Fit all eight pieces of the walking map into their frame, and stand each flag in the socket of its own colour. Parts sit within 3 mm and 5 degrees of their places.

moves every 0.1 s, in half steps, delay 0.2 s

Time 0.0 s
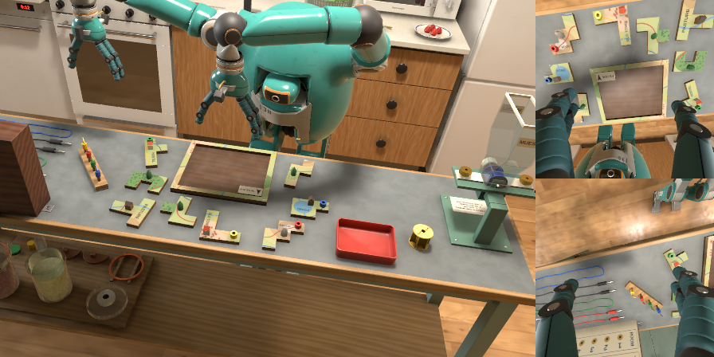C539 R395653549500600500595500469126t500425646i512574647m488574647e399620619 L490654487500600500405500530126t500575645i512426647m488426647e562596507

hold
B499502505
B497508518
B494515536
B491522551
B488526561
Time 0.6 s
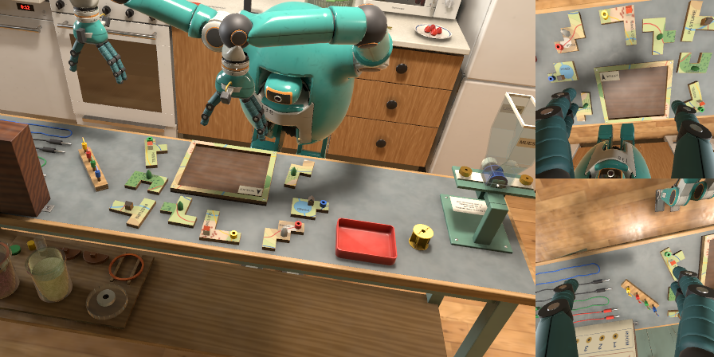C539 R398653544501600500596499472126t500425646i512574647m488574647e400620616 L496654486500600500404500526126t500575645i512426647m488426647e565596507

B487527565
B488526563
B490524557
B492519544
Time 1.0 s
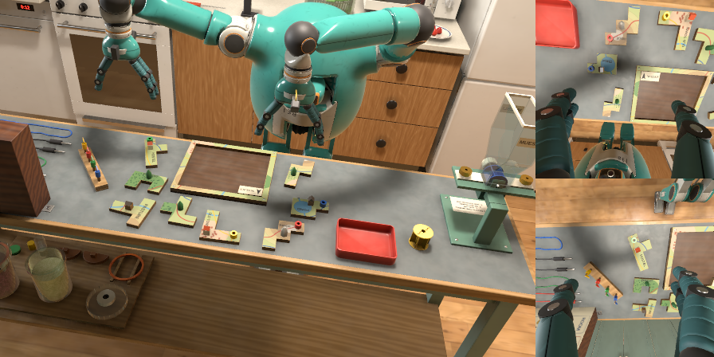C539 R425653521500600500600500490126t500425646i512574647m488574647e412619594 L532654482500600500400500508126t500575645i512426647m488426647e593596515

B495512528
hold
hold
hold
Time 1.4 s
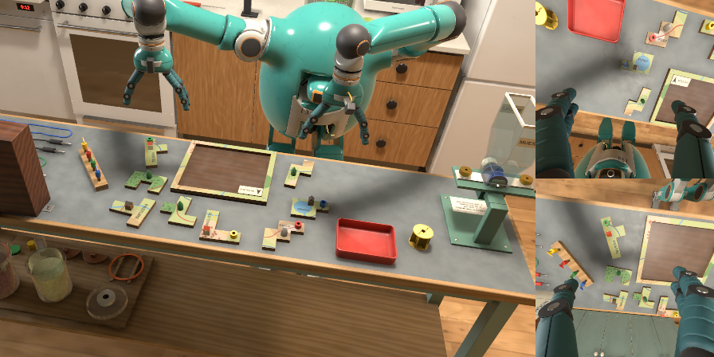C539 R444652510500600500600500502126t500425646i512574647m488574647e424619578 L555654483499600500400499496126t500575645i512426647m488426647e615596525

hold
hold
hold
hold
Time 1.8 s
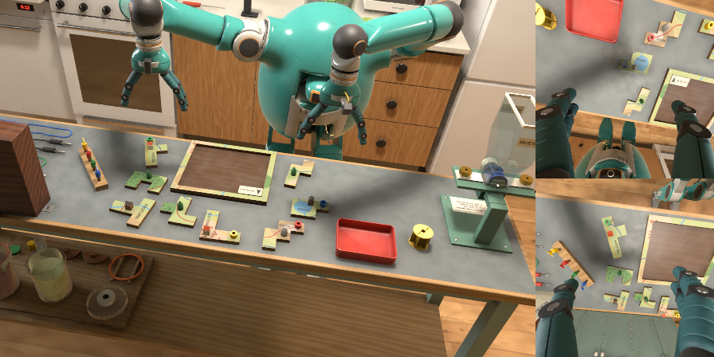C539 R443653510500600500600500501126t500425646i512574647m488574647e423620578 L553654483500600500400500497126t500575645i512426647m488426647e614596525

Rt500501500i500499500m500499500 L502500500t500499500i500501500m500501500
Rt500509500i500491500m500491500 L518500509t500491500i500509500m500509500
Rt500512500i500488500m500488500 L537500518t500488500i500512500m500512500
Rt500511500i500489500m500489500 L560500529t500489500i500511500m500511500
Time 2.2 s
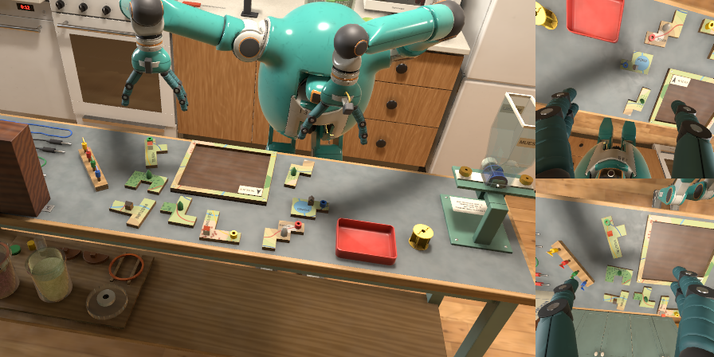C539 R443653510500600500600500501126t500426646i512573647m488573647e424620578 L554654483500600500400500497126t500574646i512427647m488427647e614596525

Rt500508499i500490499m500490499 L582500541t500492500i500511500m500511500
Rt500507500i500489500m500489500 L596498547t500493500i500511500m500511500
Rt500506500i500489500m500489500 L605498552t500494500i500511500m500511500e606484544
Rt500506500i500488500m500488500 L607500552t500494500i500511500m500511500
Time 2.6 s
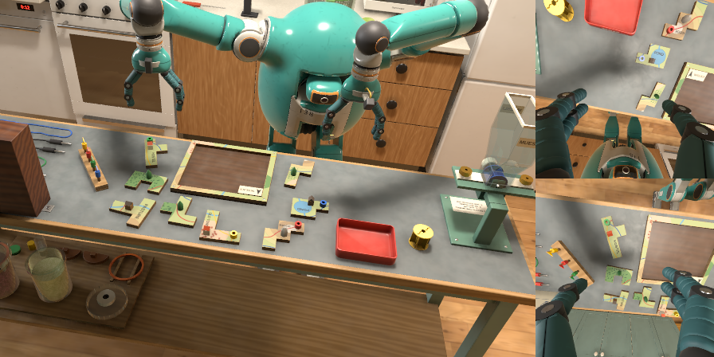C539 R443653510500600500600500501101t500440646i512558647m488558647e424620578 L568654491500600500400500497102t500561646i512442647m488442647e629593528

Rt500507500i500489500m500489500 L605500554t500494500i500511500m500511500
Rt500508500i500489500m500489500 L605498554500500498500t500493500i500511500m500511500
Rt500508500i500489500m500489500 L607498552t500492500i500511500m500511500e595512565
Rt500509500i500495500m500495500 L607500552t500491500i500512500m500512500e592518573
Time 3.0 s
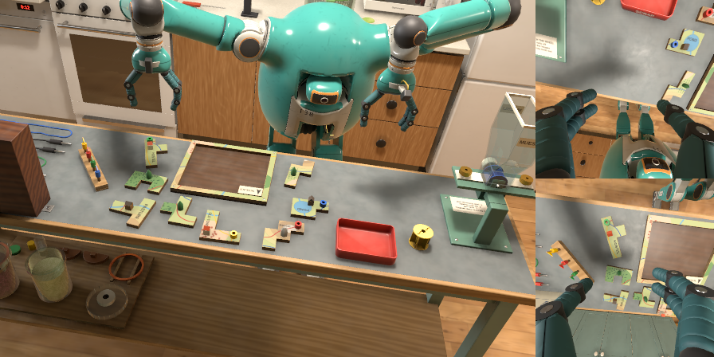C539 R443653510500600500600500501080t500447646i512544647m488544647e423620578 L591654502499600500400499497081t500553646i512455647m488455647e653592539

Rt500509500i500495500m500495500 L607500552t500491500i500512500m500512500
Rt500509500 L603500552t500491500i500505500m500505500
Rt500499500 L596500547t500491500i500506500m500506500
Rt500502499i500496499m500496499 L582500541t500489500
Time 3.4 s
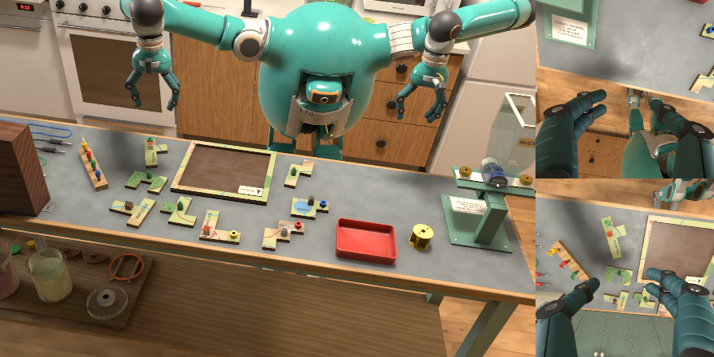C539 R443653510500600500600500501062t500458646i512537647m488537647e424620578 L614654514499600500400499497058t500543646i512468647m488468647e673597555

Rt500503500i500499500m500499500 L568500534t500499499i500502499m500502499
Rt500504500i500498500m500498500 L549500525t500496499i500505499m500505499
Rt500507500i500497500m500497500 L533500516i500501500m500501500
Rt500502500i500501500m500501500 L516500507t500494500i500503500m500503500
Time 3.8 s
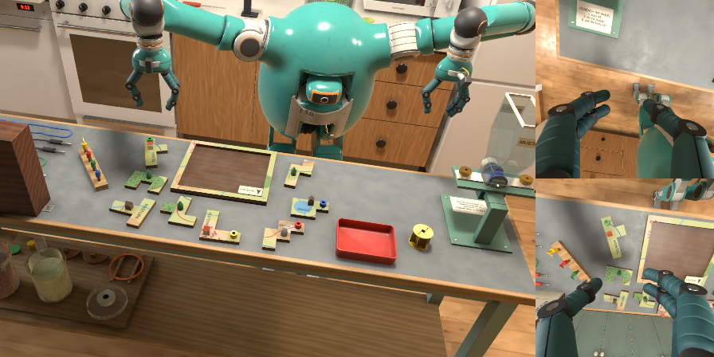C539 R443653510500600500600500501056t500461646i512534647m488534647e424620578 L631654523499600500400499497046t500535646i512472647m488472647e686606570

L504500502t500492499i500504499m500504499
Lt500500501i500499500m500499500
Lt500499500
hold
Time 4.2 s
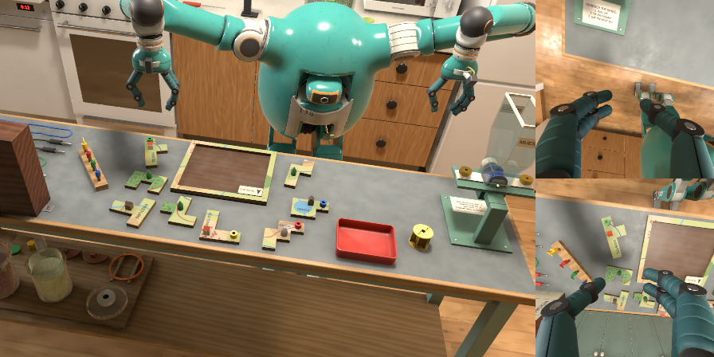C539 R443653510500600500600500501053t500464646i512534647m488534647e424620578 L634654524500600500400500497036t500529645i512476646m488476646e689608573

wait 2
R500500498500502502500
R500502498500502504500
R502502500500502504500
R500502500500504504500
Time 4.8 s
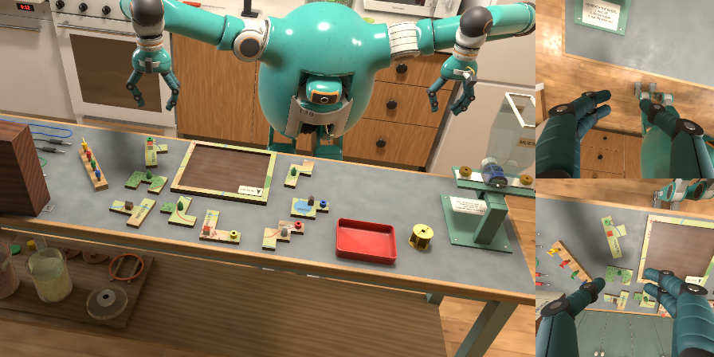C539 R443653510500600500600500501053t500464646i512534647m488534647e424619578 L634654524500600500400500497039t500529645i512473646m488473646e689608573

R498502498500506506500
R498502500500506506500
R496502502500506506500e504488502
R494502502500508506500e498502500
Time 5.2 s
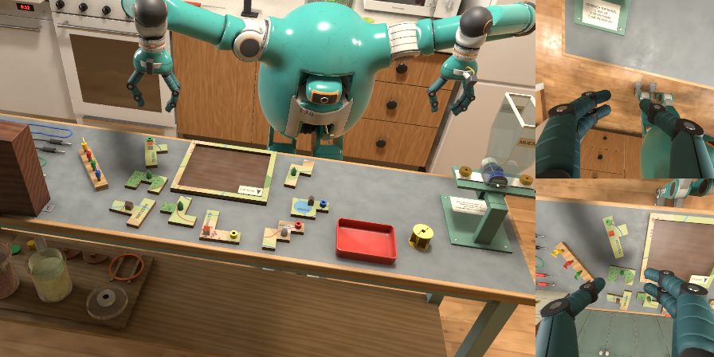C539 R443653510496600500600504498053t500464646i512534647m488534647e424618578 L634654524500600500400500497039t500529645i512473646m488473646e689608573

R492502504500510508500e490530491
R490506505500512506500e507476514
R490500507498512506500e513452527
R481504515498516508500e510460533 L502500500
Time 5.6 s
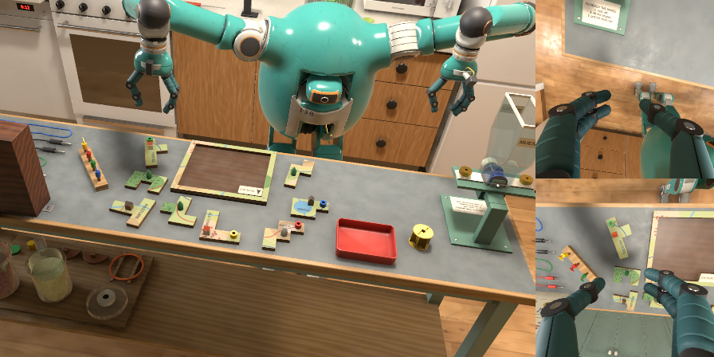C539 R441654510491600501599509492053t500464646i512534647m488534647e424619578 L634655525500600500400500497039t500529645i512473646m488473646e689608573

R481510517498518506500e505484524
R479508517498516504500e501490524
R479510517498516502500e499494522
R481512519498516502500e499496524
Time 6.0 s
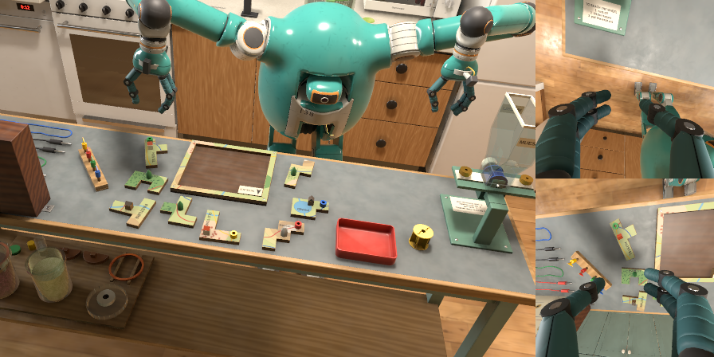C539 R438655513487599500597513481053t500464646i512534647m488534647e426612583 L634654524500600500400500497039t500529645i512473646m488473646e689608573

R483516521498516500500e499502524
R485518521498516498500e497506526
R485520521498516496500e497506526
R489522521498516496500e497508524
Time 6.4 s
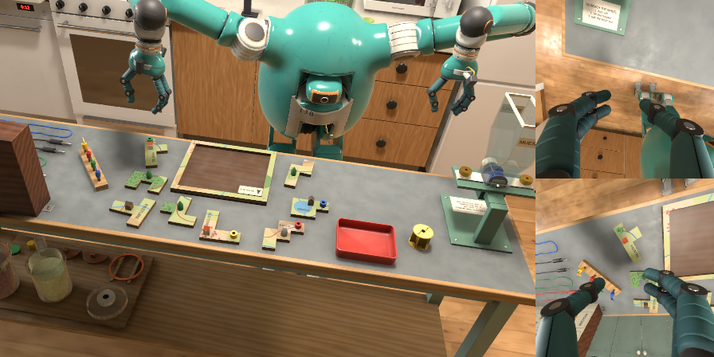C539 R433658517486599500594513469053t500464646i512534647m488534647e425611588 L634654524500600500400500497039t500529645i512473646m488473646e689608573

R491524522498514496500e497510524
R493524520498512494500e495514522
R495524518500512492500e495516520
R499526516500512494500e495518516
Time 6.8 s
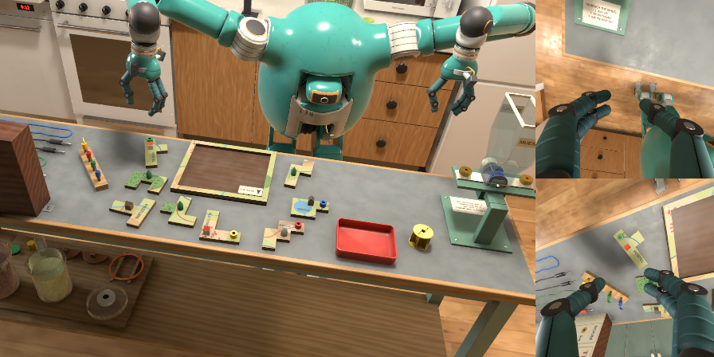C539 R431663522489599500590510458053t500464646i512534647m488534647e424613594 L634654524500600500400500497039t500529645i512473646m488473646e689608573

R501526514500510494500e495518516
R503522512498508494500e497512516
R503520510498506494500e497514512
R504516508500504494500e496516508
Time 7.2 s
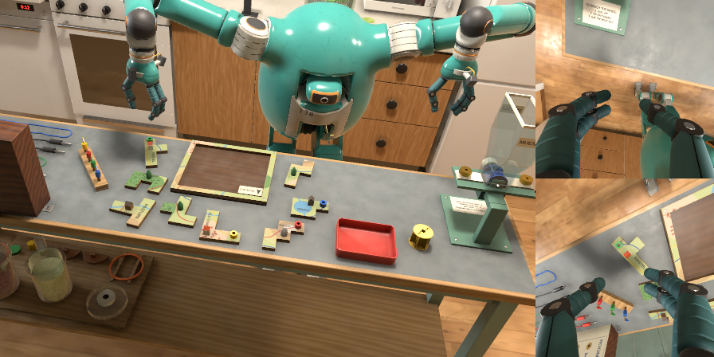C539 R431668525495600500586505450053t500464646i512534647m488534647e423617598 L634654524500600500400500497039t500529645i512473646m488473646e689608573

R504514506500504496500e498510506
R504510504500504496500e500504504
R502506502e500504502
hold
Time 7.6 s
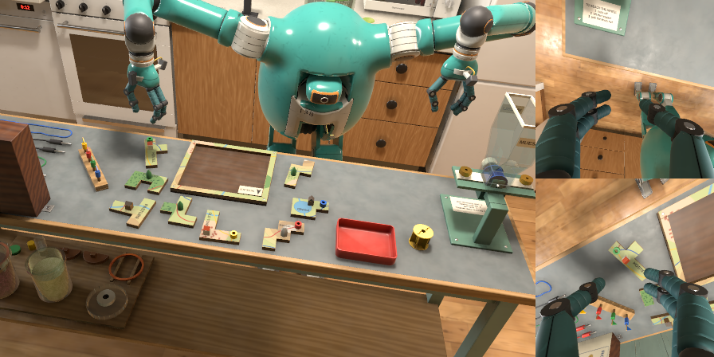C539 R432672527499600500585501447053t500464646i512534647m488534647e423620600 L634654524500600500400500497039t500529645i512473646m488473646e689608573

R500500500
hold
hold
R500514502t500506500i500494500m500494500
R498530502t500512500i500488500m500488500
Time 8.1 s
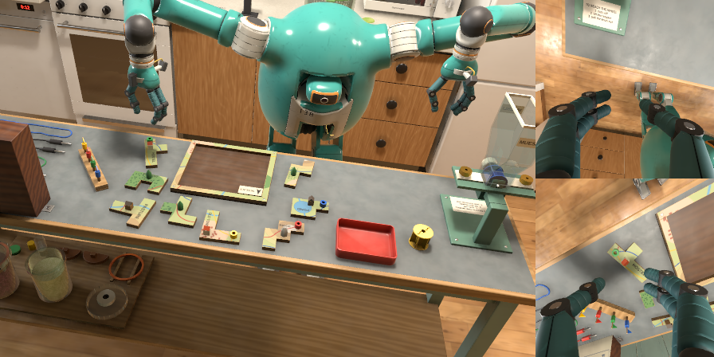C539 R432673527500600500584500446053t500464646i512534647m488534647e423620600 L634654524500600500400500497039t500529645i512473646m488473646e689608573

R498550502t500512500i500488500m500488500
R498566502500502500500t500512500i500488500m500488500
R500570502t500512500i500488500m500488500
R500568502t500502500i500499500m500499500
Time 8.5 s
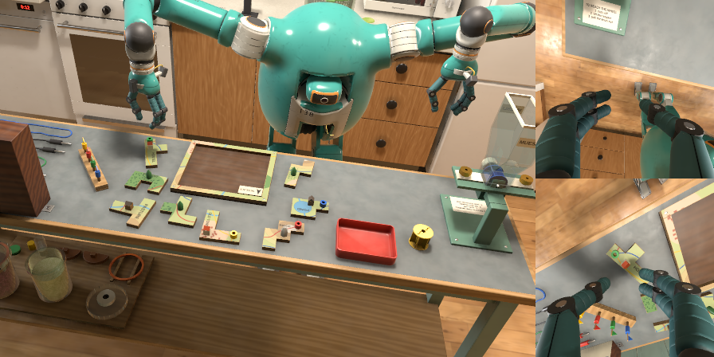C539 R432679528500600500584500446035t500473646i512525647m488525647e423620601 L634654524500600500400500497039t500529645i512473646m488473646e689608573

R500558502t500506498i500496499m500496499
R500544500t500502500i500498500m500498500e496506494
R500528500t500505499i500496499m500496499
R500516498t500506499i500495499m500495499
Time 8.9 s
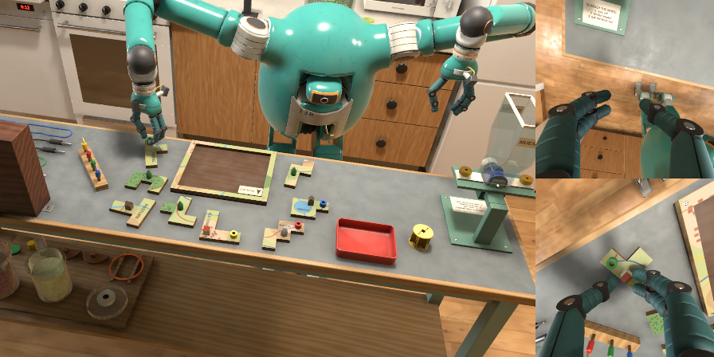C539 R431694528500600500583500445020t500481645i512518647m488518647e423619599 L634654524500600500400500497039t500529645i512473646m488473646e689608573

Rt500499500i500500501m500500501
Rt500502500i500499500m500498500
Rt500503499i500498499m500497499
Rt500505499i500496499m500496499
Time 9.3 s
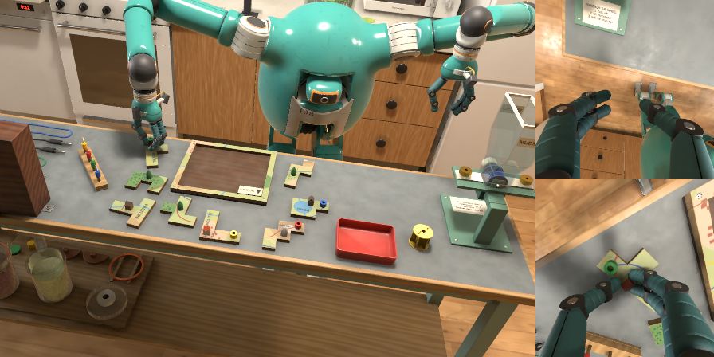C539 R431698528500600500583500445011t500486645i512514646m488515646e422620598 L634654524500600500400500497039t500529645i512473646m488473646e689608573

Rm500496499
hold
Ri500497499m500496499
Rt500504499
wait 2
R502482500
R512462501500502500500m500497499
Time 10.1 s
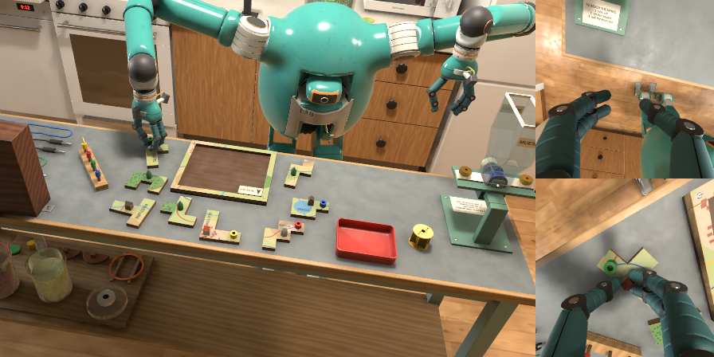C539 R431698528500600500583500445009t500487645i512513646m488513646e422620598 L634654524500600500400500497039t500529645i512473646m488473646e689608573

R544456498500510500500t500503499
R576460496500524500500
R594472495498550500500
R600486496498572500500
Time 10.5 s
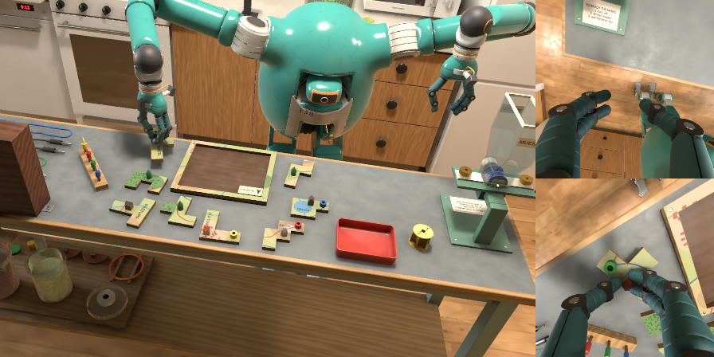C539 R438691528500600500580500440009t500487645i512513646m488514647e423620599 L634654524500600500400500497039t500529645i512473646m488473646e689608573

R600494496500582498500t500504498
R598498495500584498500
R598500495498586498500
R598500495498586498500t500504498i500496499m500496498
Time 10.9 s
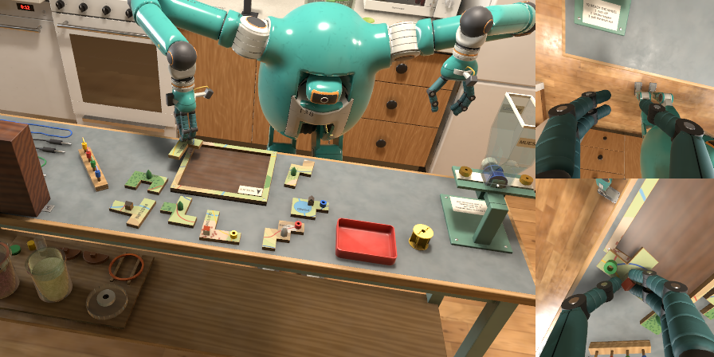C539 R459688527499600500539501408009t500487645i512513646m488514647e422619591 L634654524500600500400500497039t500529645i512473646m488473646e689608573

R598500495500586498500t500505498m500495498
R598500495500584498500
R600502498500584498500t500506498i500495499e529494405
R600504498498586498500
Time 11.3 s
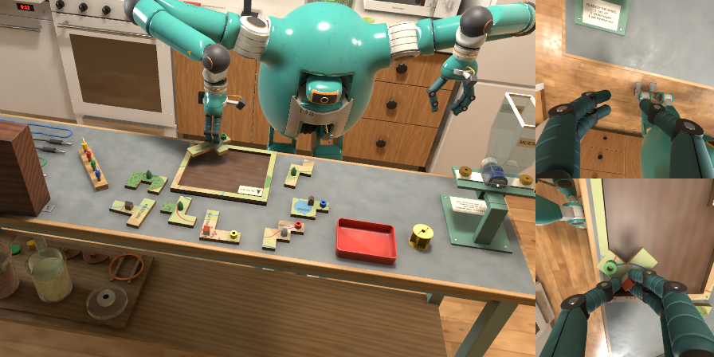C539 R481688526499600501477501403009t500487645i512513646m488513646e424619574 L634654524500600500400500497039t500529645i512473646m488473646e689608573

R590504495498576498500
R580508496500558496500t500505498i500496498
R562512499500538498500
R540518500500520498500t500503499i500497499m500497500
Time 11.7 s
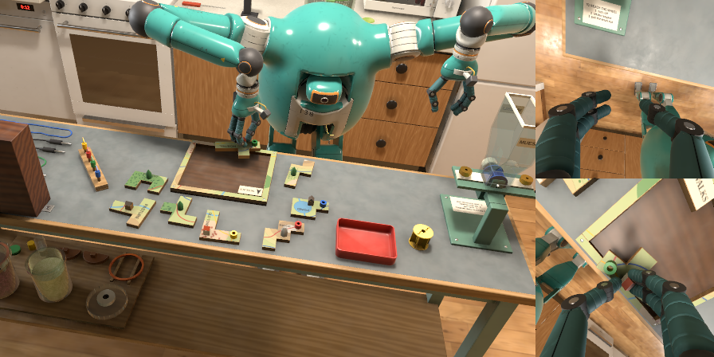C539 R501689525500600501428500431008t500488645i512513647m488513646e432618553 L634654524500600500400500497039t500529645i512473646m488473646e689608573

R520516499t500502499i500498499
hold
Rm500497499
Rm500498499
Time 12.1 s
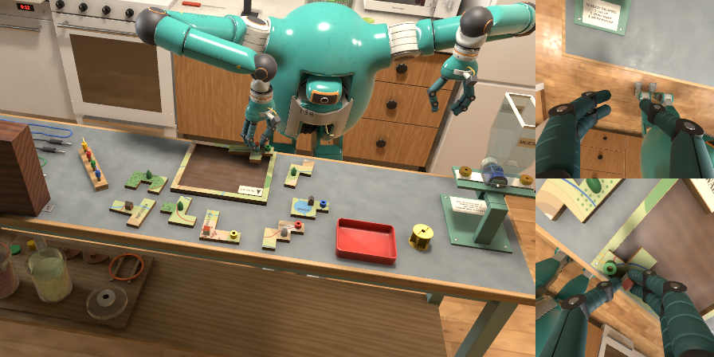C539 R509692525501600501420501441009t500487645i512513646m488514647e438619543 L634654524500600500400500497039t500529645i512473646m488473646e689608573

hold
R496502502500502504500
R490504503497506512500
R490506503497506514500t500503499m500497499
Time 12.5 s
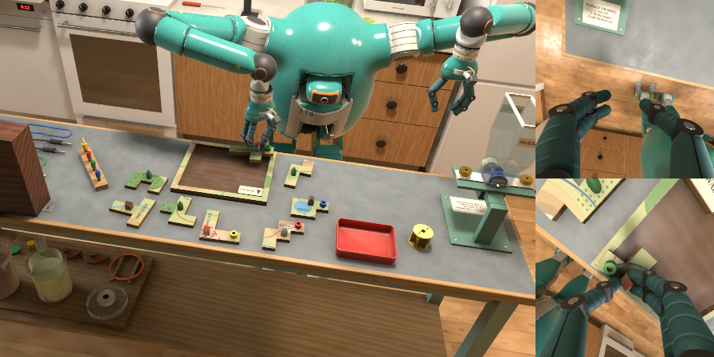C539 R509692525501600501419501441009t500487645i512513646m488514647e438619543 L634654524500600500400500497039t500529645i512473646m488473646e689608573

hold
R500504500
R500506500
R500510500
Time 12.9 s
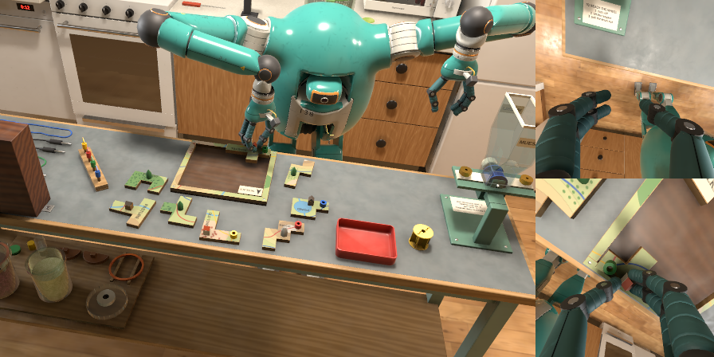C539 R507693525494600500418495443009t500487645i512513646m488513647e440619541 L634654524500600500400500497039t500529645i512473646m488473646e689608573

R502512502
R502512502
R502510502
R500508502
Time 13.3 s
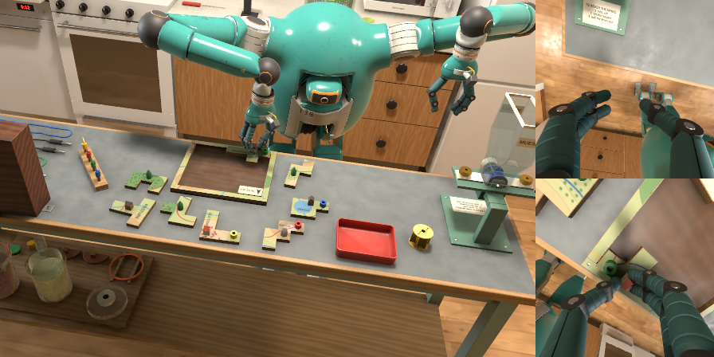C539 R507695525494600500418495443009t500487645i512513646m488513647e440620540 L634654524500600500400500497039t500529645i512473646m488473646e689608573

R500504502
hold
Rt500504499i500497499
Rm500496498
Rt500502499i500498499m500498499
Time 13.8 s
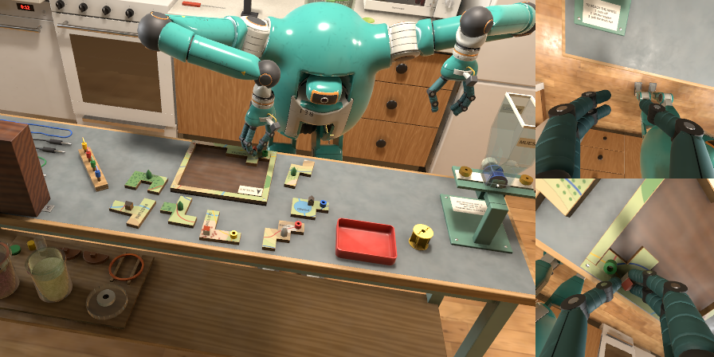C539 R507696525494600500418495443009t500487645i512513646m488513647e440621540 L634654524500600500400500497039t500529645i512473646m488473646e689608573

R500502502t500499500i500499500m500500501
Rt500498500i500502500m500502500
Rt500497500i500503500m500503500
R500496500t500496500i500504500m500504500
R500488500t500492500i500508500m500508500
R500476498t500488500i500513500m500511500
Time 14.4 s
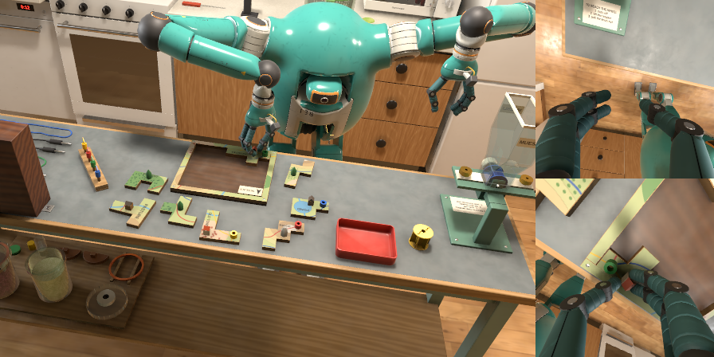C539 R507696526494600500418495443013t500486645i512515646m488515647e440621540 L634654524500600500400500497039t500529645i512473646m488473646e689608573

R500462498
R515458481t500493500i500506500
R539464450i500501500e538482464
R560476423502498498500e559488443
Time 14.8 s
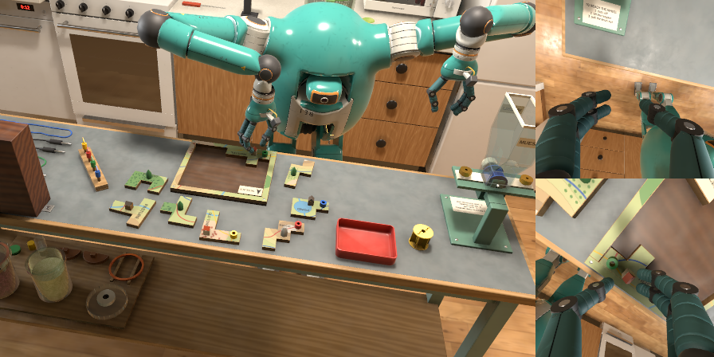C539 R507691525494600500418495443034t500475645i512526647m488525647e440619541 L634654524500600500400500497039t500529645i512473646m488473646e689608573

R571490408500498496500
R578500402500498496500
R578500400498498496500
R580502400498498496500
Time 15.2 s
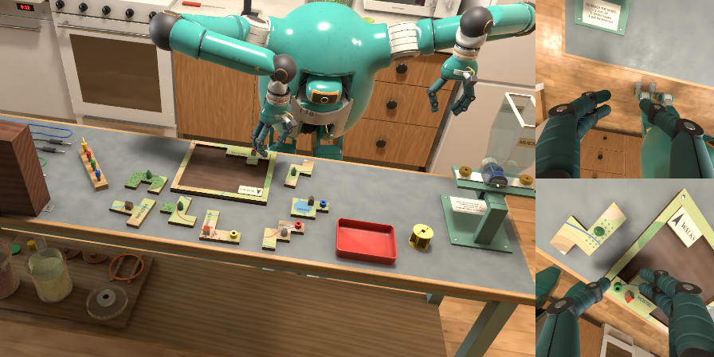C539 R519686511495600500418497443039t500472645i512528647m488527647e451617531 L634654524500600500400500497039t500529645i512473646m488473646e689608573

R578502402498496496500
R569502412e580512462
R558502425498498496500e572508472
R541508444
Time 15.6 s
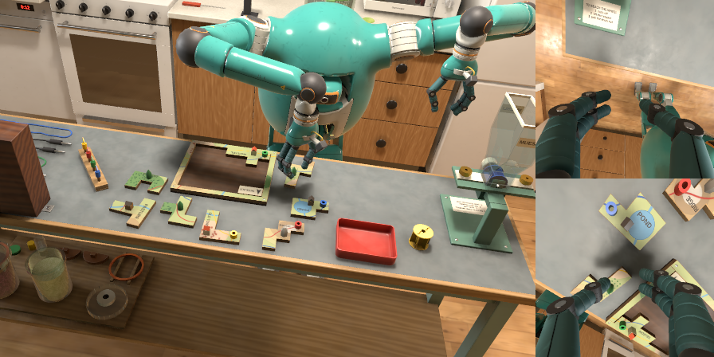C539 R536686489498600501419499441039t500472645i512528646m488527647e469621518 L634654524500600500400500497039t500529645i512473646m488473646e689608573

R524516465
R511520485
hold
hold
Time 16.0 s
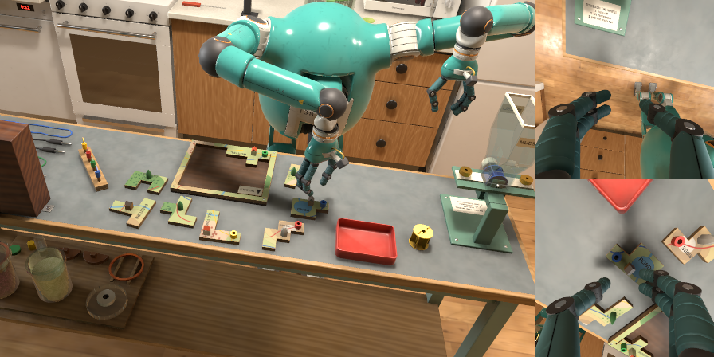C539 R545688477500600501420500440039t500472645i512528646m488527647e482623513 L634654524500600500400500497039t500529645i512473646m488473646e689608573

hold
R494514500500502500500t500508500i500492500m500491499
R490528499500504500500t500511500i500488500m500487499
R490534501t500511500i500488500m500487499
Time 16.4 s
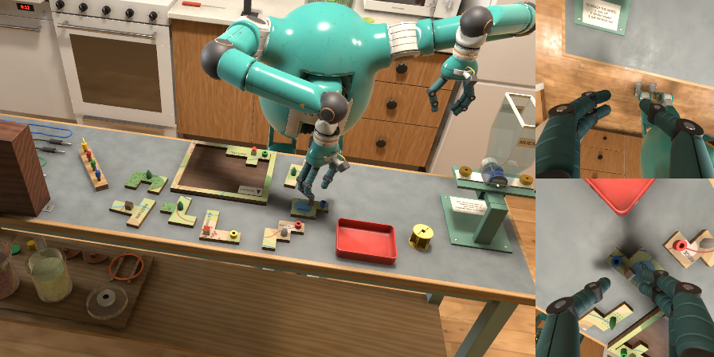C539 R546689476500600500420500440039t500472645i512528646m488527647e482624513 L634654524500600500400500497039t500529645i512473646m488473646e689608573

R496532502t500502500i500499500m500499500
R498526500t500504499i500497499m500497499
R500516500t500503500i500496500m500497500
hold
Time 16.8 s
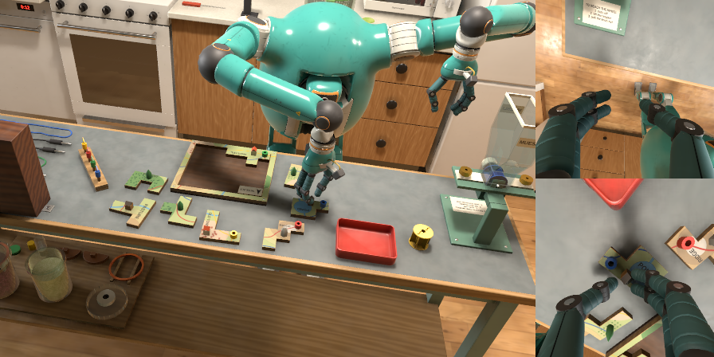C539 R544695476500600500419500442017t500482645i512517647m488516646e481628513 L634654524500600500400500497039t500529645i512473646m488473646e689608573

Rt500503501
Rt500502500
Rt500504498i500497498m500498499
Rt500502499i500498499m500500499
Rt500503499i500497499m500498500
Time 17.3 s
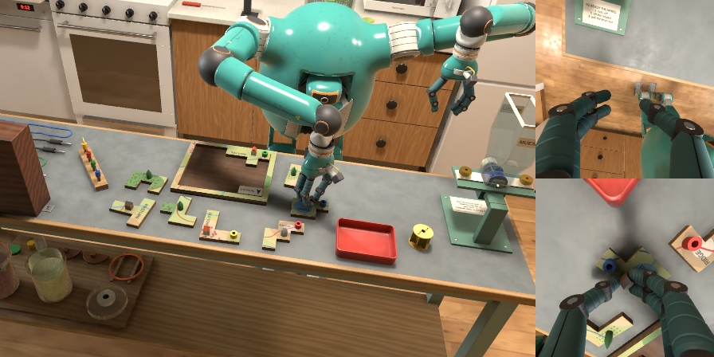C539 R544697476500600500419500442011t500485646i512514647m488513646e481629513 L634654524500600500400500497039t500529645i512473646m488473646e689608573

Rt500503499i500496499m500498500
Rt500504499m500497500
Rt500505499i500495499m500497499
hold
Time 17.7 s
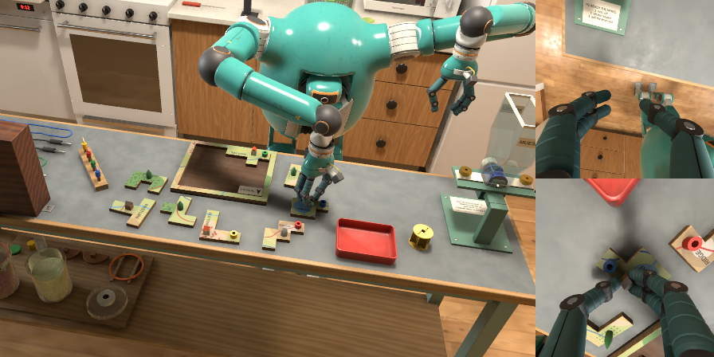C539 R544697476500600500419500442010t500486645i512514646m488512646e481629513 L634654524500600500400500497039t500529645i512473646m488473646e689608573

R500498500
R498482502t500504498
R492466506t500503499i500497499m500498500
R469458524t500502499m500499500
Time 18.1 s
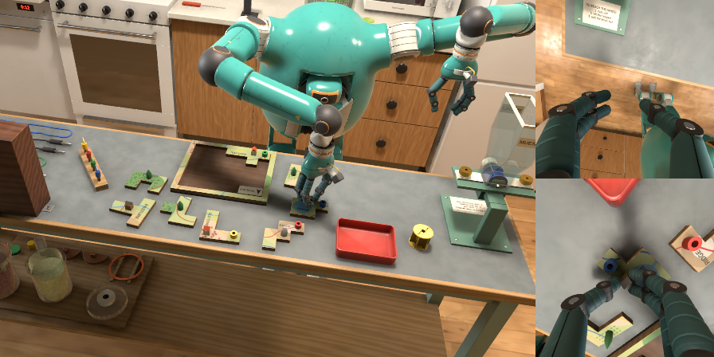C539 R544697476500600500419500442009t500487645i512513647m488512646e481629513 L634654524500600500400500497039t500529645i512473646m488473646e689608573

R443462547e434468528
R420472562e414470541
R412484571e405480551
R408492573500498500500e405488559
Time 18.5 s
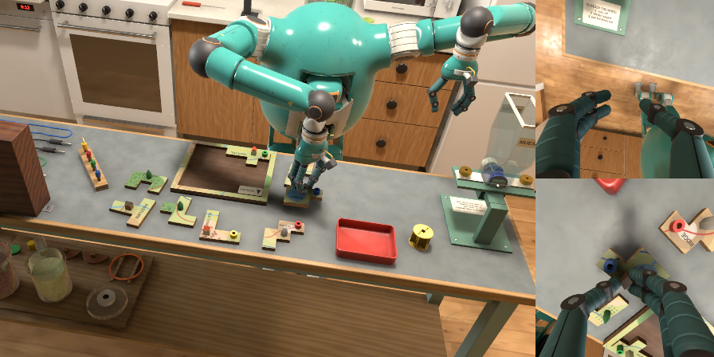C539 R537690481500600500419500442009t500486645i512513647m488512647e472623516 L634654524500600500400500497039t500529645i512473646m488473646e689608573

R408500573e406490567
R408500575
R408500573502500502500t500502499
R410500571
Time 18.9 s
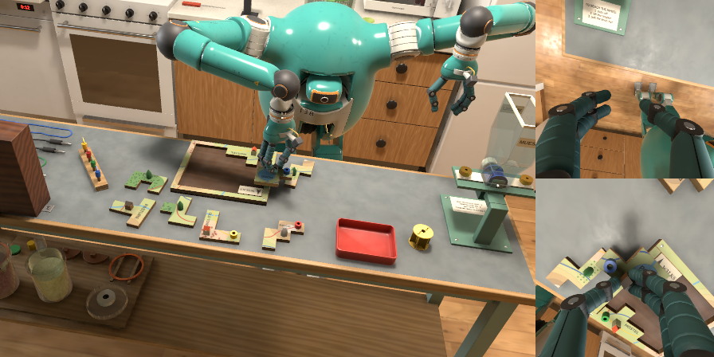C539 R518688497500600499419500441009t500486645i512513647m488512647e451620529 L634654524500600500400500497039t500529645i512473646m488473646e689608573

R416504565502498502500
R429506556
R443510545
R462514530
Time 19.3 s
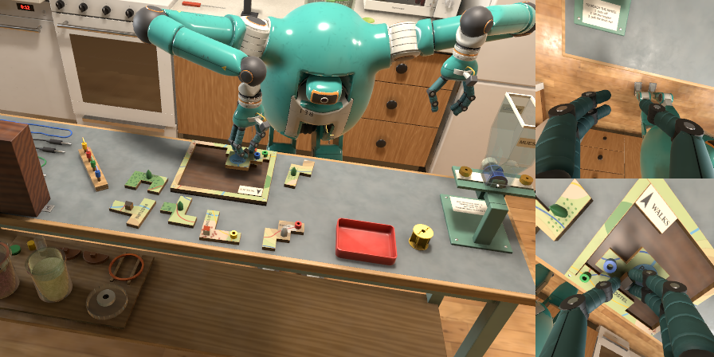C539 R499688513500600499420499440010t500486645i512513647m488512647e434619548 L634654524500600500400500497039t500529645i512473646m488473646e689608573

R481518517
R494512506
R498504500
hold
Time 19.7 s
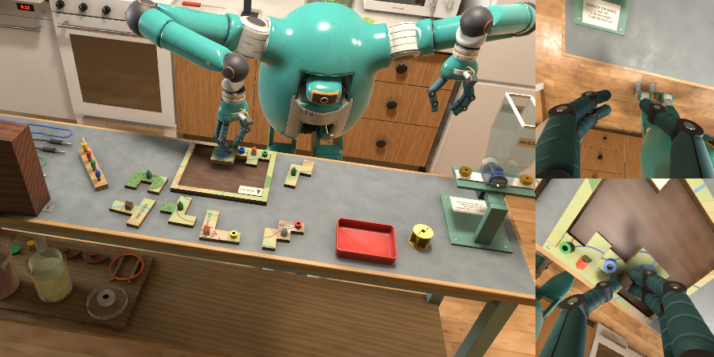C539 R490691520499600500420499440010t500486645i512513647m488512647e428620559 L634654524500600500400500497039t500529645i512473646m488473646e689608573

hold
R500506498496500506500
R502510496491498510500
R502512498
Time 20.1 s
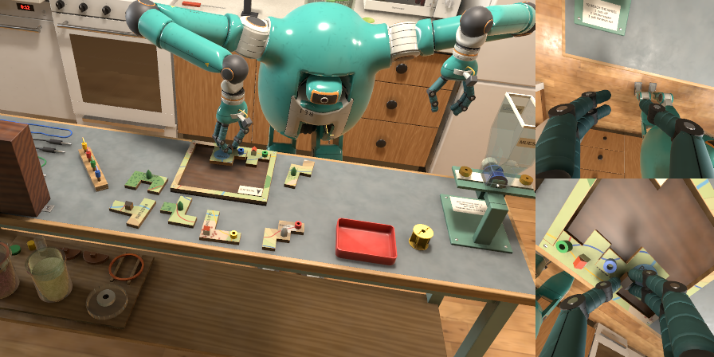C539 R489692520499600499420499440010t500486645i512513647m488512647e428620559 L634654524500600500400500497039t500529645i512473646m488473646e689608573

R500512500
R502512500
R502512500
R502510500
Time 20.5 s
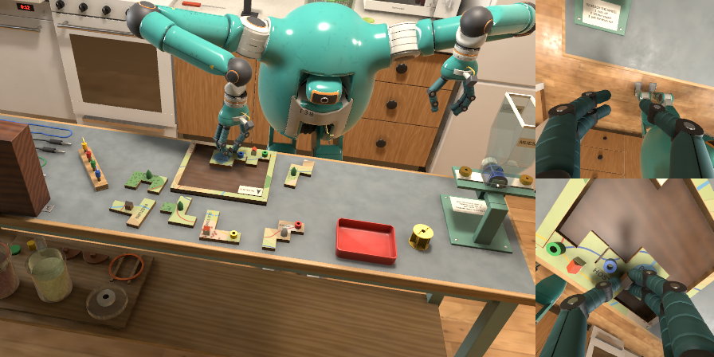C539 R489694520495600496421494440010t500486645i512513647m488512647e429621557 L634654524500600500400500497039t500529645i512473646m488473646e689608573

R502508500
R502504500
hold
hold
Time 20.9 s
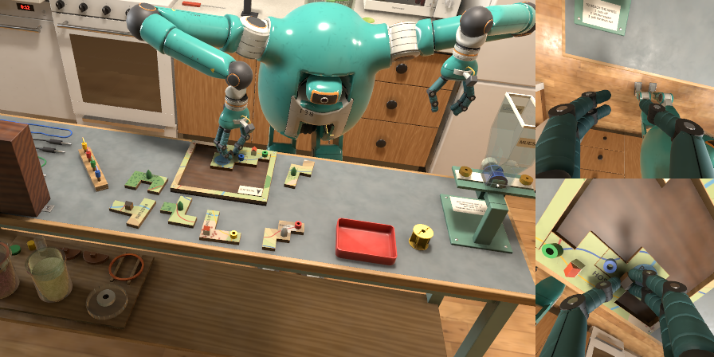C539 R490697520495600496421494440009t500486645i512513647m488512647e429622556 L634654524500600500400500497039t500529645i512473646m488473646e689608573

R500502500t500501500i500499500
Rt500501500i500499500m500499500
Rt500498500i500502500m500502500
Rt500497500i500503500m500503500
R500494500t500495500i500504500m500505500
R500484500t500491500i500508500m500509500
R500468500t500488500i500512499m500513500
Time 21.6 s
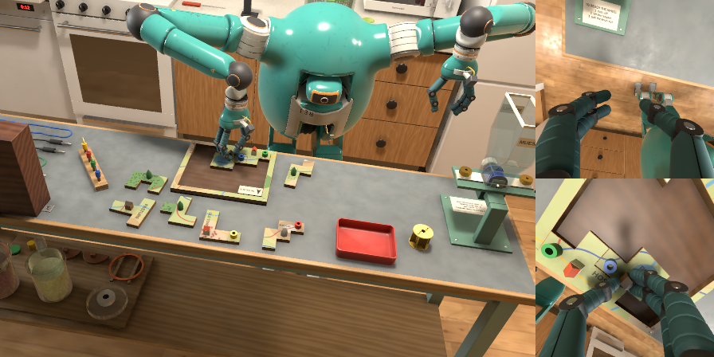C539 R490697520495600496421494440013t500484645i512516647m488514647e429622556 L634654524500600500400500497039t500529645i512473646m488473646e689608573

R496458494500502500500
R482458465500512500500i500506500
R464466430500526500500e506488494
R451482405502546498500
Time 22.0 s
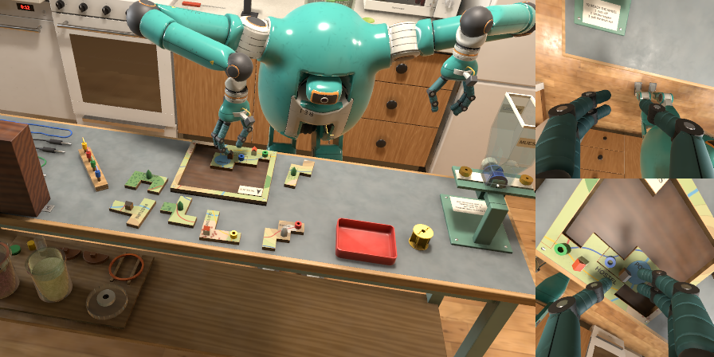C539 R489689518495600496420494441036t500473645i512526646m488526647e429620558 L634654524500600500400500497039t500529645i512473646m488473646e689608573

R446494393502564496500
R442502387500574496500
R442502387498576498500
R444502391498574498500
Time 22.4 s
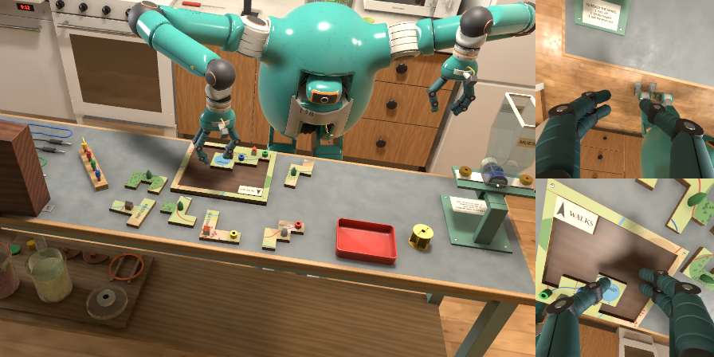C539 R479686497497600499403497476039t500472645i512528647m488527647e431619554 L634654524500600500400500497039t500529645i512473646m488473646e689608573

R448502395498570496500e535506448
R453504407498558498500
R462504426498542500500
R477514453498524500500
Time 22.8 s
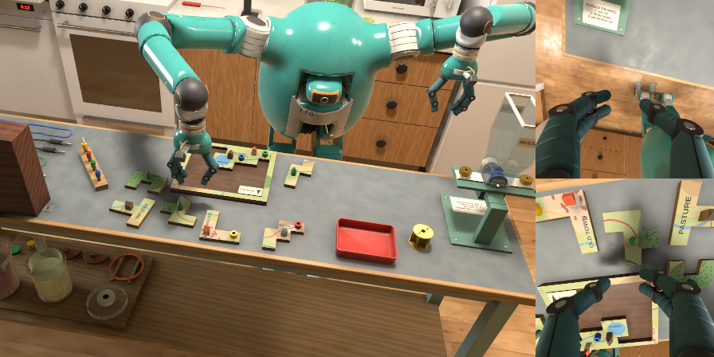C539 R467686474500600501404499529039t500472645i512528647m488527647e437622543 L634654524500600500400500497039t500529645i512473646m488473646e689608573

R487520473498510500500
R495514490
hold
hold
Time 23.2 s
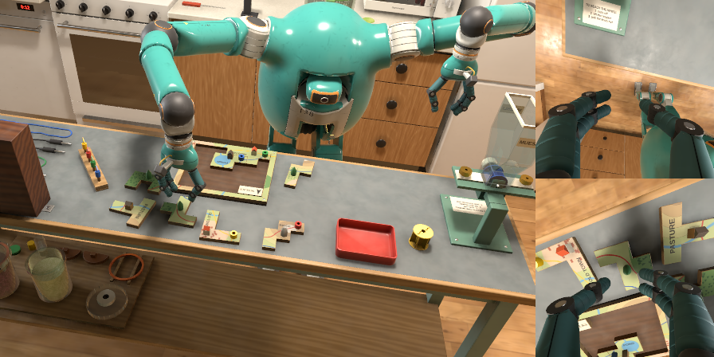C539 R462689465500600501410500543039t500472645i512528647m488527647e442625536 L634654524500600500400500497039t500529645i512473646m488473646e689608573

R500514500498502500500t500504500i500495500m500496500
R498528500498504500500t500511500i500487500m500488500
R498536502t500511500m500488500
R500534502t500512500i500487500m500488500
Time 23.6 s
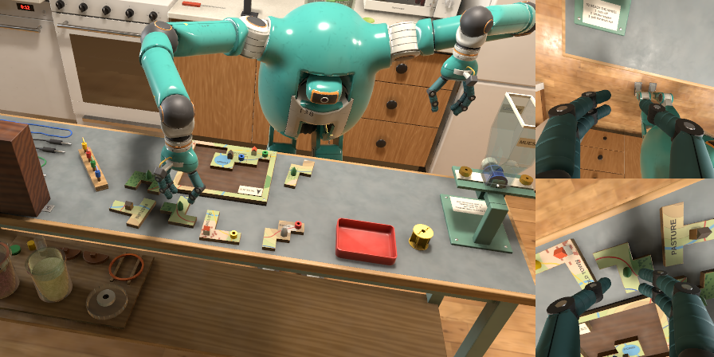C539 R462691465500600500410500544035t500473645i512525647m488526647e442625536 L634654524500600500400500497039t500529645i512473646m488473646e689608573

R502526500t500502499i500497499m500498499
R500516500t500505498i500495498m500496498
Rt500502500i500499499m500499500
Rt500503500i500497500m500497500
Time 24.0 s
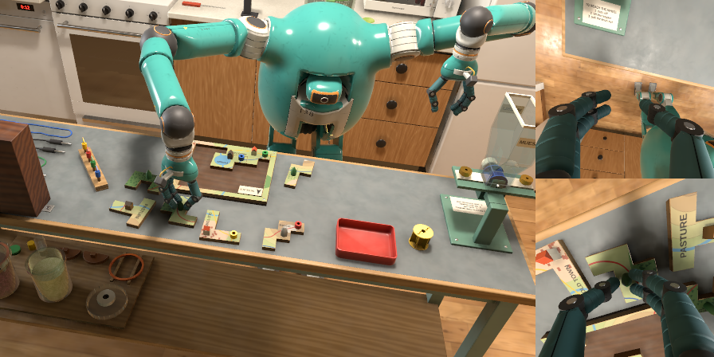C539 R462697465500600499411500545013t500484645i512514647m488515646e442628536 L634654524500600500400500497039t500529645i512473646m488473646e689608573

Rt500505499i500495499m500496499
Rt500505498i500494498m500495498
Rt500503499i500496499m500497499
hold
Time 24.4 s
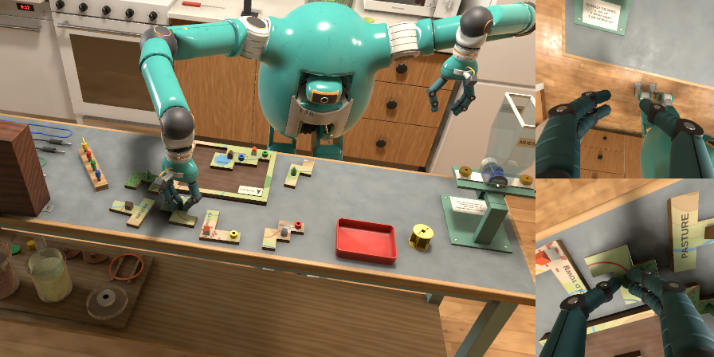C539 R462697465500600499411500545007t500487644i512511646m488512646e442628536 L634654524500600500400500497039t500529645i512473646m488473646e689608573

hold
R502482502
R510464509500498500500t500503499m500498500
R530458532500486500500
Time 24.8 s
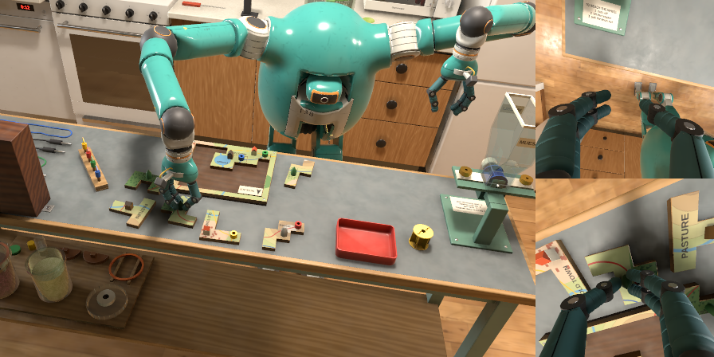C539 R462697465500600499411500545006t500487644i512510646m488511645e442628536 L634654524500600500400500497039t500529645i512473646m488473646e689608573

R551464555502470502500
R562474566500446502500e482478527
R564486566500426500500i500497499m500497499e486482527
R564494566500416500500t500504499i500496499e487486523
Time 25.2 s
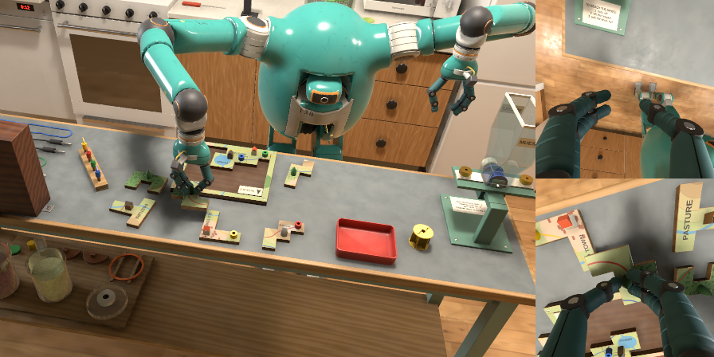C539 R470689473499600499404499530006t500488644i512510646m488511646e439624539 L634654524500600500400500497039t500529645i512473646m488473646e689608573

R562502568502414500500i500497499
R564496566500414500500
R564502568502414500500t500505498i500496499m500496499
R564502568502414500500t500504498m500497499
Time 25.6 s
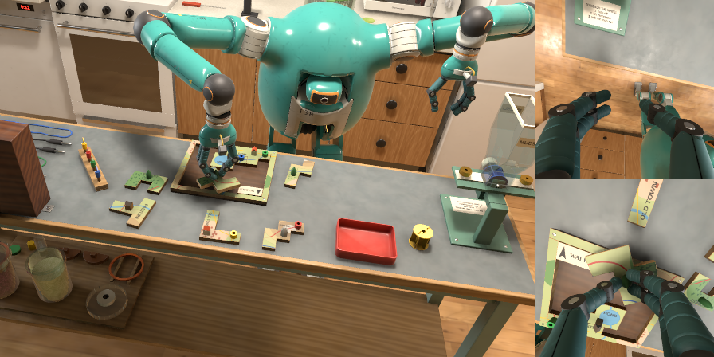C539 R484688488499600498405499468005t500488645i512510646m488511646e437621544 L634654524500600500400500497039t500529645i512473646m488473646e689608573

R562504566500416498500t500503499i500497499
R557506559500428498500t500504499e504494496
R549510551502444500500t500503499
R534514536502466500500m500498499
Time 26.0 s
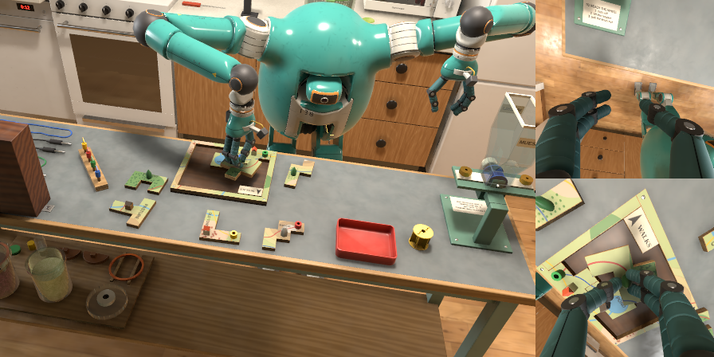C539 R498689502501600497443498418005t500488645i512510646m488511646e436621545 L634654524500600500400500497039t500529645i512473646m488473646e689608573

R519518521500486498500
R508512508500496498500i500498499
hold
hold
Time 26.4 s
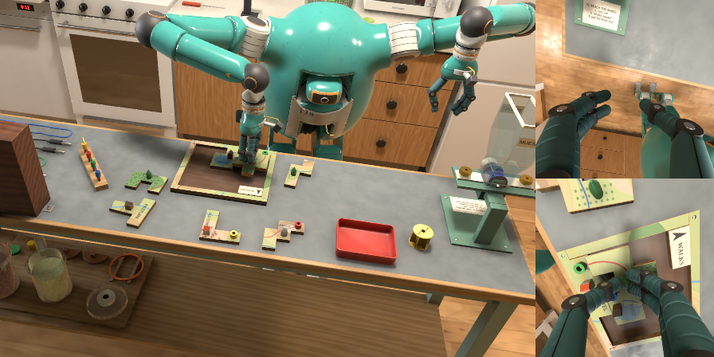C539 R504692509501600498462498407005t500488645i512510646m488511646e438621543 L634654524500600500400500497039t500529645i512473646m488473646e689608573

hold
hold
hold
R498500498
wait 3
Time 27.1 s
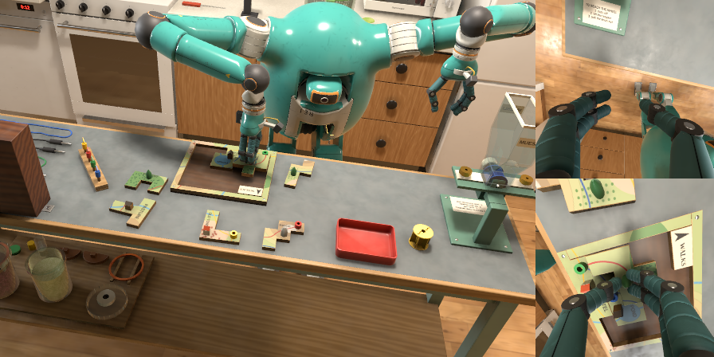C539 R504692509501600498463499407006t500488645i512510646m488511646e438622543 L634654524500600500400500497039t500529645i512473646m488473646e689608573

R500502500496498498500
R500506502494496496500
R500508502
R500510500
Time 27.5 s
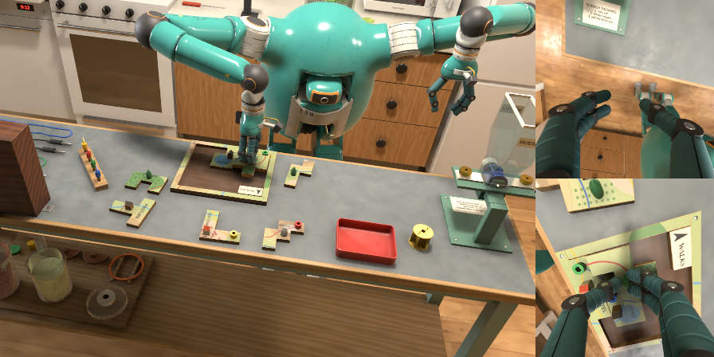C539 R504692509502600496463498407006t500488645i512510646m488511646e437622543 L634654524500600500400500497039t500529645i512473646m488473646e689608573

R502512500
R502512500
R500512502
R500510502
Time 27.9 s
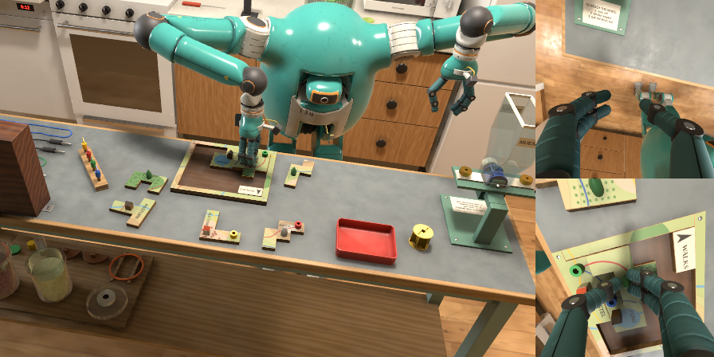C539 R504695509503600496464497407006t500488645i512510646m488511646e437623544 L634654524500600500400500497039t500529645i512473646m488473646e689608573

hold
R500502500
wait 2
Rt500501499i500498499m500499499
R500502500t500499500i500500501m500500501
Rt500498500i500502500m500502500
R500500500t500497500i500503500m500503500
R500494500t500496500i500504500m500504500
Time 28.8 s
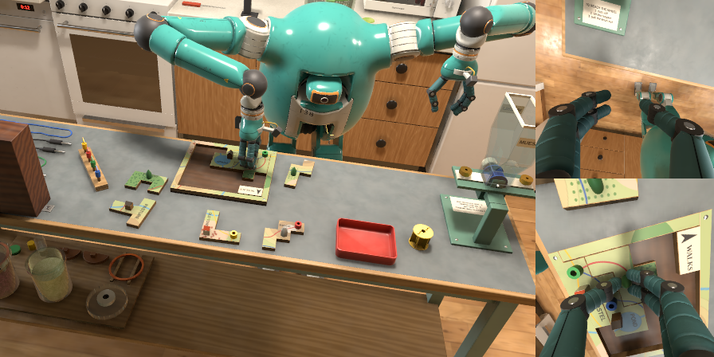C539 R504696509503600496464497407007t500487645i512510647m488511646e437623543 L634654524500600500400500497039t500529645i512473646m488473646e689608573

R500484500t500492500i500510500m500508500
R502472498t500488501i500515500m500513501
R510462497t500489501
R538460496500510500500m500508500
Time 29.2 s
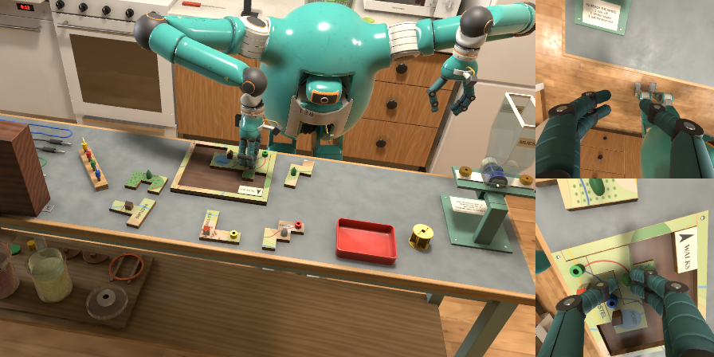C539 R504694509503600496464497407019t500481645i512517647m488517646e437623543 L634654524500600500400500497039t500529645i512473646m488473646e689608573

R571464492502520502500m500504500e553480445
R595478489504534502500e578482424
R601492488506544502500e588490423
R589502489506542502500
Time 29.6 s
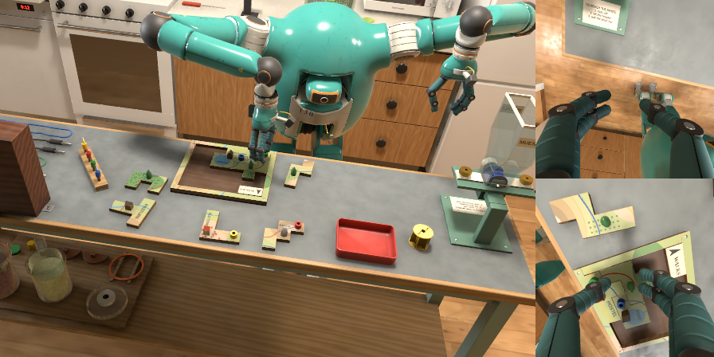C539 R515686508502600496455497411038t500472646i512527647m488527647e442620538 L634654524500600500400500497039t500529645i512473646m488473646e689608573

R571506492504534500500
R548512497502522500500
R528516498500510500500
R510512499
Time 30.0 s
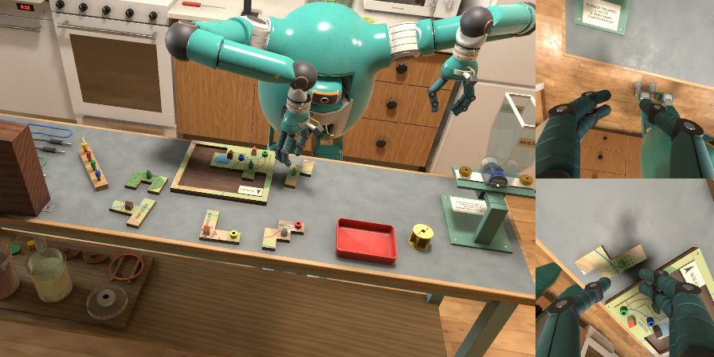C539 R532687506500600500431500427038t500472646i512528647m488527647e460619524 L634654524500600500400500497039t500529645i512473646m488473646e689608573

hold
hold
R500500500
R500502500t500505500i500496500m500496500
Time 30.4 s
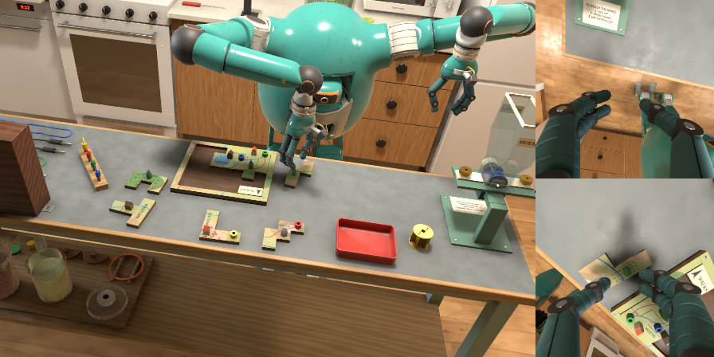C539 R535689505499600500430499429038t500472646i512528647m488527647e463620521 L634654524500600500400500497039t500529645i512473646m488473646e689608573

R498514500500502500500t500513500i500488500m500488500
R496528500500504500500i500488500m500488500
R498536500t500512500i500488500m500488500
R500536500t500506500i500495500m500494500
R500526502t500504500i500495500m500495500
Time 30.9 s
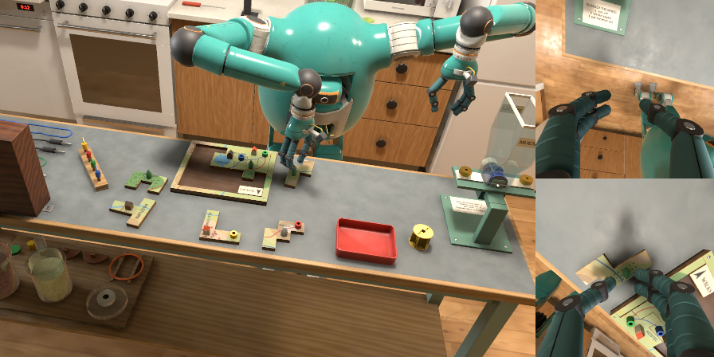C539 R534692505499600500429499430020t500482646i512519647m488519647e463621521 L634654524500600500400500497039t500529645i512473646m488473646e689608573

R500516502500500498500t500503499i500497499m500497499
Rt500507497i500495498m500495498
R500502500t500507497i500495498m500495498
hold
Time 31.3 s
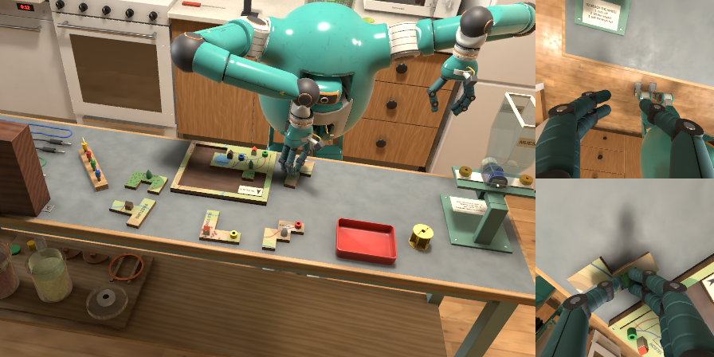C539 R534698505500600500428500430008t500488646i512513647m488512647e463624520 L634654524500600500400500497039t500529645i512473646m488473646e689608573

Rt500505498
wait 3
R500480500
R496456500500498500500e497470510
R476438501500480502500
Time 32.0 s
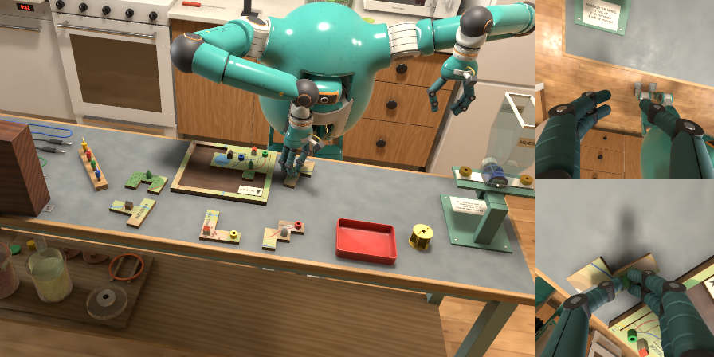C539 R534698505500600500428500430005t500489645i512512646m488511646e463625520 L634654524500600500400500497039t500529645i512473646m488473646e689608573

R454436505500458502500
R442458507500434500500
R440484507500416500500
R442496505502408500500
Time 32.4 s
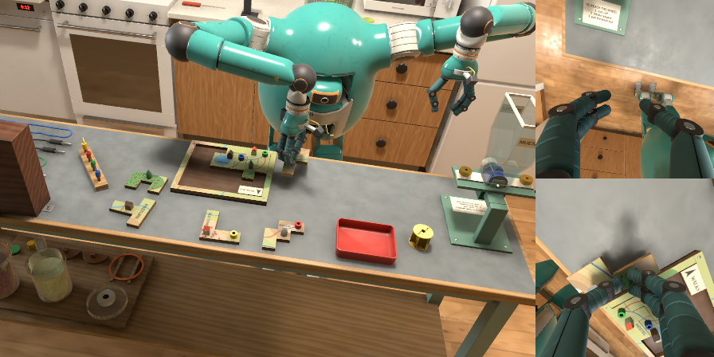C539 R529686506500600500440499420005t500489645i512512646m488511646e458618525 L634654524500600500400500497039t500529645i512473646m488473646e689608573

R444498505502408502500
R444500507500408502500e456504540
R442500507500408500500e460498544
R442500507502408500500
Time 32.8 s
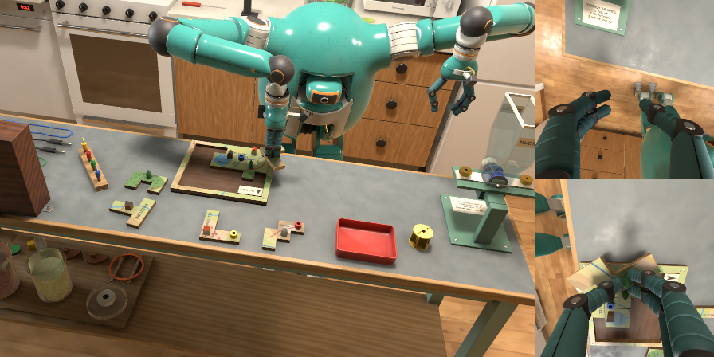C539 R516684507501600500501500400005t500489645i512512646m488511646e447620533 L634654524500600500400500497039t500529645i512473646m488473646e689608573

R442502507502408502500
R444500507500408502500
R444500507500406502500
R442500505502406502500
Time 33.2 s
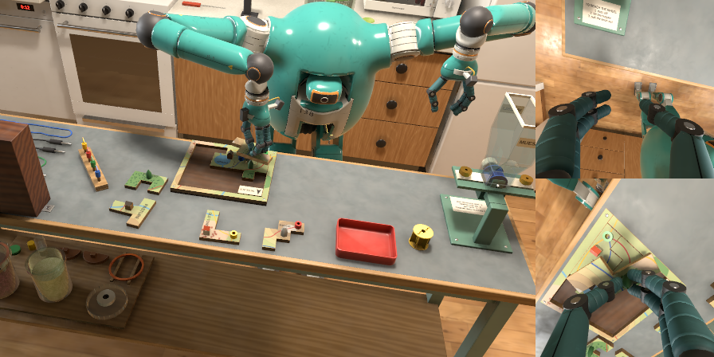C539 R504684509500600501564500423005t500489645i512512646m488511646e438621543 L634654524500600500400500497039t500529645i512473646m488473646e689608573

R442500505502408502500
R442498507502408500500
R444500507502408500500
R444502507500408502500
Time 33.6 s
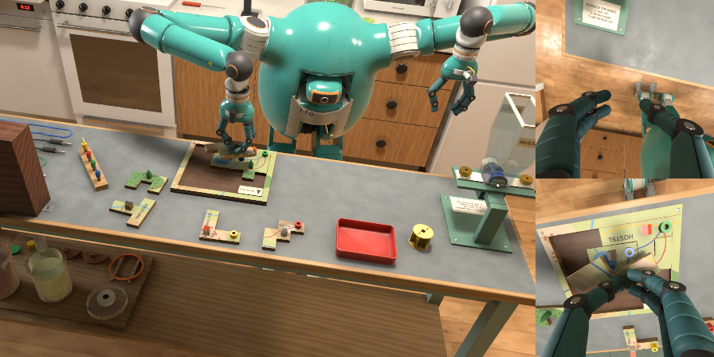C539 R491684510500600501598501482005t500489645i512512646m488511646e431622553 L634654524500600500400500497039t500529645i512473646m488473646e689608573

R444504507500408502500
R444516507502412502500
R450528505502424502500
R470534504500450502500
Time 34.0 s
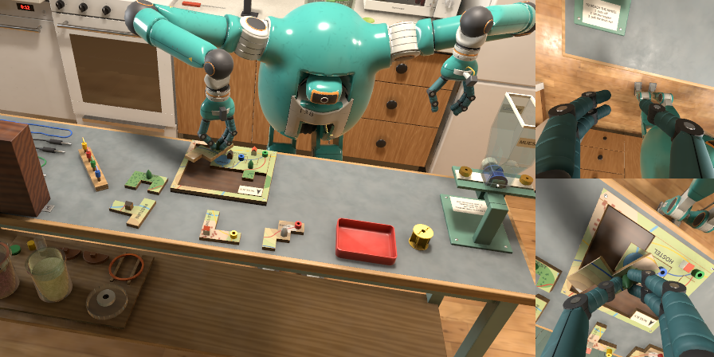C539 R479685512499600501587500549005t500489645i512512646m488511646e426622563 L634654524500600500400500497039t500529645i512473646m488473646e689608573

R488532501500476500500
R498520500500490500500
R500508500
hold
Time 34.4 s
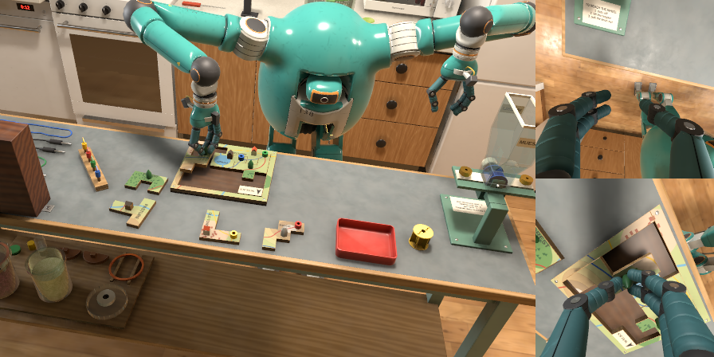C539 R471691513498600501562501578005t500489645i512512646m488511646e425622568 L634654524500600500400500497039t500529645i512473646m488473646e689608573

hold
R502502498498500498500
R502506496
hold
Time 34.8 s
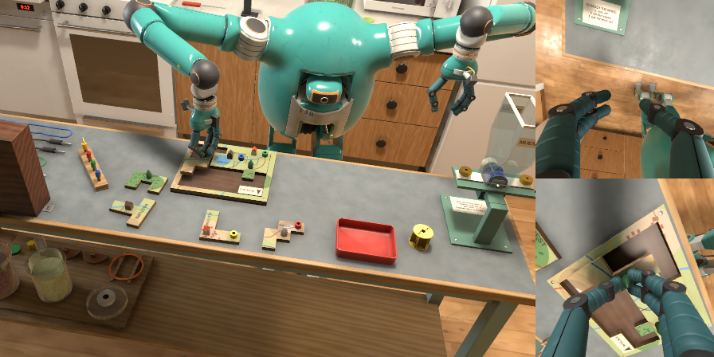C539 R471692513498600501561501579005t500489645i512512646m488511646e425622568 L634654524500600500400500497039t500529645i512473646m488473646e689608573

R500502498
R500504498
R500508500500498498500
R502512500
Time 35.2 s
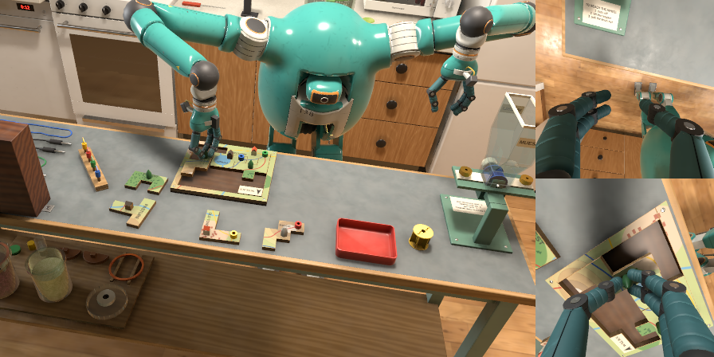C539 R472693512499600500561501579005t500489645i512512646m488511646e425623568 L634654524500600500400500497039t500529645i512473646m488473646e689608573

R500512500500500500500
R500510500
R502508500500502500500
R502506500
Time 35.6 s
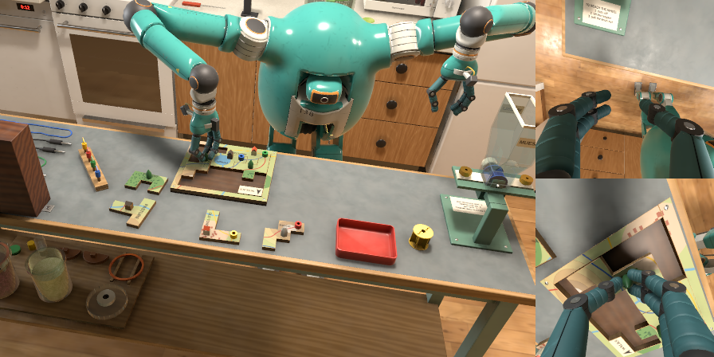C539 R472695512500600500561500580005t500489645i512512646m488511646e425623567 L634654524500600500400500497039t500529645i512473646m488473646e689608573

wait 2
R500502500t500502499i500499499m500498499
Rt500501500i500500501m500500501
Rt500498500i500502500m500502500
Rt500497500i500503500m500503500
R500494500t500496500i500504500m500504500
R500484500t500491500i500509500m500509500
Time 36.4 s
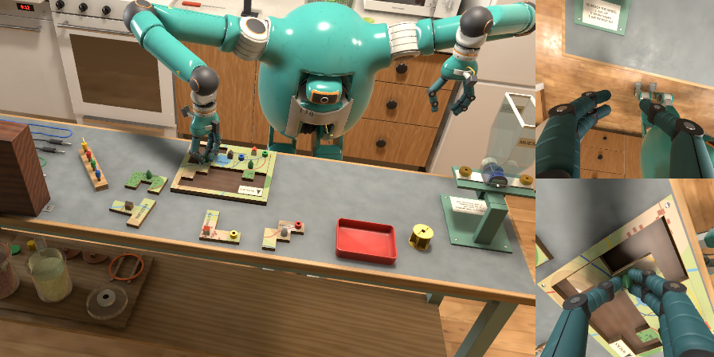C539 R472697512500600500561500579008t500488645i512513646m488512647e425623567 L634654524500600500400500497039t500529645i512473646m488473646e689608573

R500470500t500486500i500513500m500514500
R494458498t500488500i500511500
R475450487500498500500t500492500
R451450475500496500500
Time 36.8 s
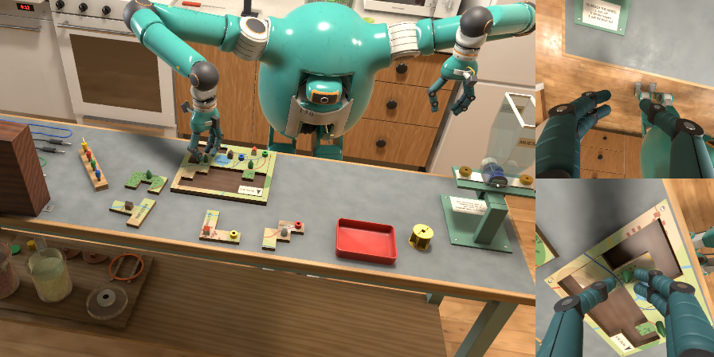C539 R472692512500600500561500579029t500477645i512523646m488522646e425623568 L634654524500600500400500497039t500529645i512473646m488473646e689608573

R424468460500492500500
R403490449500488502500
R397502446502486502500
R401504448502486500500e503504488
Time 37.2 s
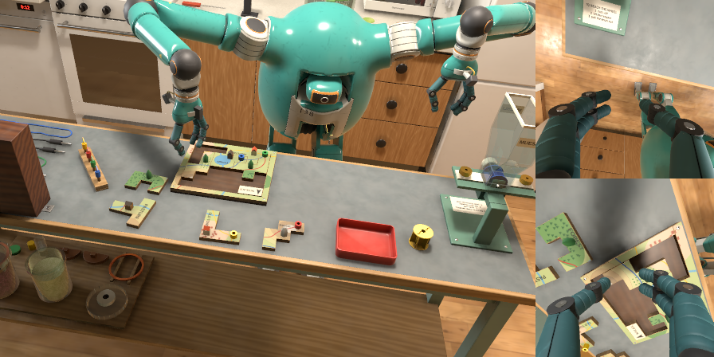C539 R459683506500600500557500582039t500472645i512527646m488527646e424621571 L634654524500600500400500497039t500529645i512473646m488473646e689608573

R418506457500490500500e505500484
R436512466498492502500
R463522480
R484528493500498502500
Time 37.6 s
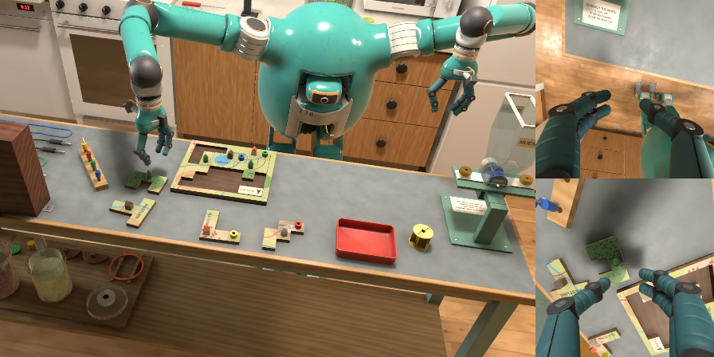C539 R440685495501600500550499586039t500472645i512527646m488527646e425622568 L634654524500600500400500497039t500529645i512473646m488473646e689608573

R496518498
hold
R502500500
hold
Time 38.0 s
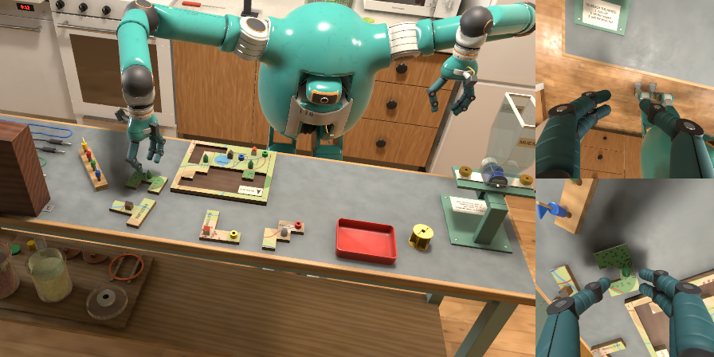C539 R436689494500600500549500587039t500472645i512527646m488527646e425623566 L634654524500600500400500497039t500529645i512473646m488473646e689608573

hold
hold
R500514500t500508500i500492500m500492500
R500528500500502500500t500512500i500489500m500488500
R502536500t500512500i500488500m500488500
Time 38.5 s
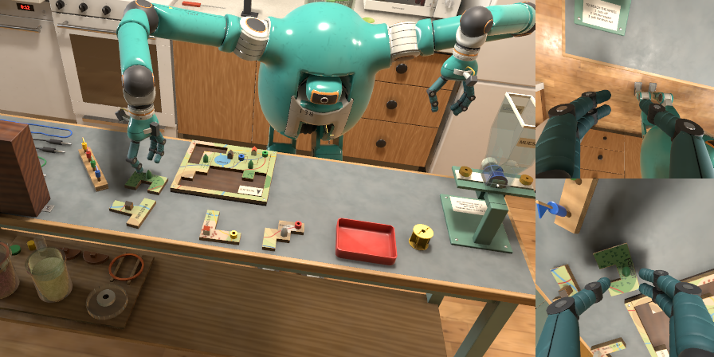C539 R436689494500600500549500587039t500472645i512527646m488527646e425623566 L634654524500600500400500497039t500529645i512473646m488473646e689608573

R502536500t500511500i500489500m500489500
R500528502t500503499i500498499m500498499
R500516500t500502500i500498500m500498500
R500506500t500502500i500499500m500499500
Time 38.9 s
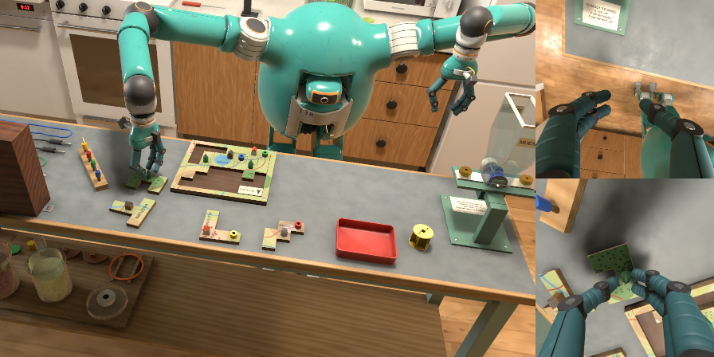C539 R436696494500600500550500587014t500484645i512515647m488515647e425624565 L634654524500600500400500497039t500529645i512473646m488473646e689608573

Rt500505498i500496499m500496499
Rt500502500i500498500m500498500
hold
Rt500504499i500497499m500498499
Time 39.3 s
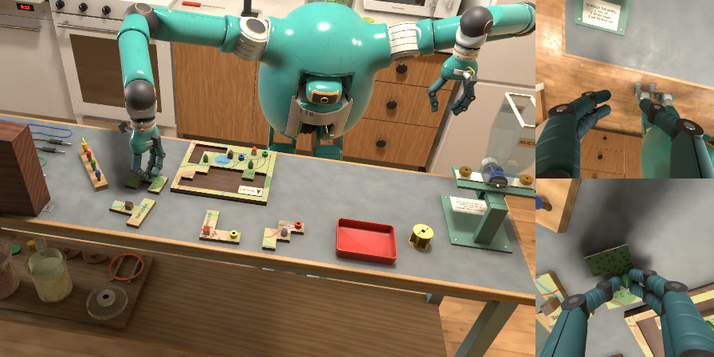C539 R436698494500600500550500587009t500487645i512513646m488513646e425625565 L634654524500600500400500497039t500529645i512473646m488473646e689608573

Rt500507497i500495498m500496498
Rt500506497
Rt500506498m500495499
Ri500495499
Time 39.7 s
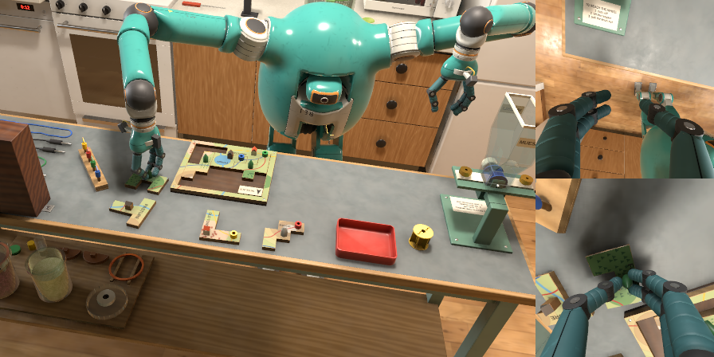C539 R436698494500600500550500587006t500489645i512512646m488512646e425625565 L634654524500600500400500497039t500529645i512473646m488473646e689608573

hold
R500496500m500495498
R500482500i500496498
R504462500500504500500t500504498i500497499m500496499
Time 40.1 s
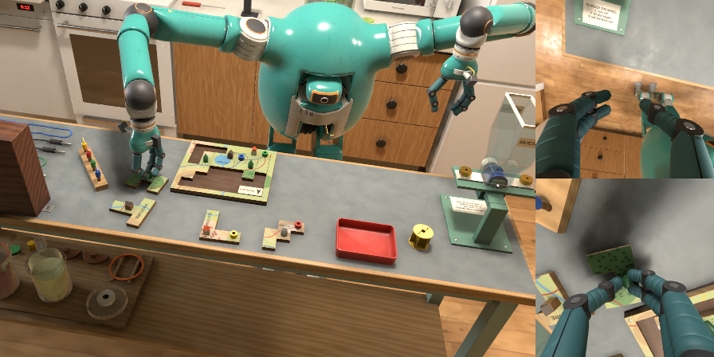C539 R436698494500600500550500587005t500490645i512511646m488511646e425625565 L634654524500600500400500497039t500529645i512473646m488473646e689608573

R520442499500516500500m500497499
R540434498500532500500
R556454499500554500500
R564480500500574500500
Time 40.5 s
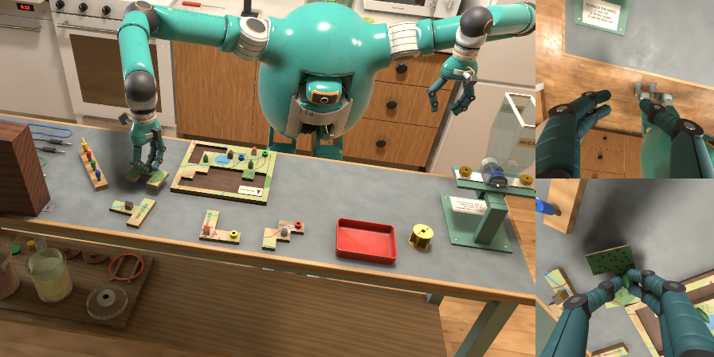C539 R438690494500600500554500584005t500489645i512511646m488511646e425623566 L634654524500600500400500497039t500529645i512473646m488473646e689608573

R564496500500584500500
R562500497500588498500
R562500499498588498500e509498478
R562500499498588498500e511494477
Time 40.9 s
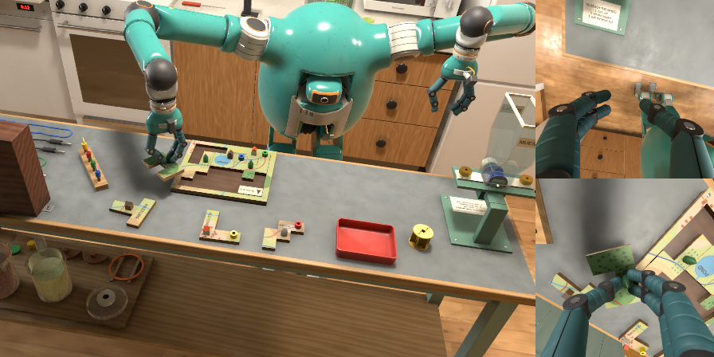C539 R451684494500600500588500548005t500489645i512511646m488511646e426623563 L634654524500600500400500497039t500529645i512473646m488473646e689608573

R560500499500586498500
R562500499500586498500
R562500499500586498500
R560500499500586498500
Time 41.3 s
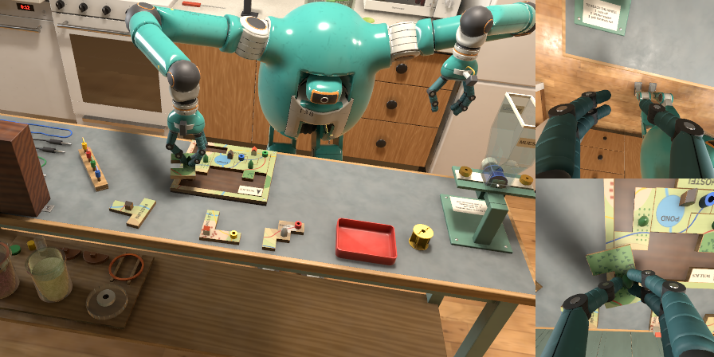C539 R464684493501600500599499485005t500489645i512511646m488511646e428622558 L634654524500600500400500497039t500529645i512473646m488473646e689608573

R562500501500586498500
R562498499500586498500e520494469
R562498499500588498500e522490469
R562500499498586498500
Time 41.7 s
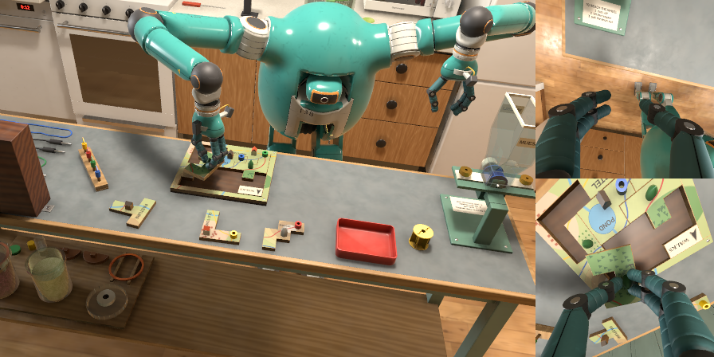C539 R478684493501600500570499429005t500489645i512511646m488511646e431623551 L634654524500600500400500497039t500529645i512473646m488473646e689608573

R562502501498586498500
R560504501500586498500
R556518501500576498500
R550530501500562498500
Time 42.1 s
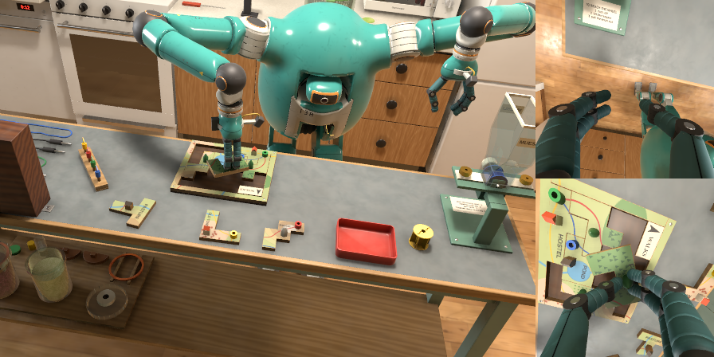C539 R492684493502600499513498401005t500489645i512511646m488511646e436622544 L634654524500600500400500497039t500529645i512473646m488473646e689608573

R530536500500540498500
R510530499500518500500
R500518500500506500500e502498498
hold
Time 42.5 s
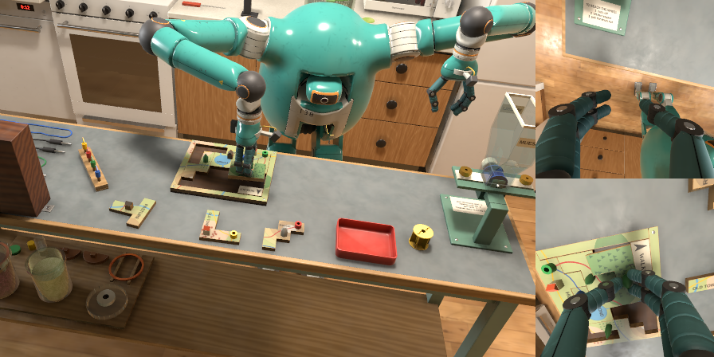C539 R502690493502600498468499405005t500489645i512511646m488511646e441624538 L634654524500600500400500497039t500529645i512473646m488473646e689608573

R500500500
R500502500500500500500
R500500500
R500502502
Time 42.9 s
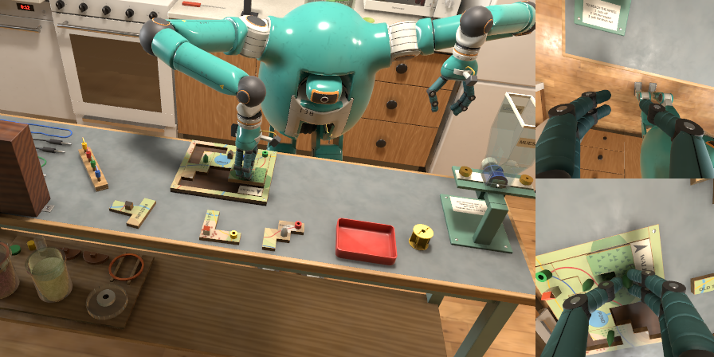C539 R502692493501600498465499406005t500489645i512511646m488511646e441624537 L634654524500600500400500497039t500529645i512473646m488473646e689608573

R502506502500500502500
R500510502
R500512502
R500512500
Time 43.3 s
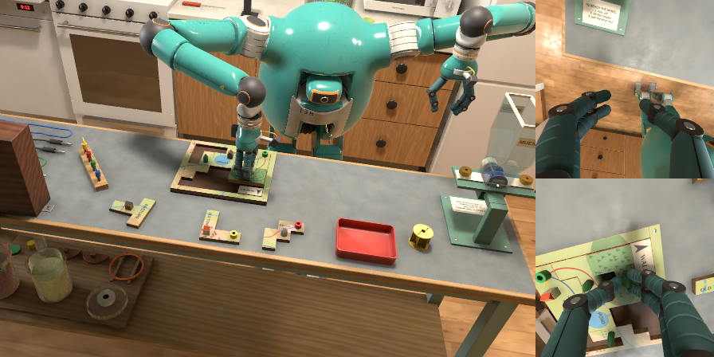C539 R502693493501600498465498406005t500489645i512511646m488511646e442624537 L634654524500600500400500497039t500529645i512473646m488473646e689608573

R500512500
R500512500
R502508500
R502504500
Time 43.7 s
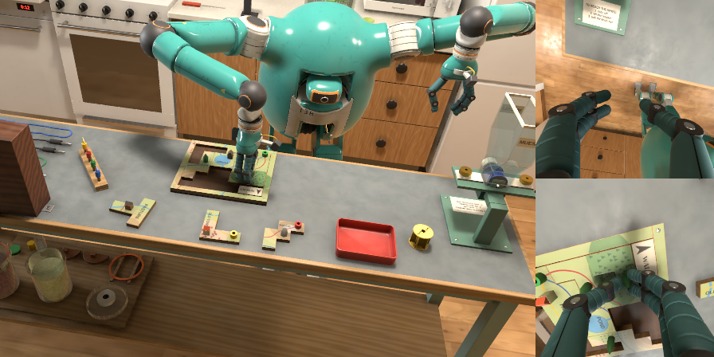C539 R502695494501600498465499406005t500489645i512511646m488511646e442625537 L634654524500600500400500497039t500529645i512473646m488473646e689608573

hold
Rm500496498
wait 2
Rm500495498
R500502500t500502499i500498499m500498499
Rt500499500i500499500m500500501
Rt500498500i500502500m500502500
Rt500497500i500503500m500503500
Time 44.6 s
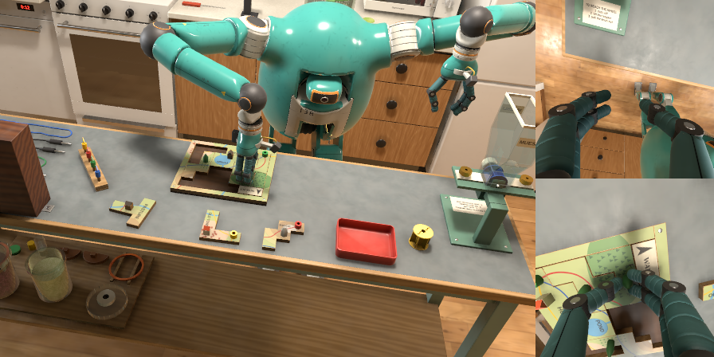C539 R502697493501600498465498406006t500488645i512512646m488512646e442626536 L634654524500600500400500497039t500529645i512473646m488473646e689608573

R500498502t500496500i500505500m500504500
R500490502t500492500i500509500m500509500
R500476498t500486500i500514500m500514500
R502466494i500511500m500511500
R513462475498508502500
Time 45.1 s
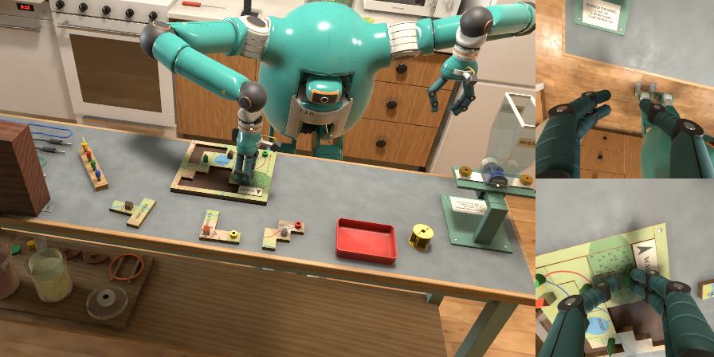C539 R502695494501600498465499406019t500482645i512518646m488518646e442625536 L634654524500600500400500497039t500529645i512473646m488473646e689608573

R527464445500522502500
R540472424502542500500
R545484414500566498500e569496444
R545494414500582500500
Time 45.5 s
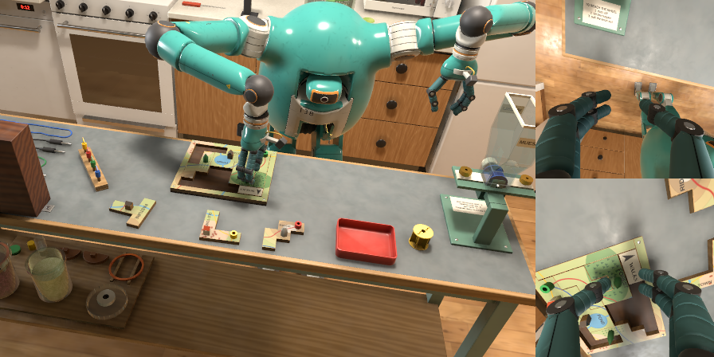C539 R506687486500600498455498411038t500472645i512527646m488527646e446623533 L634654524500600500400500497039t500529645i512473646m488473646e689608573

R545498414500586500500
R545500414500586500500
R543504414498586500500
R540504420498578500500e590506465
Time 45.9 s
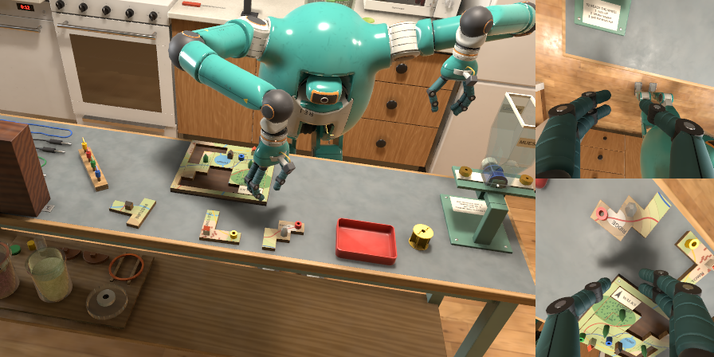C539 R516686467499600500412500452038t500472645i512527646m488527646e462624521 L634654524500600500400500497039t500529645i512473646m488473646e689608573

R536506430498568498500
R527508445498548500500
R516516465498524500500
R507514480498508500500
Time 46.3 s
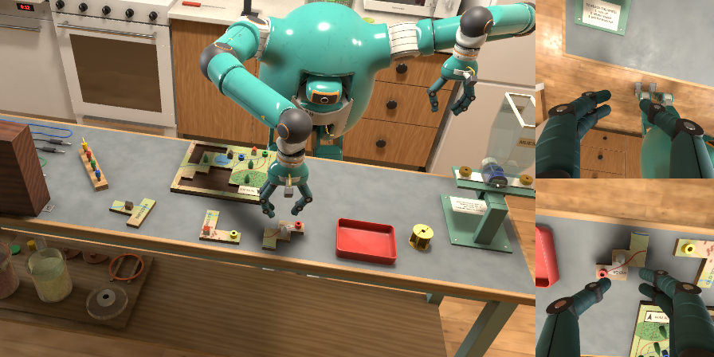C539 R524686451500600501400500505038t500472645i512527646m488527646e482626513 L634654524500600500400500497039t500529645i512473646m488473646e689608573

R502508492
hold
hold
R500512500t500503500i500496500m500496500
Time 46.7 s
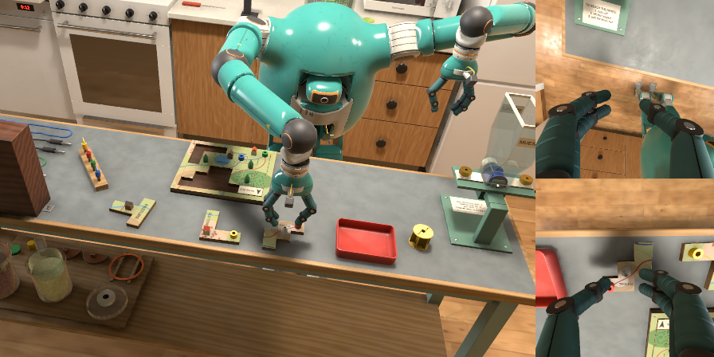C539 R526689447500600500401500512038t500472645i512527646m488527646e489629511 L634654524500600500400500497039t500529645i512473646m488473646e689608573

R500526498500502500500t500511500i500489500m500488500
R500534500i500489500
R500534500t500511501i500488500m500488500
R500524500t500501500i500499500m500499500
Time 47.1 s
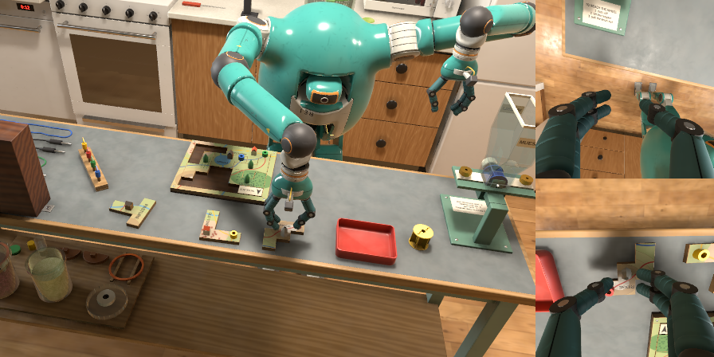C539 R526692447500600500401500513026t500478645i512521646m488521647e489631511 L634654524500600500400500497039t500529645i512473646m488473646e689608573

R502514500t500504499i500496499m500496499
Rt500502500i500498500m500499500
Rt500504499i500497499m500497499
Rt500506499i500496499m500495499
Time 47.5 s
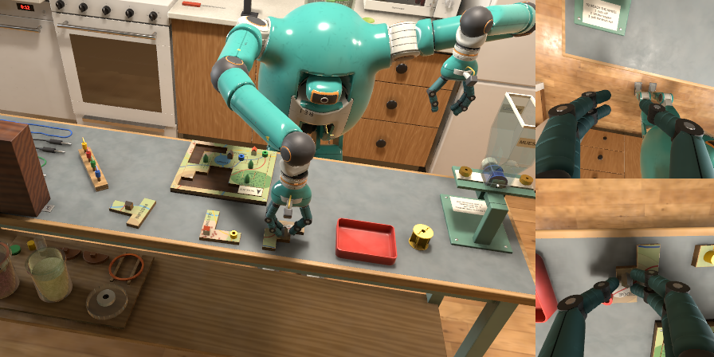C539 R526697447500600500401500513013t500484645i512515646m488514646e488634511 L634654524500600500400500497039t500529645i512473646m488473646e689608573

Rt500506497i500495498m500495498
hold
Rt500505498i500495499m500496499
Ri500496499
hold
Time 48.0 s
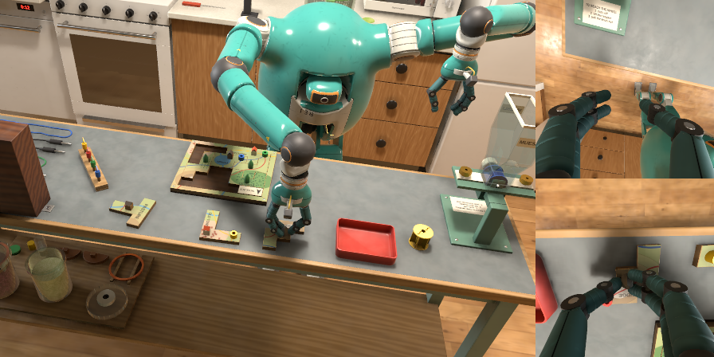C539 R526697447500600500401500513007t500488644i512512645m488511645e488634510 L634654524500600500400500497039t500529645i512473646m488473646e689608573

hold
R496482502
R489464509500498500500
R466458528500484500500
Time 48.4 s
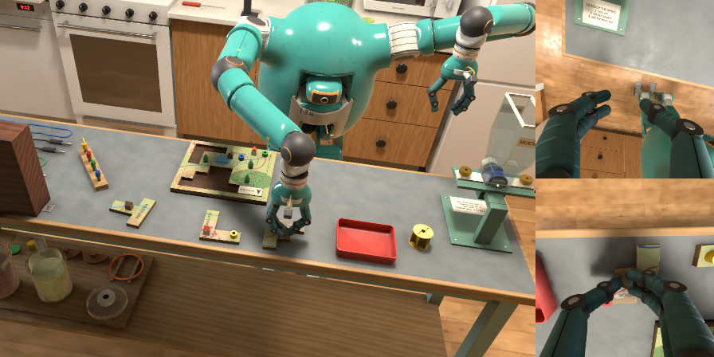C539 R526697447500600500401500513006t500488644i512512646m488511646e488634510 L634654524500600500400500497039t500529645i512473646m488473646e689608573

R443464547500464500500
R439474553500440500500e410470533
R445486549502420500500
R454494543502414500500
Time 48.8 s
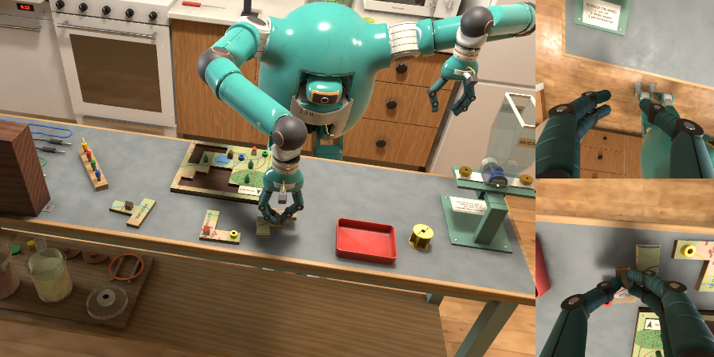C539 R519689452500600499400500500006t500488644i512512646m488511646e477628514 L634654524500600500400500497039t500529645i512473646m488473646e689608573

R454498542502412500500
R452498541500412502500
R452500543500410502500e446492535
R454500543502410500500
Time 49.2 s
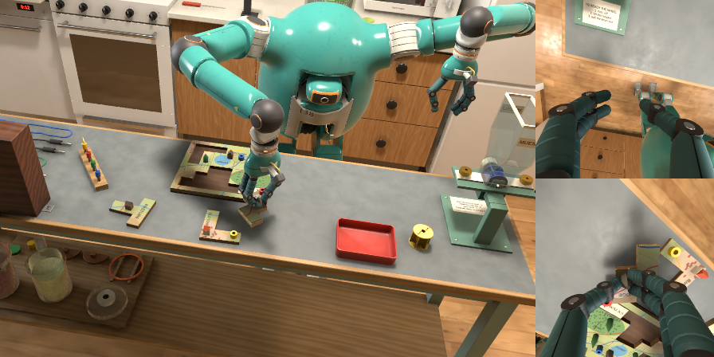C539 R508688463500600499419500441006t500488644i512512646m488511646e462626521 L634654524500600500400500497039t500529645i512473646m488473646e689608573

R454498542502412500500
R452500541502412500500
R452500541502412500500
R452500543500410500500e455494546
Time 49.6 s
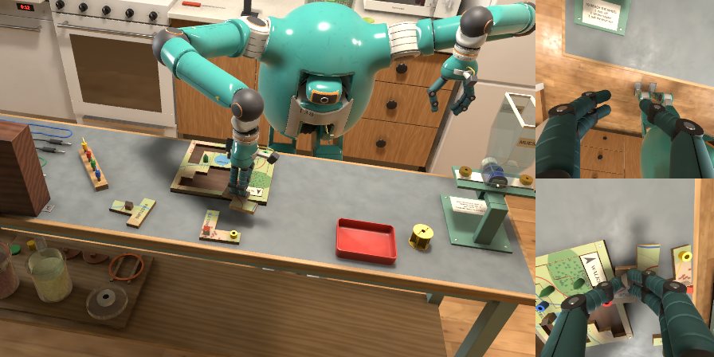C539 R498688472500600499473499404006t500488644i512512646m488511646e450625529 L634654524500600500400500497039t500529645i512473646m488473646e689608573

R454500542500410500500
R454500542500410502500
R452500541502410502500
R452502543502410500500
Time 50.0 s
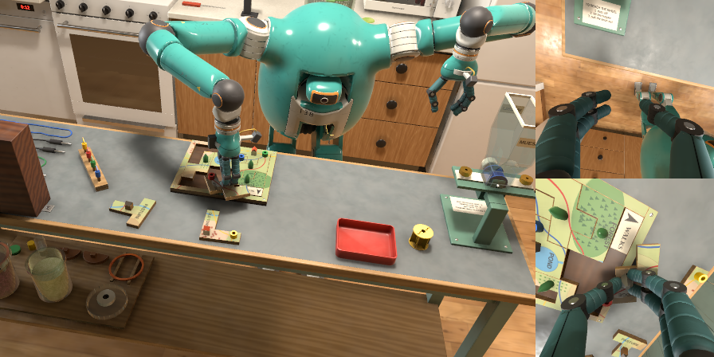C539 R487688481501600499539498408006t500488644i512512646m488511646e440625539 L634654524500600500400500497039t500529645i512473646m488473646e689609573

R454502543502412500500
R451506545502420500500
R452510541502434500500
R464514530500460500500
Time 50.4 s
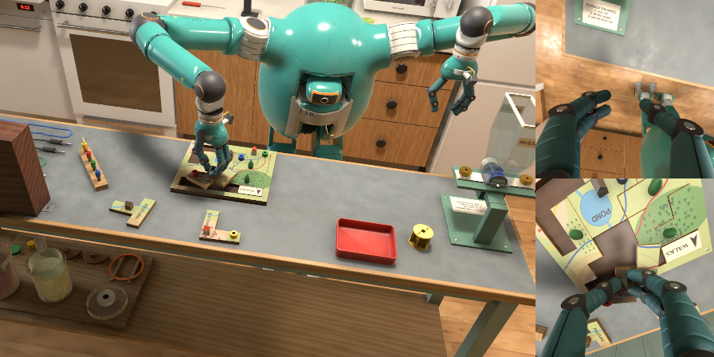C539 R477688491501600499588499452006t500488644i512512646m488511646e432625550 L634654524500600500400500497039t500529645i512473646m488473646e689608573

R479518519500482500500
R492514508t500504499i500496499m500495498
R498504502500498500500
R500500500
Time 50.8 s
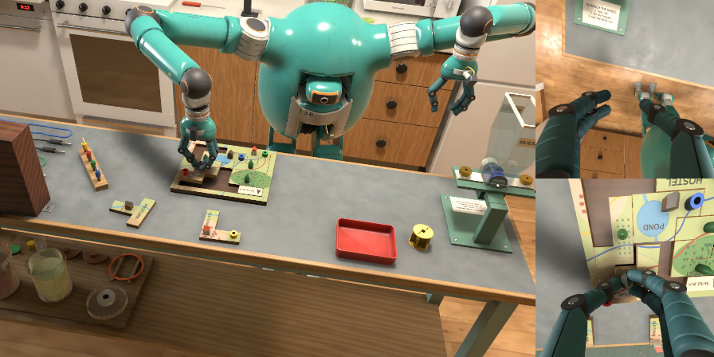C539 R469691498502600500598498483006t500488644i512512646m488511646e427624559 L634654524500600500400500497039t500529645i512473646m488473646e689608573

hold
hold
R502502496498500498500
R502504494
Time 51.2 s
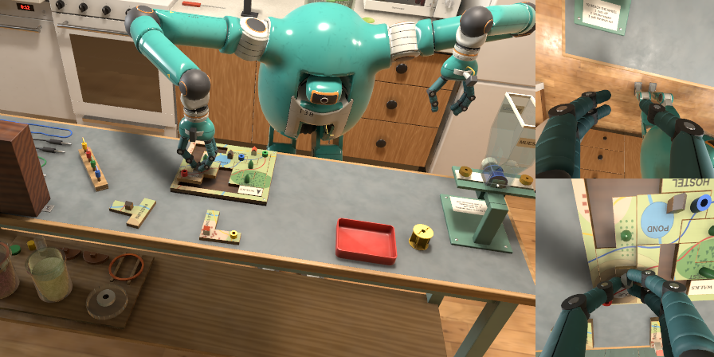C539 R469692498502600500599498484006t500488645i512511646m488511646e427625559 L634654524500600500400500497039t500529645i512473646m488473646e689608573

R500504496498500498500
R500504498
R500508500
R500510500e502496498
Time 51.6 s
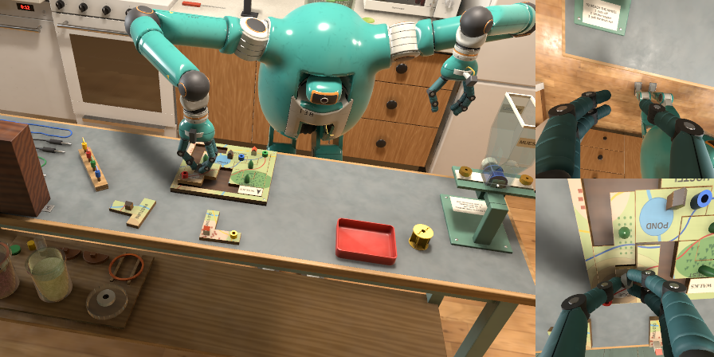C539 R469692497503600498599497484006t500488645i512511646m488511646e427625559 L634654524500600500400500497039t500529645i512473646m488473646e689608573

R500512502
R500510502500498500500
R500512502
R500510500
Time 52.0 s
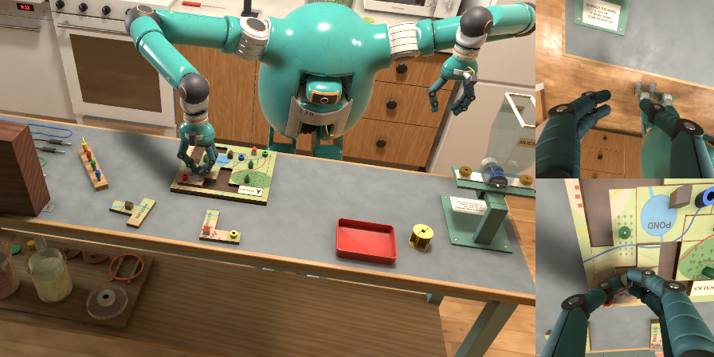C539 R469695497503600498599497484006t500488645i512511646m488511646e427624559 L634654524500600500400500497039t500529645i512473646m488473646e689608573

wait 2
R500502500i500497499m500497499
Rt500501500i500499500m500499500
Rt500499500i500501500m500501500
R500500500t500498500i500502500m500502500
R500494500t500497500i500504500m500504500
R500486500t500496500i500505500m500505500
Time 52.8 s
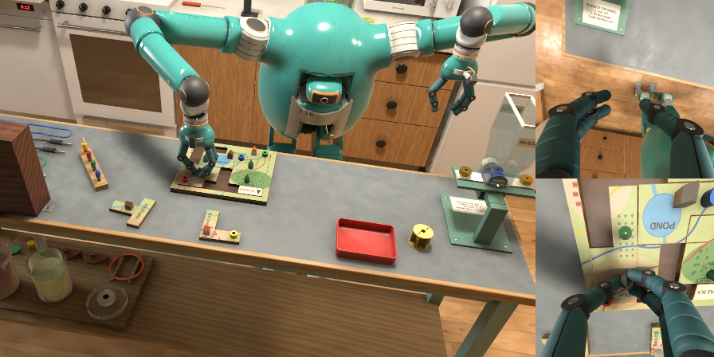C539 R469696498503600499599497484008t500487645i512512646m488511646e427625559 L634654524500600500400500497039t500529645i512473646m488473646e689608573

R500472500t500488500i500514500m500514500
R496462496t500487500
R477458481500496500500
R454462461500488500500
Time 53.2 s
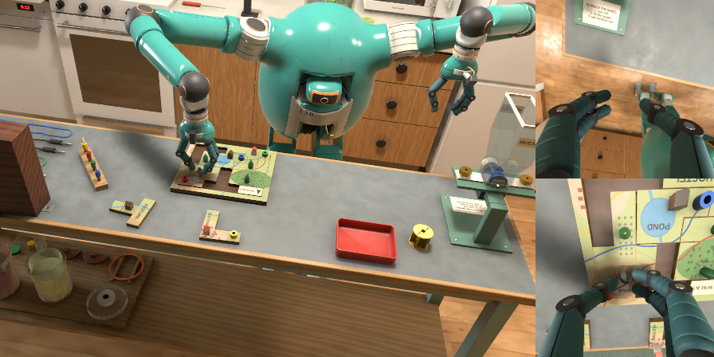C539 R469692498503600499599497485024t500479645i512521646m488520646e427624560 L634654524500600500400500497039t500529645i512473646m488473646e689608573

R433478442502474502500m500502501
R422494430502460504500
R414500423502452504500
R414500425500452504500e523512451
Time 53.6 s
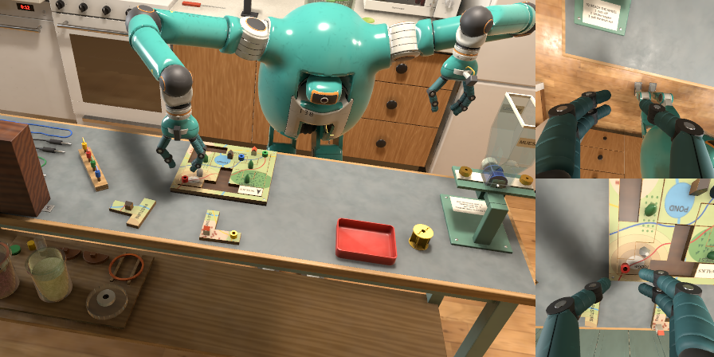C539 R458685488503600500600497499038t500472645i512527646m488527646e428624558 L634654524500600500400500497039t500529645i512473646m488473646e689608573

R418502429500454504500e527512449
R424502434500458504500e533514446
R435504442500464504500
R448504455498474502500
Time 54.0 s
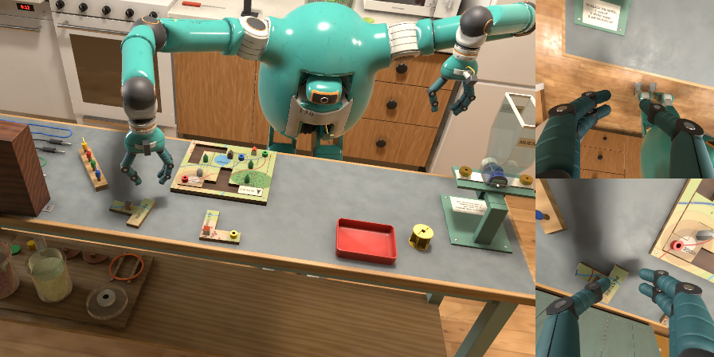C539 R440685472501600501594498533039t500472645i512527646m488527647e433627547 L634654524500600500400500497039t500529645i512473646m488473646e689608573

R465516472500486502500
R481518485500494502500
R492514494
hold
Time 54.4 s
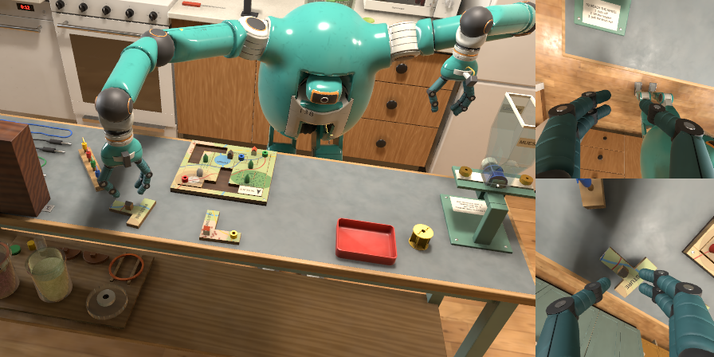C539 R430687464501600501588499548039t500472645i512527646m488527647e440631537 L634654524500600500400500497039t500529645i512473646m488473646e689608573

hold
hold
R500514498t500503501i500497501m500495500
R498528498500502500500t500511501i500489501m500487500
R500534498t500511500i500489500
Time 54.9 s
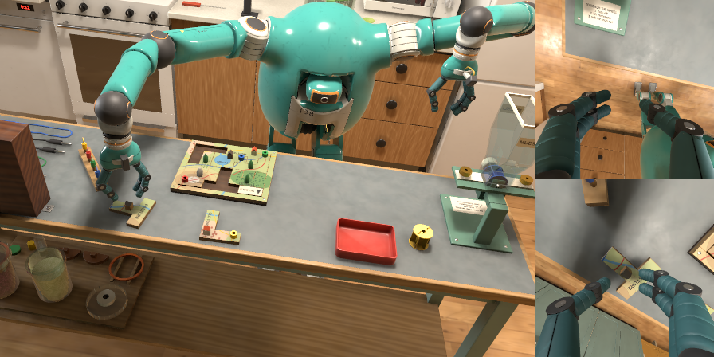C539 R429688463500600500588500548039t500472645i512527646m488527647e440632537 L634654524500600500400500497039t500529645i512473646m488473646e689608573

R500534500t500512500i500488500m500492500
R500526500t500504499i500496499m500496499
R500514500t500503500i500497500m500496500
R500506500t500502499i500498499m500497499
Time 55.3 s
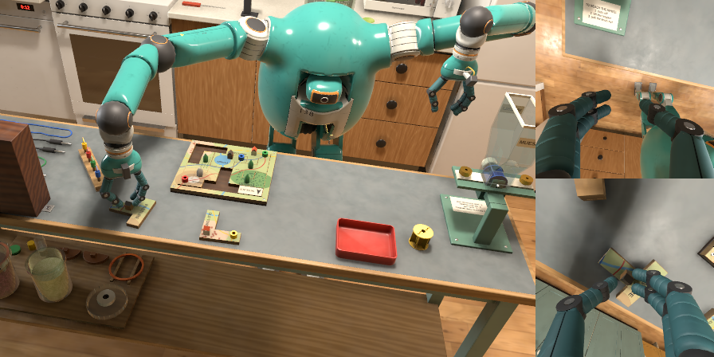C539 R429695463500600500588500547017t500483646i512517647m488516647e440635536 L634654524500600500400500497039t500529645i512473646m488473646e689608573

Rt500506498i500496499m500495499
R500500500t500506497i500495498m500495498
Rt500504499i500497499m500497499
Rt500504499i500497499m500497499
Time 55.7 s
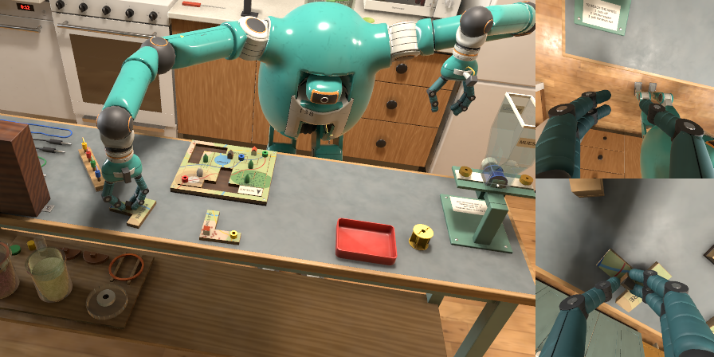C539 R429697463500600500588500547011t500486645i512514646m488513646e440636536 L634654524500600500400500497039t500529645i512473646m488473646e689608573

hold
hold
R500480500i500496499m500496499
R504460502498502500500
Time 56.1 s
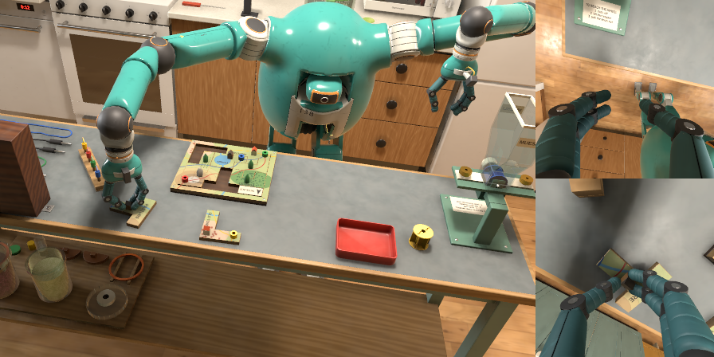C539 R429697463500600500588500547009t500487645i512513646m488512646e440636536 L634654524500600500400500497039t500529645i512473646m488473646e689608573

R523444513498510502500t500505499
R548440529500520502500
R572454542500542500500e476460539
R589476551500564498500t500504498
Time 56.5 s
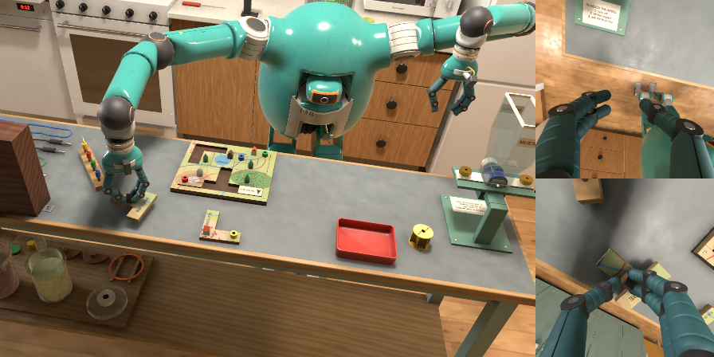C539 R431690464500600500589500545009t500487645i512513646m488512646e439632538 L634654524500600500400500497039t500529645i512473646m488473646e689608573

R597492557500578498500t500503498i500497499m500497499
R601496560500582500500t500502499i500498499m500498499
R605500560500582498500
R603500558500582498500t500503499i500497499m500497499
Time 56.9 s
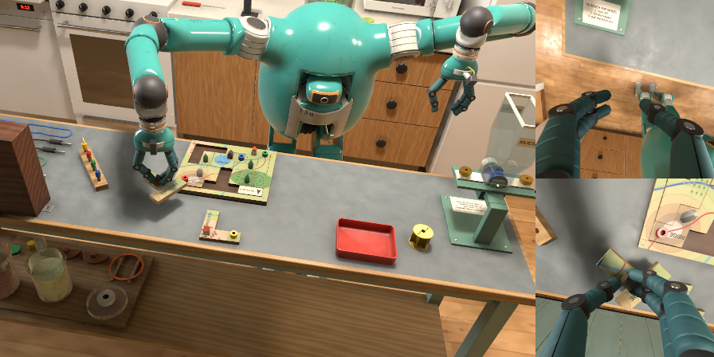C539 R449684475499600500600501503009t500487645i512513646m488512647e433626547 L634654524500600500400500497039t500529645i512473646m488473646e689608573

R599504558500580498500t500504499
R595508553500576498500t500505498i500496499m500496499e504492496
R578518544500562496500e506494492
R558528533500544496500
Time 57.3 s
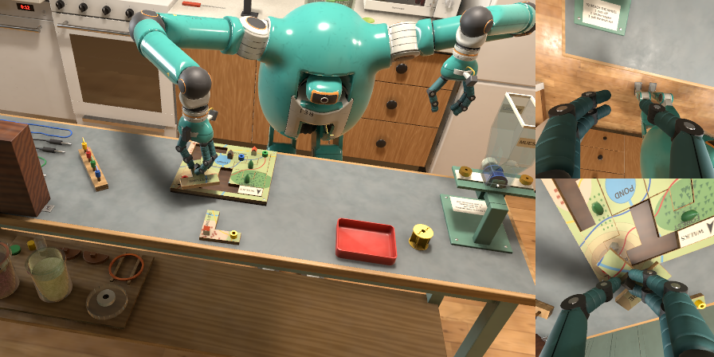C539 R472684488499600500584501446009t500487645i512513646m488512647e432624550 L634654524500600500400500497039t500529645i512473646m488473646e689608573

R533534520502524498500
R514530507500510498500t500503499m500497499
R504520502i500497499
hold
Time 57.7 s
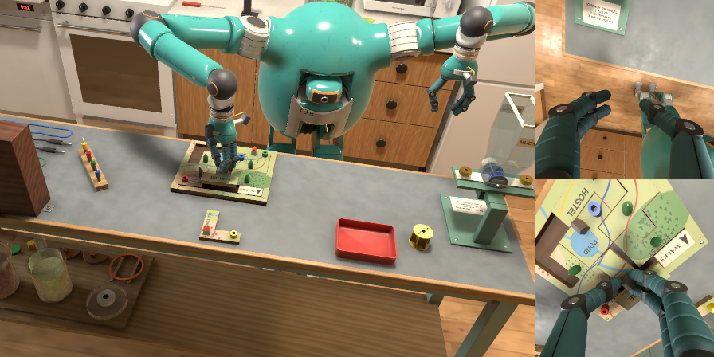C539 R484689495500600501561501421009t500487645i512513646m488512647e433624548 L634654524500600500400500497039t500529645i512473646m488473646e689608573

Rt500503499
hold
Rt500502499
R498502502496500502500
R500506504490500503500m500498499
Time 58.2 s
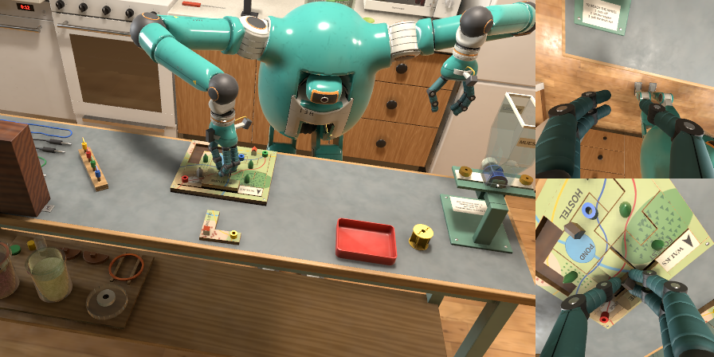C539 R485692496501600500560500420009t500487645i512513646m488512647e433625548 L634654524500600500400500497039t500529645i512473646m488473646e689608573

R500506502490500501500t500503499
Rt500504499m500497499
R500504500
R500510500
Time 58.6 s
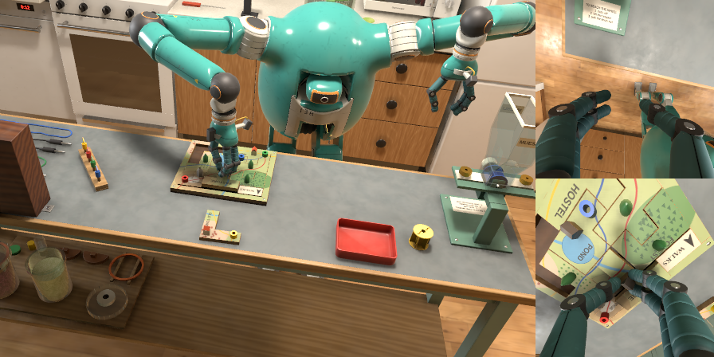C539 R485693496499600495560497420009t500486645i512513646m488512647e432625549 L634654524500600500400500497039t500529645i512473646m488473646e689608573

R500512500
R500512500t500503499
R500510500
R500510500t500502499m500498499
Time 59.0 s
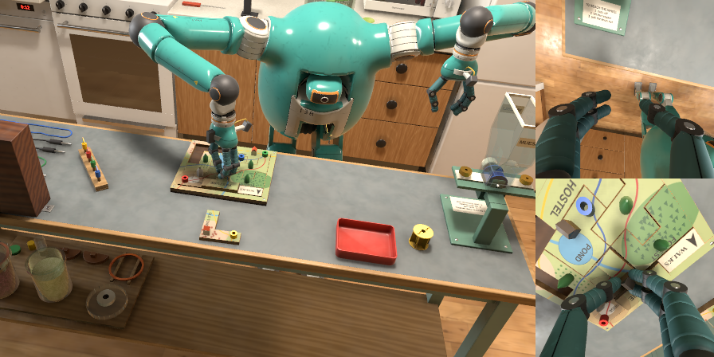C539 R485694496500600495560496420009t500487645i512513646m488512647e432625549 L634654524500600500400500497039t500529645i512473646m488473646e689608573

Ri500498499
hold
Rt500503499
Rt500504499i500497499m500497499
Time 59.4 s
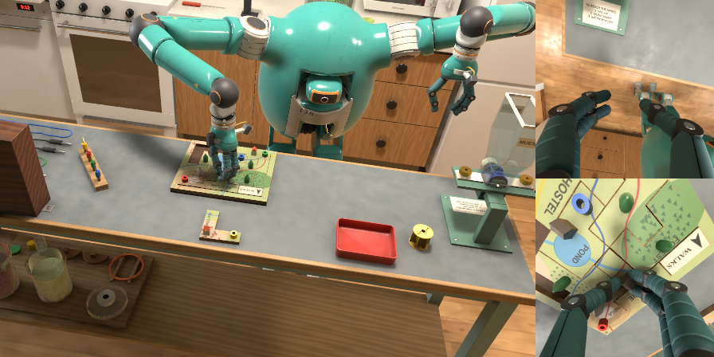C539 R485696496500600495560496420009t500487645i512513646m488512647e432626549 L634654524500600500400500497039t500529645i512473646m488473646e689608573

Rt500503499
R500502502t500501500i500499500m500499500
Rt500499500i500501500m500501500
R500502500t500497500i500502500m500502500
R500500500t500496500i500504500m500504500
R500494500t500495500i500505500m500505500
R500484500t500488500i500511500m500512500
R500472496t500489500i500510500m500512500
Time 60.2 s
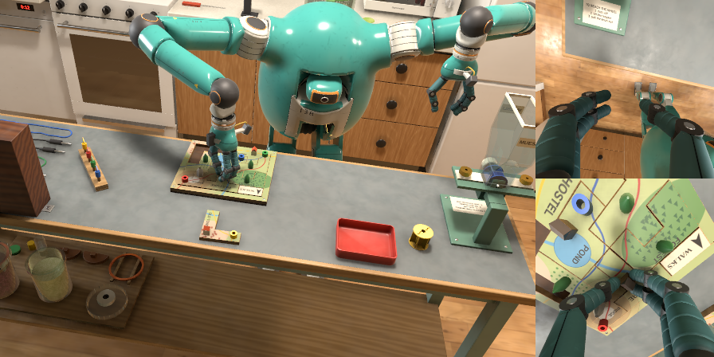C539 R485696496500600495560496420013t500484645i512515646m488514647e432626549 L634654524500600500400500497039t500529645i512473646m488473646e689608573

R499460486i500508500m500509500
R495458454500500502500
R491466417502500502500e531498454
R488480391504498500500e546502436
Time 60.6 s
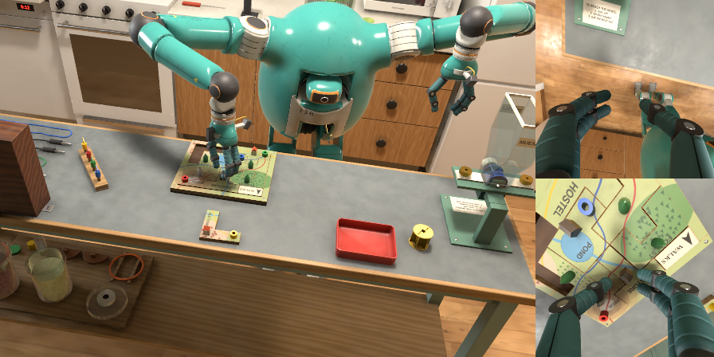C539 R485691495500600495560496420036t500473645i512525646m488526647e432624549 L634654524500600500400500497039t500529645i512473646m488473646e689608573

R485490379504498500500
R485498377504498500500
R486500383504498500500
R488506399
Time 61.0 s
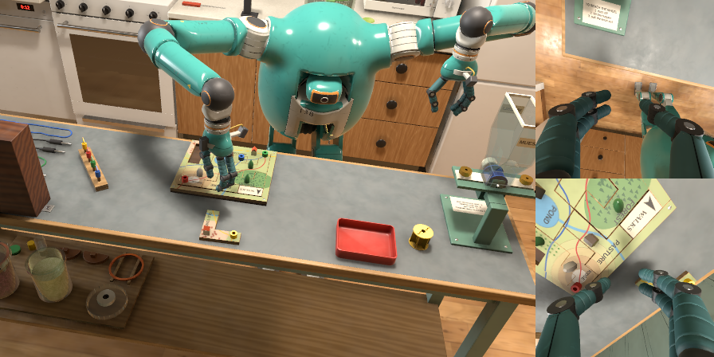C539 R482686473500600498561498421038t500472645i512527646m488527647e442625537 L634654524500600500400500497039t500529645i512473646m488473646e689608573

R489510415500498502500
R491514441500498502500
R496516464
R497512484
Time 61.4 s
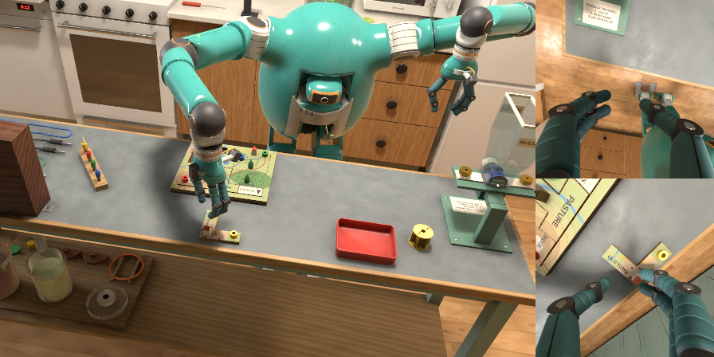C539 R479686451500600500562500421038t500472645i512527646m488527647e458630522 L634654524500600500400500497039t500529645i512473646m488473646e689608573

hold
hold
hold
R500514500500502500500t500507500i500493500m500492500
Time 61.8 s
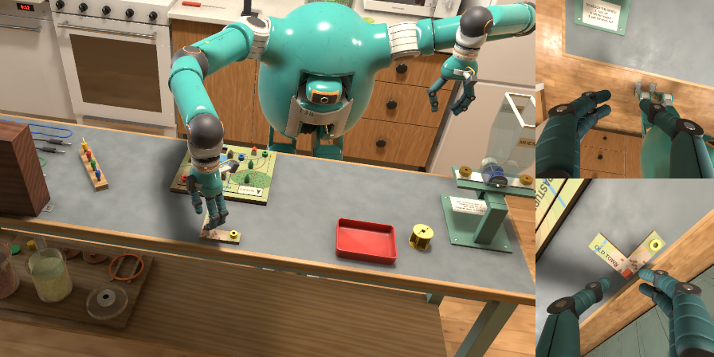C539 R479688446500600500562500422038t500472645i512527646m488527647e463632519 L634654524500600500400500497039t500529645i512473646m488473646e689608573

R500528498500504500500t500512500i500488500m500488500
R500536498t500512500m500487500e500510498
R500534500t500503500i500499500m500498500
R500524500t500504499i500497499m500496499
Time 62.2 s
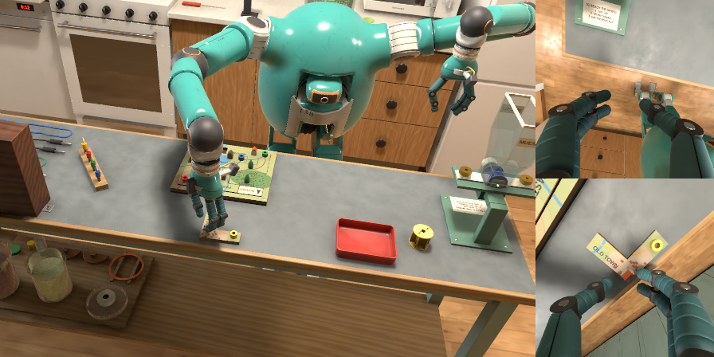C539 R479691446500600500561500421028t500477645i512522647m488522647e463634519 L634654524500600500400500497039t500529645i512473646m488473646e689608573

R500514500t500503500i500497500m500496500
R502508500t500504500m500495500
Ri500496500
Ri500499499m500498499
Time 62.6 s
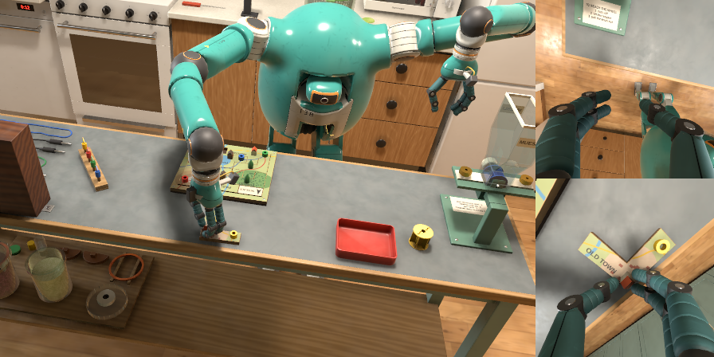C539 R478697446500600500561500420015t500484645i512517646m488515647e463636518 L634654524500600500400500497039t500529645i512473646m488473646e689608573

Rt500504498i500498499m500496498
Ri500499499m500497498
Rt500505498i500497500m500496499
Ri500497499
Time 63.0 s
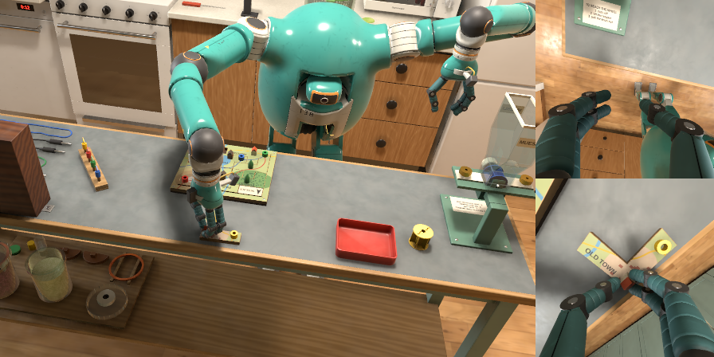C539 R479697446500600500561500421010t500486645i512514646m488512646e463636518 L634654524500600500400500497039t500529645i512473646m488473646e689608573

hold
hold
R498480500t500505498
R498454502
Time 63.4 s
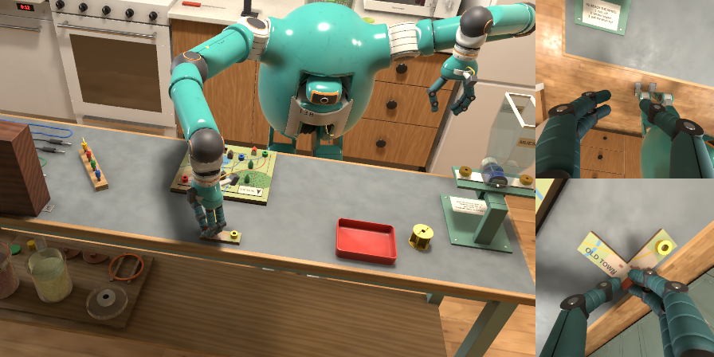C539 R479697446500600500561500421009t500487645i512513646m488512647e463636518 L634654524500600500400500497039t500529645i512473646m488473646e689608573

R500424506500506500500
R499412518500514500500
R493438548500528500500i500497499m500496498e454456536
R490474580500540500500m500495498e423470558
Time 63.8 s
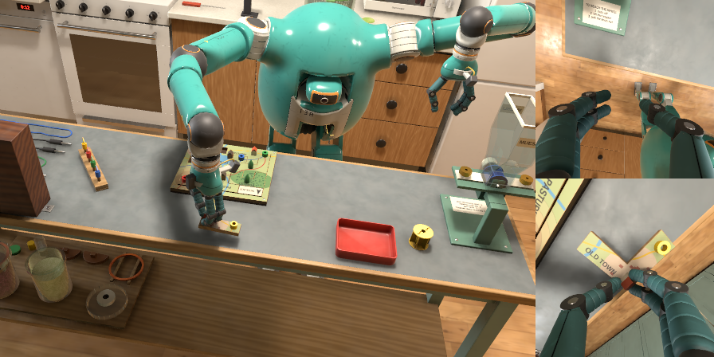C539 R479685447500600500558500419009t500487645i512514646m488512647e463632519 L634654524500600500400500497039t500529645i512473646m488473646e689608573

R486492599500550500500t500506498i500496499e412480573
R484498613500558500500e415480579
R483500621500564498500e421482592
R485500623500566498500m500495498e431482592
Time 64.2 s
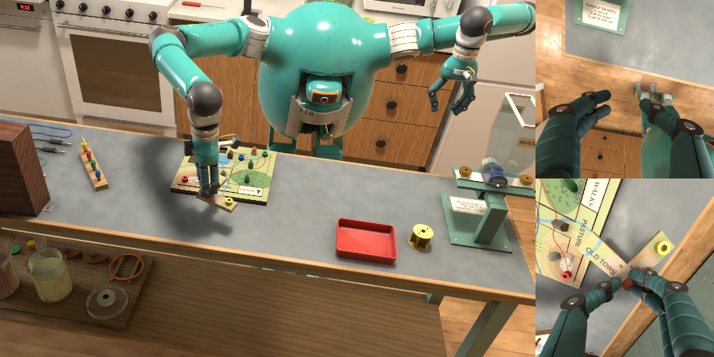C539 R476679465499600500530500405008t500487645i512514646m488512646e448625530 L634654524500600500400500497039t500529645i512473646m488473646e689608573

R485498627500566498500
R483498627502566498500
R483500625502566498500
R483500625502566500500
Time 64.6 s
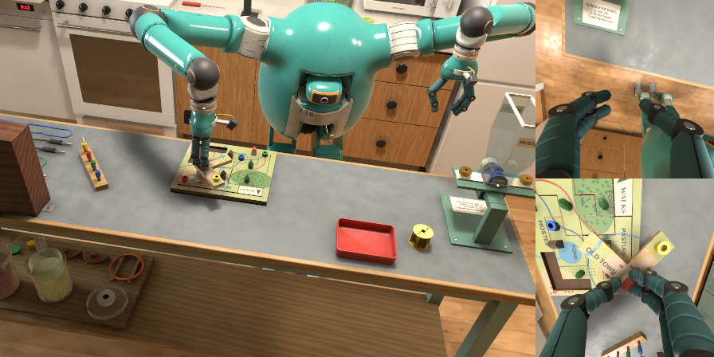C539 R473679492499600499482499402008t500487645i512513646m488512646e433621551 L634654524500600500400500497039t500529645i512473646m488473646e689608573

R483500623502566500500
R483502619502564498500
R486516599500554498500
R493542562500538500500
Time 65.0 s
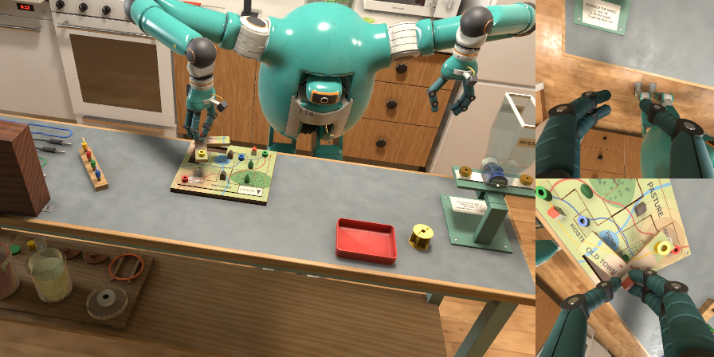C539 R469680519499600500437500422008t500487645i512513646m488512646e424619574 L634654524500600500400500497039t500529645i512473646m488473646e689608573

R496556528502522500500
R500550508502510498500
R500532500
R500514500
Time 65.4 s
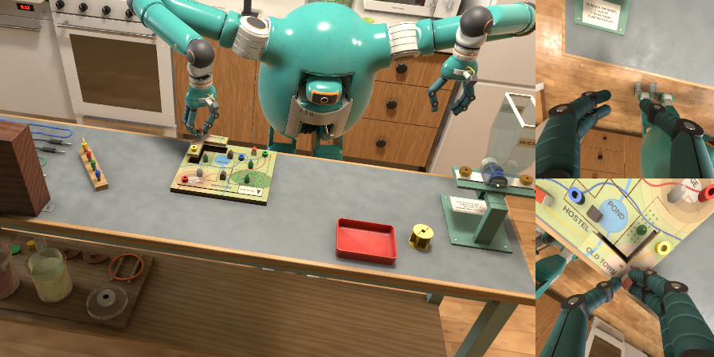C539 R468689531500600501420500440008t500487645i512513646m488512646e423618588 L634654524500600500400500497039t500529645i512473646m488473646e689608573

hold
hold
hold
R500502500492496502500
R500506502484494501500
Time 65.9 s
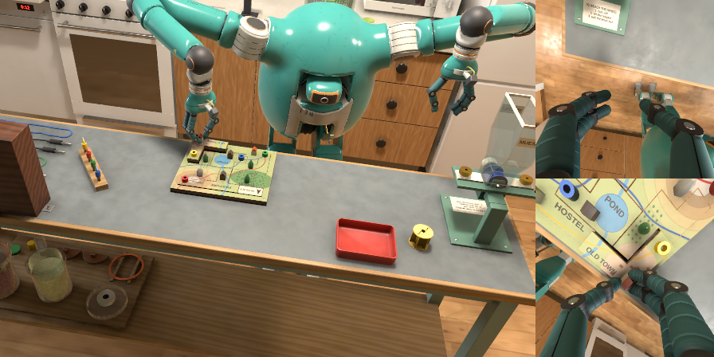C539 R468692531500600501419501441008t500487645i512513646m488512646e423618587 L634654524500600500400500497039t500529645i512473646m488473646e689608573

R498506502488496499500
R498506500
R500508500
R500510500
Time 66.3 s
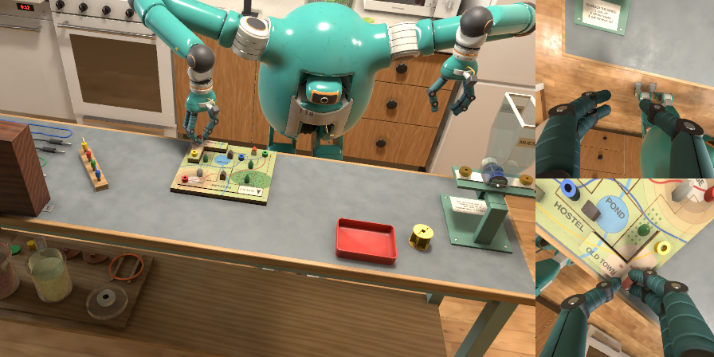C539 R468693531500600493421496439008t500487645i512513646m488512646e423618591 L634654524500600500400500497039t500529645i512473646m488473646e689608573

R500512500
R502512500
R500510500
R500508500
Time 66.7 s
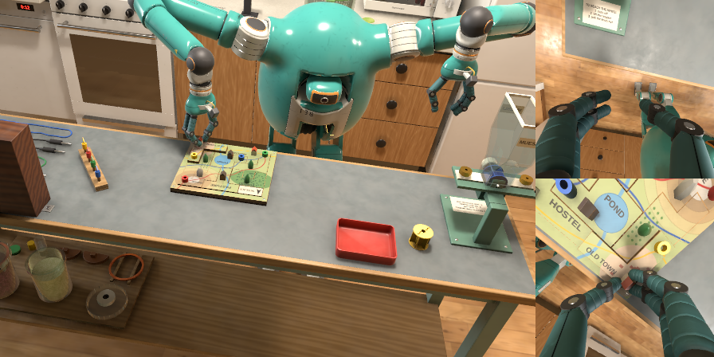C539 R468695531500600493421496439008t500487645i512513646m488512646e423618591 L634654524500600500400500497039t500529645i512473646m488473646e689608573

R500506500
hold
hold
Rt500502499i500498499m500498499
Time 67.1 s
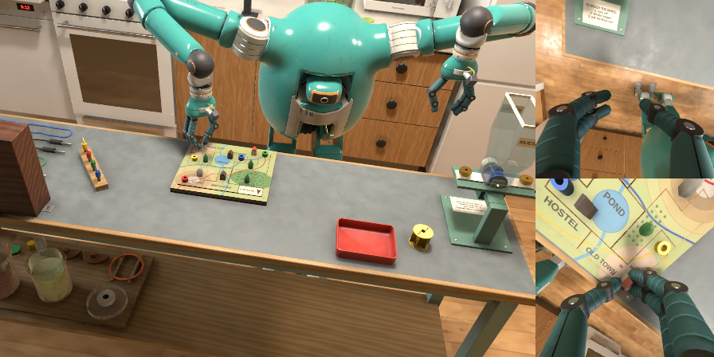C539 R468697531500600493421496439008t500487645i512513646m488512646e423618590 L634654524500600500400500497039t500529645i512473646m488473646e689608573

R500502500t500499500i500499500m500499500
Rt500498500i500502500m500501500
R500500500t500497500i500503500m500503500
R500494500t500497500i500504500m500504500e498506504
R500484500t500492500i500508500m500510500
R500468500t500491500i500508500m500510500
R494454498t500492500i500507500m500508500
R469442484
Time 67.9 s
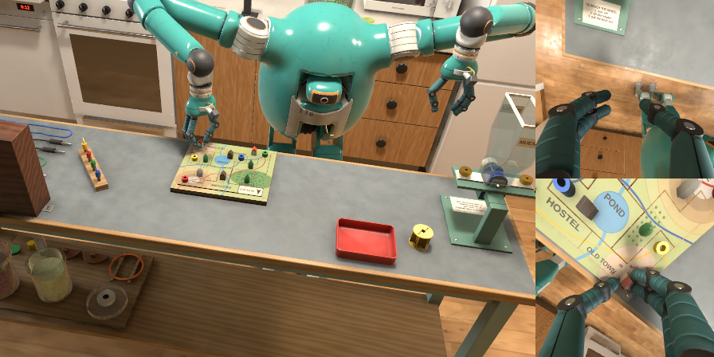C539 R468695531500600493421496439018t500482645i512518646m488517646e422619591 L634654524500600500400500497039t500529645i512473646m488473646e689608573

R440436469502504502500
R414452455502506500500
R397472446504506500500m500501500
R387488444504508502500
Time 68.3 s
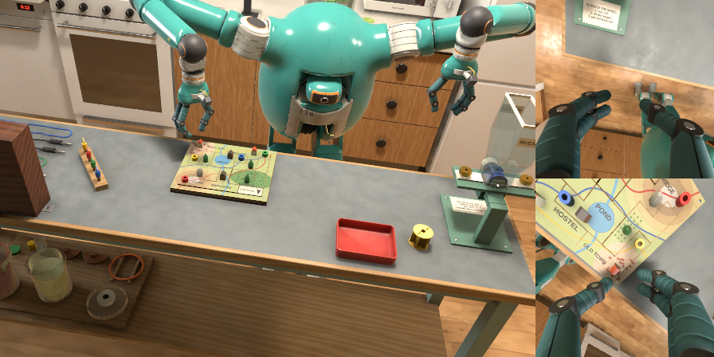C539 R461683528500600494420496439033t500475645i512525646m488524646e423618594 L634654524500600500400500497039t500529645i512473646m488473646e689608573

R387496442504508502500
R387502442504508500500
R387502442504508502500
R389504444504508502500
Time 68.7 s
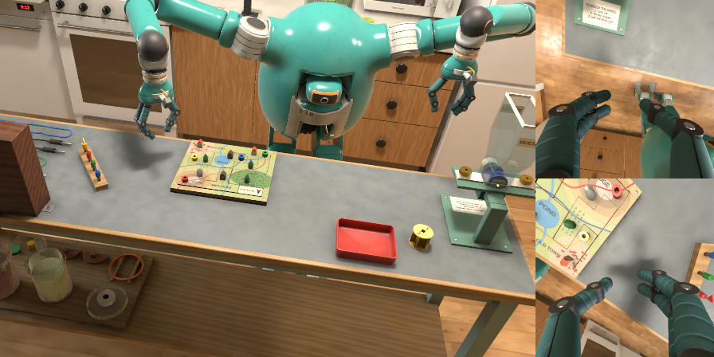C539 R438679516500600496417498444033t500474645i512525646m488525646e423618590 L634654524500600500400500497039t500529645i512473646m488473646e689608573

R395506446504506502500
R408508453502506502500
R424510462502504502500
R449512473e508506456
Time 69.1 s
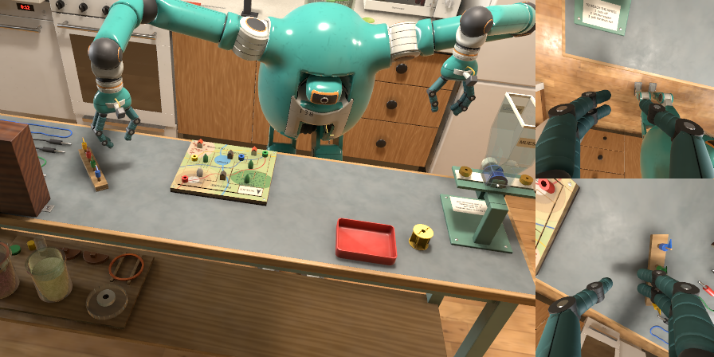C539 R414679504501600499414500448033t500474645i512525646m488525646e423620578 L634654524500600500400500497039t500529645i512473646m488473646e689608573

R469516484
R486510491
hold
hold
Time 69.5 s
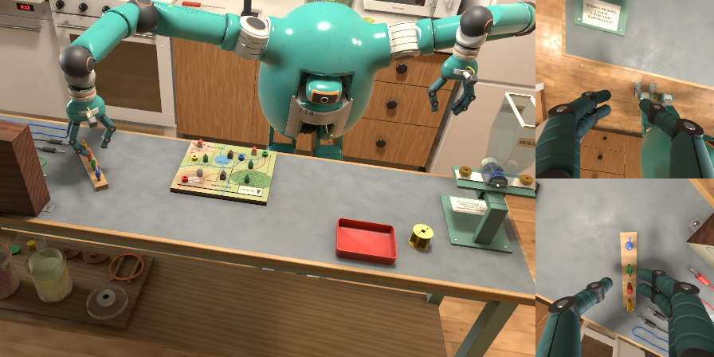C539 R402681498501600500413500450034t500474645i512525646m488525646e425622568 L634654524500600500400500497039t500529645i512473646m488473646e689608573

hold
R498516500500504500500t500504500i500496500m500496500
R498534502
R500544502500502500500m500496500
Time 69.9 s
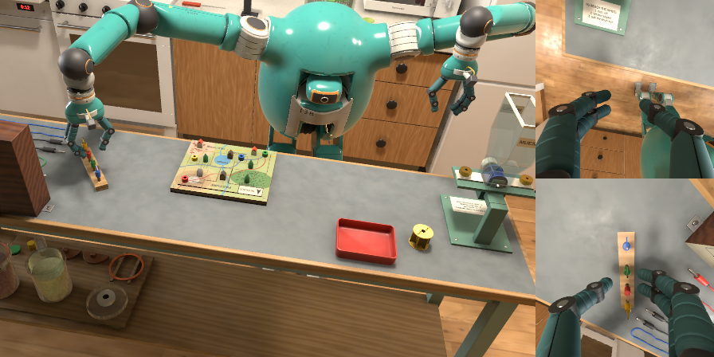C539 R401683497500600500413500450033t500474645i512525646m488525646e425622568 L634654524500600500400500497039t500529645i512473646m488473646e689608573

R500542500t500504500i500496500m500496500
R500532500i500496500m500496500
R500518500t500504500i500496500m500496500
R500508500t500504500i500496500m500496500
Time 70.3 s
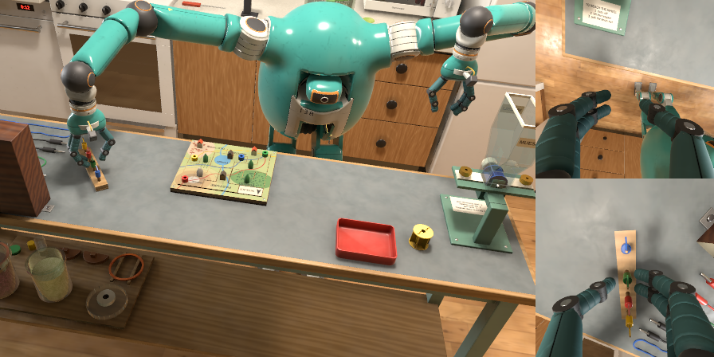C539 R401691497500600500412500452024t500479645i512520646m488520646e424624567 L634654524500600500400500497039t500529645i512473646m488473646e689608573

R500504500i500496500m500496500
Rt500504500i500496500m500496500
Ri500496500m500496500
Rt500504500i500496500m500496500
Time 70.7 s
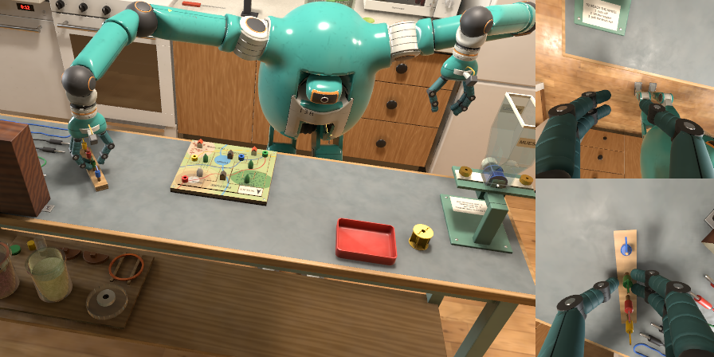C539 R401693497500600500412500452015t500484645i512516646m488516646e424624567 L634654524500600500400500497039t500529645i512473646m488473646e689608573

Ri500496500m500496500
Rt500504500i500496500m500495500
Ri500496500m500495500
Rt500499500i500496500m500495500
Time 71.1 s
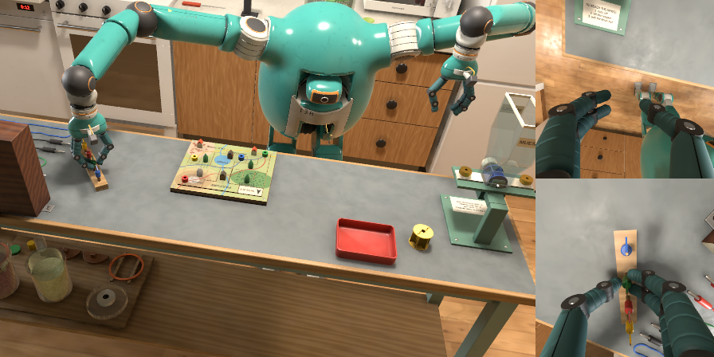C539 R401693497500600500412500452006t500488645i512511646m488511646e424624567 L634654524500600500400500497039t500529645i512473646m488473646e689608573

Rt500501499i500499499m500499499
Rt500502499
hold
hold
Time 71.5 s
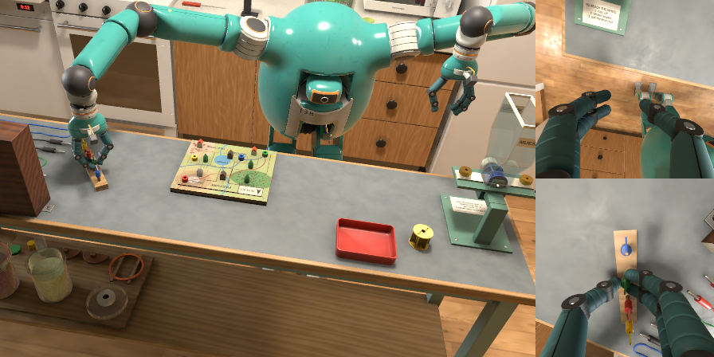C539 R401693497500600500412500452004t500487645i512509646m488509647e424624567 L634654524500600500400500497039t500529645i512473646m488473646e689608573

R502500502
hold
hold
hold
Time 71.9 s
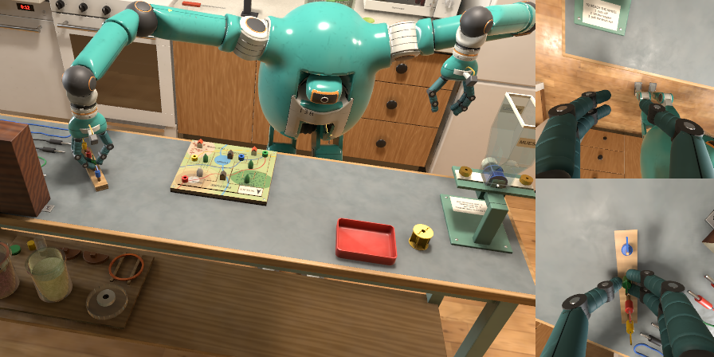C539 R401693498500600500412500452004t500489645i512510646m488510646e424624567 L634654524500600500400500497039t500529645i512473646m488473646e689608573

R500494500
R500486500
R500476500
R502468502
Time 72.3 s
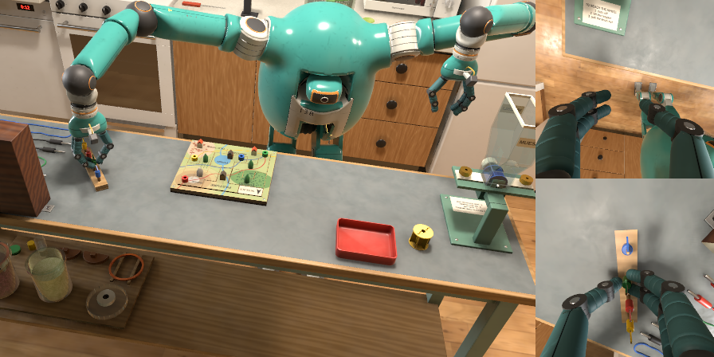C539 R401692498500600500412500452004t500489645i512510646m488510646e424624567 L634654524500600500400500497039t500529645i512473646m488473646e689608573

R516458505
R536454508500494500500
R565464514502472500500
R589476519502446500500
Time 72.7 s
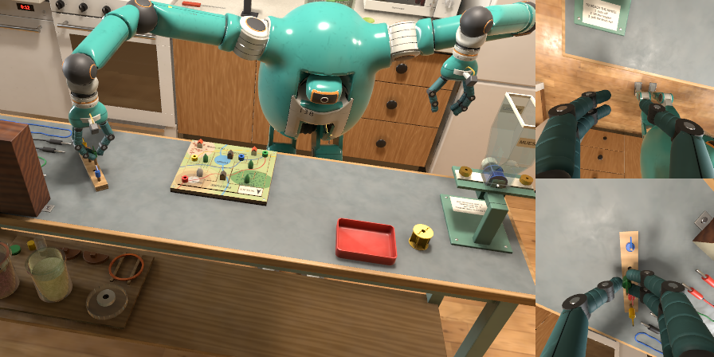C539 R404685498500600500413500451004t500489645i512510646m488510646e424623569 L634654524500600500400500497039t500529645i512473646m488473646e689608573

R591488519502428498500
R579494516502418498500
R573498514502412498500
R573500514502412500500
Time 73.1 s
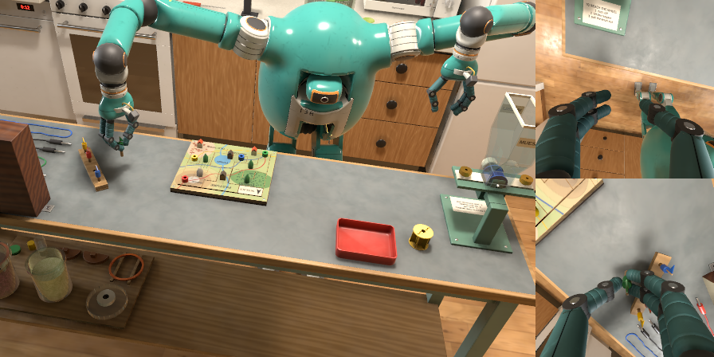C539 R421680502499600500441500419004t500489645i512510646m488510646e423620575 L634654524500600500400500497039t500529645i512473646m488473646e689608573

R573500516502414500500
R571500516504414500500
R571500516504414500500
R573500514502414498500
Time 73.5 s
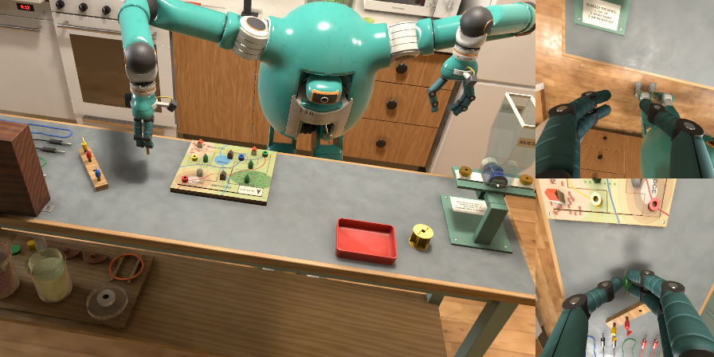C539 R437680506498600501503501400004t500489645i512510646m488510646e423619578 L634654524500600500400500497039t500529645i512473646m488473646e689608573

R573500514502414498500
R573500514502412500500
R571502516502414502500
R573500516502414500500
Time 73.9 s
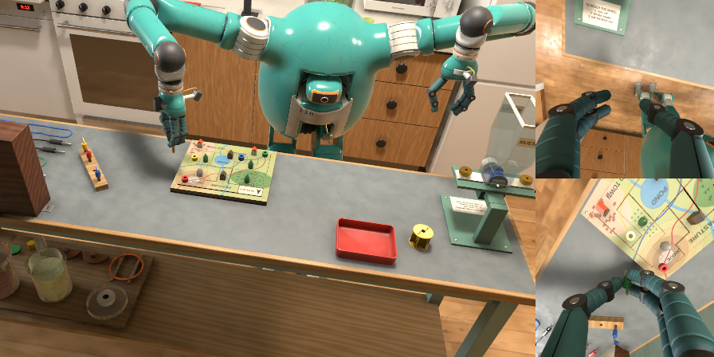C539 R453680509497600500564502423004t500489645i512510646m488510646e423619576 L634654524500600500400500497039t500529645i512473646m488473646e689608573

R573500516502412500500e507496476
R573500516500412500500e510496472
R573498514500414500500e510494470
R571500516502414500500
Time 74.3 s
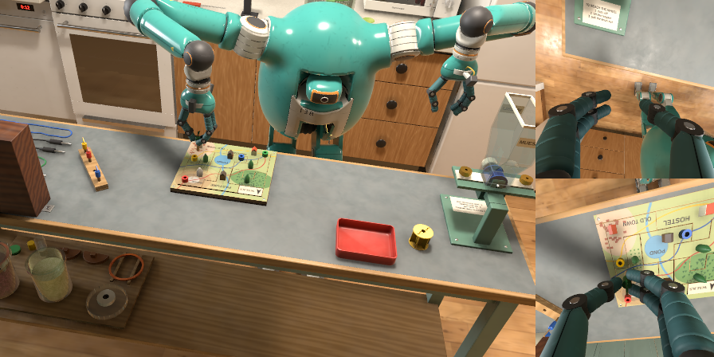C539 R469680512496600499598503478004t500489645i512510646m488510646e425619571 L634654524500600500400500497039t500529645i512473646m488473646e689608573

R571500516500414500500
R573502516500412500500
R573502516500414500500
R573502514500414500500
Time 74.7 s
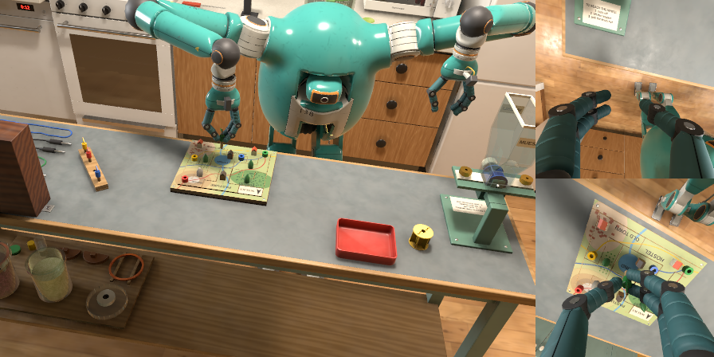C539 R485680516497600496590504543004t500489645i512510646m488510646e427618564 L634654524500600500400500497039t500529645i512473646m488473646e689608573

R575502516500414500500e527496447
R577504516500418500500e533492444
R577508516500434498500
R569514516500456498500
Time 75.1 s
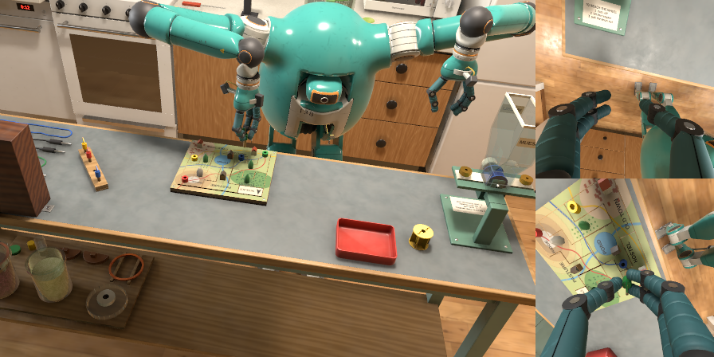C539 R501681519500600495546504589004t500489645i512510646m488510646e432618553 L634654524500600500400500497039t500529645i512473646m488473646e689608573

R545520511500476500500
R524522505500490500500
R508514502
R502506500500500498500
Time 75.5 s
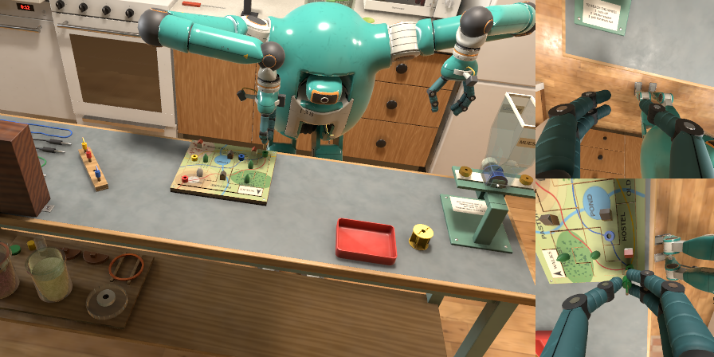C539 R513684522501600495518505598004t500489645i512510646m488510646e440618541 L634654524500600500400500497039t500529645i512473646m488473646e689608573

R500500500
hold
hold
hold
R500506500504500500500
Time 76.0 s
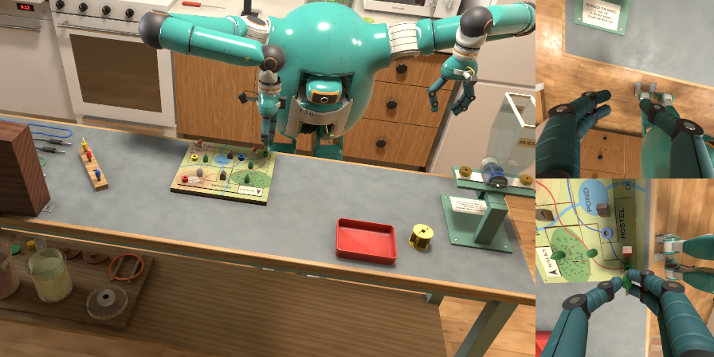C539 R514685522502600495518504598004t500489645i512510646m488510646e441619540 L634654524500600500400500497039t500529645i512473646m488473646e689608573

R498510502506500502500
R498510502506502502500
R500508500502502500500
R500508500
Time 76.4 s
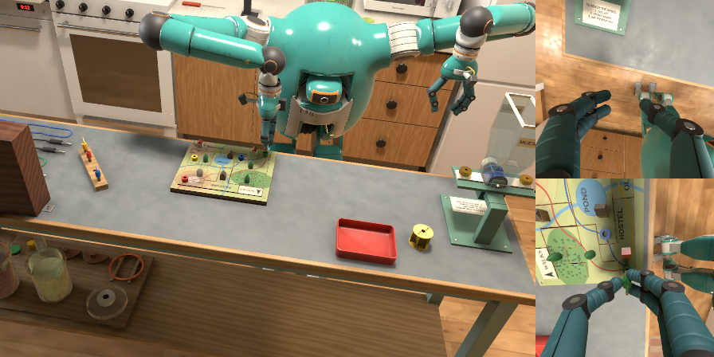C539 R514686522501600498518502598004t500489645i512510646m488510646e441620539 L634654524500600500400500497039t500529645i512473646m488473646e689608573

R500508500
R500510500
R500510500
hold
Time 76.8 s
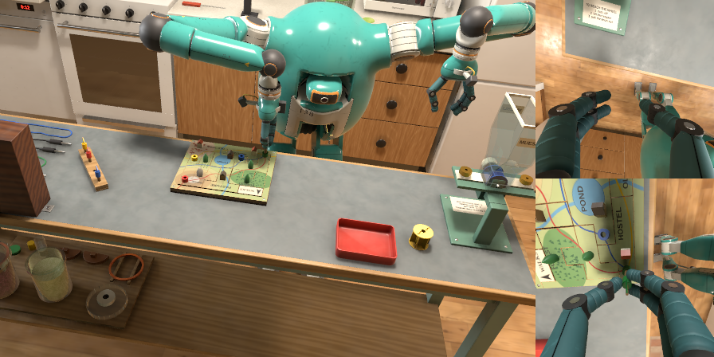C539 R514688522501600498519501598004t500489645i512510646m488510646e441621539 L634654524500600500400500497039t500529645i512473646m488473646e689608573

hold
hold
R500506500t500501500
R500512500t500499500i500499500m500499500
Rt500498500i500502500m500502500
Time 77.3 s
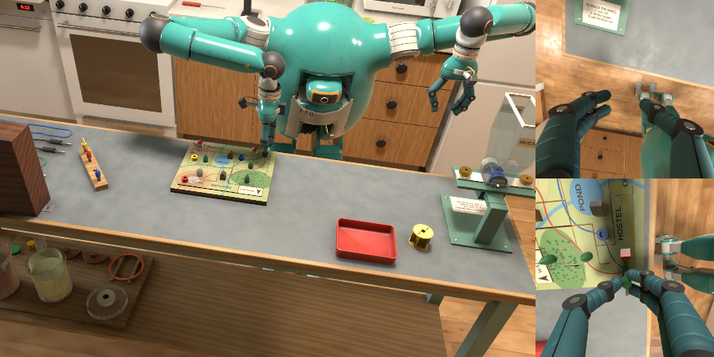C539 R514689522501600498519501598004t500489645i512510646m488510646e441621538 L634654524500600500400500497039t500529645i512473646m488473646e689608573

Rt500497500i500503500m500503500
Rt500496500i500505500m500505500
R500498500t500492500i500509500m500509500
R500492500t500489500i500512500m500513500
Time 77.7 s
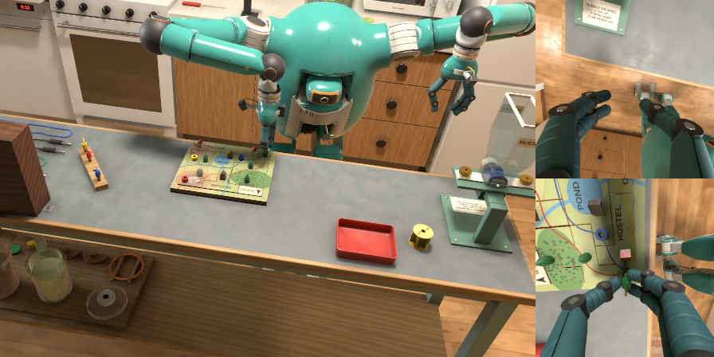C539 R514691522501600498519501598007t500487645i512511646m488511646e441622538 L634654524500600500400500497039t500529645i512473646m488473646e689608573

R500484500
R496472500t500494500
R488462499
R458458498500502500500
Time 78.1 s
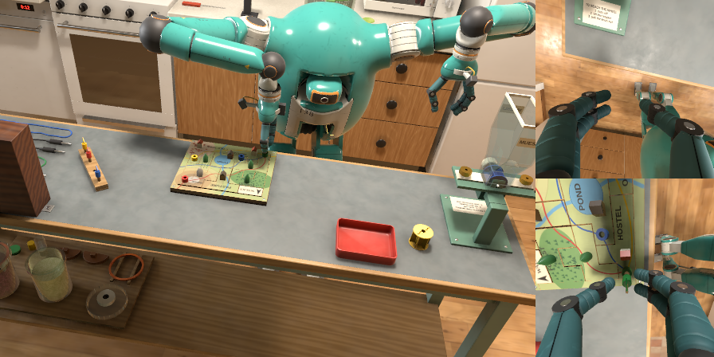C539 R514689522501600498519501598028t500477645i512522646m488522646e441622538 L634654524500600500400500497039t500529645i512473646m488473646e689608573

R422464496500504500500
R396478494500512500500
R382492493502520502500
R378498493502524502500
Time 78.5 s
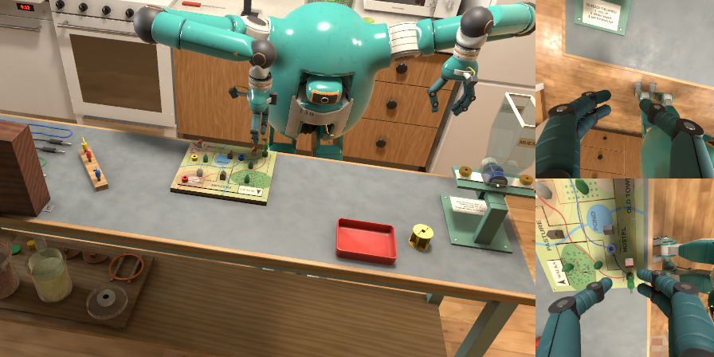C539 R505681522502600498520501598034t500474645i512524646m488525646e434619549 L634654524500600500400500497039t500529645i512473646m488473646e689608573

R378500493500528502500
R380500495500530502500
R378500495500530502500
R378500493502528502500
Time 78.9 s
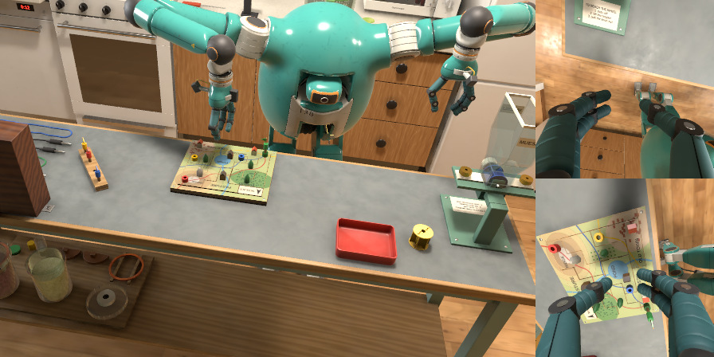C539 R479680521501600499537501593034t500474645i512524646m488525646e425619572 L634654524500600500400500497039t500529645i512473646m488473646e689608573

R380500493502528502500e495504552
R380500493500528502500
R380498493500530502500
R378500495502530502500
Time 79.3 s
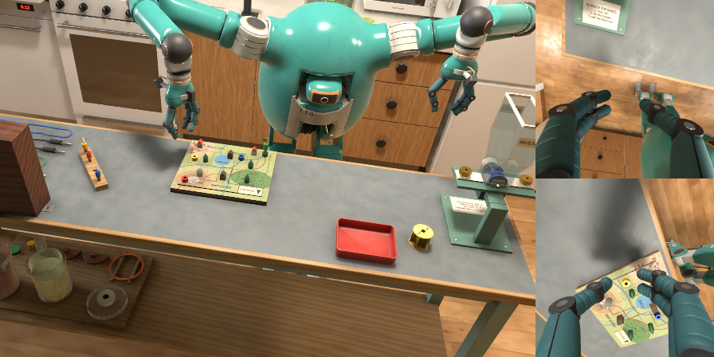C539 R453680520501600500556500583034t500474645i512524646m488525646e423618587 L634654524500600500400500497039t500529645i512473646m488473646e689608573

R380500493500528502500
R380500493500528502500
R380500495500528502500
R384500496500528502500
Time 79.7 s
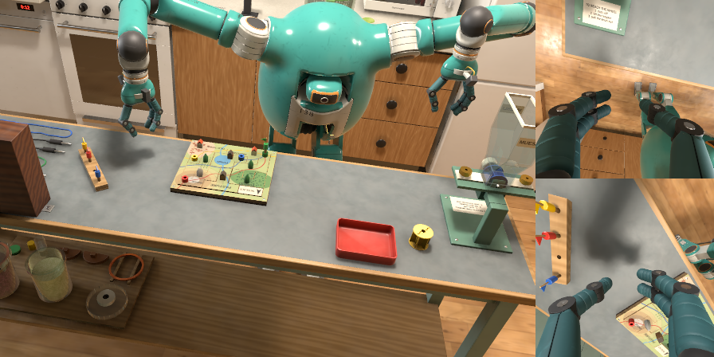C539 R426679518501600499573500568034t500474645i512524646m488525646e423618592 L634654524500600500400500497039t500529645i512473646m488473646e689608573

R392502494500524502500
R408504495502516502500
R424508494502510502500
R450512495
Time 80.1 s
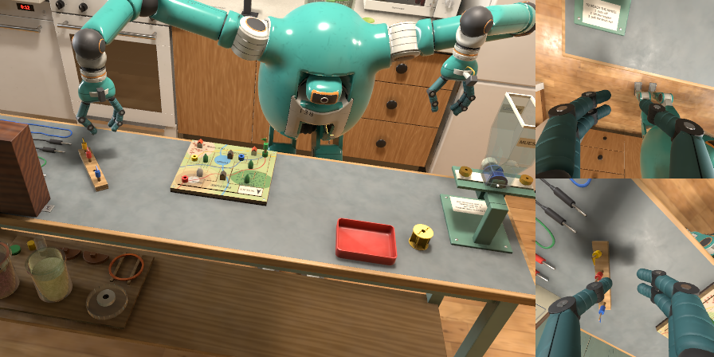C539 R401679517501600499585500552034t500474645i512524646m488525646e422618588 L634654524500600500400500497039t500529645i512473646m488473646e689608573

R470516498
R488512499
hold
hold
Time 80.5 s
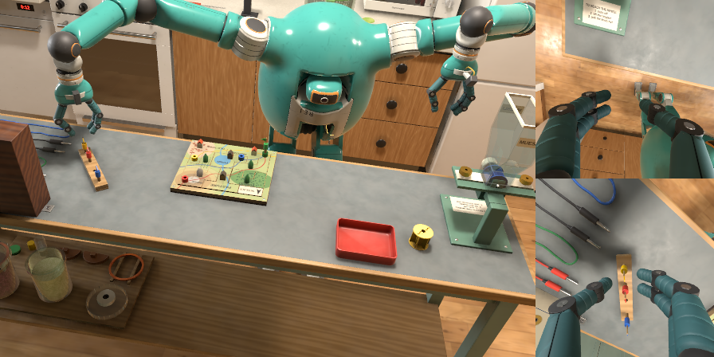C539 R389682516500600500587500548034t500474645i512524646m488525646e422620582 L634654524500600500400500497039t500529645i512473646m488473646e689608573

hold
R500516498498504500500t500503500i500497500m500497500
R498532498498506500500t500504500m500496500
R498542500500504500500t500504500i500496500m500496500
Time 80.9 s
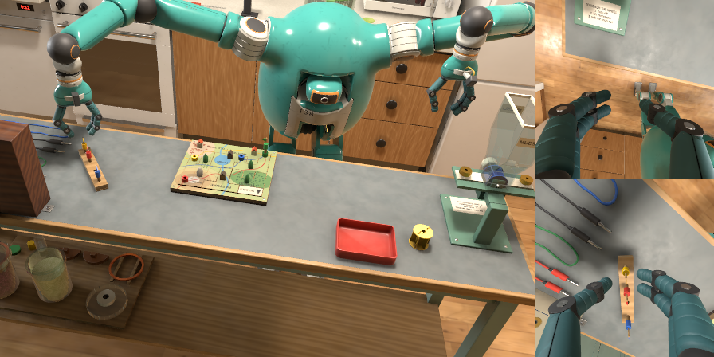C539 R389682516500600500587500548034t500474645i512524646m488525646e422620582 L634654524500600500400500497039t500529645i512473646m488473646e689608573

R500544500t500504500i500496500m500496500
R502532500t500504500m500496500
R502518500t500504500i500496500m500496500
R500508500t500504500m500496500
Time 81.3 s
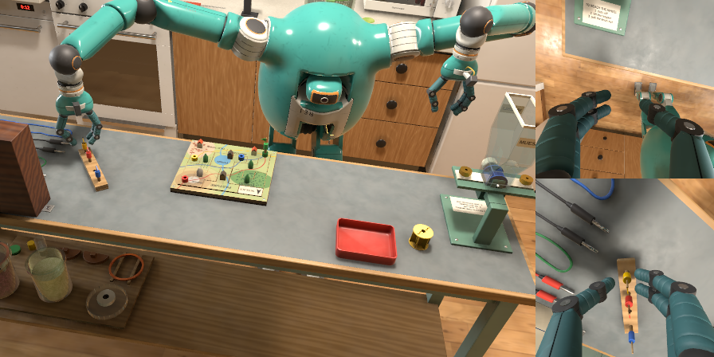C539 R388691516500600500589501546025t500478645i512521646m488521646e422621581 L634654524500600500400500497039t500529645i512473646m488473646e689608573

Rt500504500i500496500m500496500
Rt500504500m500496500
Rt500504500i500496500m500496500
Rt500504500m500496500
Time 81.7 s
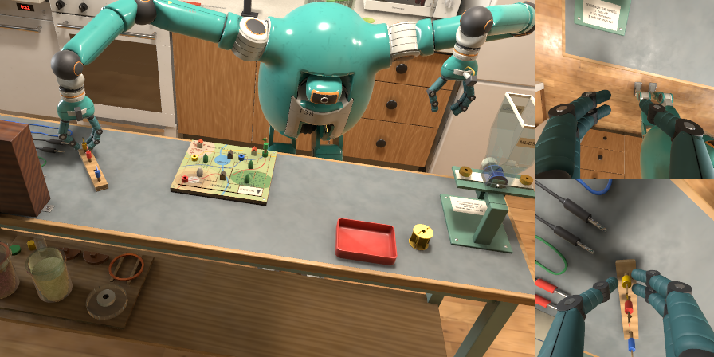C539 R388693516500600500589501546016t500483645i512517646m488516646e422621581 L634654524500600500400500497039t500529645i512473646m488473646e689608573

Rt500504500i500496500m500496500
Rt500504500m500496500
Rt500504500i500496500m500496500
Rt500499500m500495500
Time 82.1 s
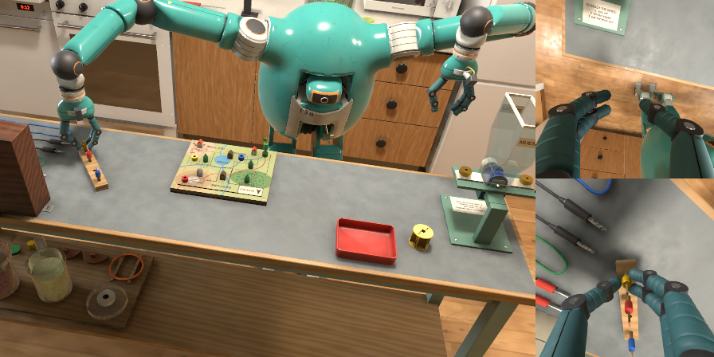C539 R388693516500600500589501546008t500488645i512513646m488512646e422621581 L634654524500600500400500497039t500529645i512473646m488473646e689608573

Rt500501500i500501500m500499500
Rt500502499i500500499m500499499
R500494500t500504499
R500486500i500498500
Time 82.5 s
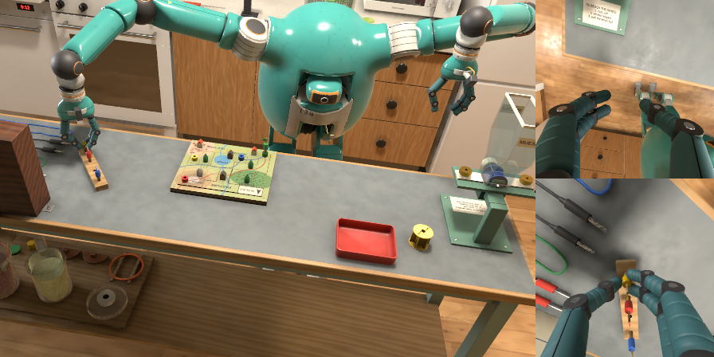C539 R388693516500600500589501546005t500488646i512511646m488509647e422621581 L634654524500600500400500497039t500529645i512473646m488473646e689608573

R500476500
R504470500m500498500
R520464501500502500500
R542462500500510500500i500498499
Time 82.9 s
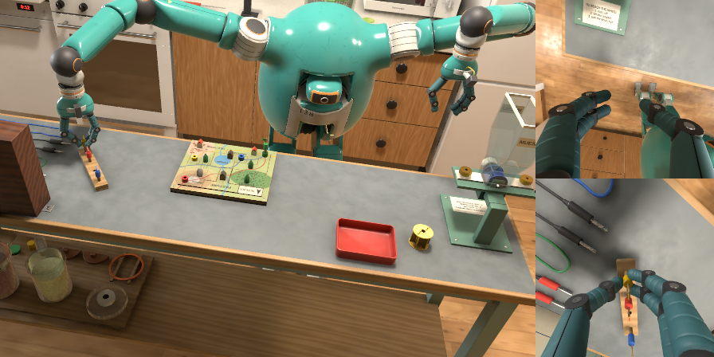C539 R388690516500600500589501546004t500490645i512512646m488510646e422621581 L634654524500600500400500497039t500529645i512473646m488473646e689608573

R570470500500536500500
R592484499500562500500e498498528
R596492499500580500500
R592496499498588498500
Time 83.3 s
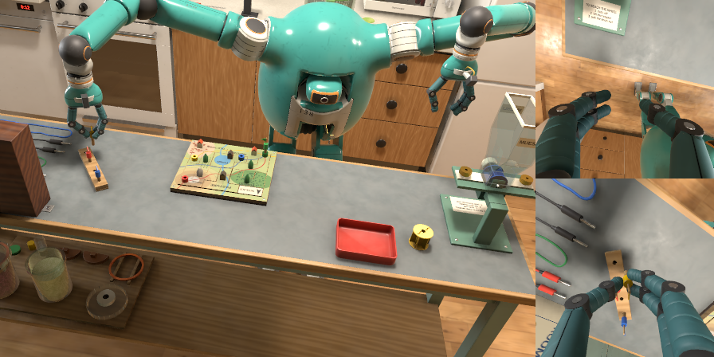C539 R398683516500600500594501534003t500490645i512511646m488510647e423619586 L634654524500600500400500497039t500529645i512473646m488473646e689608573

R588502501500592498500
R588500499500590498500
R588500499498590498500
R588500499498592498500
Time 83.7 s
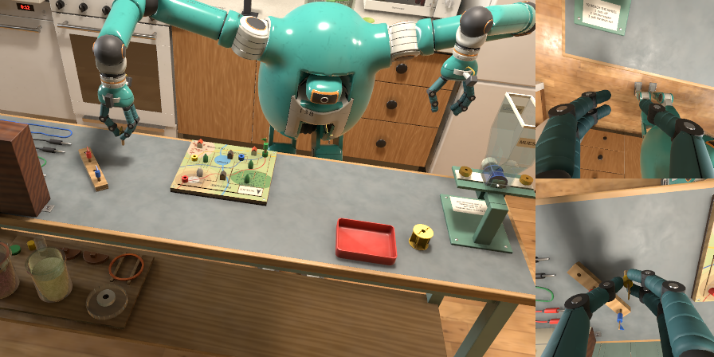C539 R418682516500600500596500473003t500490645i512511646m488510647e422618590 L634654524500600500400500497039t500529645i512473646m488473646e689608573

R588500501498592498500
R588500499498592498500
R588502499498590498500
R588504499498590496500
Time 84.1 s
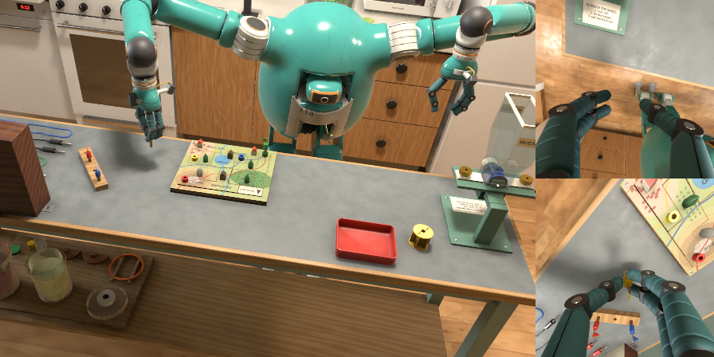C539 R437682516500600500558500419003t500490645i512511646m488510647e423618588 L634654524500600500400500497039t500529645i512473646m488473646e689608573

R582504501498576496500
R574506500500560498500
R554512499500536498500
R532514500500516498500
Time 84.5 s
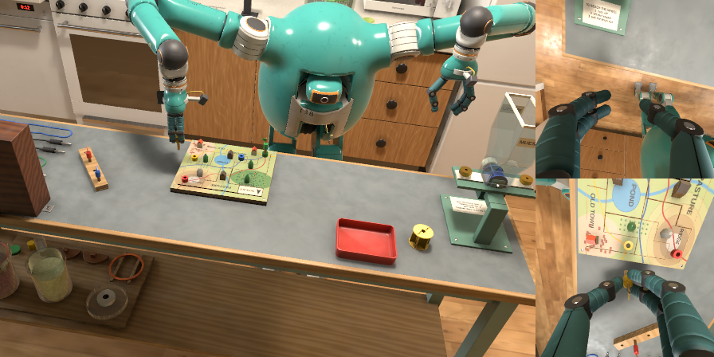C539 R456682516501600499499499400003t500490645i512511646m488510647e423618583 L634654524500600500400500497039t500529645i512473646m488473646e689608573

R514510501
R504504500
hold
hold
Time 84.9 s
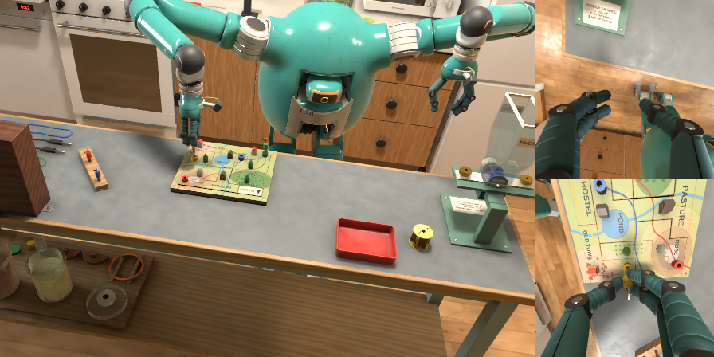C539 R464685516501600499482499402003t500490645i512511646m488510647e423619578 L634654524500600500400500497039t500529645i512473646m488473646e689608573

R502502498496492502500
R504502496492484504500
R502502496494488504500
R500504498
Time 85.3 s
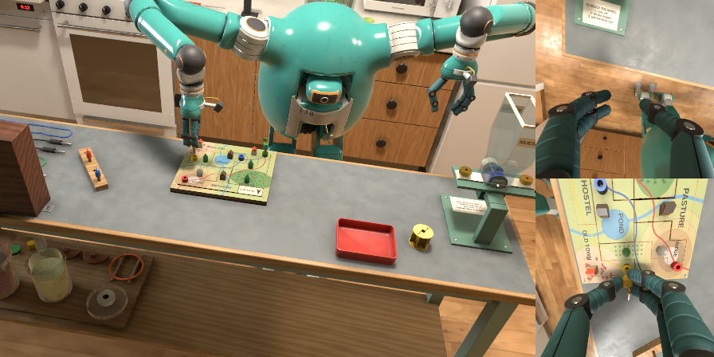C539 R465685516501600497486497401003t500490645i512511646m488510647e423619579 L634654524500600500400500497039t500529645i512473646m488473646e689608573

R500506500
R500508500
R500508500
R500508500
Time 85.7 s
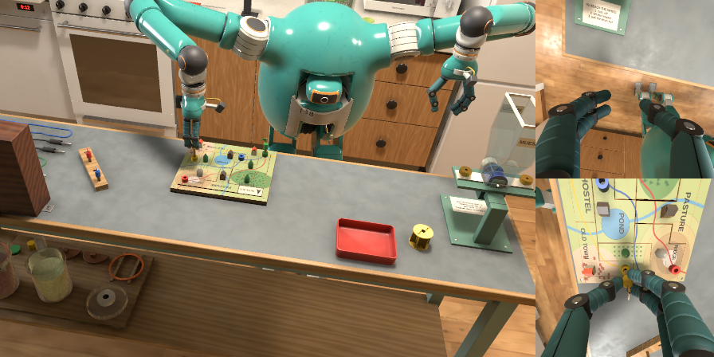C539 R465686515500600495489495401003t500490645i512511646m488510647e423619579 L634654524500600500400500497039t500529645i512473646m488473646e689608573

R500508500
R500508500
R500506500
hold
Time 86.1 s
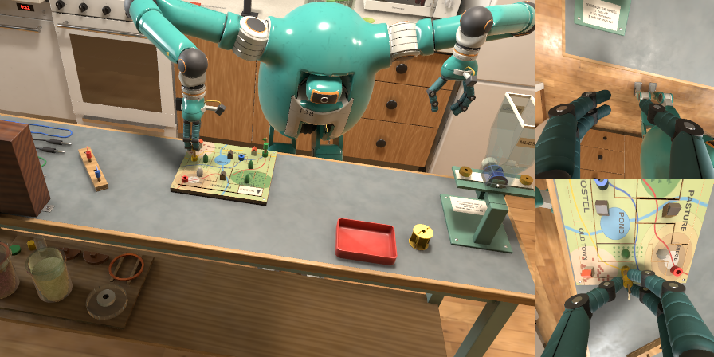C539 R465688515500600495489495401003t500490645i512511646m488510647e423619578 L634654524500600500400500497039t500529645i512473646m488473646e689608573

hold
hold
R500506500t500501500i500499500
R500512500t500501500i500499500m500499500
Rt500498500i500502500m500502500
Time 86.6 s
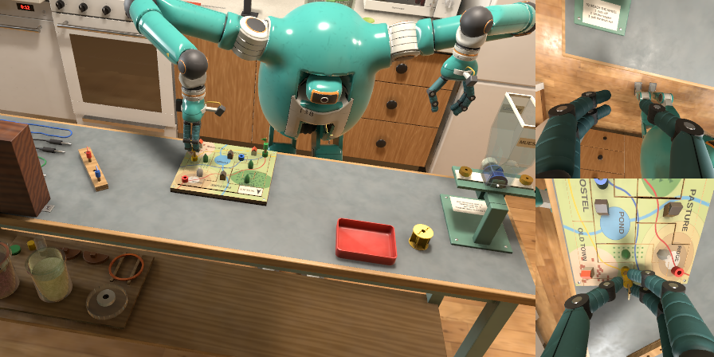C539 R465689515500600495489495401003t500490645i512511646m488510647e423619578 L634654524500600500400500497039t500529645i512473646m488473646e689608573

Rt500497500i500503500m500503500
Rt500496500i500505500m500505500
R500498500t500492500i500508500m500509500
R500492500t500487500i500512500m500513500
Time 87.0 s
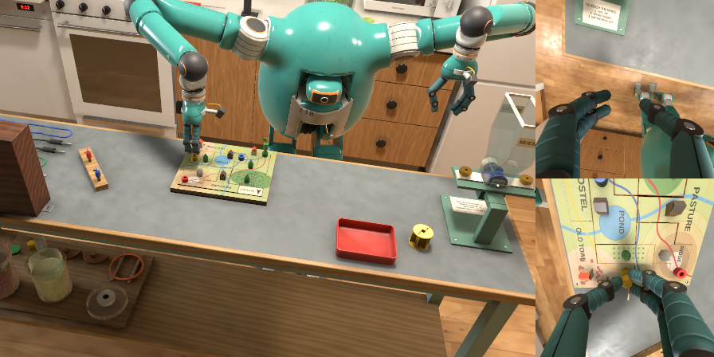C539 R465690515500600495489495401008t500488646i512513647m488512647e423619578 L634654524500600500400500497039t500529645i512473646m488473646e689608573

R498484500i500509500
R494472500
R482462499500496500500
R448462493500480500500
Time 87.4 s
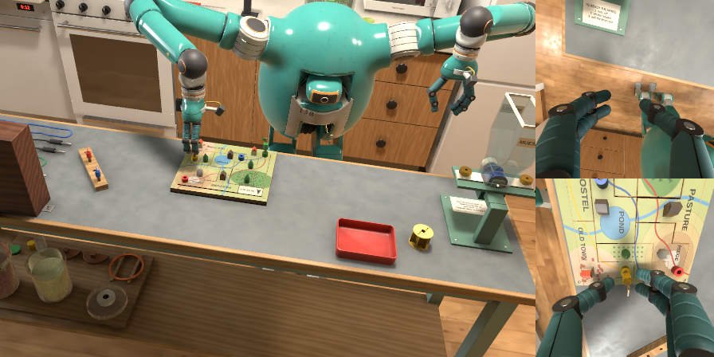C539 R464688515500600495489495401031t500476646i512524647m488523647e423619578 L634654524500600500400500497039t500529645i512473646m488473646e689608573

R415470487502462500500
R405482487504438500500e497504526
R408492489504418502500
R414496489502408502500
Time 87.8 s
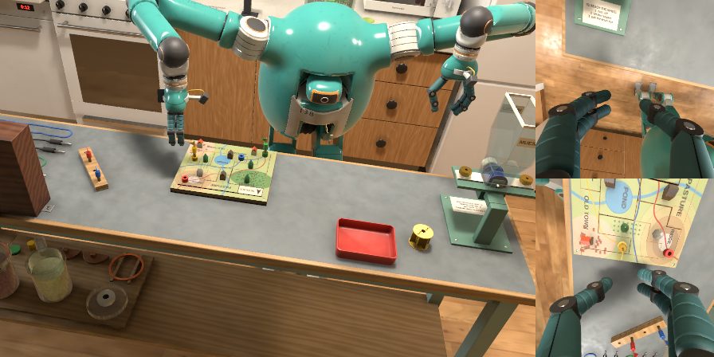C539 R451680514501600496510496401034t500474646i512525647m488525647e423617584 L634654524500600500400500497039t500529645i512473646m488473646e689608573

R414500489502406502500
R415500487502406504500
R415500487502406504500
R414500489502406504500
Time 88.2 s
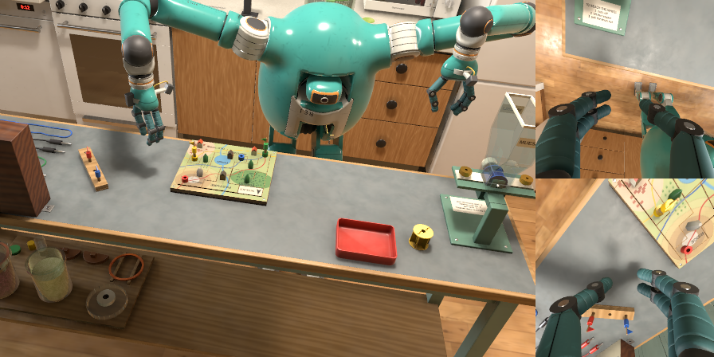C539 R432679511503600498570496428034t500474646i512525647m488525647e423618586 L634654524500600500400500497039t500529645i512473646m488473646e689608573

R414502489502406504500
R414502489502406502500
R414502489502408502500
R418506489500418504500
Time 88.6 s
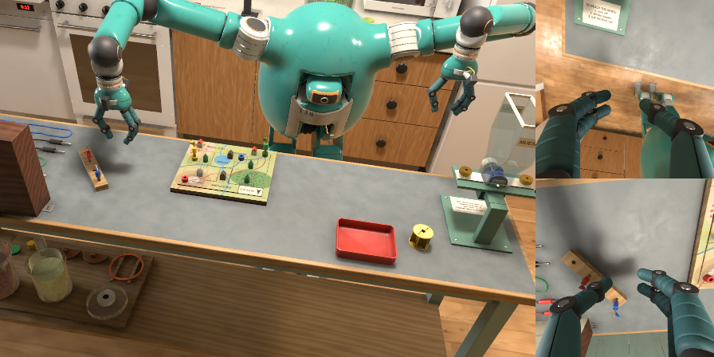C539 R414680509502600500599498490034t500474646i512525647m488525647e423619583 L634654524500600500400500497039t500529645i512473646m488473646e689608573

R426508490500432504500
R446512493500458502500
R466514496500480502500
R484510497
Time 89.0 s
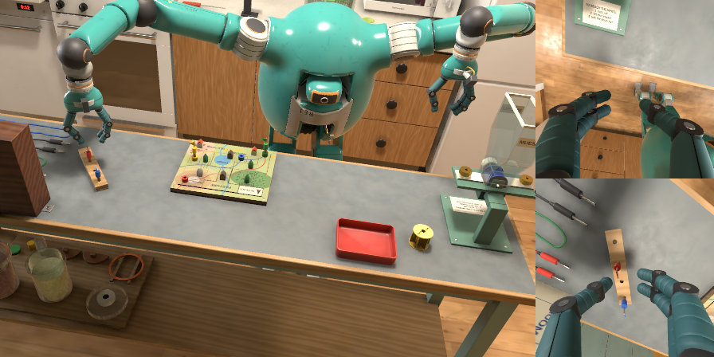C539 R397681507500600500590500544034t500474646i512525647m488525647e423621577 L634654524500600500400500497039t500529645i512473646m488473646e689608573

hold
R500500500500500500500
hold
hold
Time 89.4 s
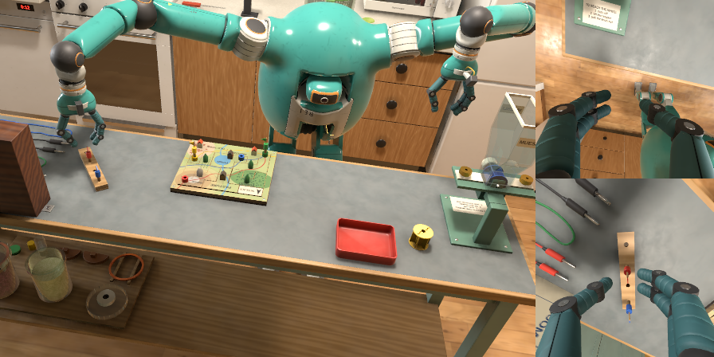C539 R394682506500600500588501548034t500474646i512525647m488525647e423622574 L634654524500600500400500497039t500529645i512473646m488473646e689608573

R502516500t500505500i500496500m500495500
R502534500i500495500m500494500
R502542500t500506500i500495500m500494500
R500542502t500506500i500495500m500494500
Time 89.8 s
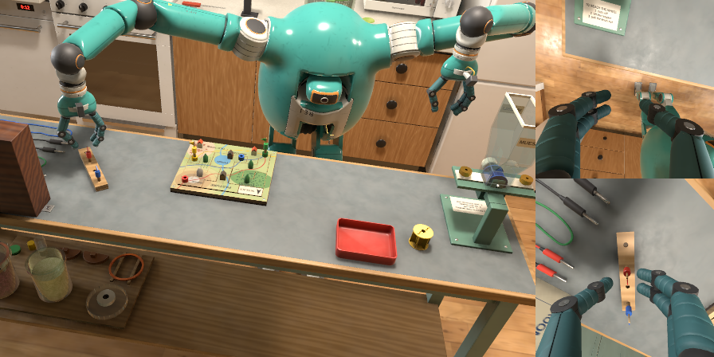C539 R394685506500600500588500548030t500476646i512524647m488523647e423622574 L634654524500600500400500497039t500529645i512473646m488473646e689608573

R500532500t500506500i500495500m500494500
R500518500t500506500i500495500m500494500
R500508500t500506500i500495500m500494500
Rt500506500i500495500m500494500
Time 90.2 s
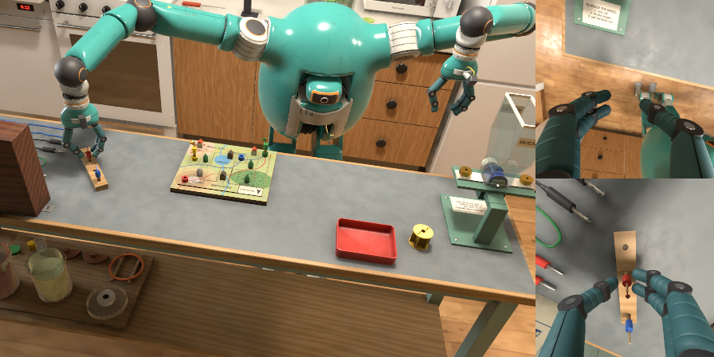C539 R394692506500600500588500548016t500483646i512518647m488516647e423623574 L634654524500600500400500497039t500529645i512473646m488473646e689608573

Rt500506500i500495500m500494500
Rt500506500i500495500m500494500
Rt500501500i500495500
Rt500503498i500498499m500497498
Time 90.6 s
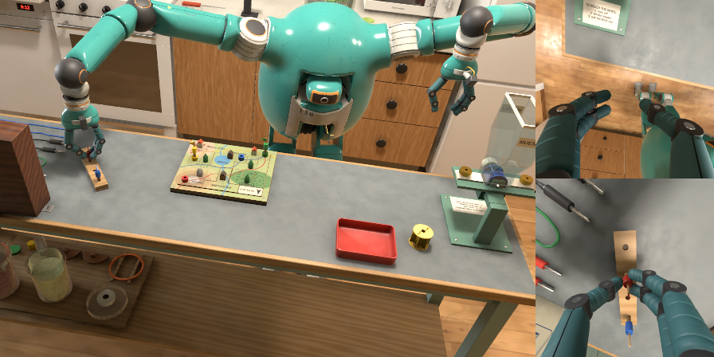C539 R394693506500600500588500548004t500490646i512513647m488510647e423623574 L634654524500600500400500497039t500529645i512473646m488473646e689608573

hold
hold
Rm500499500
hold
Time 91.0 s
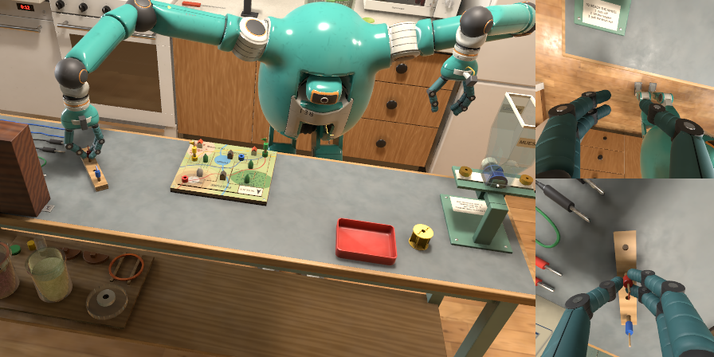C539 R394693506500600500588500548002t500491645i512512647m488508647e423623574 L634654524500600500400500497039t500529645i512473646m488473646e689608573

R500498500
R500492500
R500486500
R502478500
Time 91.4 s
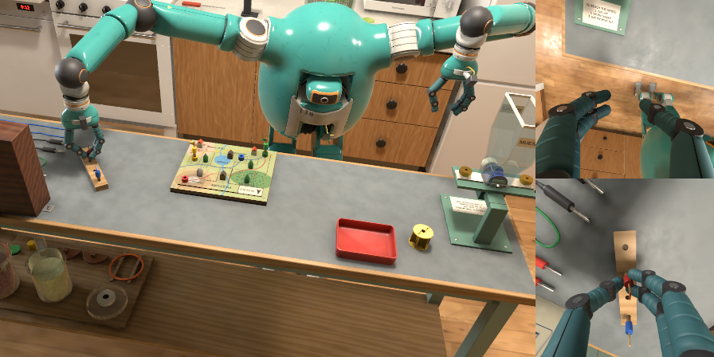C539 R394693506500600500588500548002t500491645i512512647m488508647e423623574 L634654524500600500400500497039t500529645i512473646m488473646e689608573

R504470500500502500500
R520462497
R540462492500508500500
R563472485500536500500
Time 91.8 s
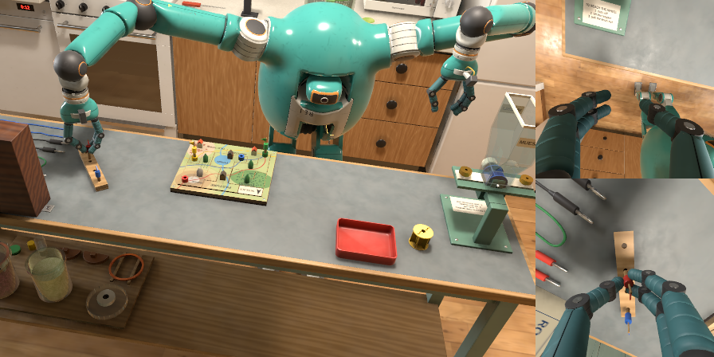C539 R395687506500600500588500547002t500491645i512512647m488508647e423623574 L634654524500600500400500497039t500529645i512473646m488473646e689608573

R581484480500564498500
R583492481500578498500
R579496482500586498500
R577500484500588498500
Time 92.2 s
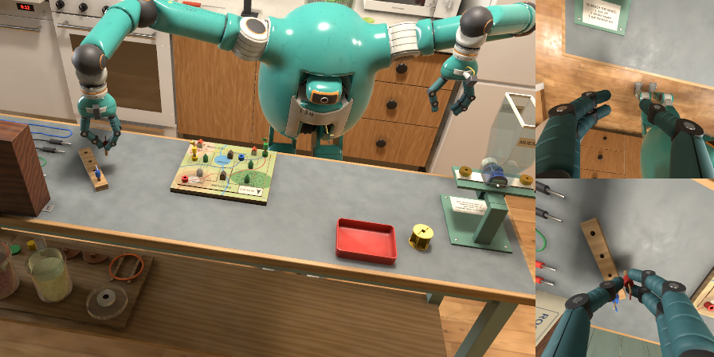C539 R409682503500600500599500517002t500491645i512512647m488508647e423621576 L634654524500600500400500497039t500529645i512473646m488473646e689608573

R577500484500588496500i500497499
R575500482498590496500
R575500482498588496500
R577500484498588496500
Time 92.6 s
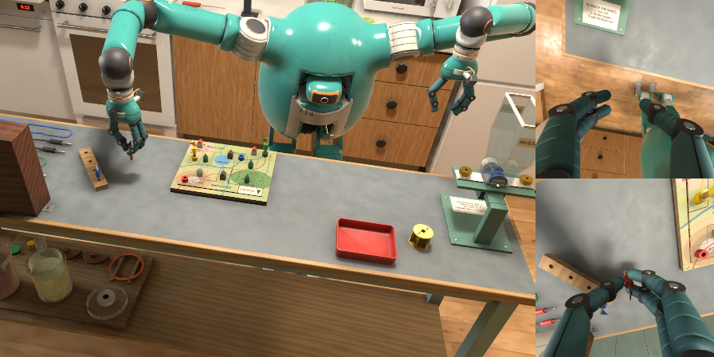C539 R426682500502600500588498453002t500491645i512512647m488508647e423621574 L634654524500600500400500497039t500529645i512473646m488473646e689608573

R577500484498588496500
R575502484498590498500
R575502484498588498500e507500474
R573504484496576498500e510498472
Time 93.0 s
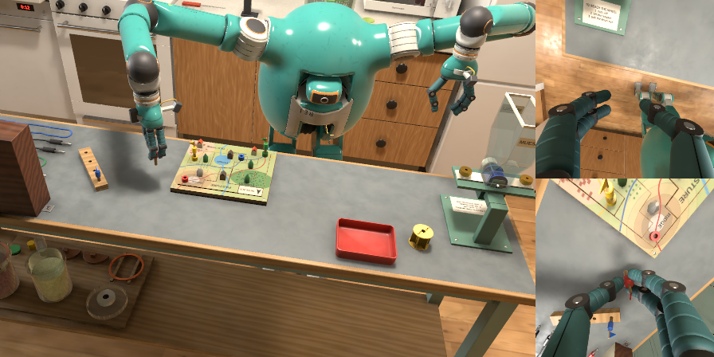C539 R443682496503600498542496409002t500491645i512512647m488508647e424622570 L634654524500600500400500497039t500529645i512473646m488473646e689608573

R567506486496560498500
R551512491498538498500
R530514494500518498500
R512512499500506498500
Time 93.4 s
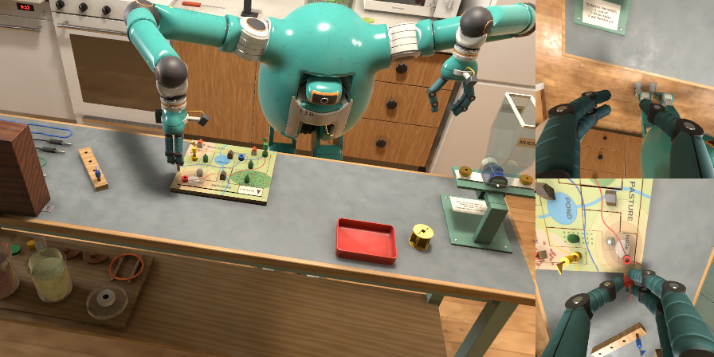C539 R458683493502600495492495400002t500491645i512512647m488508647e426622564 L634654524500600500400500497039t500529645i512473646m488473646e689609573

R502504500
hold
hold
hold
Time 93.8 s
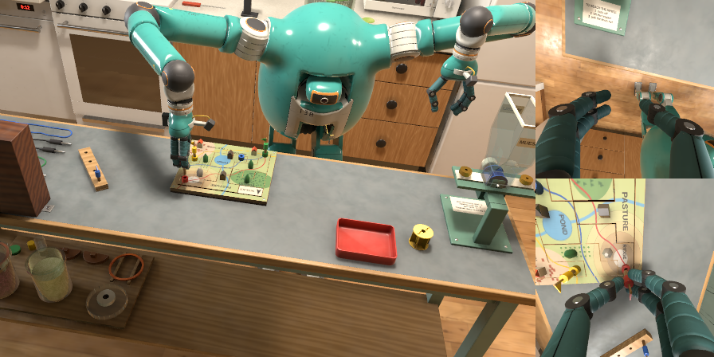C539 R461685492503600494487495401002t500491645i512512647m488508647e427623562 L634654524500600500400500497039t500529645i512473646m488473646e689609573

R502504500496500504500
R502508500494500506500
R502510500
R500508500
R500508500
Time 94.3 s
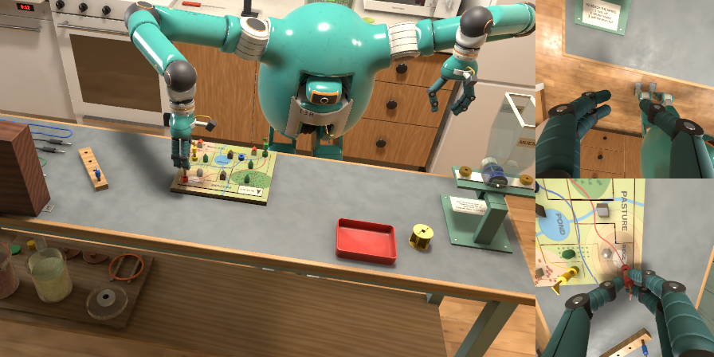C539 R461686492501600492487492401002t500491645i512512647m488508647e426623562 L634654524500600500400500497039t500529645i512473646m488473646e689609573

R500508500
R500508500
R500508500
R500506500
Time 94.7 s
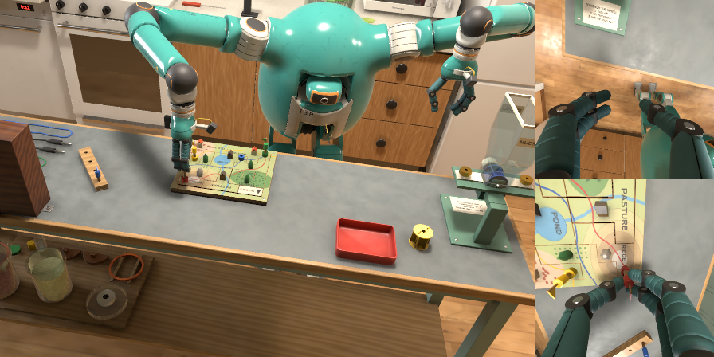C539 R461687492500600492487492401002t500491645i512512647m488508647e426623562 L634654524500600500400500497039t500529645i512473646m488473646e689609573

hold
hold
hold
R500506500t500501500i500498500
R500512500t500501500i500499500m500499500
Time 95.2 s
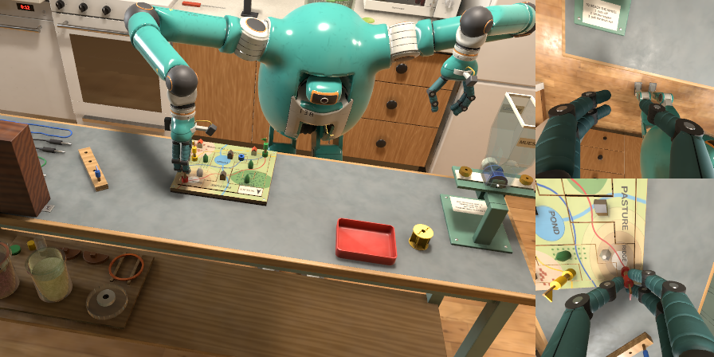C539 R461689492500600492487492401002t500491645i512512647m488508647e426624562 L634654524500600500400500497039t500529645i512473646m488473646e689609573

R500510500t500498500i500502500m500502500
Rt500497500i500503500m500503500
Rt500496500i500505500m500505500
R500498500t500492500i500508500m500511500
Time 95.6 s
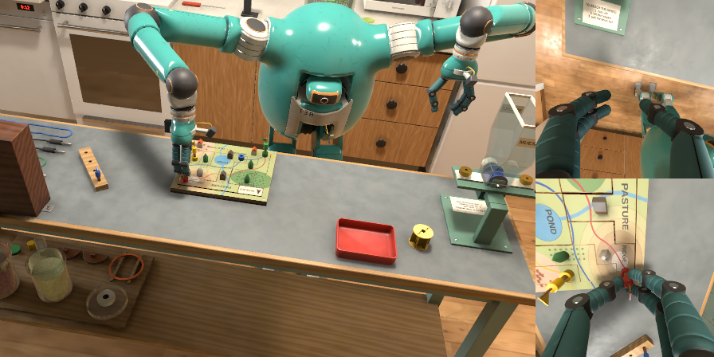C539 R461690492500600492487492401004t500490646i512513647m488509647e426624562 L634654524500600500400500497039t500529645i512473646m488473646e689609573

R500492500t500486500i500512500m500515500
R498482500i500508500
R494470500
R484462497500496500500
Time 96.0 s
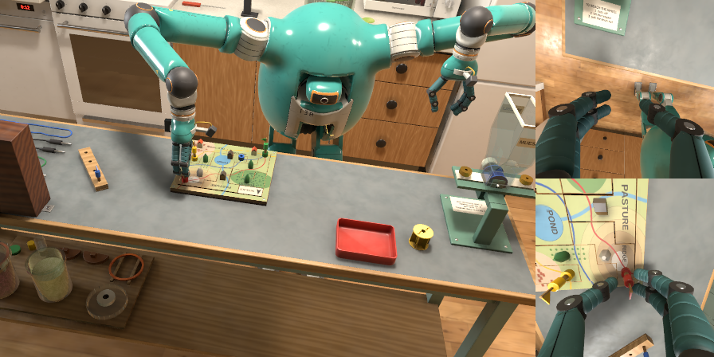C539 R461689492500600492487492401026t500479646i512523647m488521647e426624562 L634654524500600500400500497039t500529645i512473646m488473646e689609573

R456464494500480502500m500501500
R430470492502458502500
R422480494504436500500
R428490494506420500500
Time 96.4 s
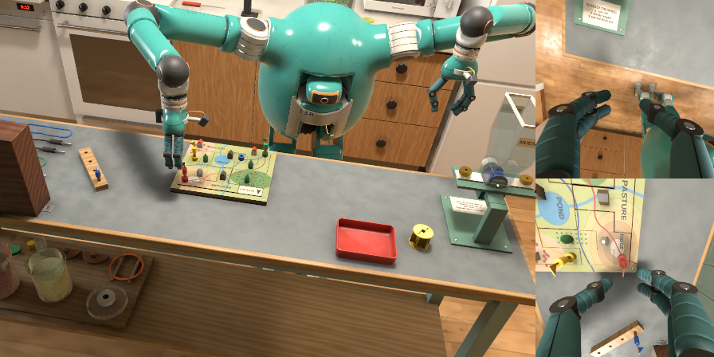C539 R454682491501600491498491400034t500474646i512525647m488525647e426622564 L634654524500600500400500497039t500529645i512473646m488473646e689609573

R434496492504412502500
R436498490504408504500
R434500492504408504500
R434500494504408504500e505498488
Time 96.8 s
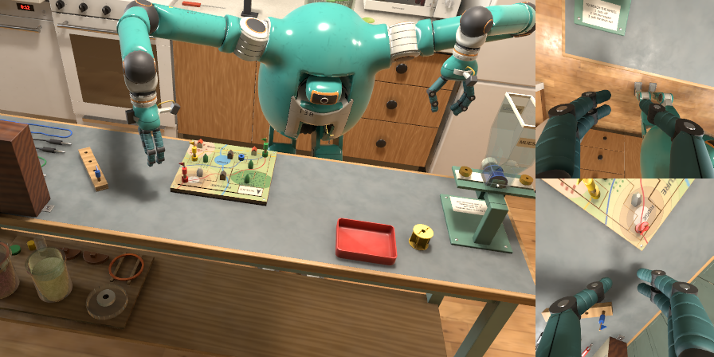C539 R439679490504600496554494416034t500474646i512525647m488525647e425623566 L634654524500600500400500497039t500529645i512473646m488473646e689609573

R436502494502408504500
R438500493502410504500
R434504492502410504500
R434502492500410504500
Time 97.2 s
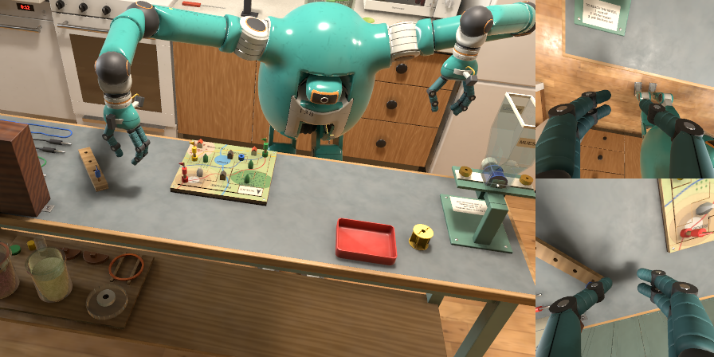C539 R425679489503600499595497469034t500474646i512525647m488525647e426623563 L634654524500600500400500497039t500529645i512473646m488473646e689608573

R436504494500414504500
R438506495500424504500
R452512495500450502500
R470516496500476502500
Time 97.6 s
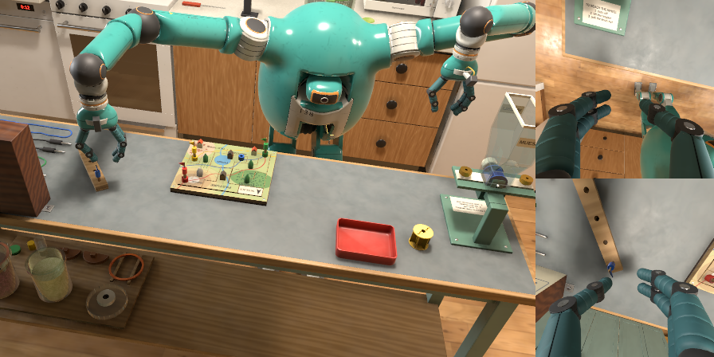C539 R410680487501600500595499532034t500474646i512525647m488525647e427625559 L634654524500600500400500497039t500529645i512473646m488473646e689608573

R486510499500490502500
R496502500
hold
hold
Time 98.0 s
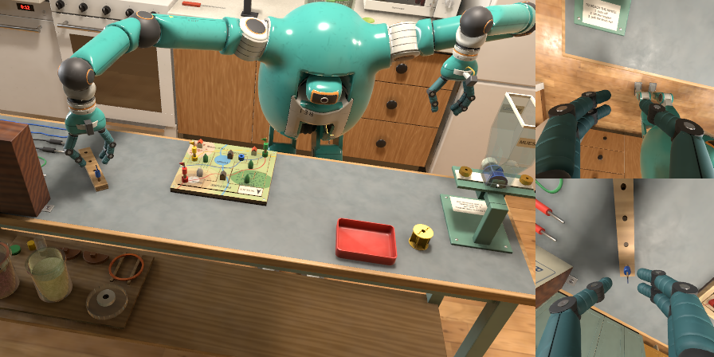C539 R405682487500600500587500549034t500474646i512525647m488525647e428627557 L634654524500600500400500497039t500529645i512473646m488473646e689608573

hold
R502518500t500505500i500494500m500494500
R502534500
R502544500t500505500i500494500m500494500
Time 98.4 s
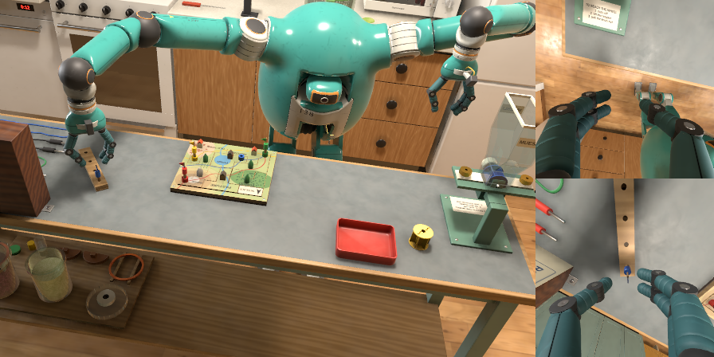C539 R405683486499600500587500548034t500474646i512525647m488525647e428627557 L634654524500600500400500497039t500529645i512473646m488473646e689608573

R500542500t500505500i500493500m500493500
R500534502500500498500t500505500i500494500m500494500
R500520502t500505500i500494499m500493499
R500508500t500505500i500493499m500493499
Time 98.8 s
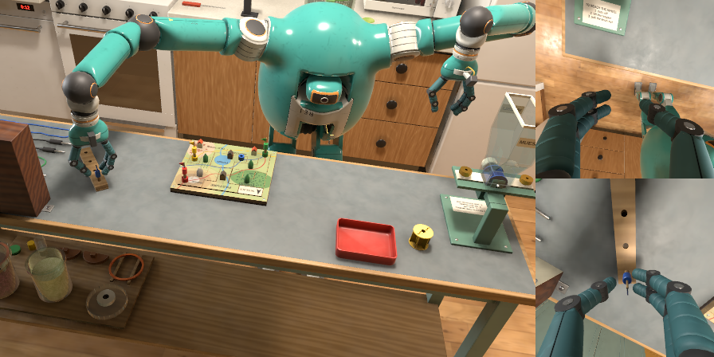C539 R405691486500600500588500548020t500481646i512517647m488518647e427630557 L634654524500600500400500497039t500529645i512473646m488473646e689608573

Rt500505500i500494500m500494500
Rt500505500i500495500m500495500
Rt500505500i500495500m500495500
Rt500501500i500494500m500494500
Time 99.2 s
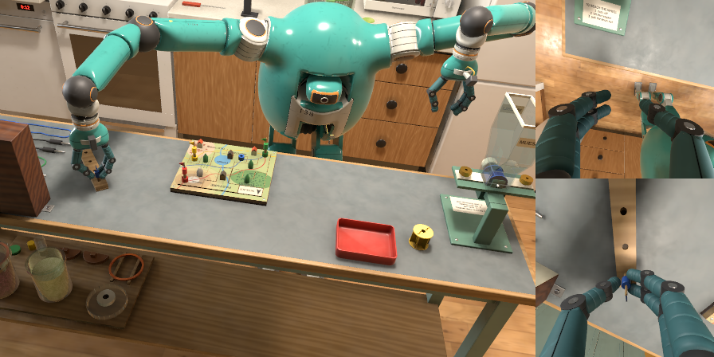C539 R405693486500600500588500548007t500487646i512510647m488510647e427631557 L634654524500600500400500497039t500529645i512473646m488473646e689608573

Rt500503499i500498499m500498499
Rt500503498
hold
hold
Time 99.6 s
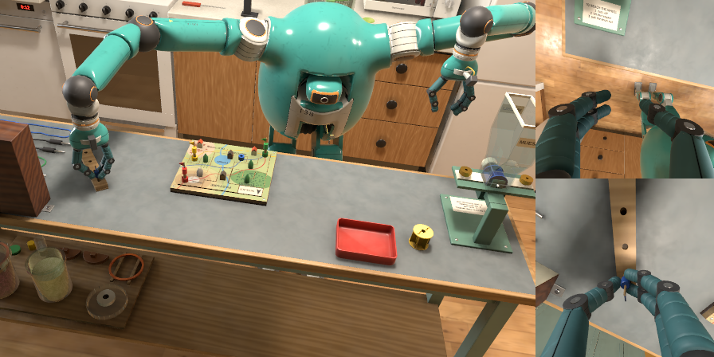C539 R405693486500600500588500548003t500487646i512508647m488508647e427630557 L634654524500600500400500497039t500529645i512473646m488473646e689608573

hold
R500494500
R500486500
R500476500
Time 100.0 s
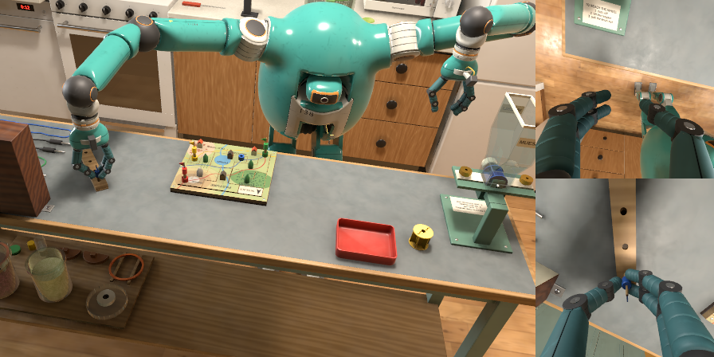C539 R405693487500600500588500548003t500488645i512509647m488509647e427630557 L634654524500600500400500497039t500529645i512473646m488473646e689608573

R502468500
R514458503
R532452510500506502500
R565460520498524502500
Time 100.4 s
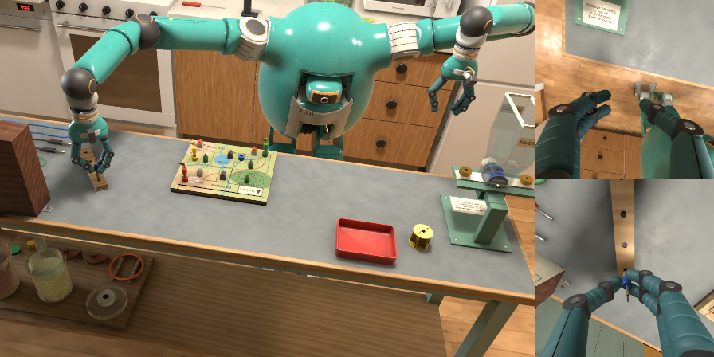C539 R406687487500600500588500548003t500488645i512509647m488509647e427629557 L634654524500600500400500497039t500529645i512473646m488473646e689608573

R592474531498546500500
R604486536498566498500
R608494536498580498500
R608498534498586498500 L500500500
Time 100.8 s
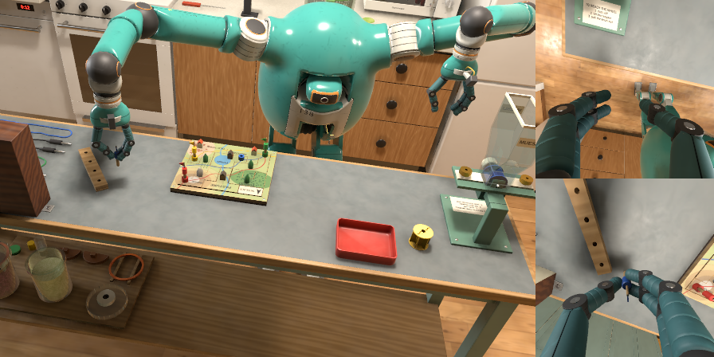C539 R421680492499600499597501526003t500488645i512509647m488509647e425624565 L634654524500600500400500497039t500529645i512473646m488473646e689608573

R608500534498586498500
R608500534498586498500
R606500536498588498500
R606500536498588498500
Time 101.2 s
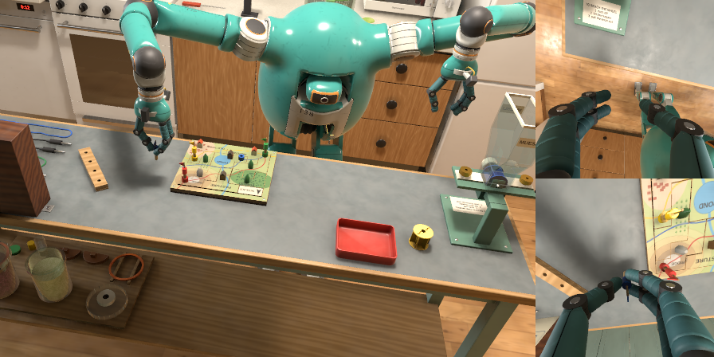C539 R444679499499600499593501464003t500488645i512509647m488509647e424622571 L634654524500600500400500497039t500529645i512473646m488473646e689608573

R602500534498584498500e507494480
R602500534498584498500e512494469
R602500534500584498500
R602504534500584498500
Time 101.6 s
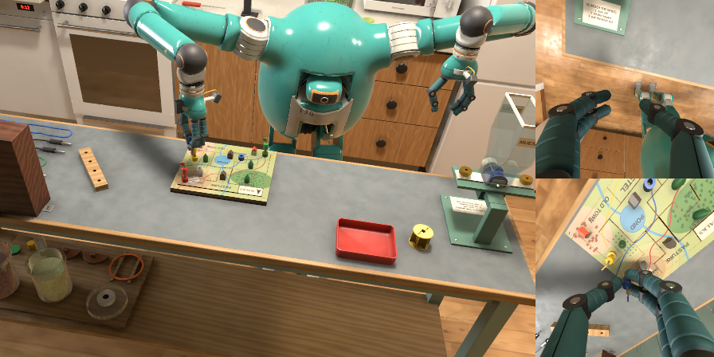C539 R467679507498600498554500416003t500488645i512509647m488509647e425621569 L634654524500600500400500497039t500529645i512473646m488473646e689608573

R600504532500580498500
R591508529500562498500
R575512524500542498500
R549518517500524498500
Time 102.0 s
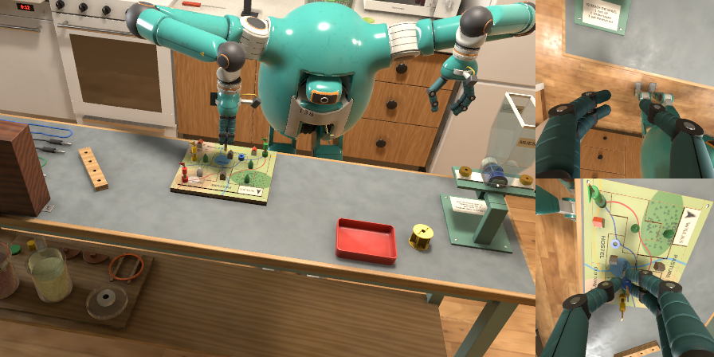C539 R489680514497600500498500400003t500488645i512509647m488509647e429621558 L634654524500600500400500497039t500529645i512473646m488473646e689608573

R526522509500510500500
R510516505500504500500
R502506500
hold
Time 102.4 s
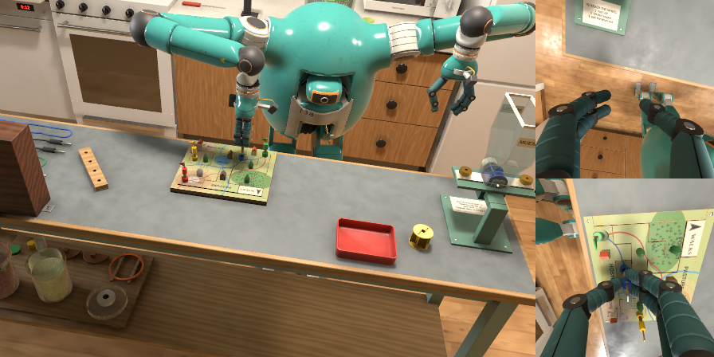C539 R498684517497600500483500401003t500488645i512509647m488509647e433623549 L634654524500600500400500497039t500529645i512473646m488473646e689608573

hold
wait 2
R496502504496498498500
R494504508494498498500
R496508506496500498500
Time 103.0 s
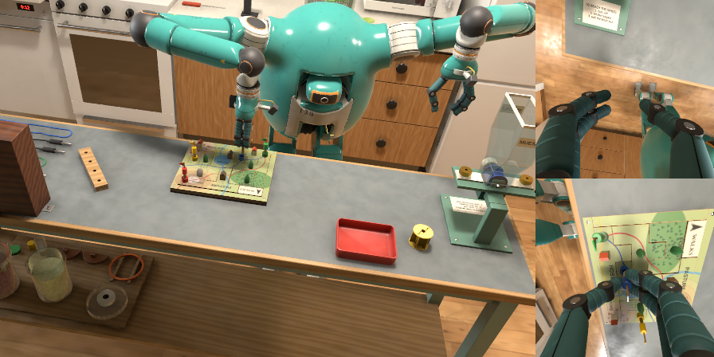C539 R498685517497600500483500402003t500488645i512509647m488509647e433623549 L634654524500600500400500497039t500529645i512473646m488473646e689608573

R498512502t500501500i500497499m500498499
R498512500
R500508498e500492502
R500506500e502494500
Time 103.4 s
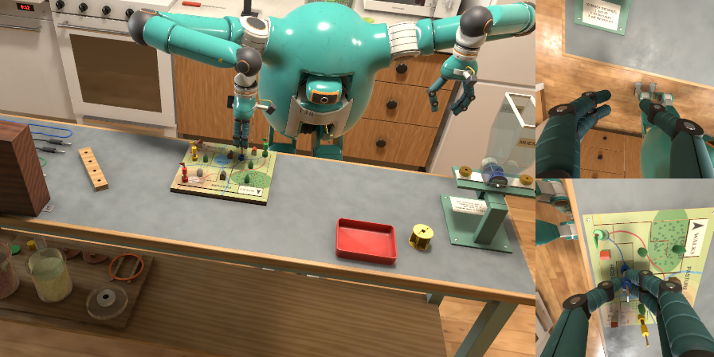C539 R497686518498600497483497401003t500488645i512509647m488509647e431624552 L634654524500600500400500497039t500529645i512473646m488473646e689608573

R500506500
R500510500
R500510500
R500508500
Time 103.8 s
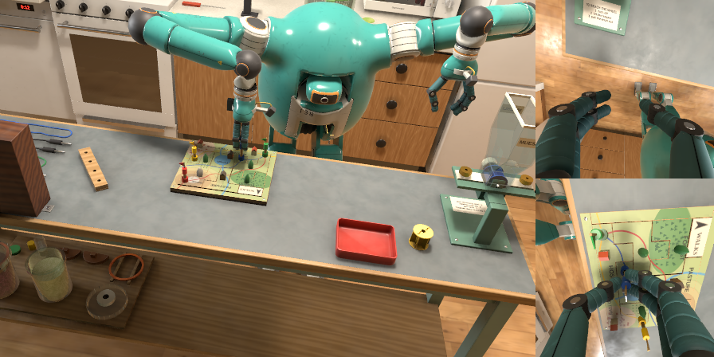C539 R497688518499600497483497401003t500488646i512508647m488508646e431623552 L634654524500600500400500497039t500529645i512473646m488473646e689608573

Rt500503499i500500499
hold
hold
R500492500
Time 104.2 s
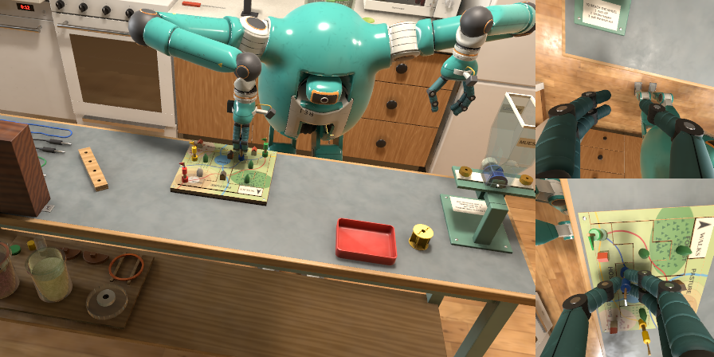C539 R497689518498600497483497401003t500488646i512507646m488508646e431624551 L634654524500600500400500497039t500529645i512473646m488473646e689608573

R500484500
R500484500
R500488500
hold
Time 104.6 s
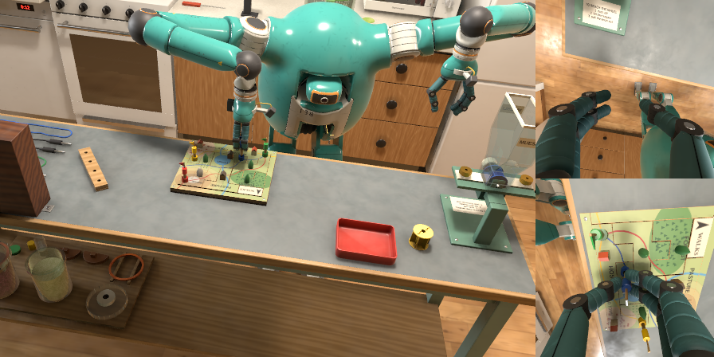C539 R497688518499600497483497401003t500488646i512508646m488509646e431623552 L634654524500600500400500497039t500529645i512473646m488473646e689608573

hold
hold
R500508498504500500500
R500514498510498501500
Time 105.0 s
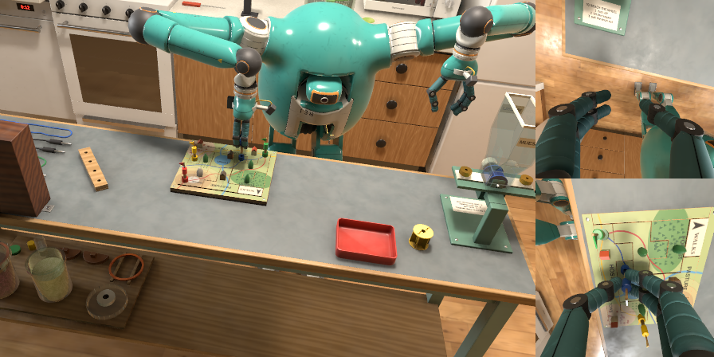C539 R497686518499600497483497401003t500488646i512508646m488509646e431623552 L634654524500600500400500497039t500529645i512473646m488473646e689608573

R500514498
R502510500
R500508502
R500508500
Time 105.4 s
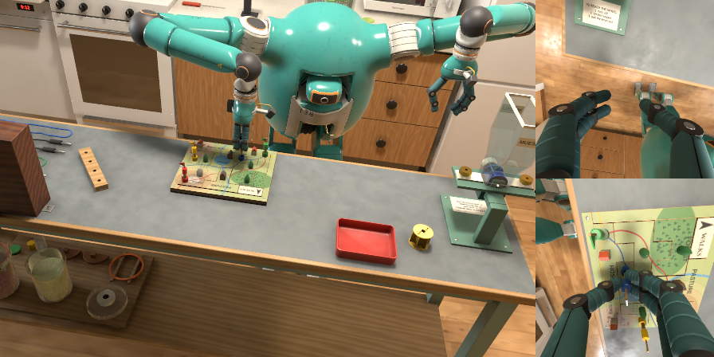C539 R497688518498600502484501401003t500488646i512508646m488509646e432624550 L634654524500600500400500497039t500529645i512473646m488473646e689608573

R500510500
R500510500
hold
hold
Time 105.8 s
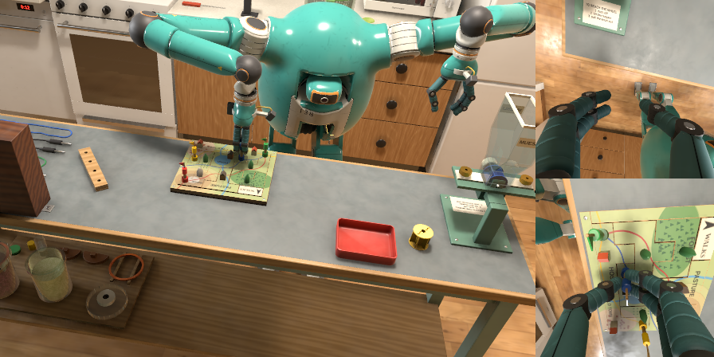C539 R497690518498600502484501401003t500488646i512508646m488509646e432624550 L634654524500600500400500497039t500529645i512473646m488473646e689608573

R500500500
hold
Rt500502499i500500501
R500506500t500501500i500500501m500499500
R500512500t500499500i500501500m500501500
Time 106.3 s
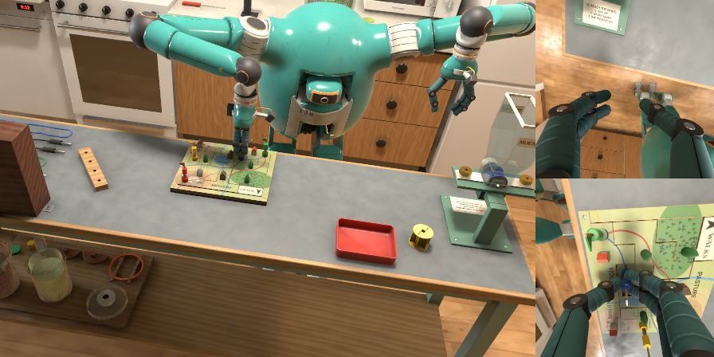C539 R497691518498600502484501401003t500488646i512508646m488509646e432625550 L634654524500600500400500497039t500529645i512473646m488473646e689608573

Rt500497500i500502499m500502500
Rt500496500i500503499m500504500
Rt500495500i500505500m500505500
R500498500t500489500i500513501m500513500
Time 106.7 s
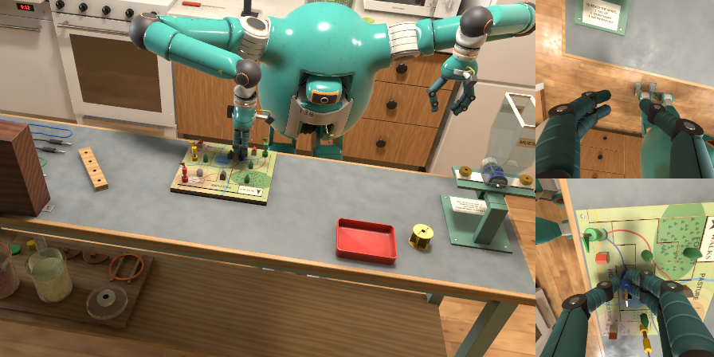C539 R497692518498600502484501401006t500486646i512510646m488510647e432625549 L634654524500600500400500497039t500529645i512473646m488473646e689608573

R500492500t500487500i500515501m500515500
R500484500i500513500
R500472500
R500458500m500503500
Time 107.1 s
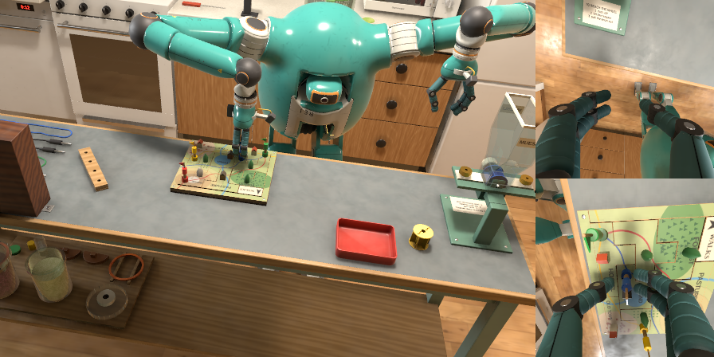C539 R497691518498600502484501401031t500475646i512522647m488523647e432625549 L634654524500600500400500497039t500529645i512473646m488473646e689608573

R498434498
R496418500
R494418502498502498500
R490430501
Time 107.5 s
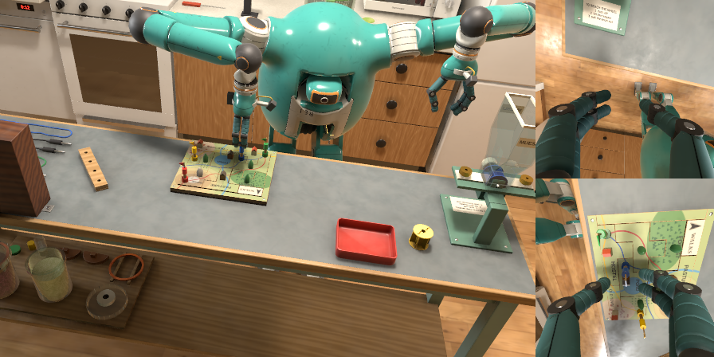C539 R497680518499600501484501401039t500471646i512527646m488527647e432622551 L634654524500600500400500497039t500529645i512473646m488473646e689608573

R484452501498500500500
R480474499
R486490499
hold
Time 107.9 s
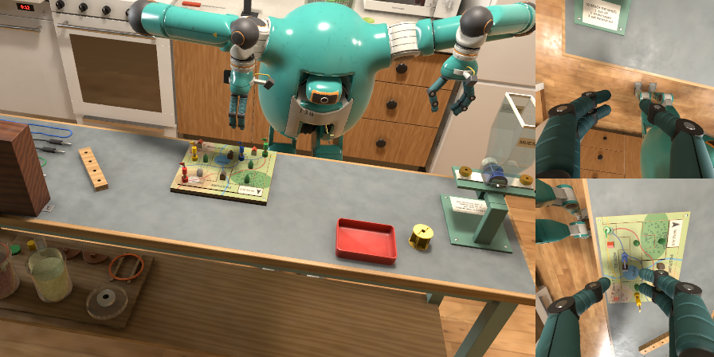C539 R494667518500600500484500401039t500471646i512527646m488527647e431618555 L634654524500600500400500497039t500529645i512473646m488473646e689608573

hold
hold
R480502503
R458500504
R430500506
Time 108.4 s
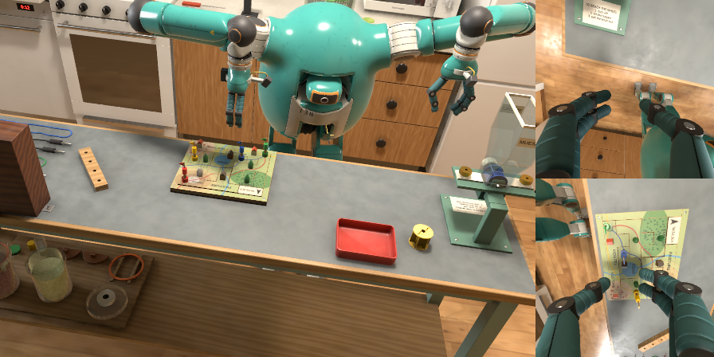C539 R493666518500600500484500401039t500471646i512527646m488527647e431618556 L634654524500600500400500497039t500529645i512473646m488473646e689608573

R407500509
R391500510
R383500510
R379500509
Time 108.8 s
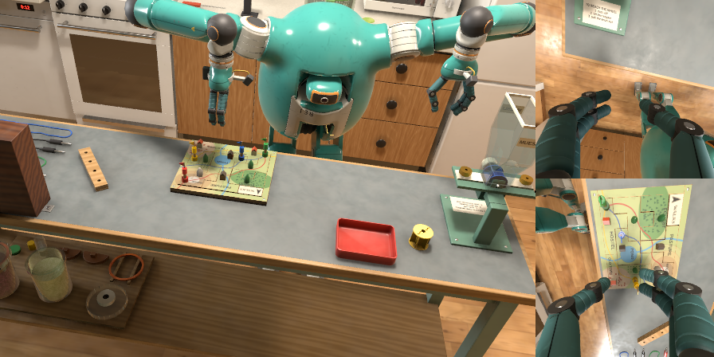C539 R479666520500600500484500401039t500471646i512527646m488527647e425618570 L634654524500600500400500497039t500529645i512473646m488473646e689608573

R379500511e496500574
R383500512502500502500e497504558
R391500510
R407500509
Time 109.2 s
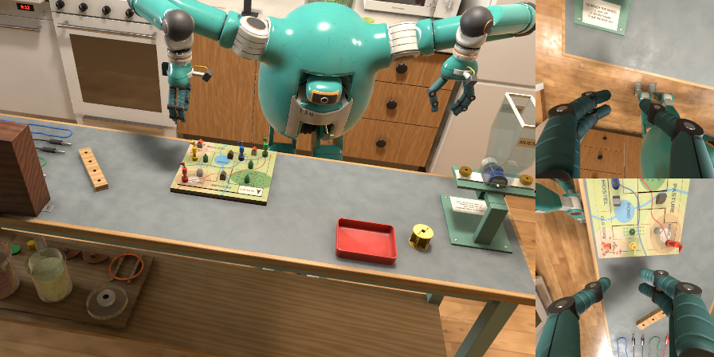C539 R454666522501600500483500401039t500471646i512527646m488527647e423617589 L634654524500600500400500497039t500529645i512473646m488473646e689608573

R426502506
R446500505
R462500504
R482500501
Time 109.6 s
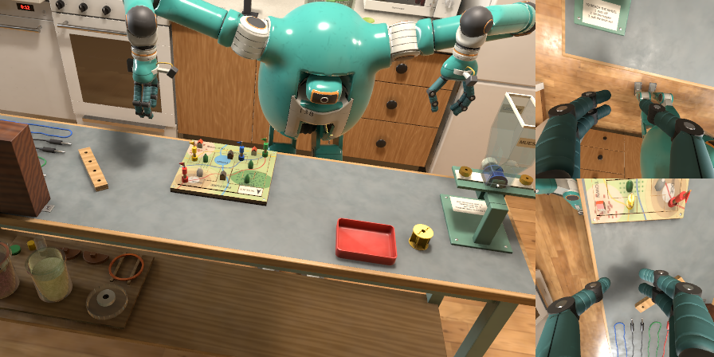C539 R433666524501600500483500401039t500471646i512527646m488527647e423617597 L634654524500600500400500497039t500529645i512473646m488473646e689608573

hold
hold
hold
hold
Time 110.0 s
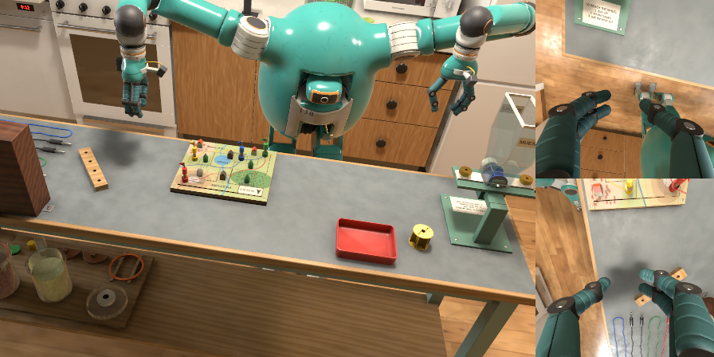C539 R428666524500600500483500401039t500471646i512527646m488527647e423617598 L634654524500600500400500497039t500529645i512473646m488473646e689608573

hold
hold
hold
hold
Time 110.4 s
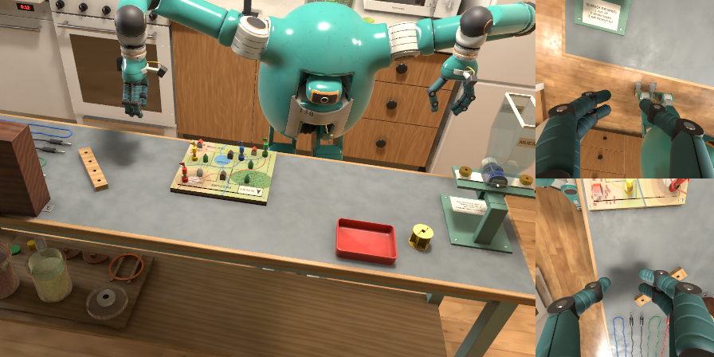C539 R428666524500600500483500401039t500471646i512527646m488527647e423617598 L634654524500600500400500497039t500529645i512473646m488473646e689608573

hold
hold
hold
hold
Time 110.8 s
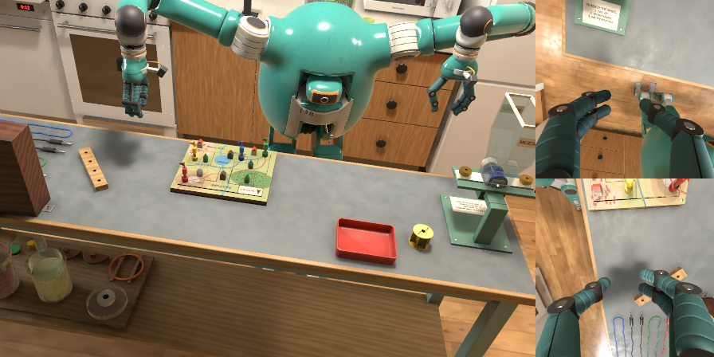C539 R428666524500600500483500401039t500471646i512527646m488527647e423617598 L634654524500600500400500497039t500529645i512473646m488473646e689608573

done
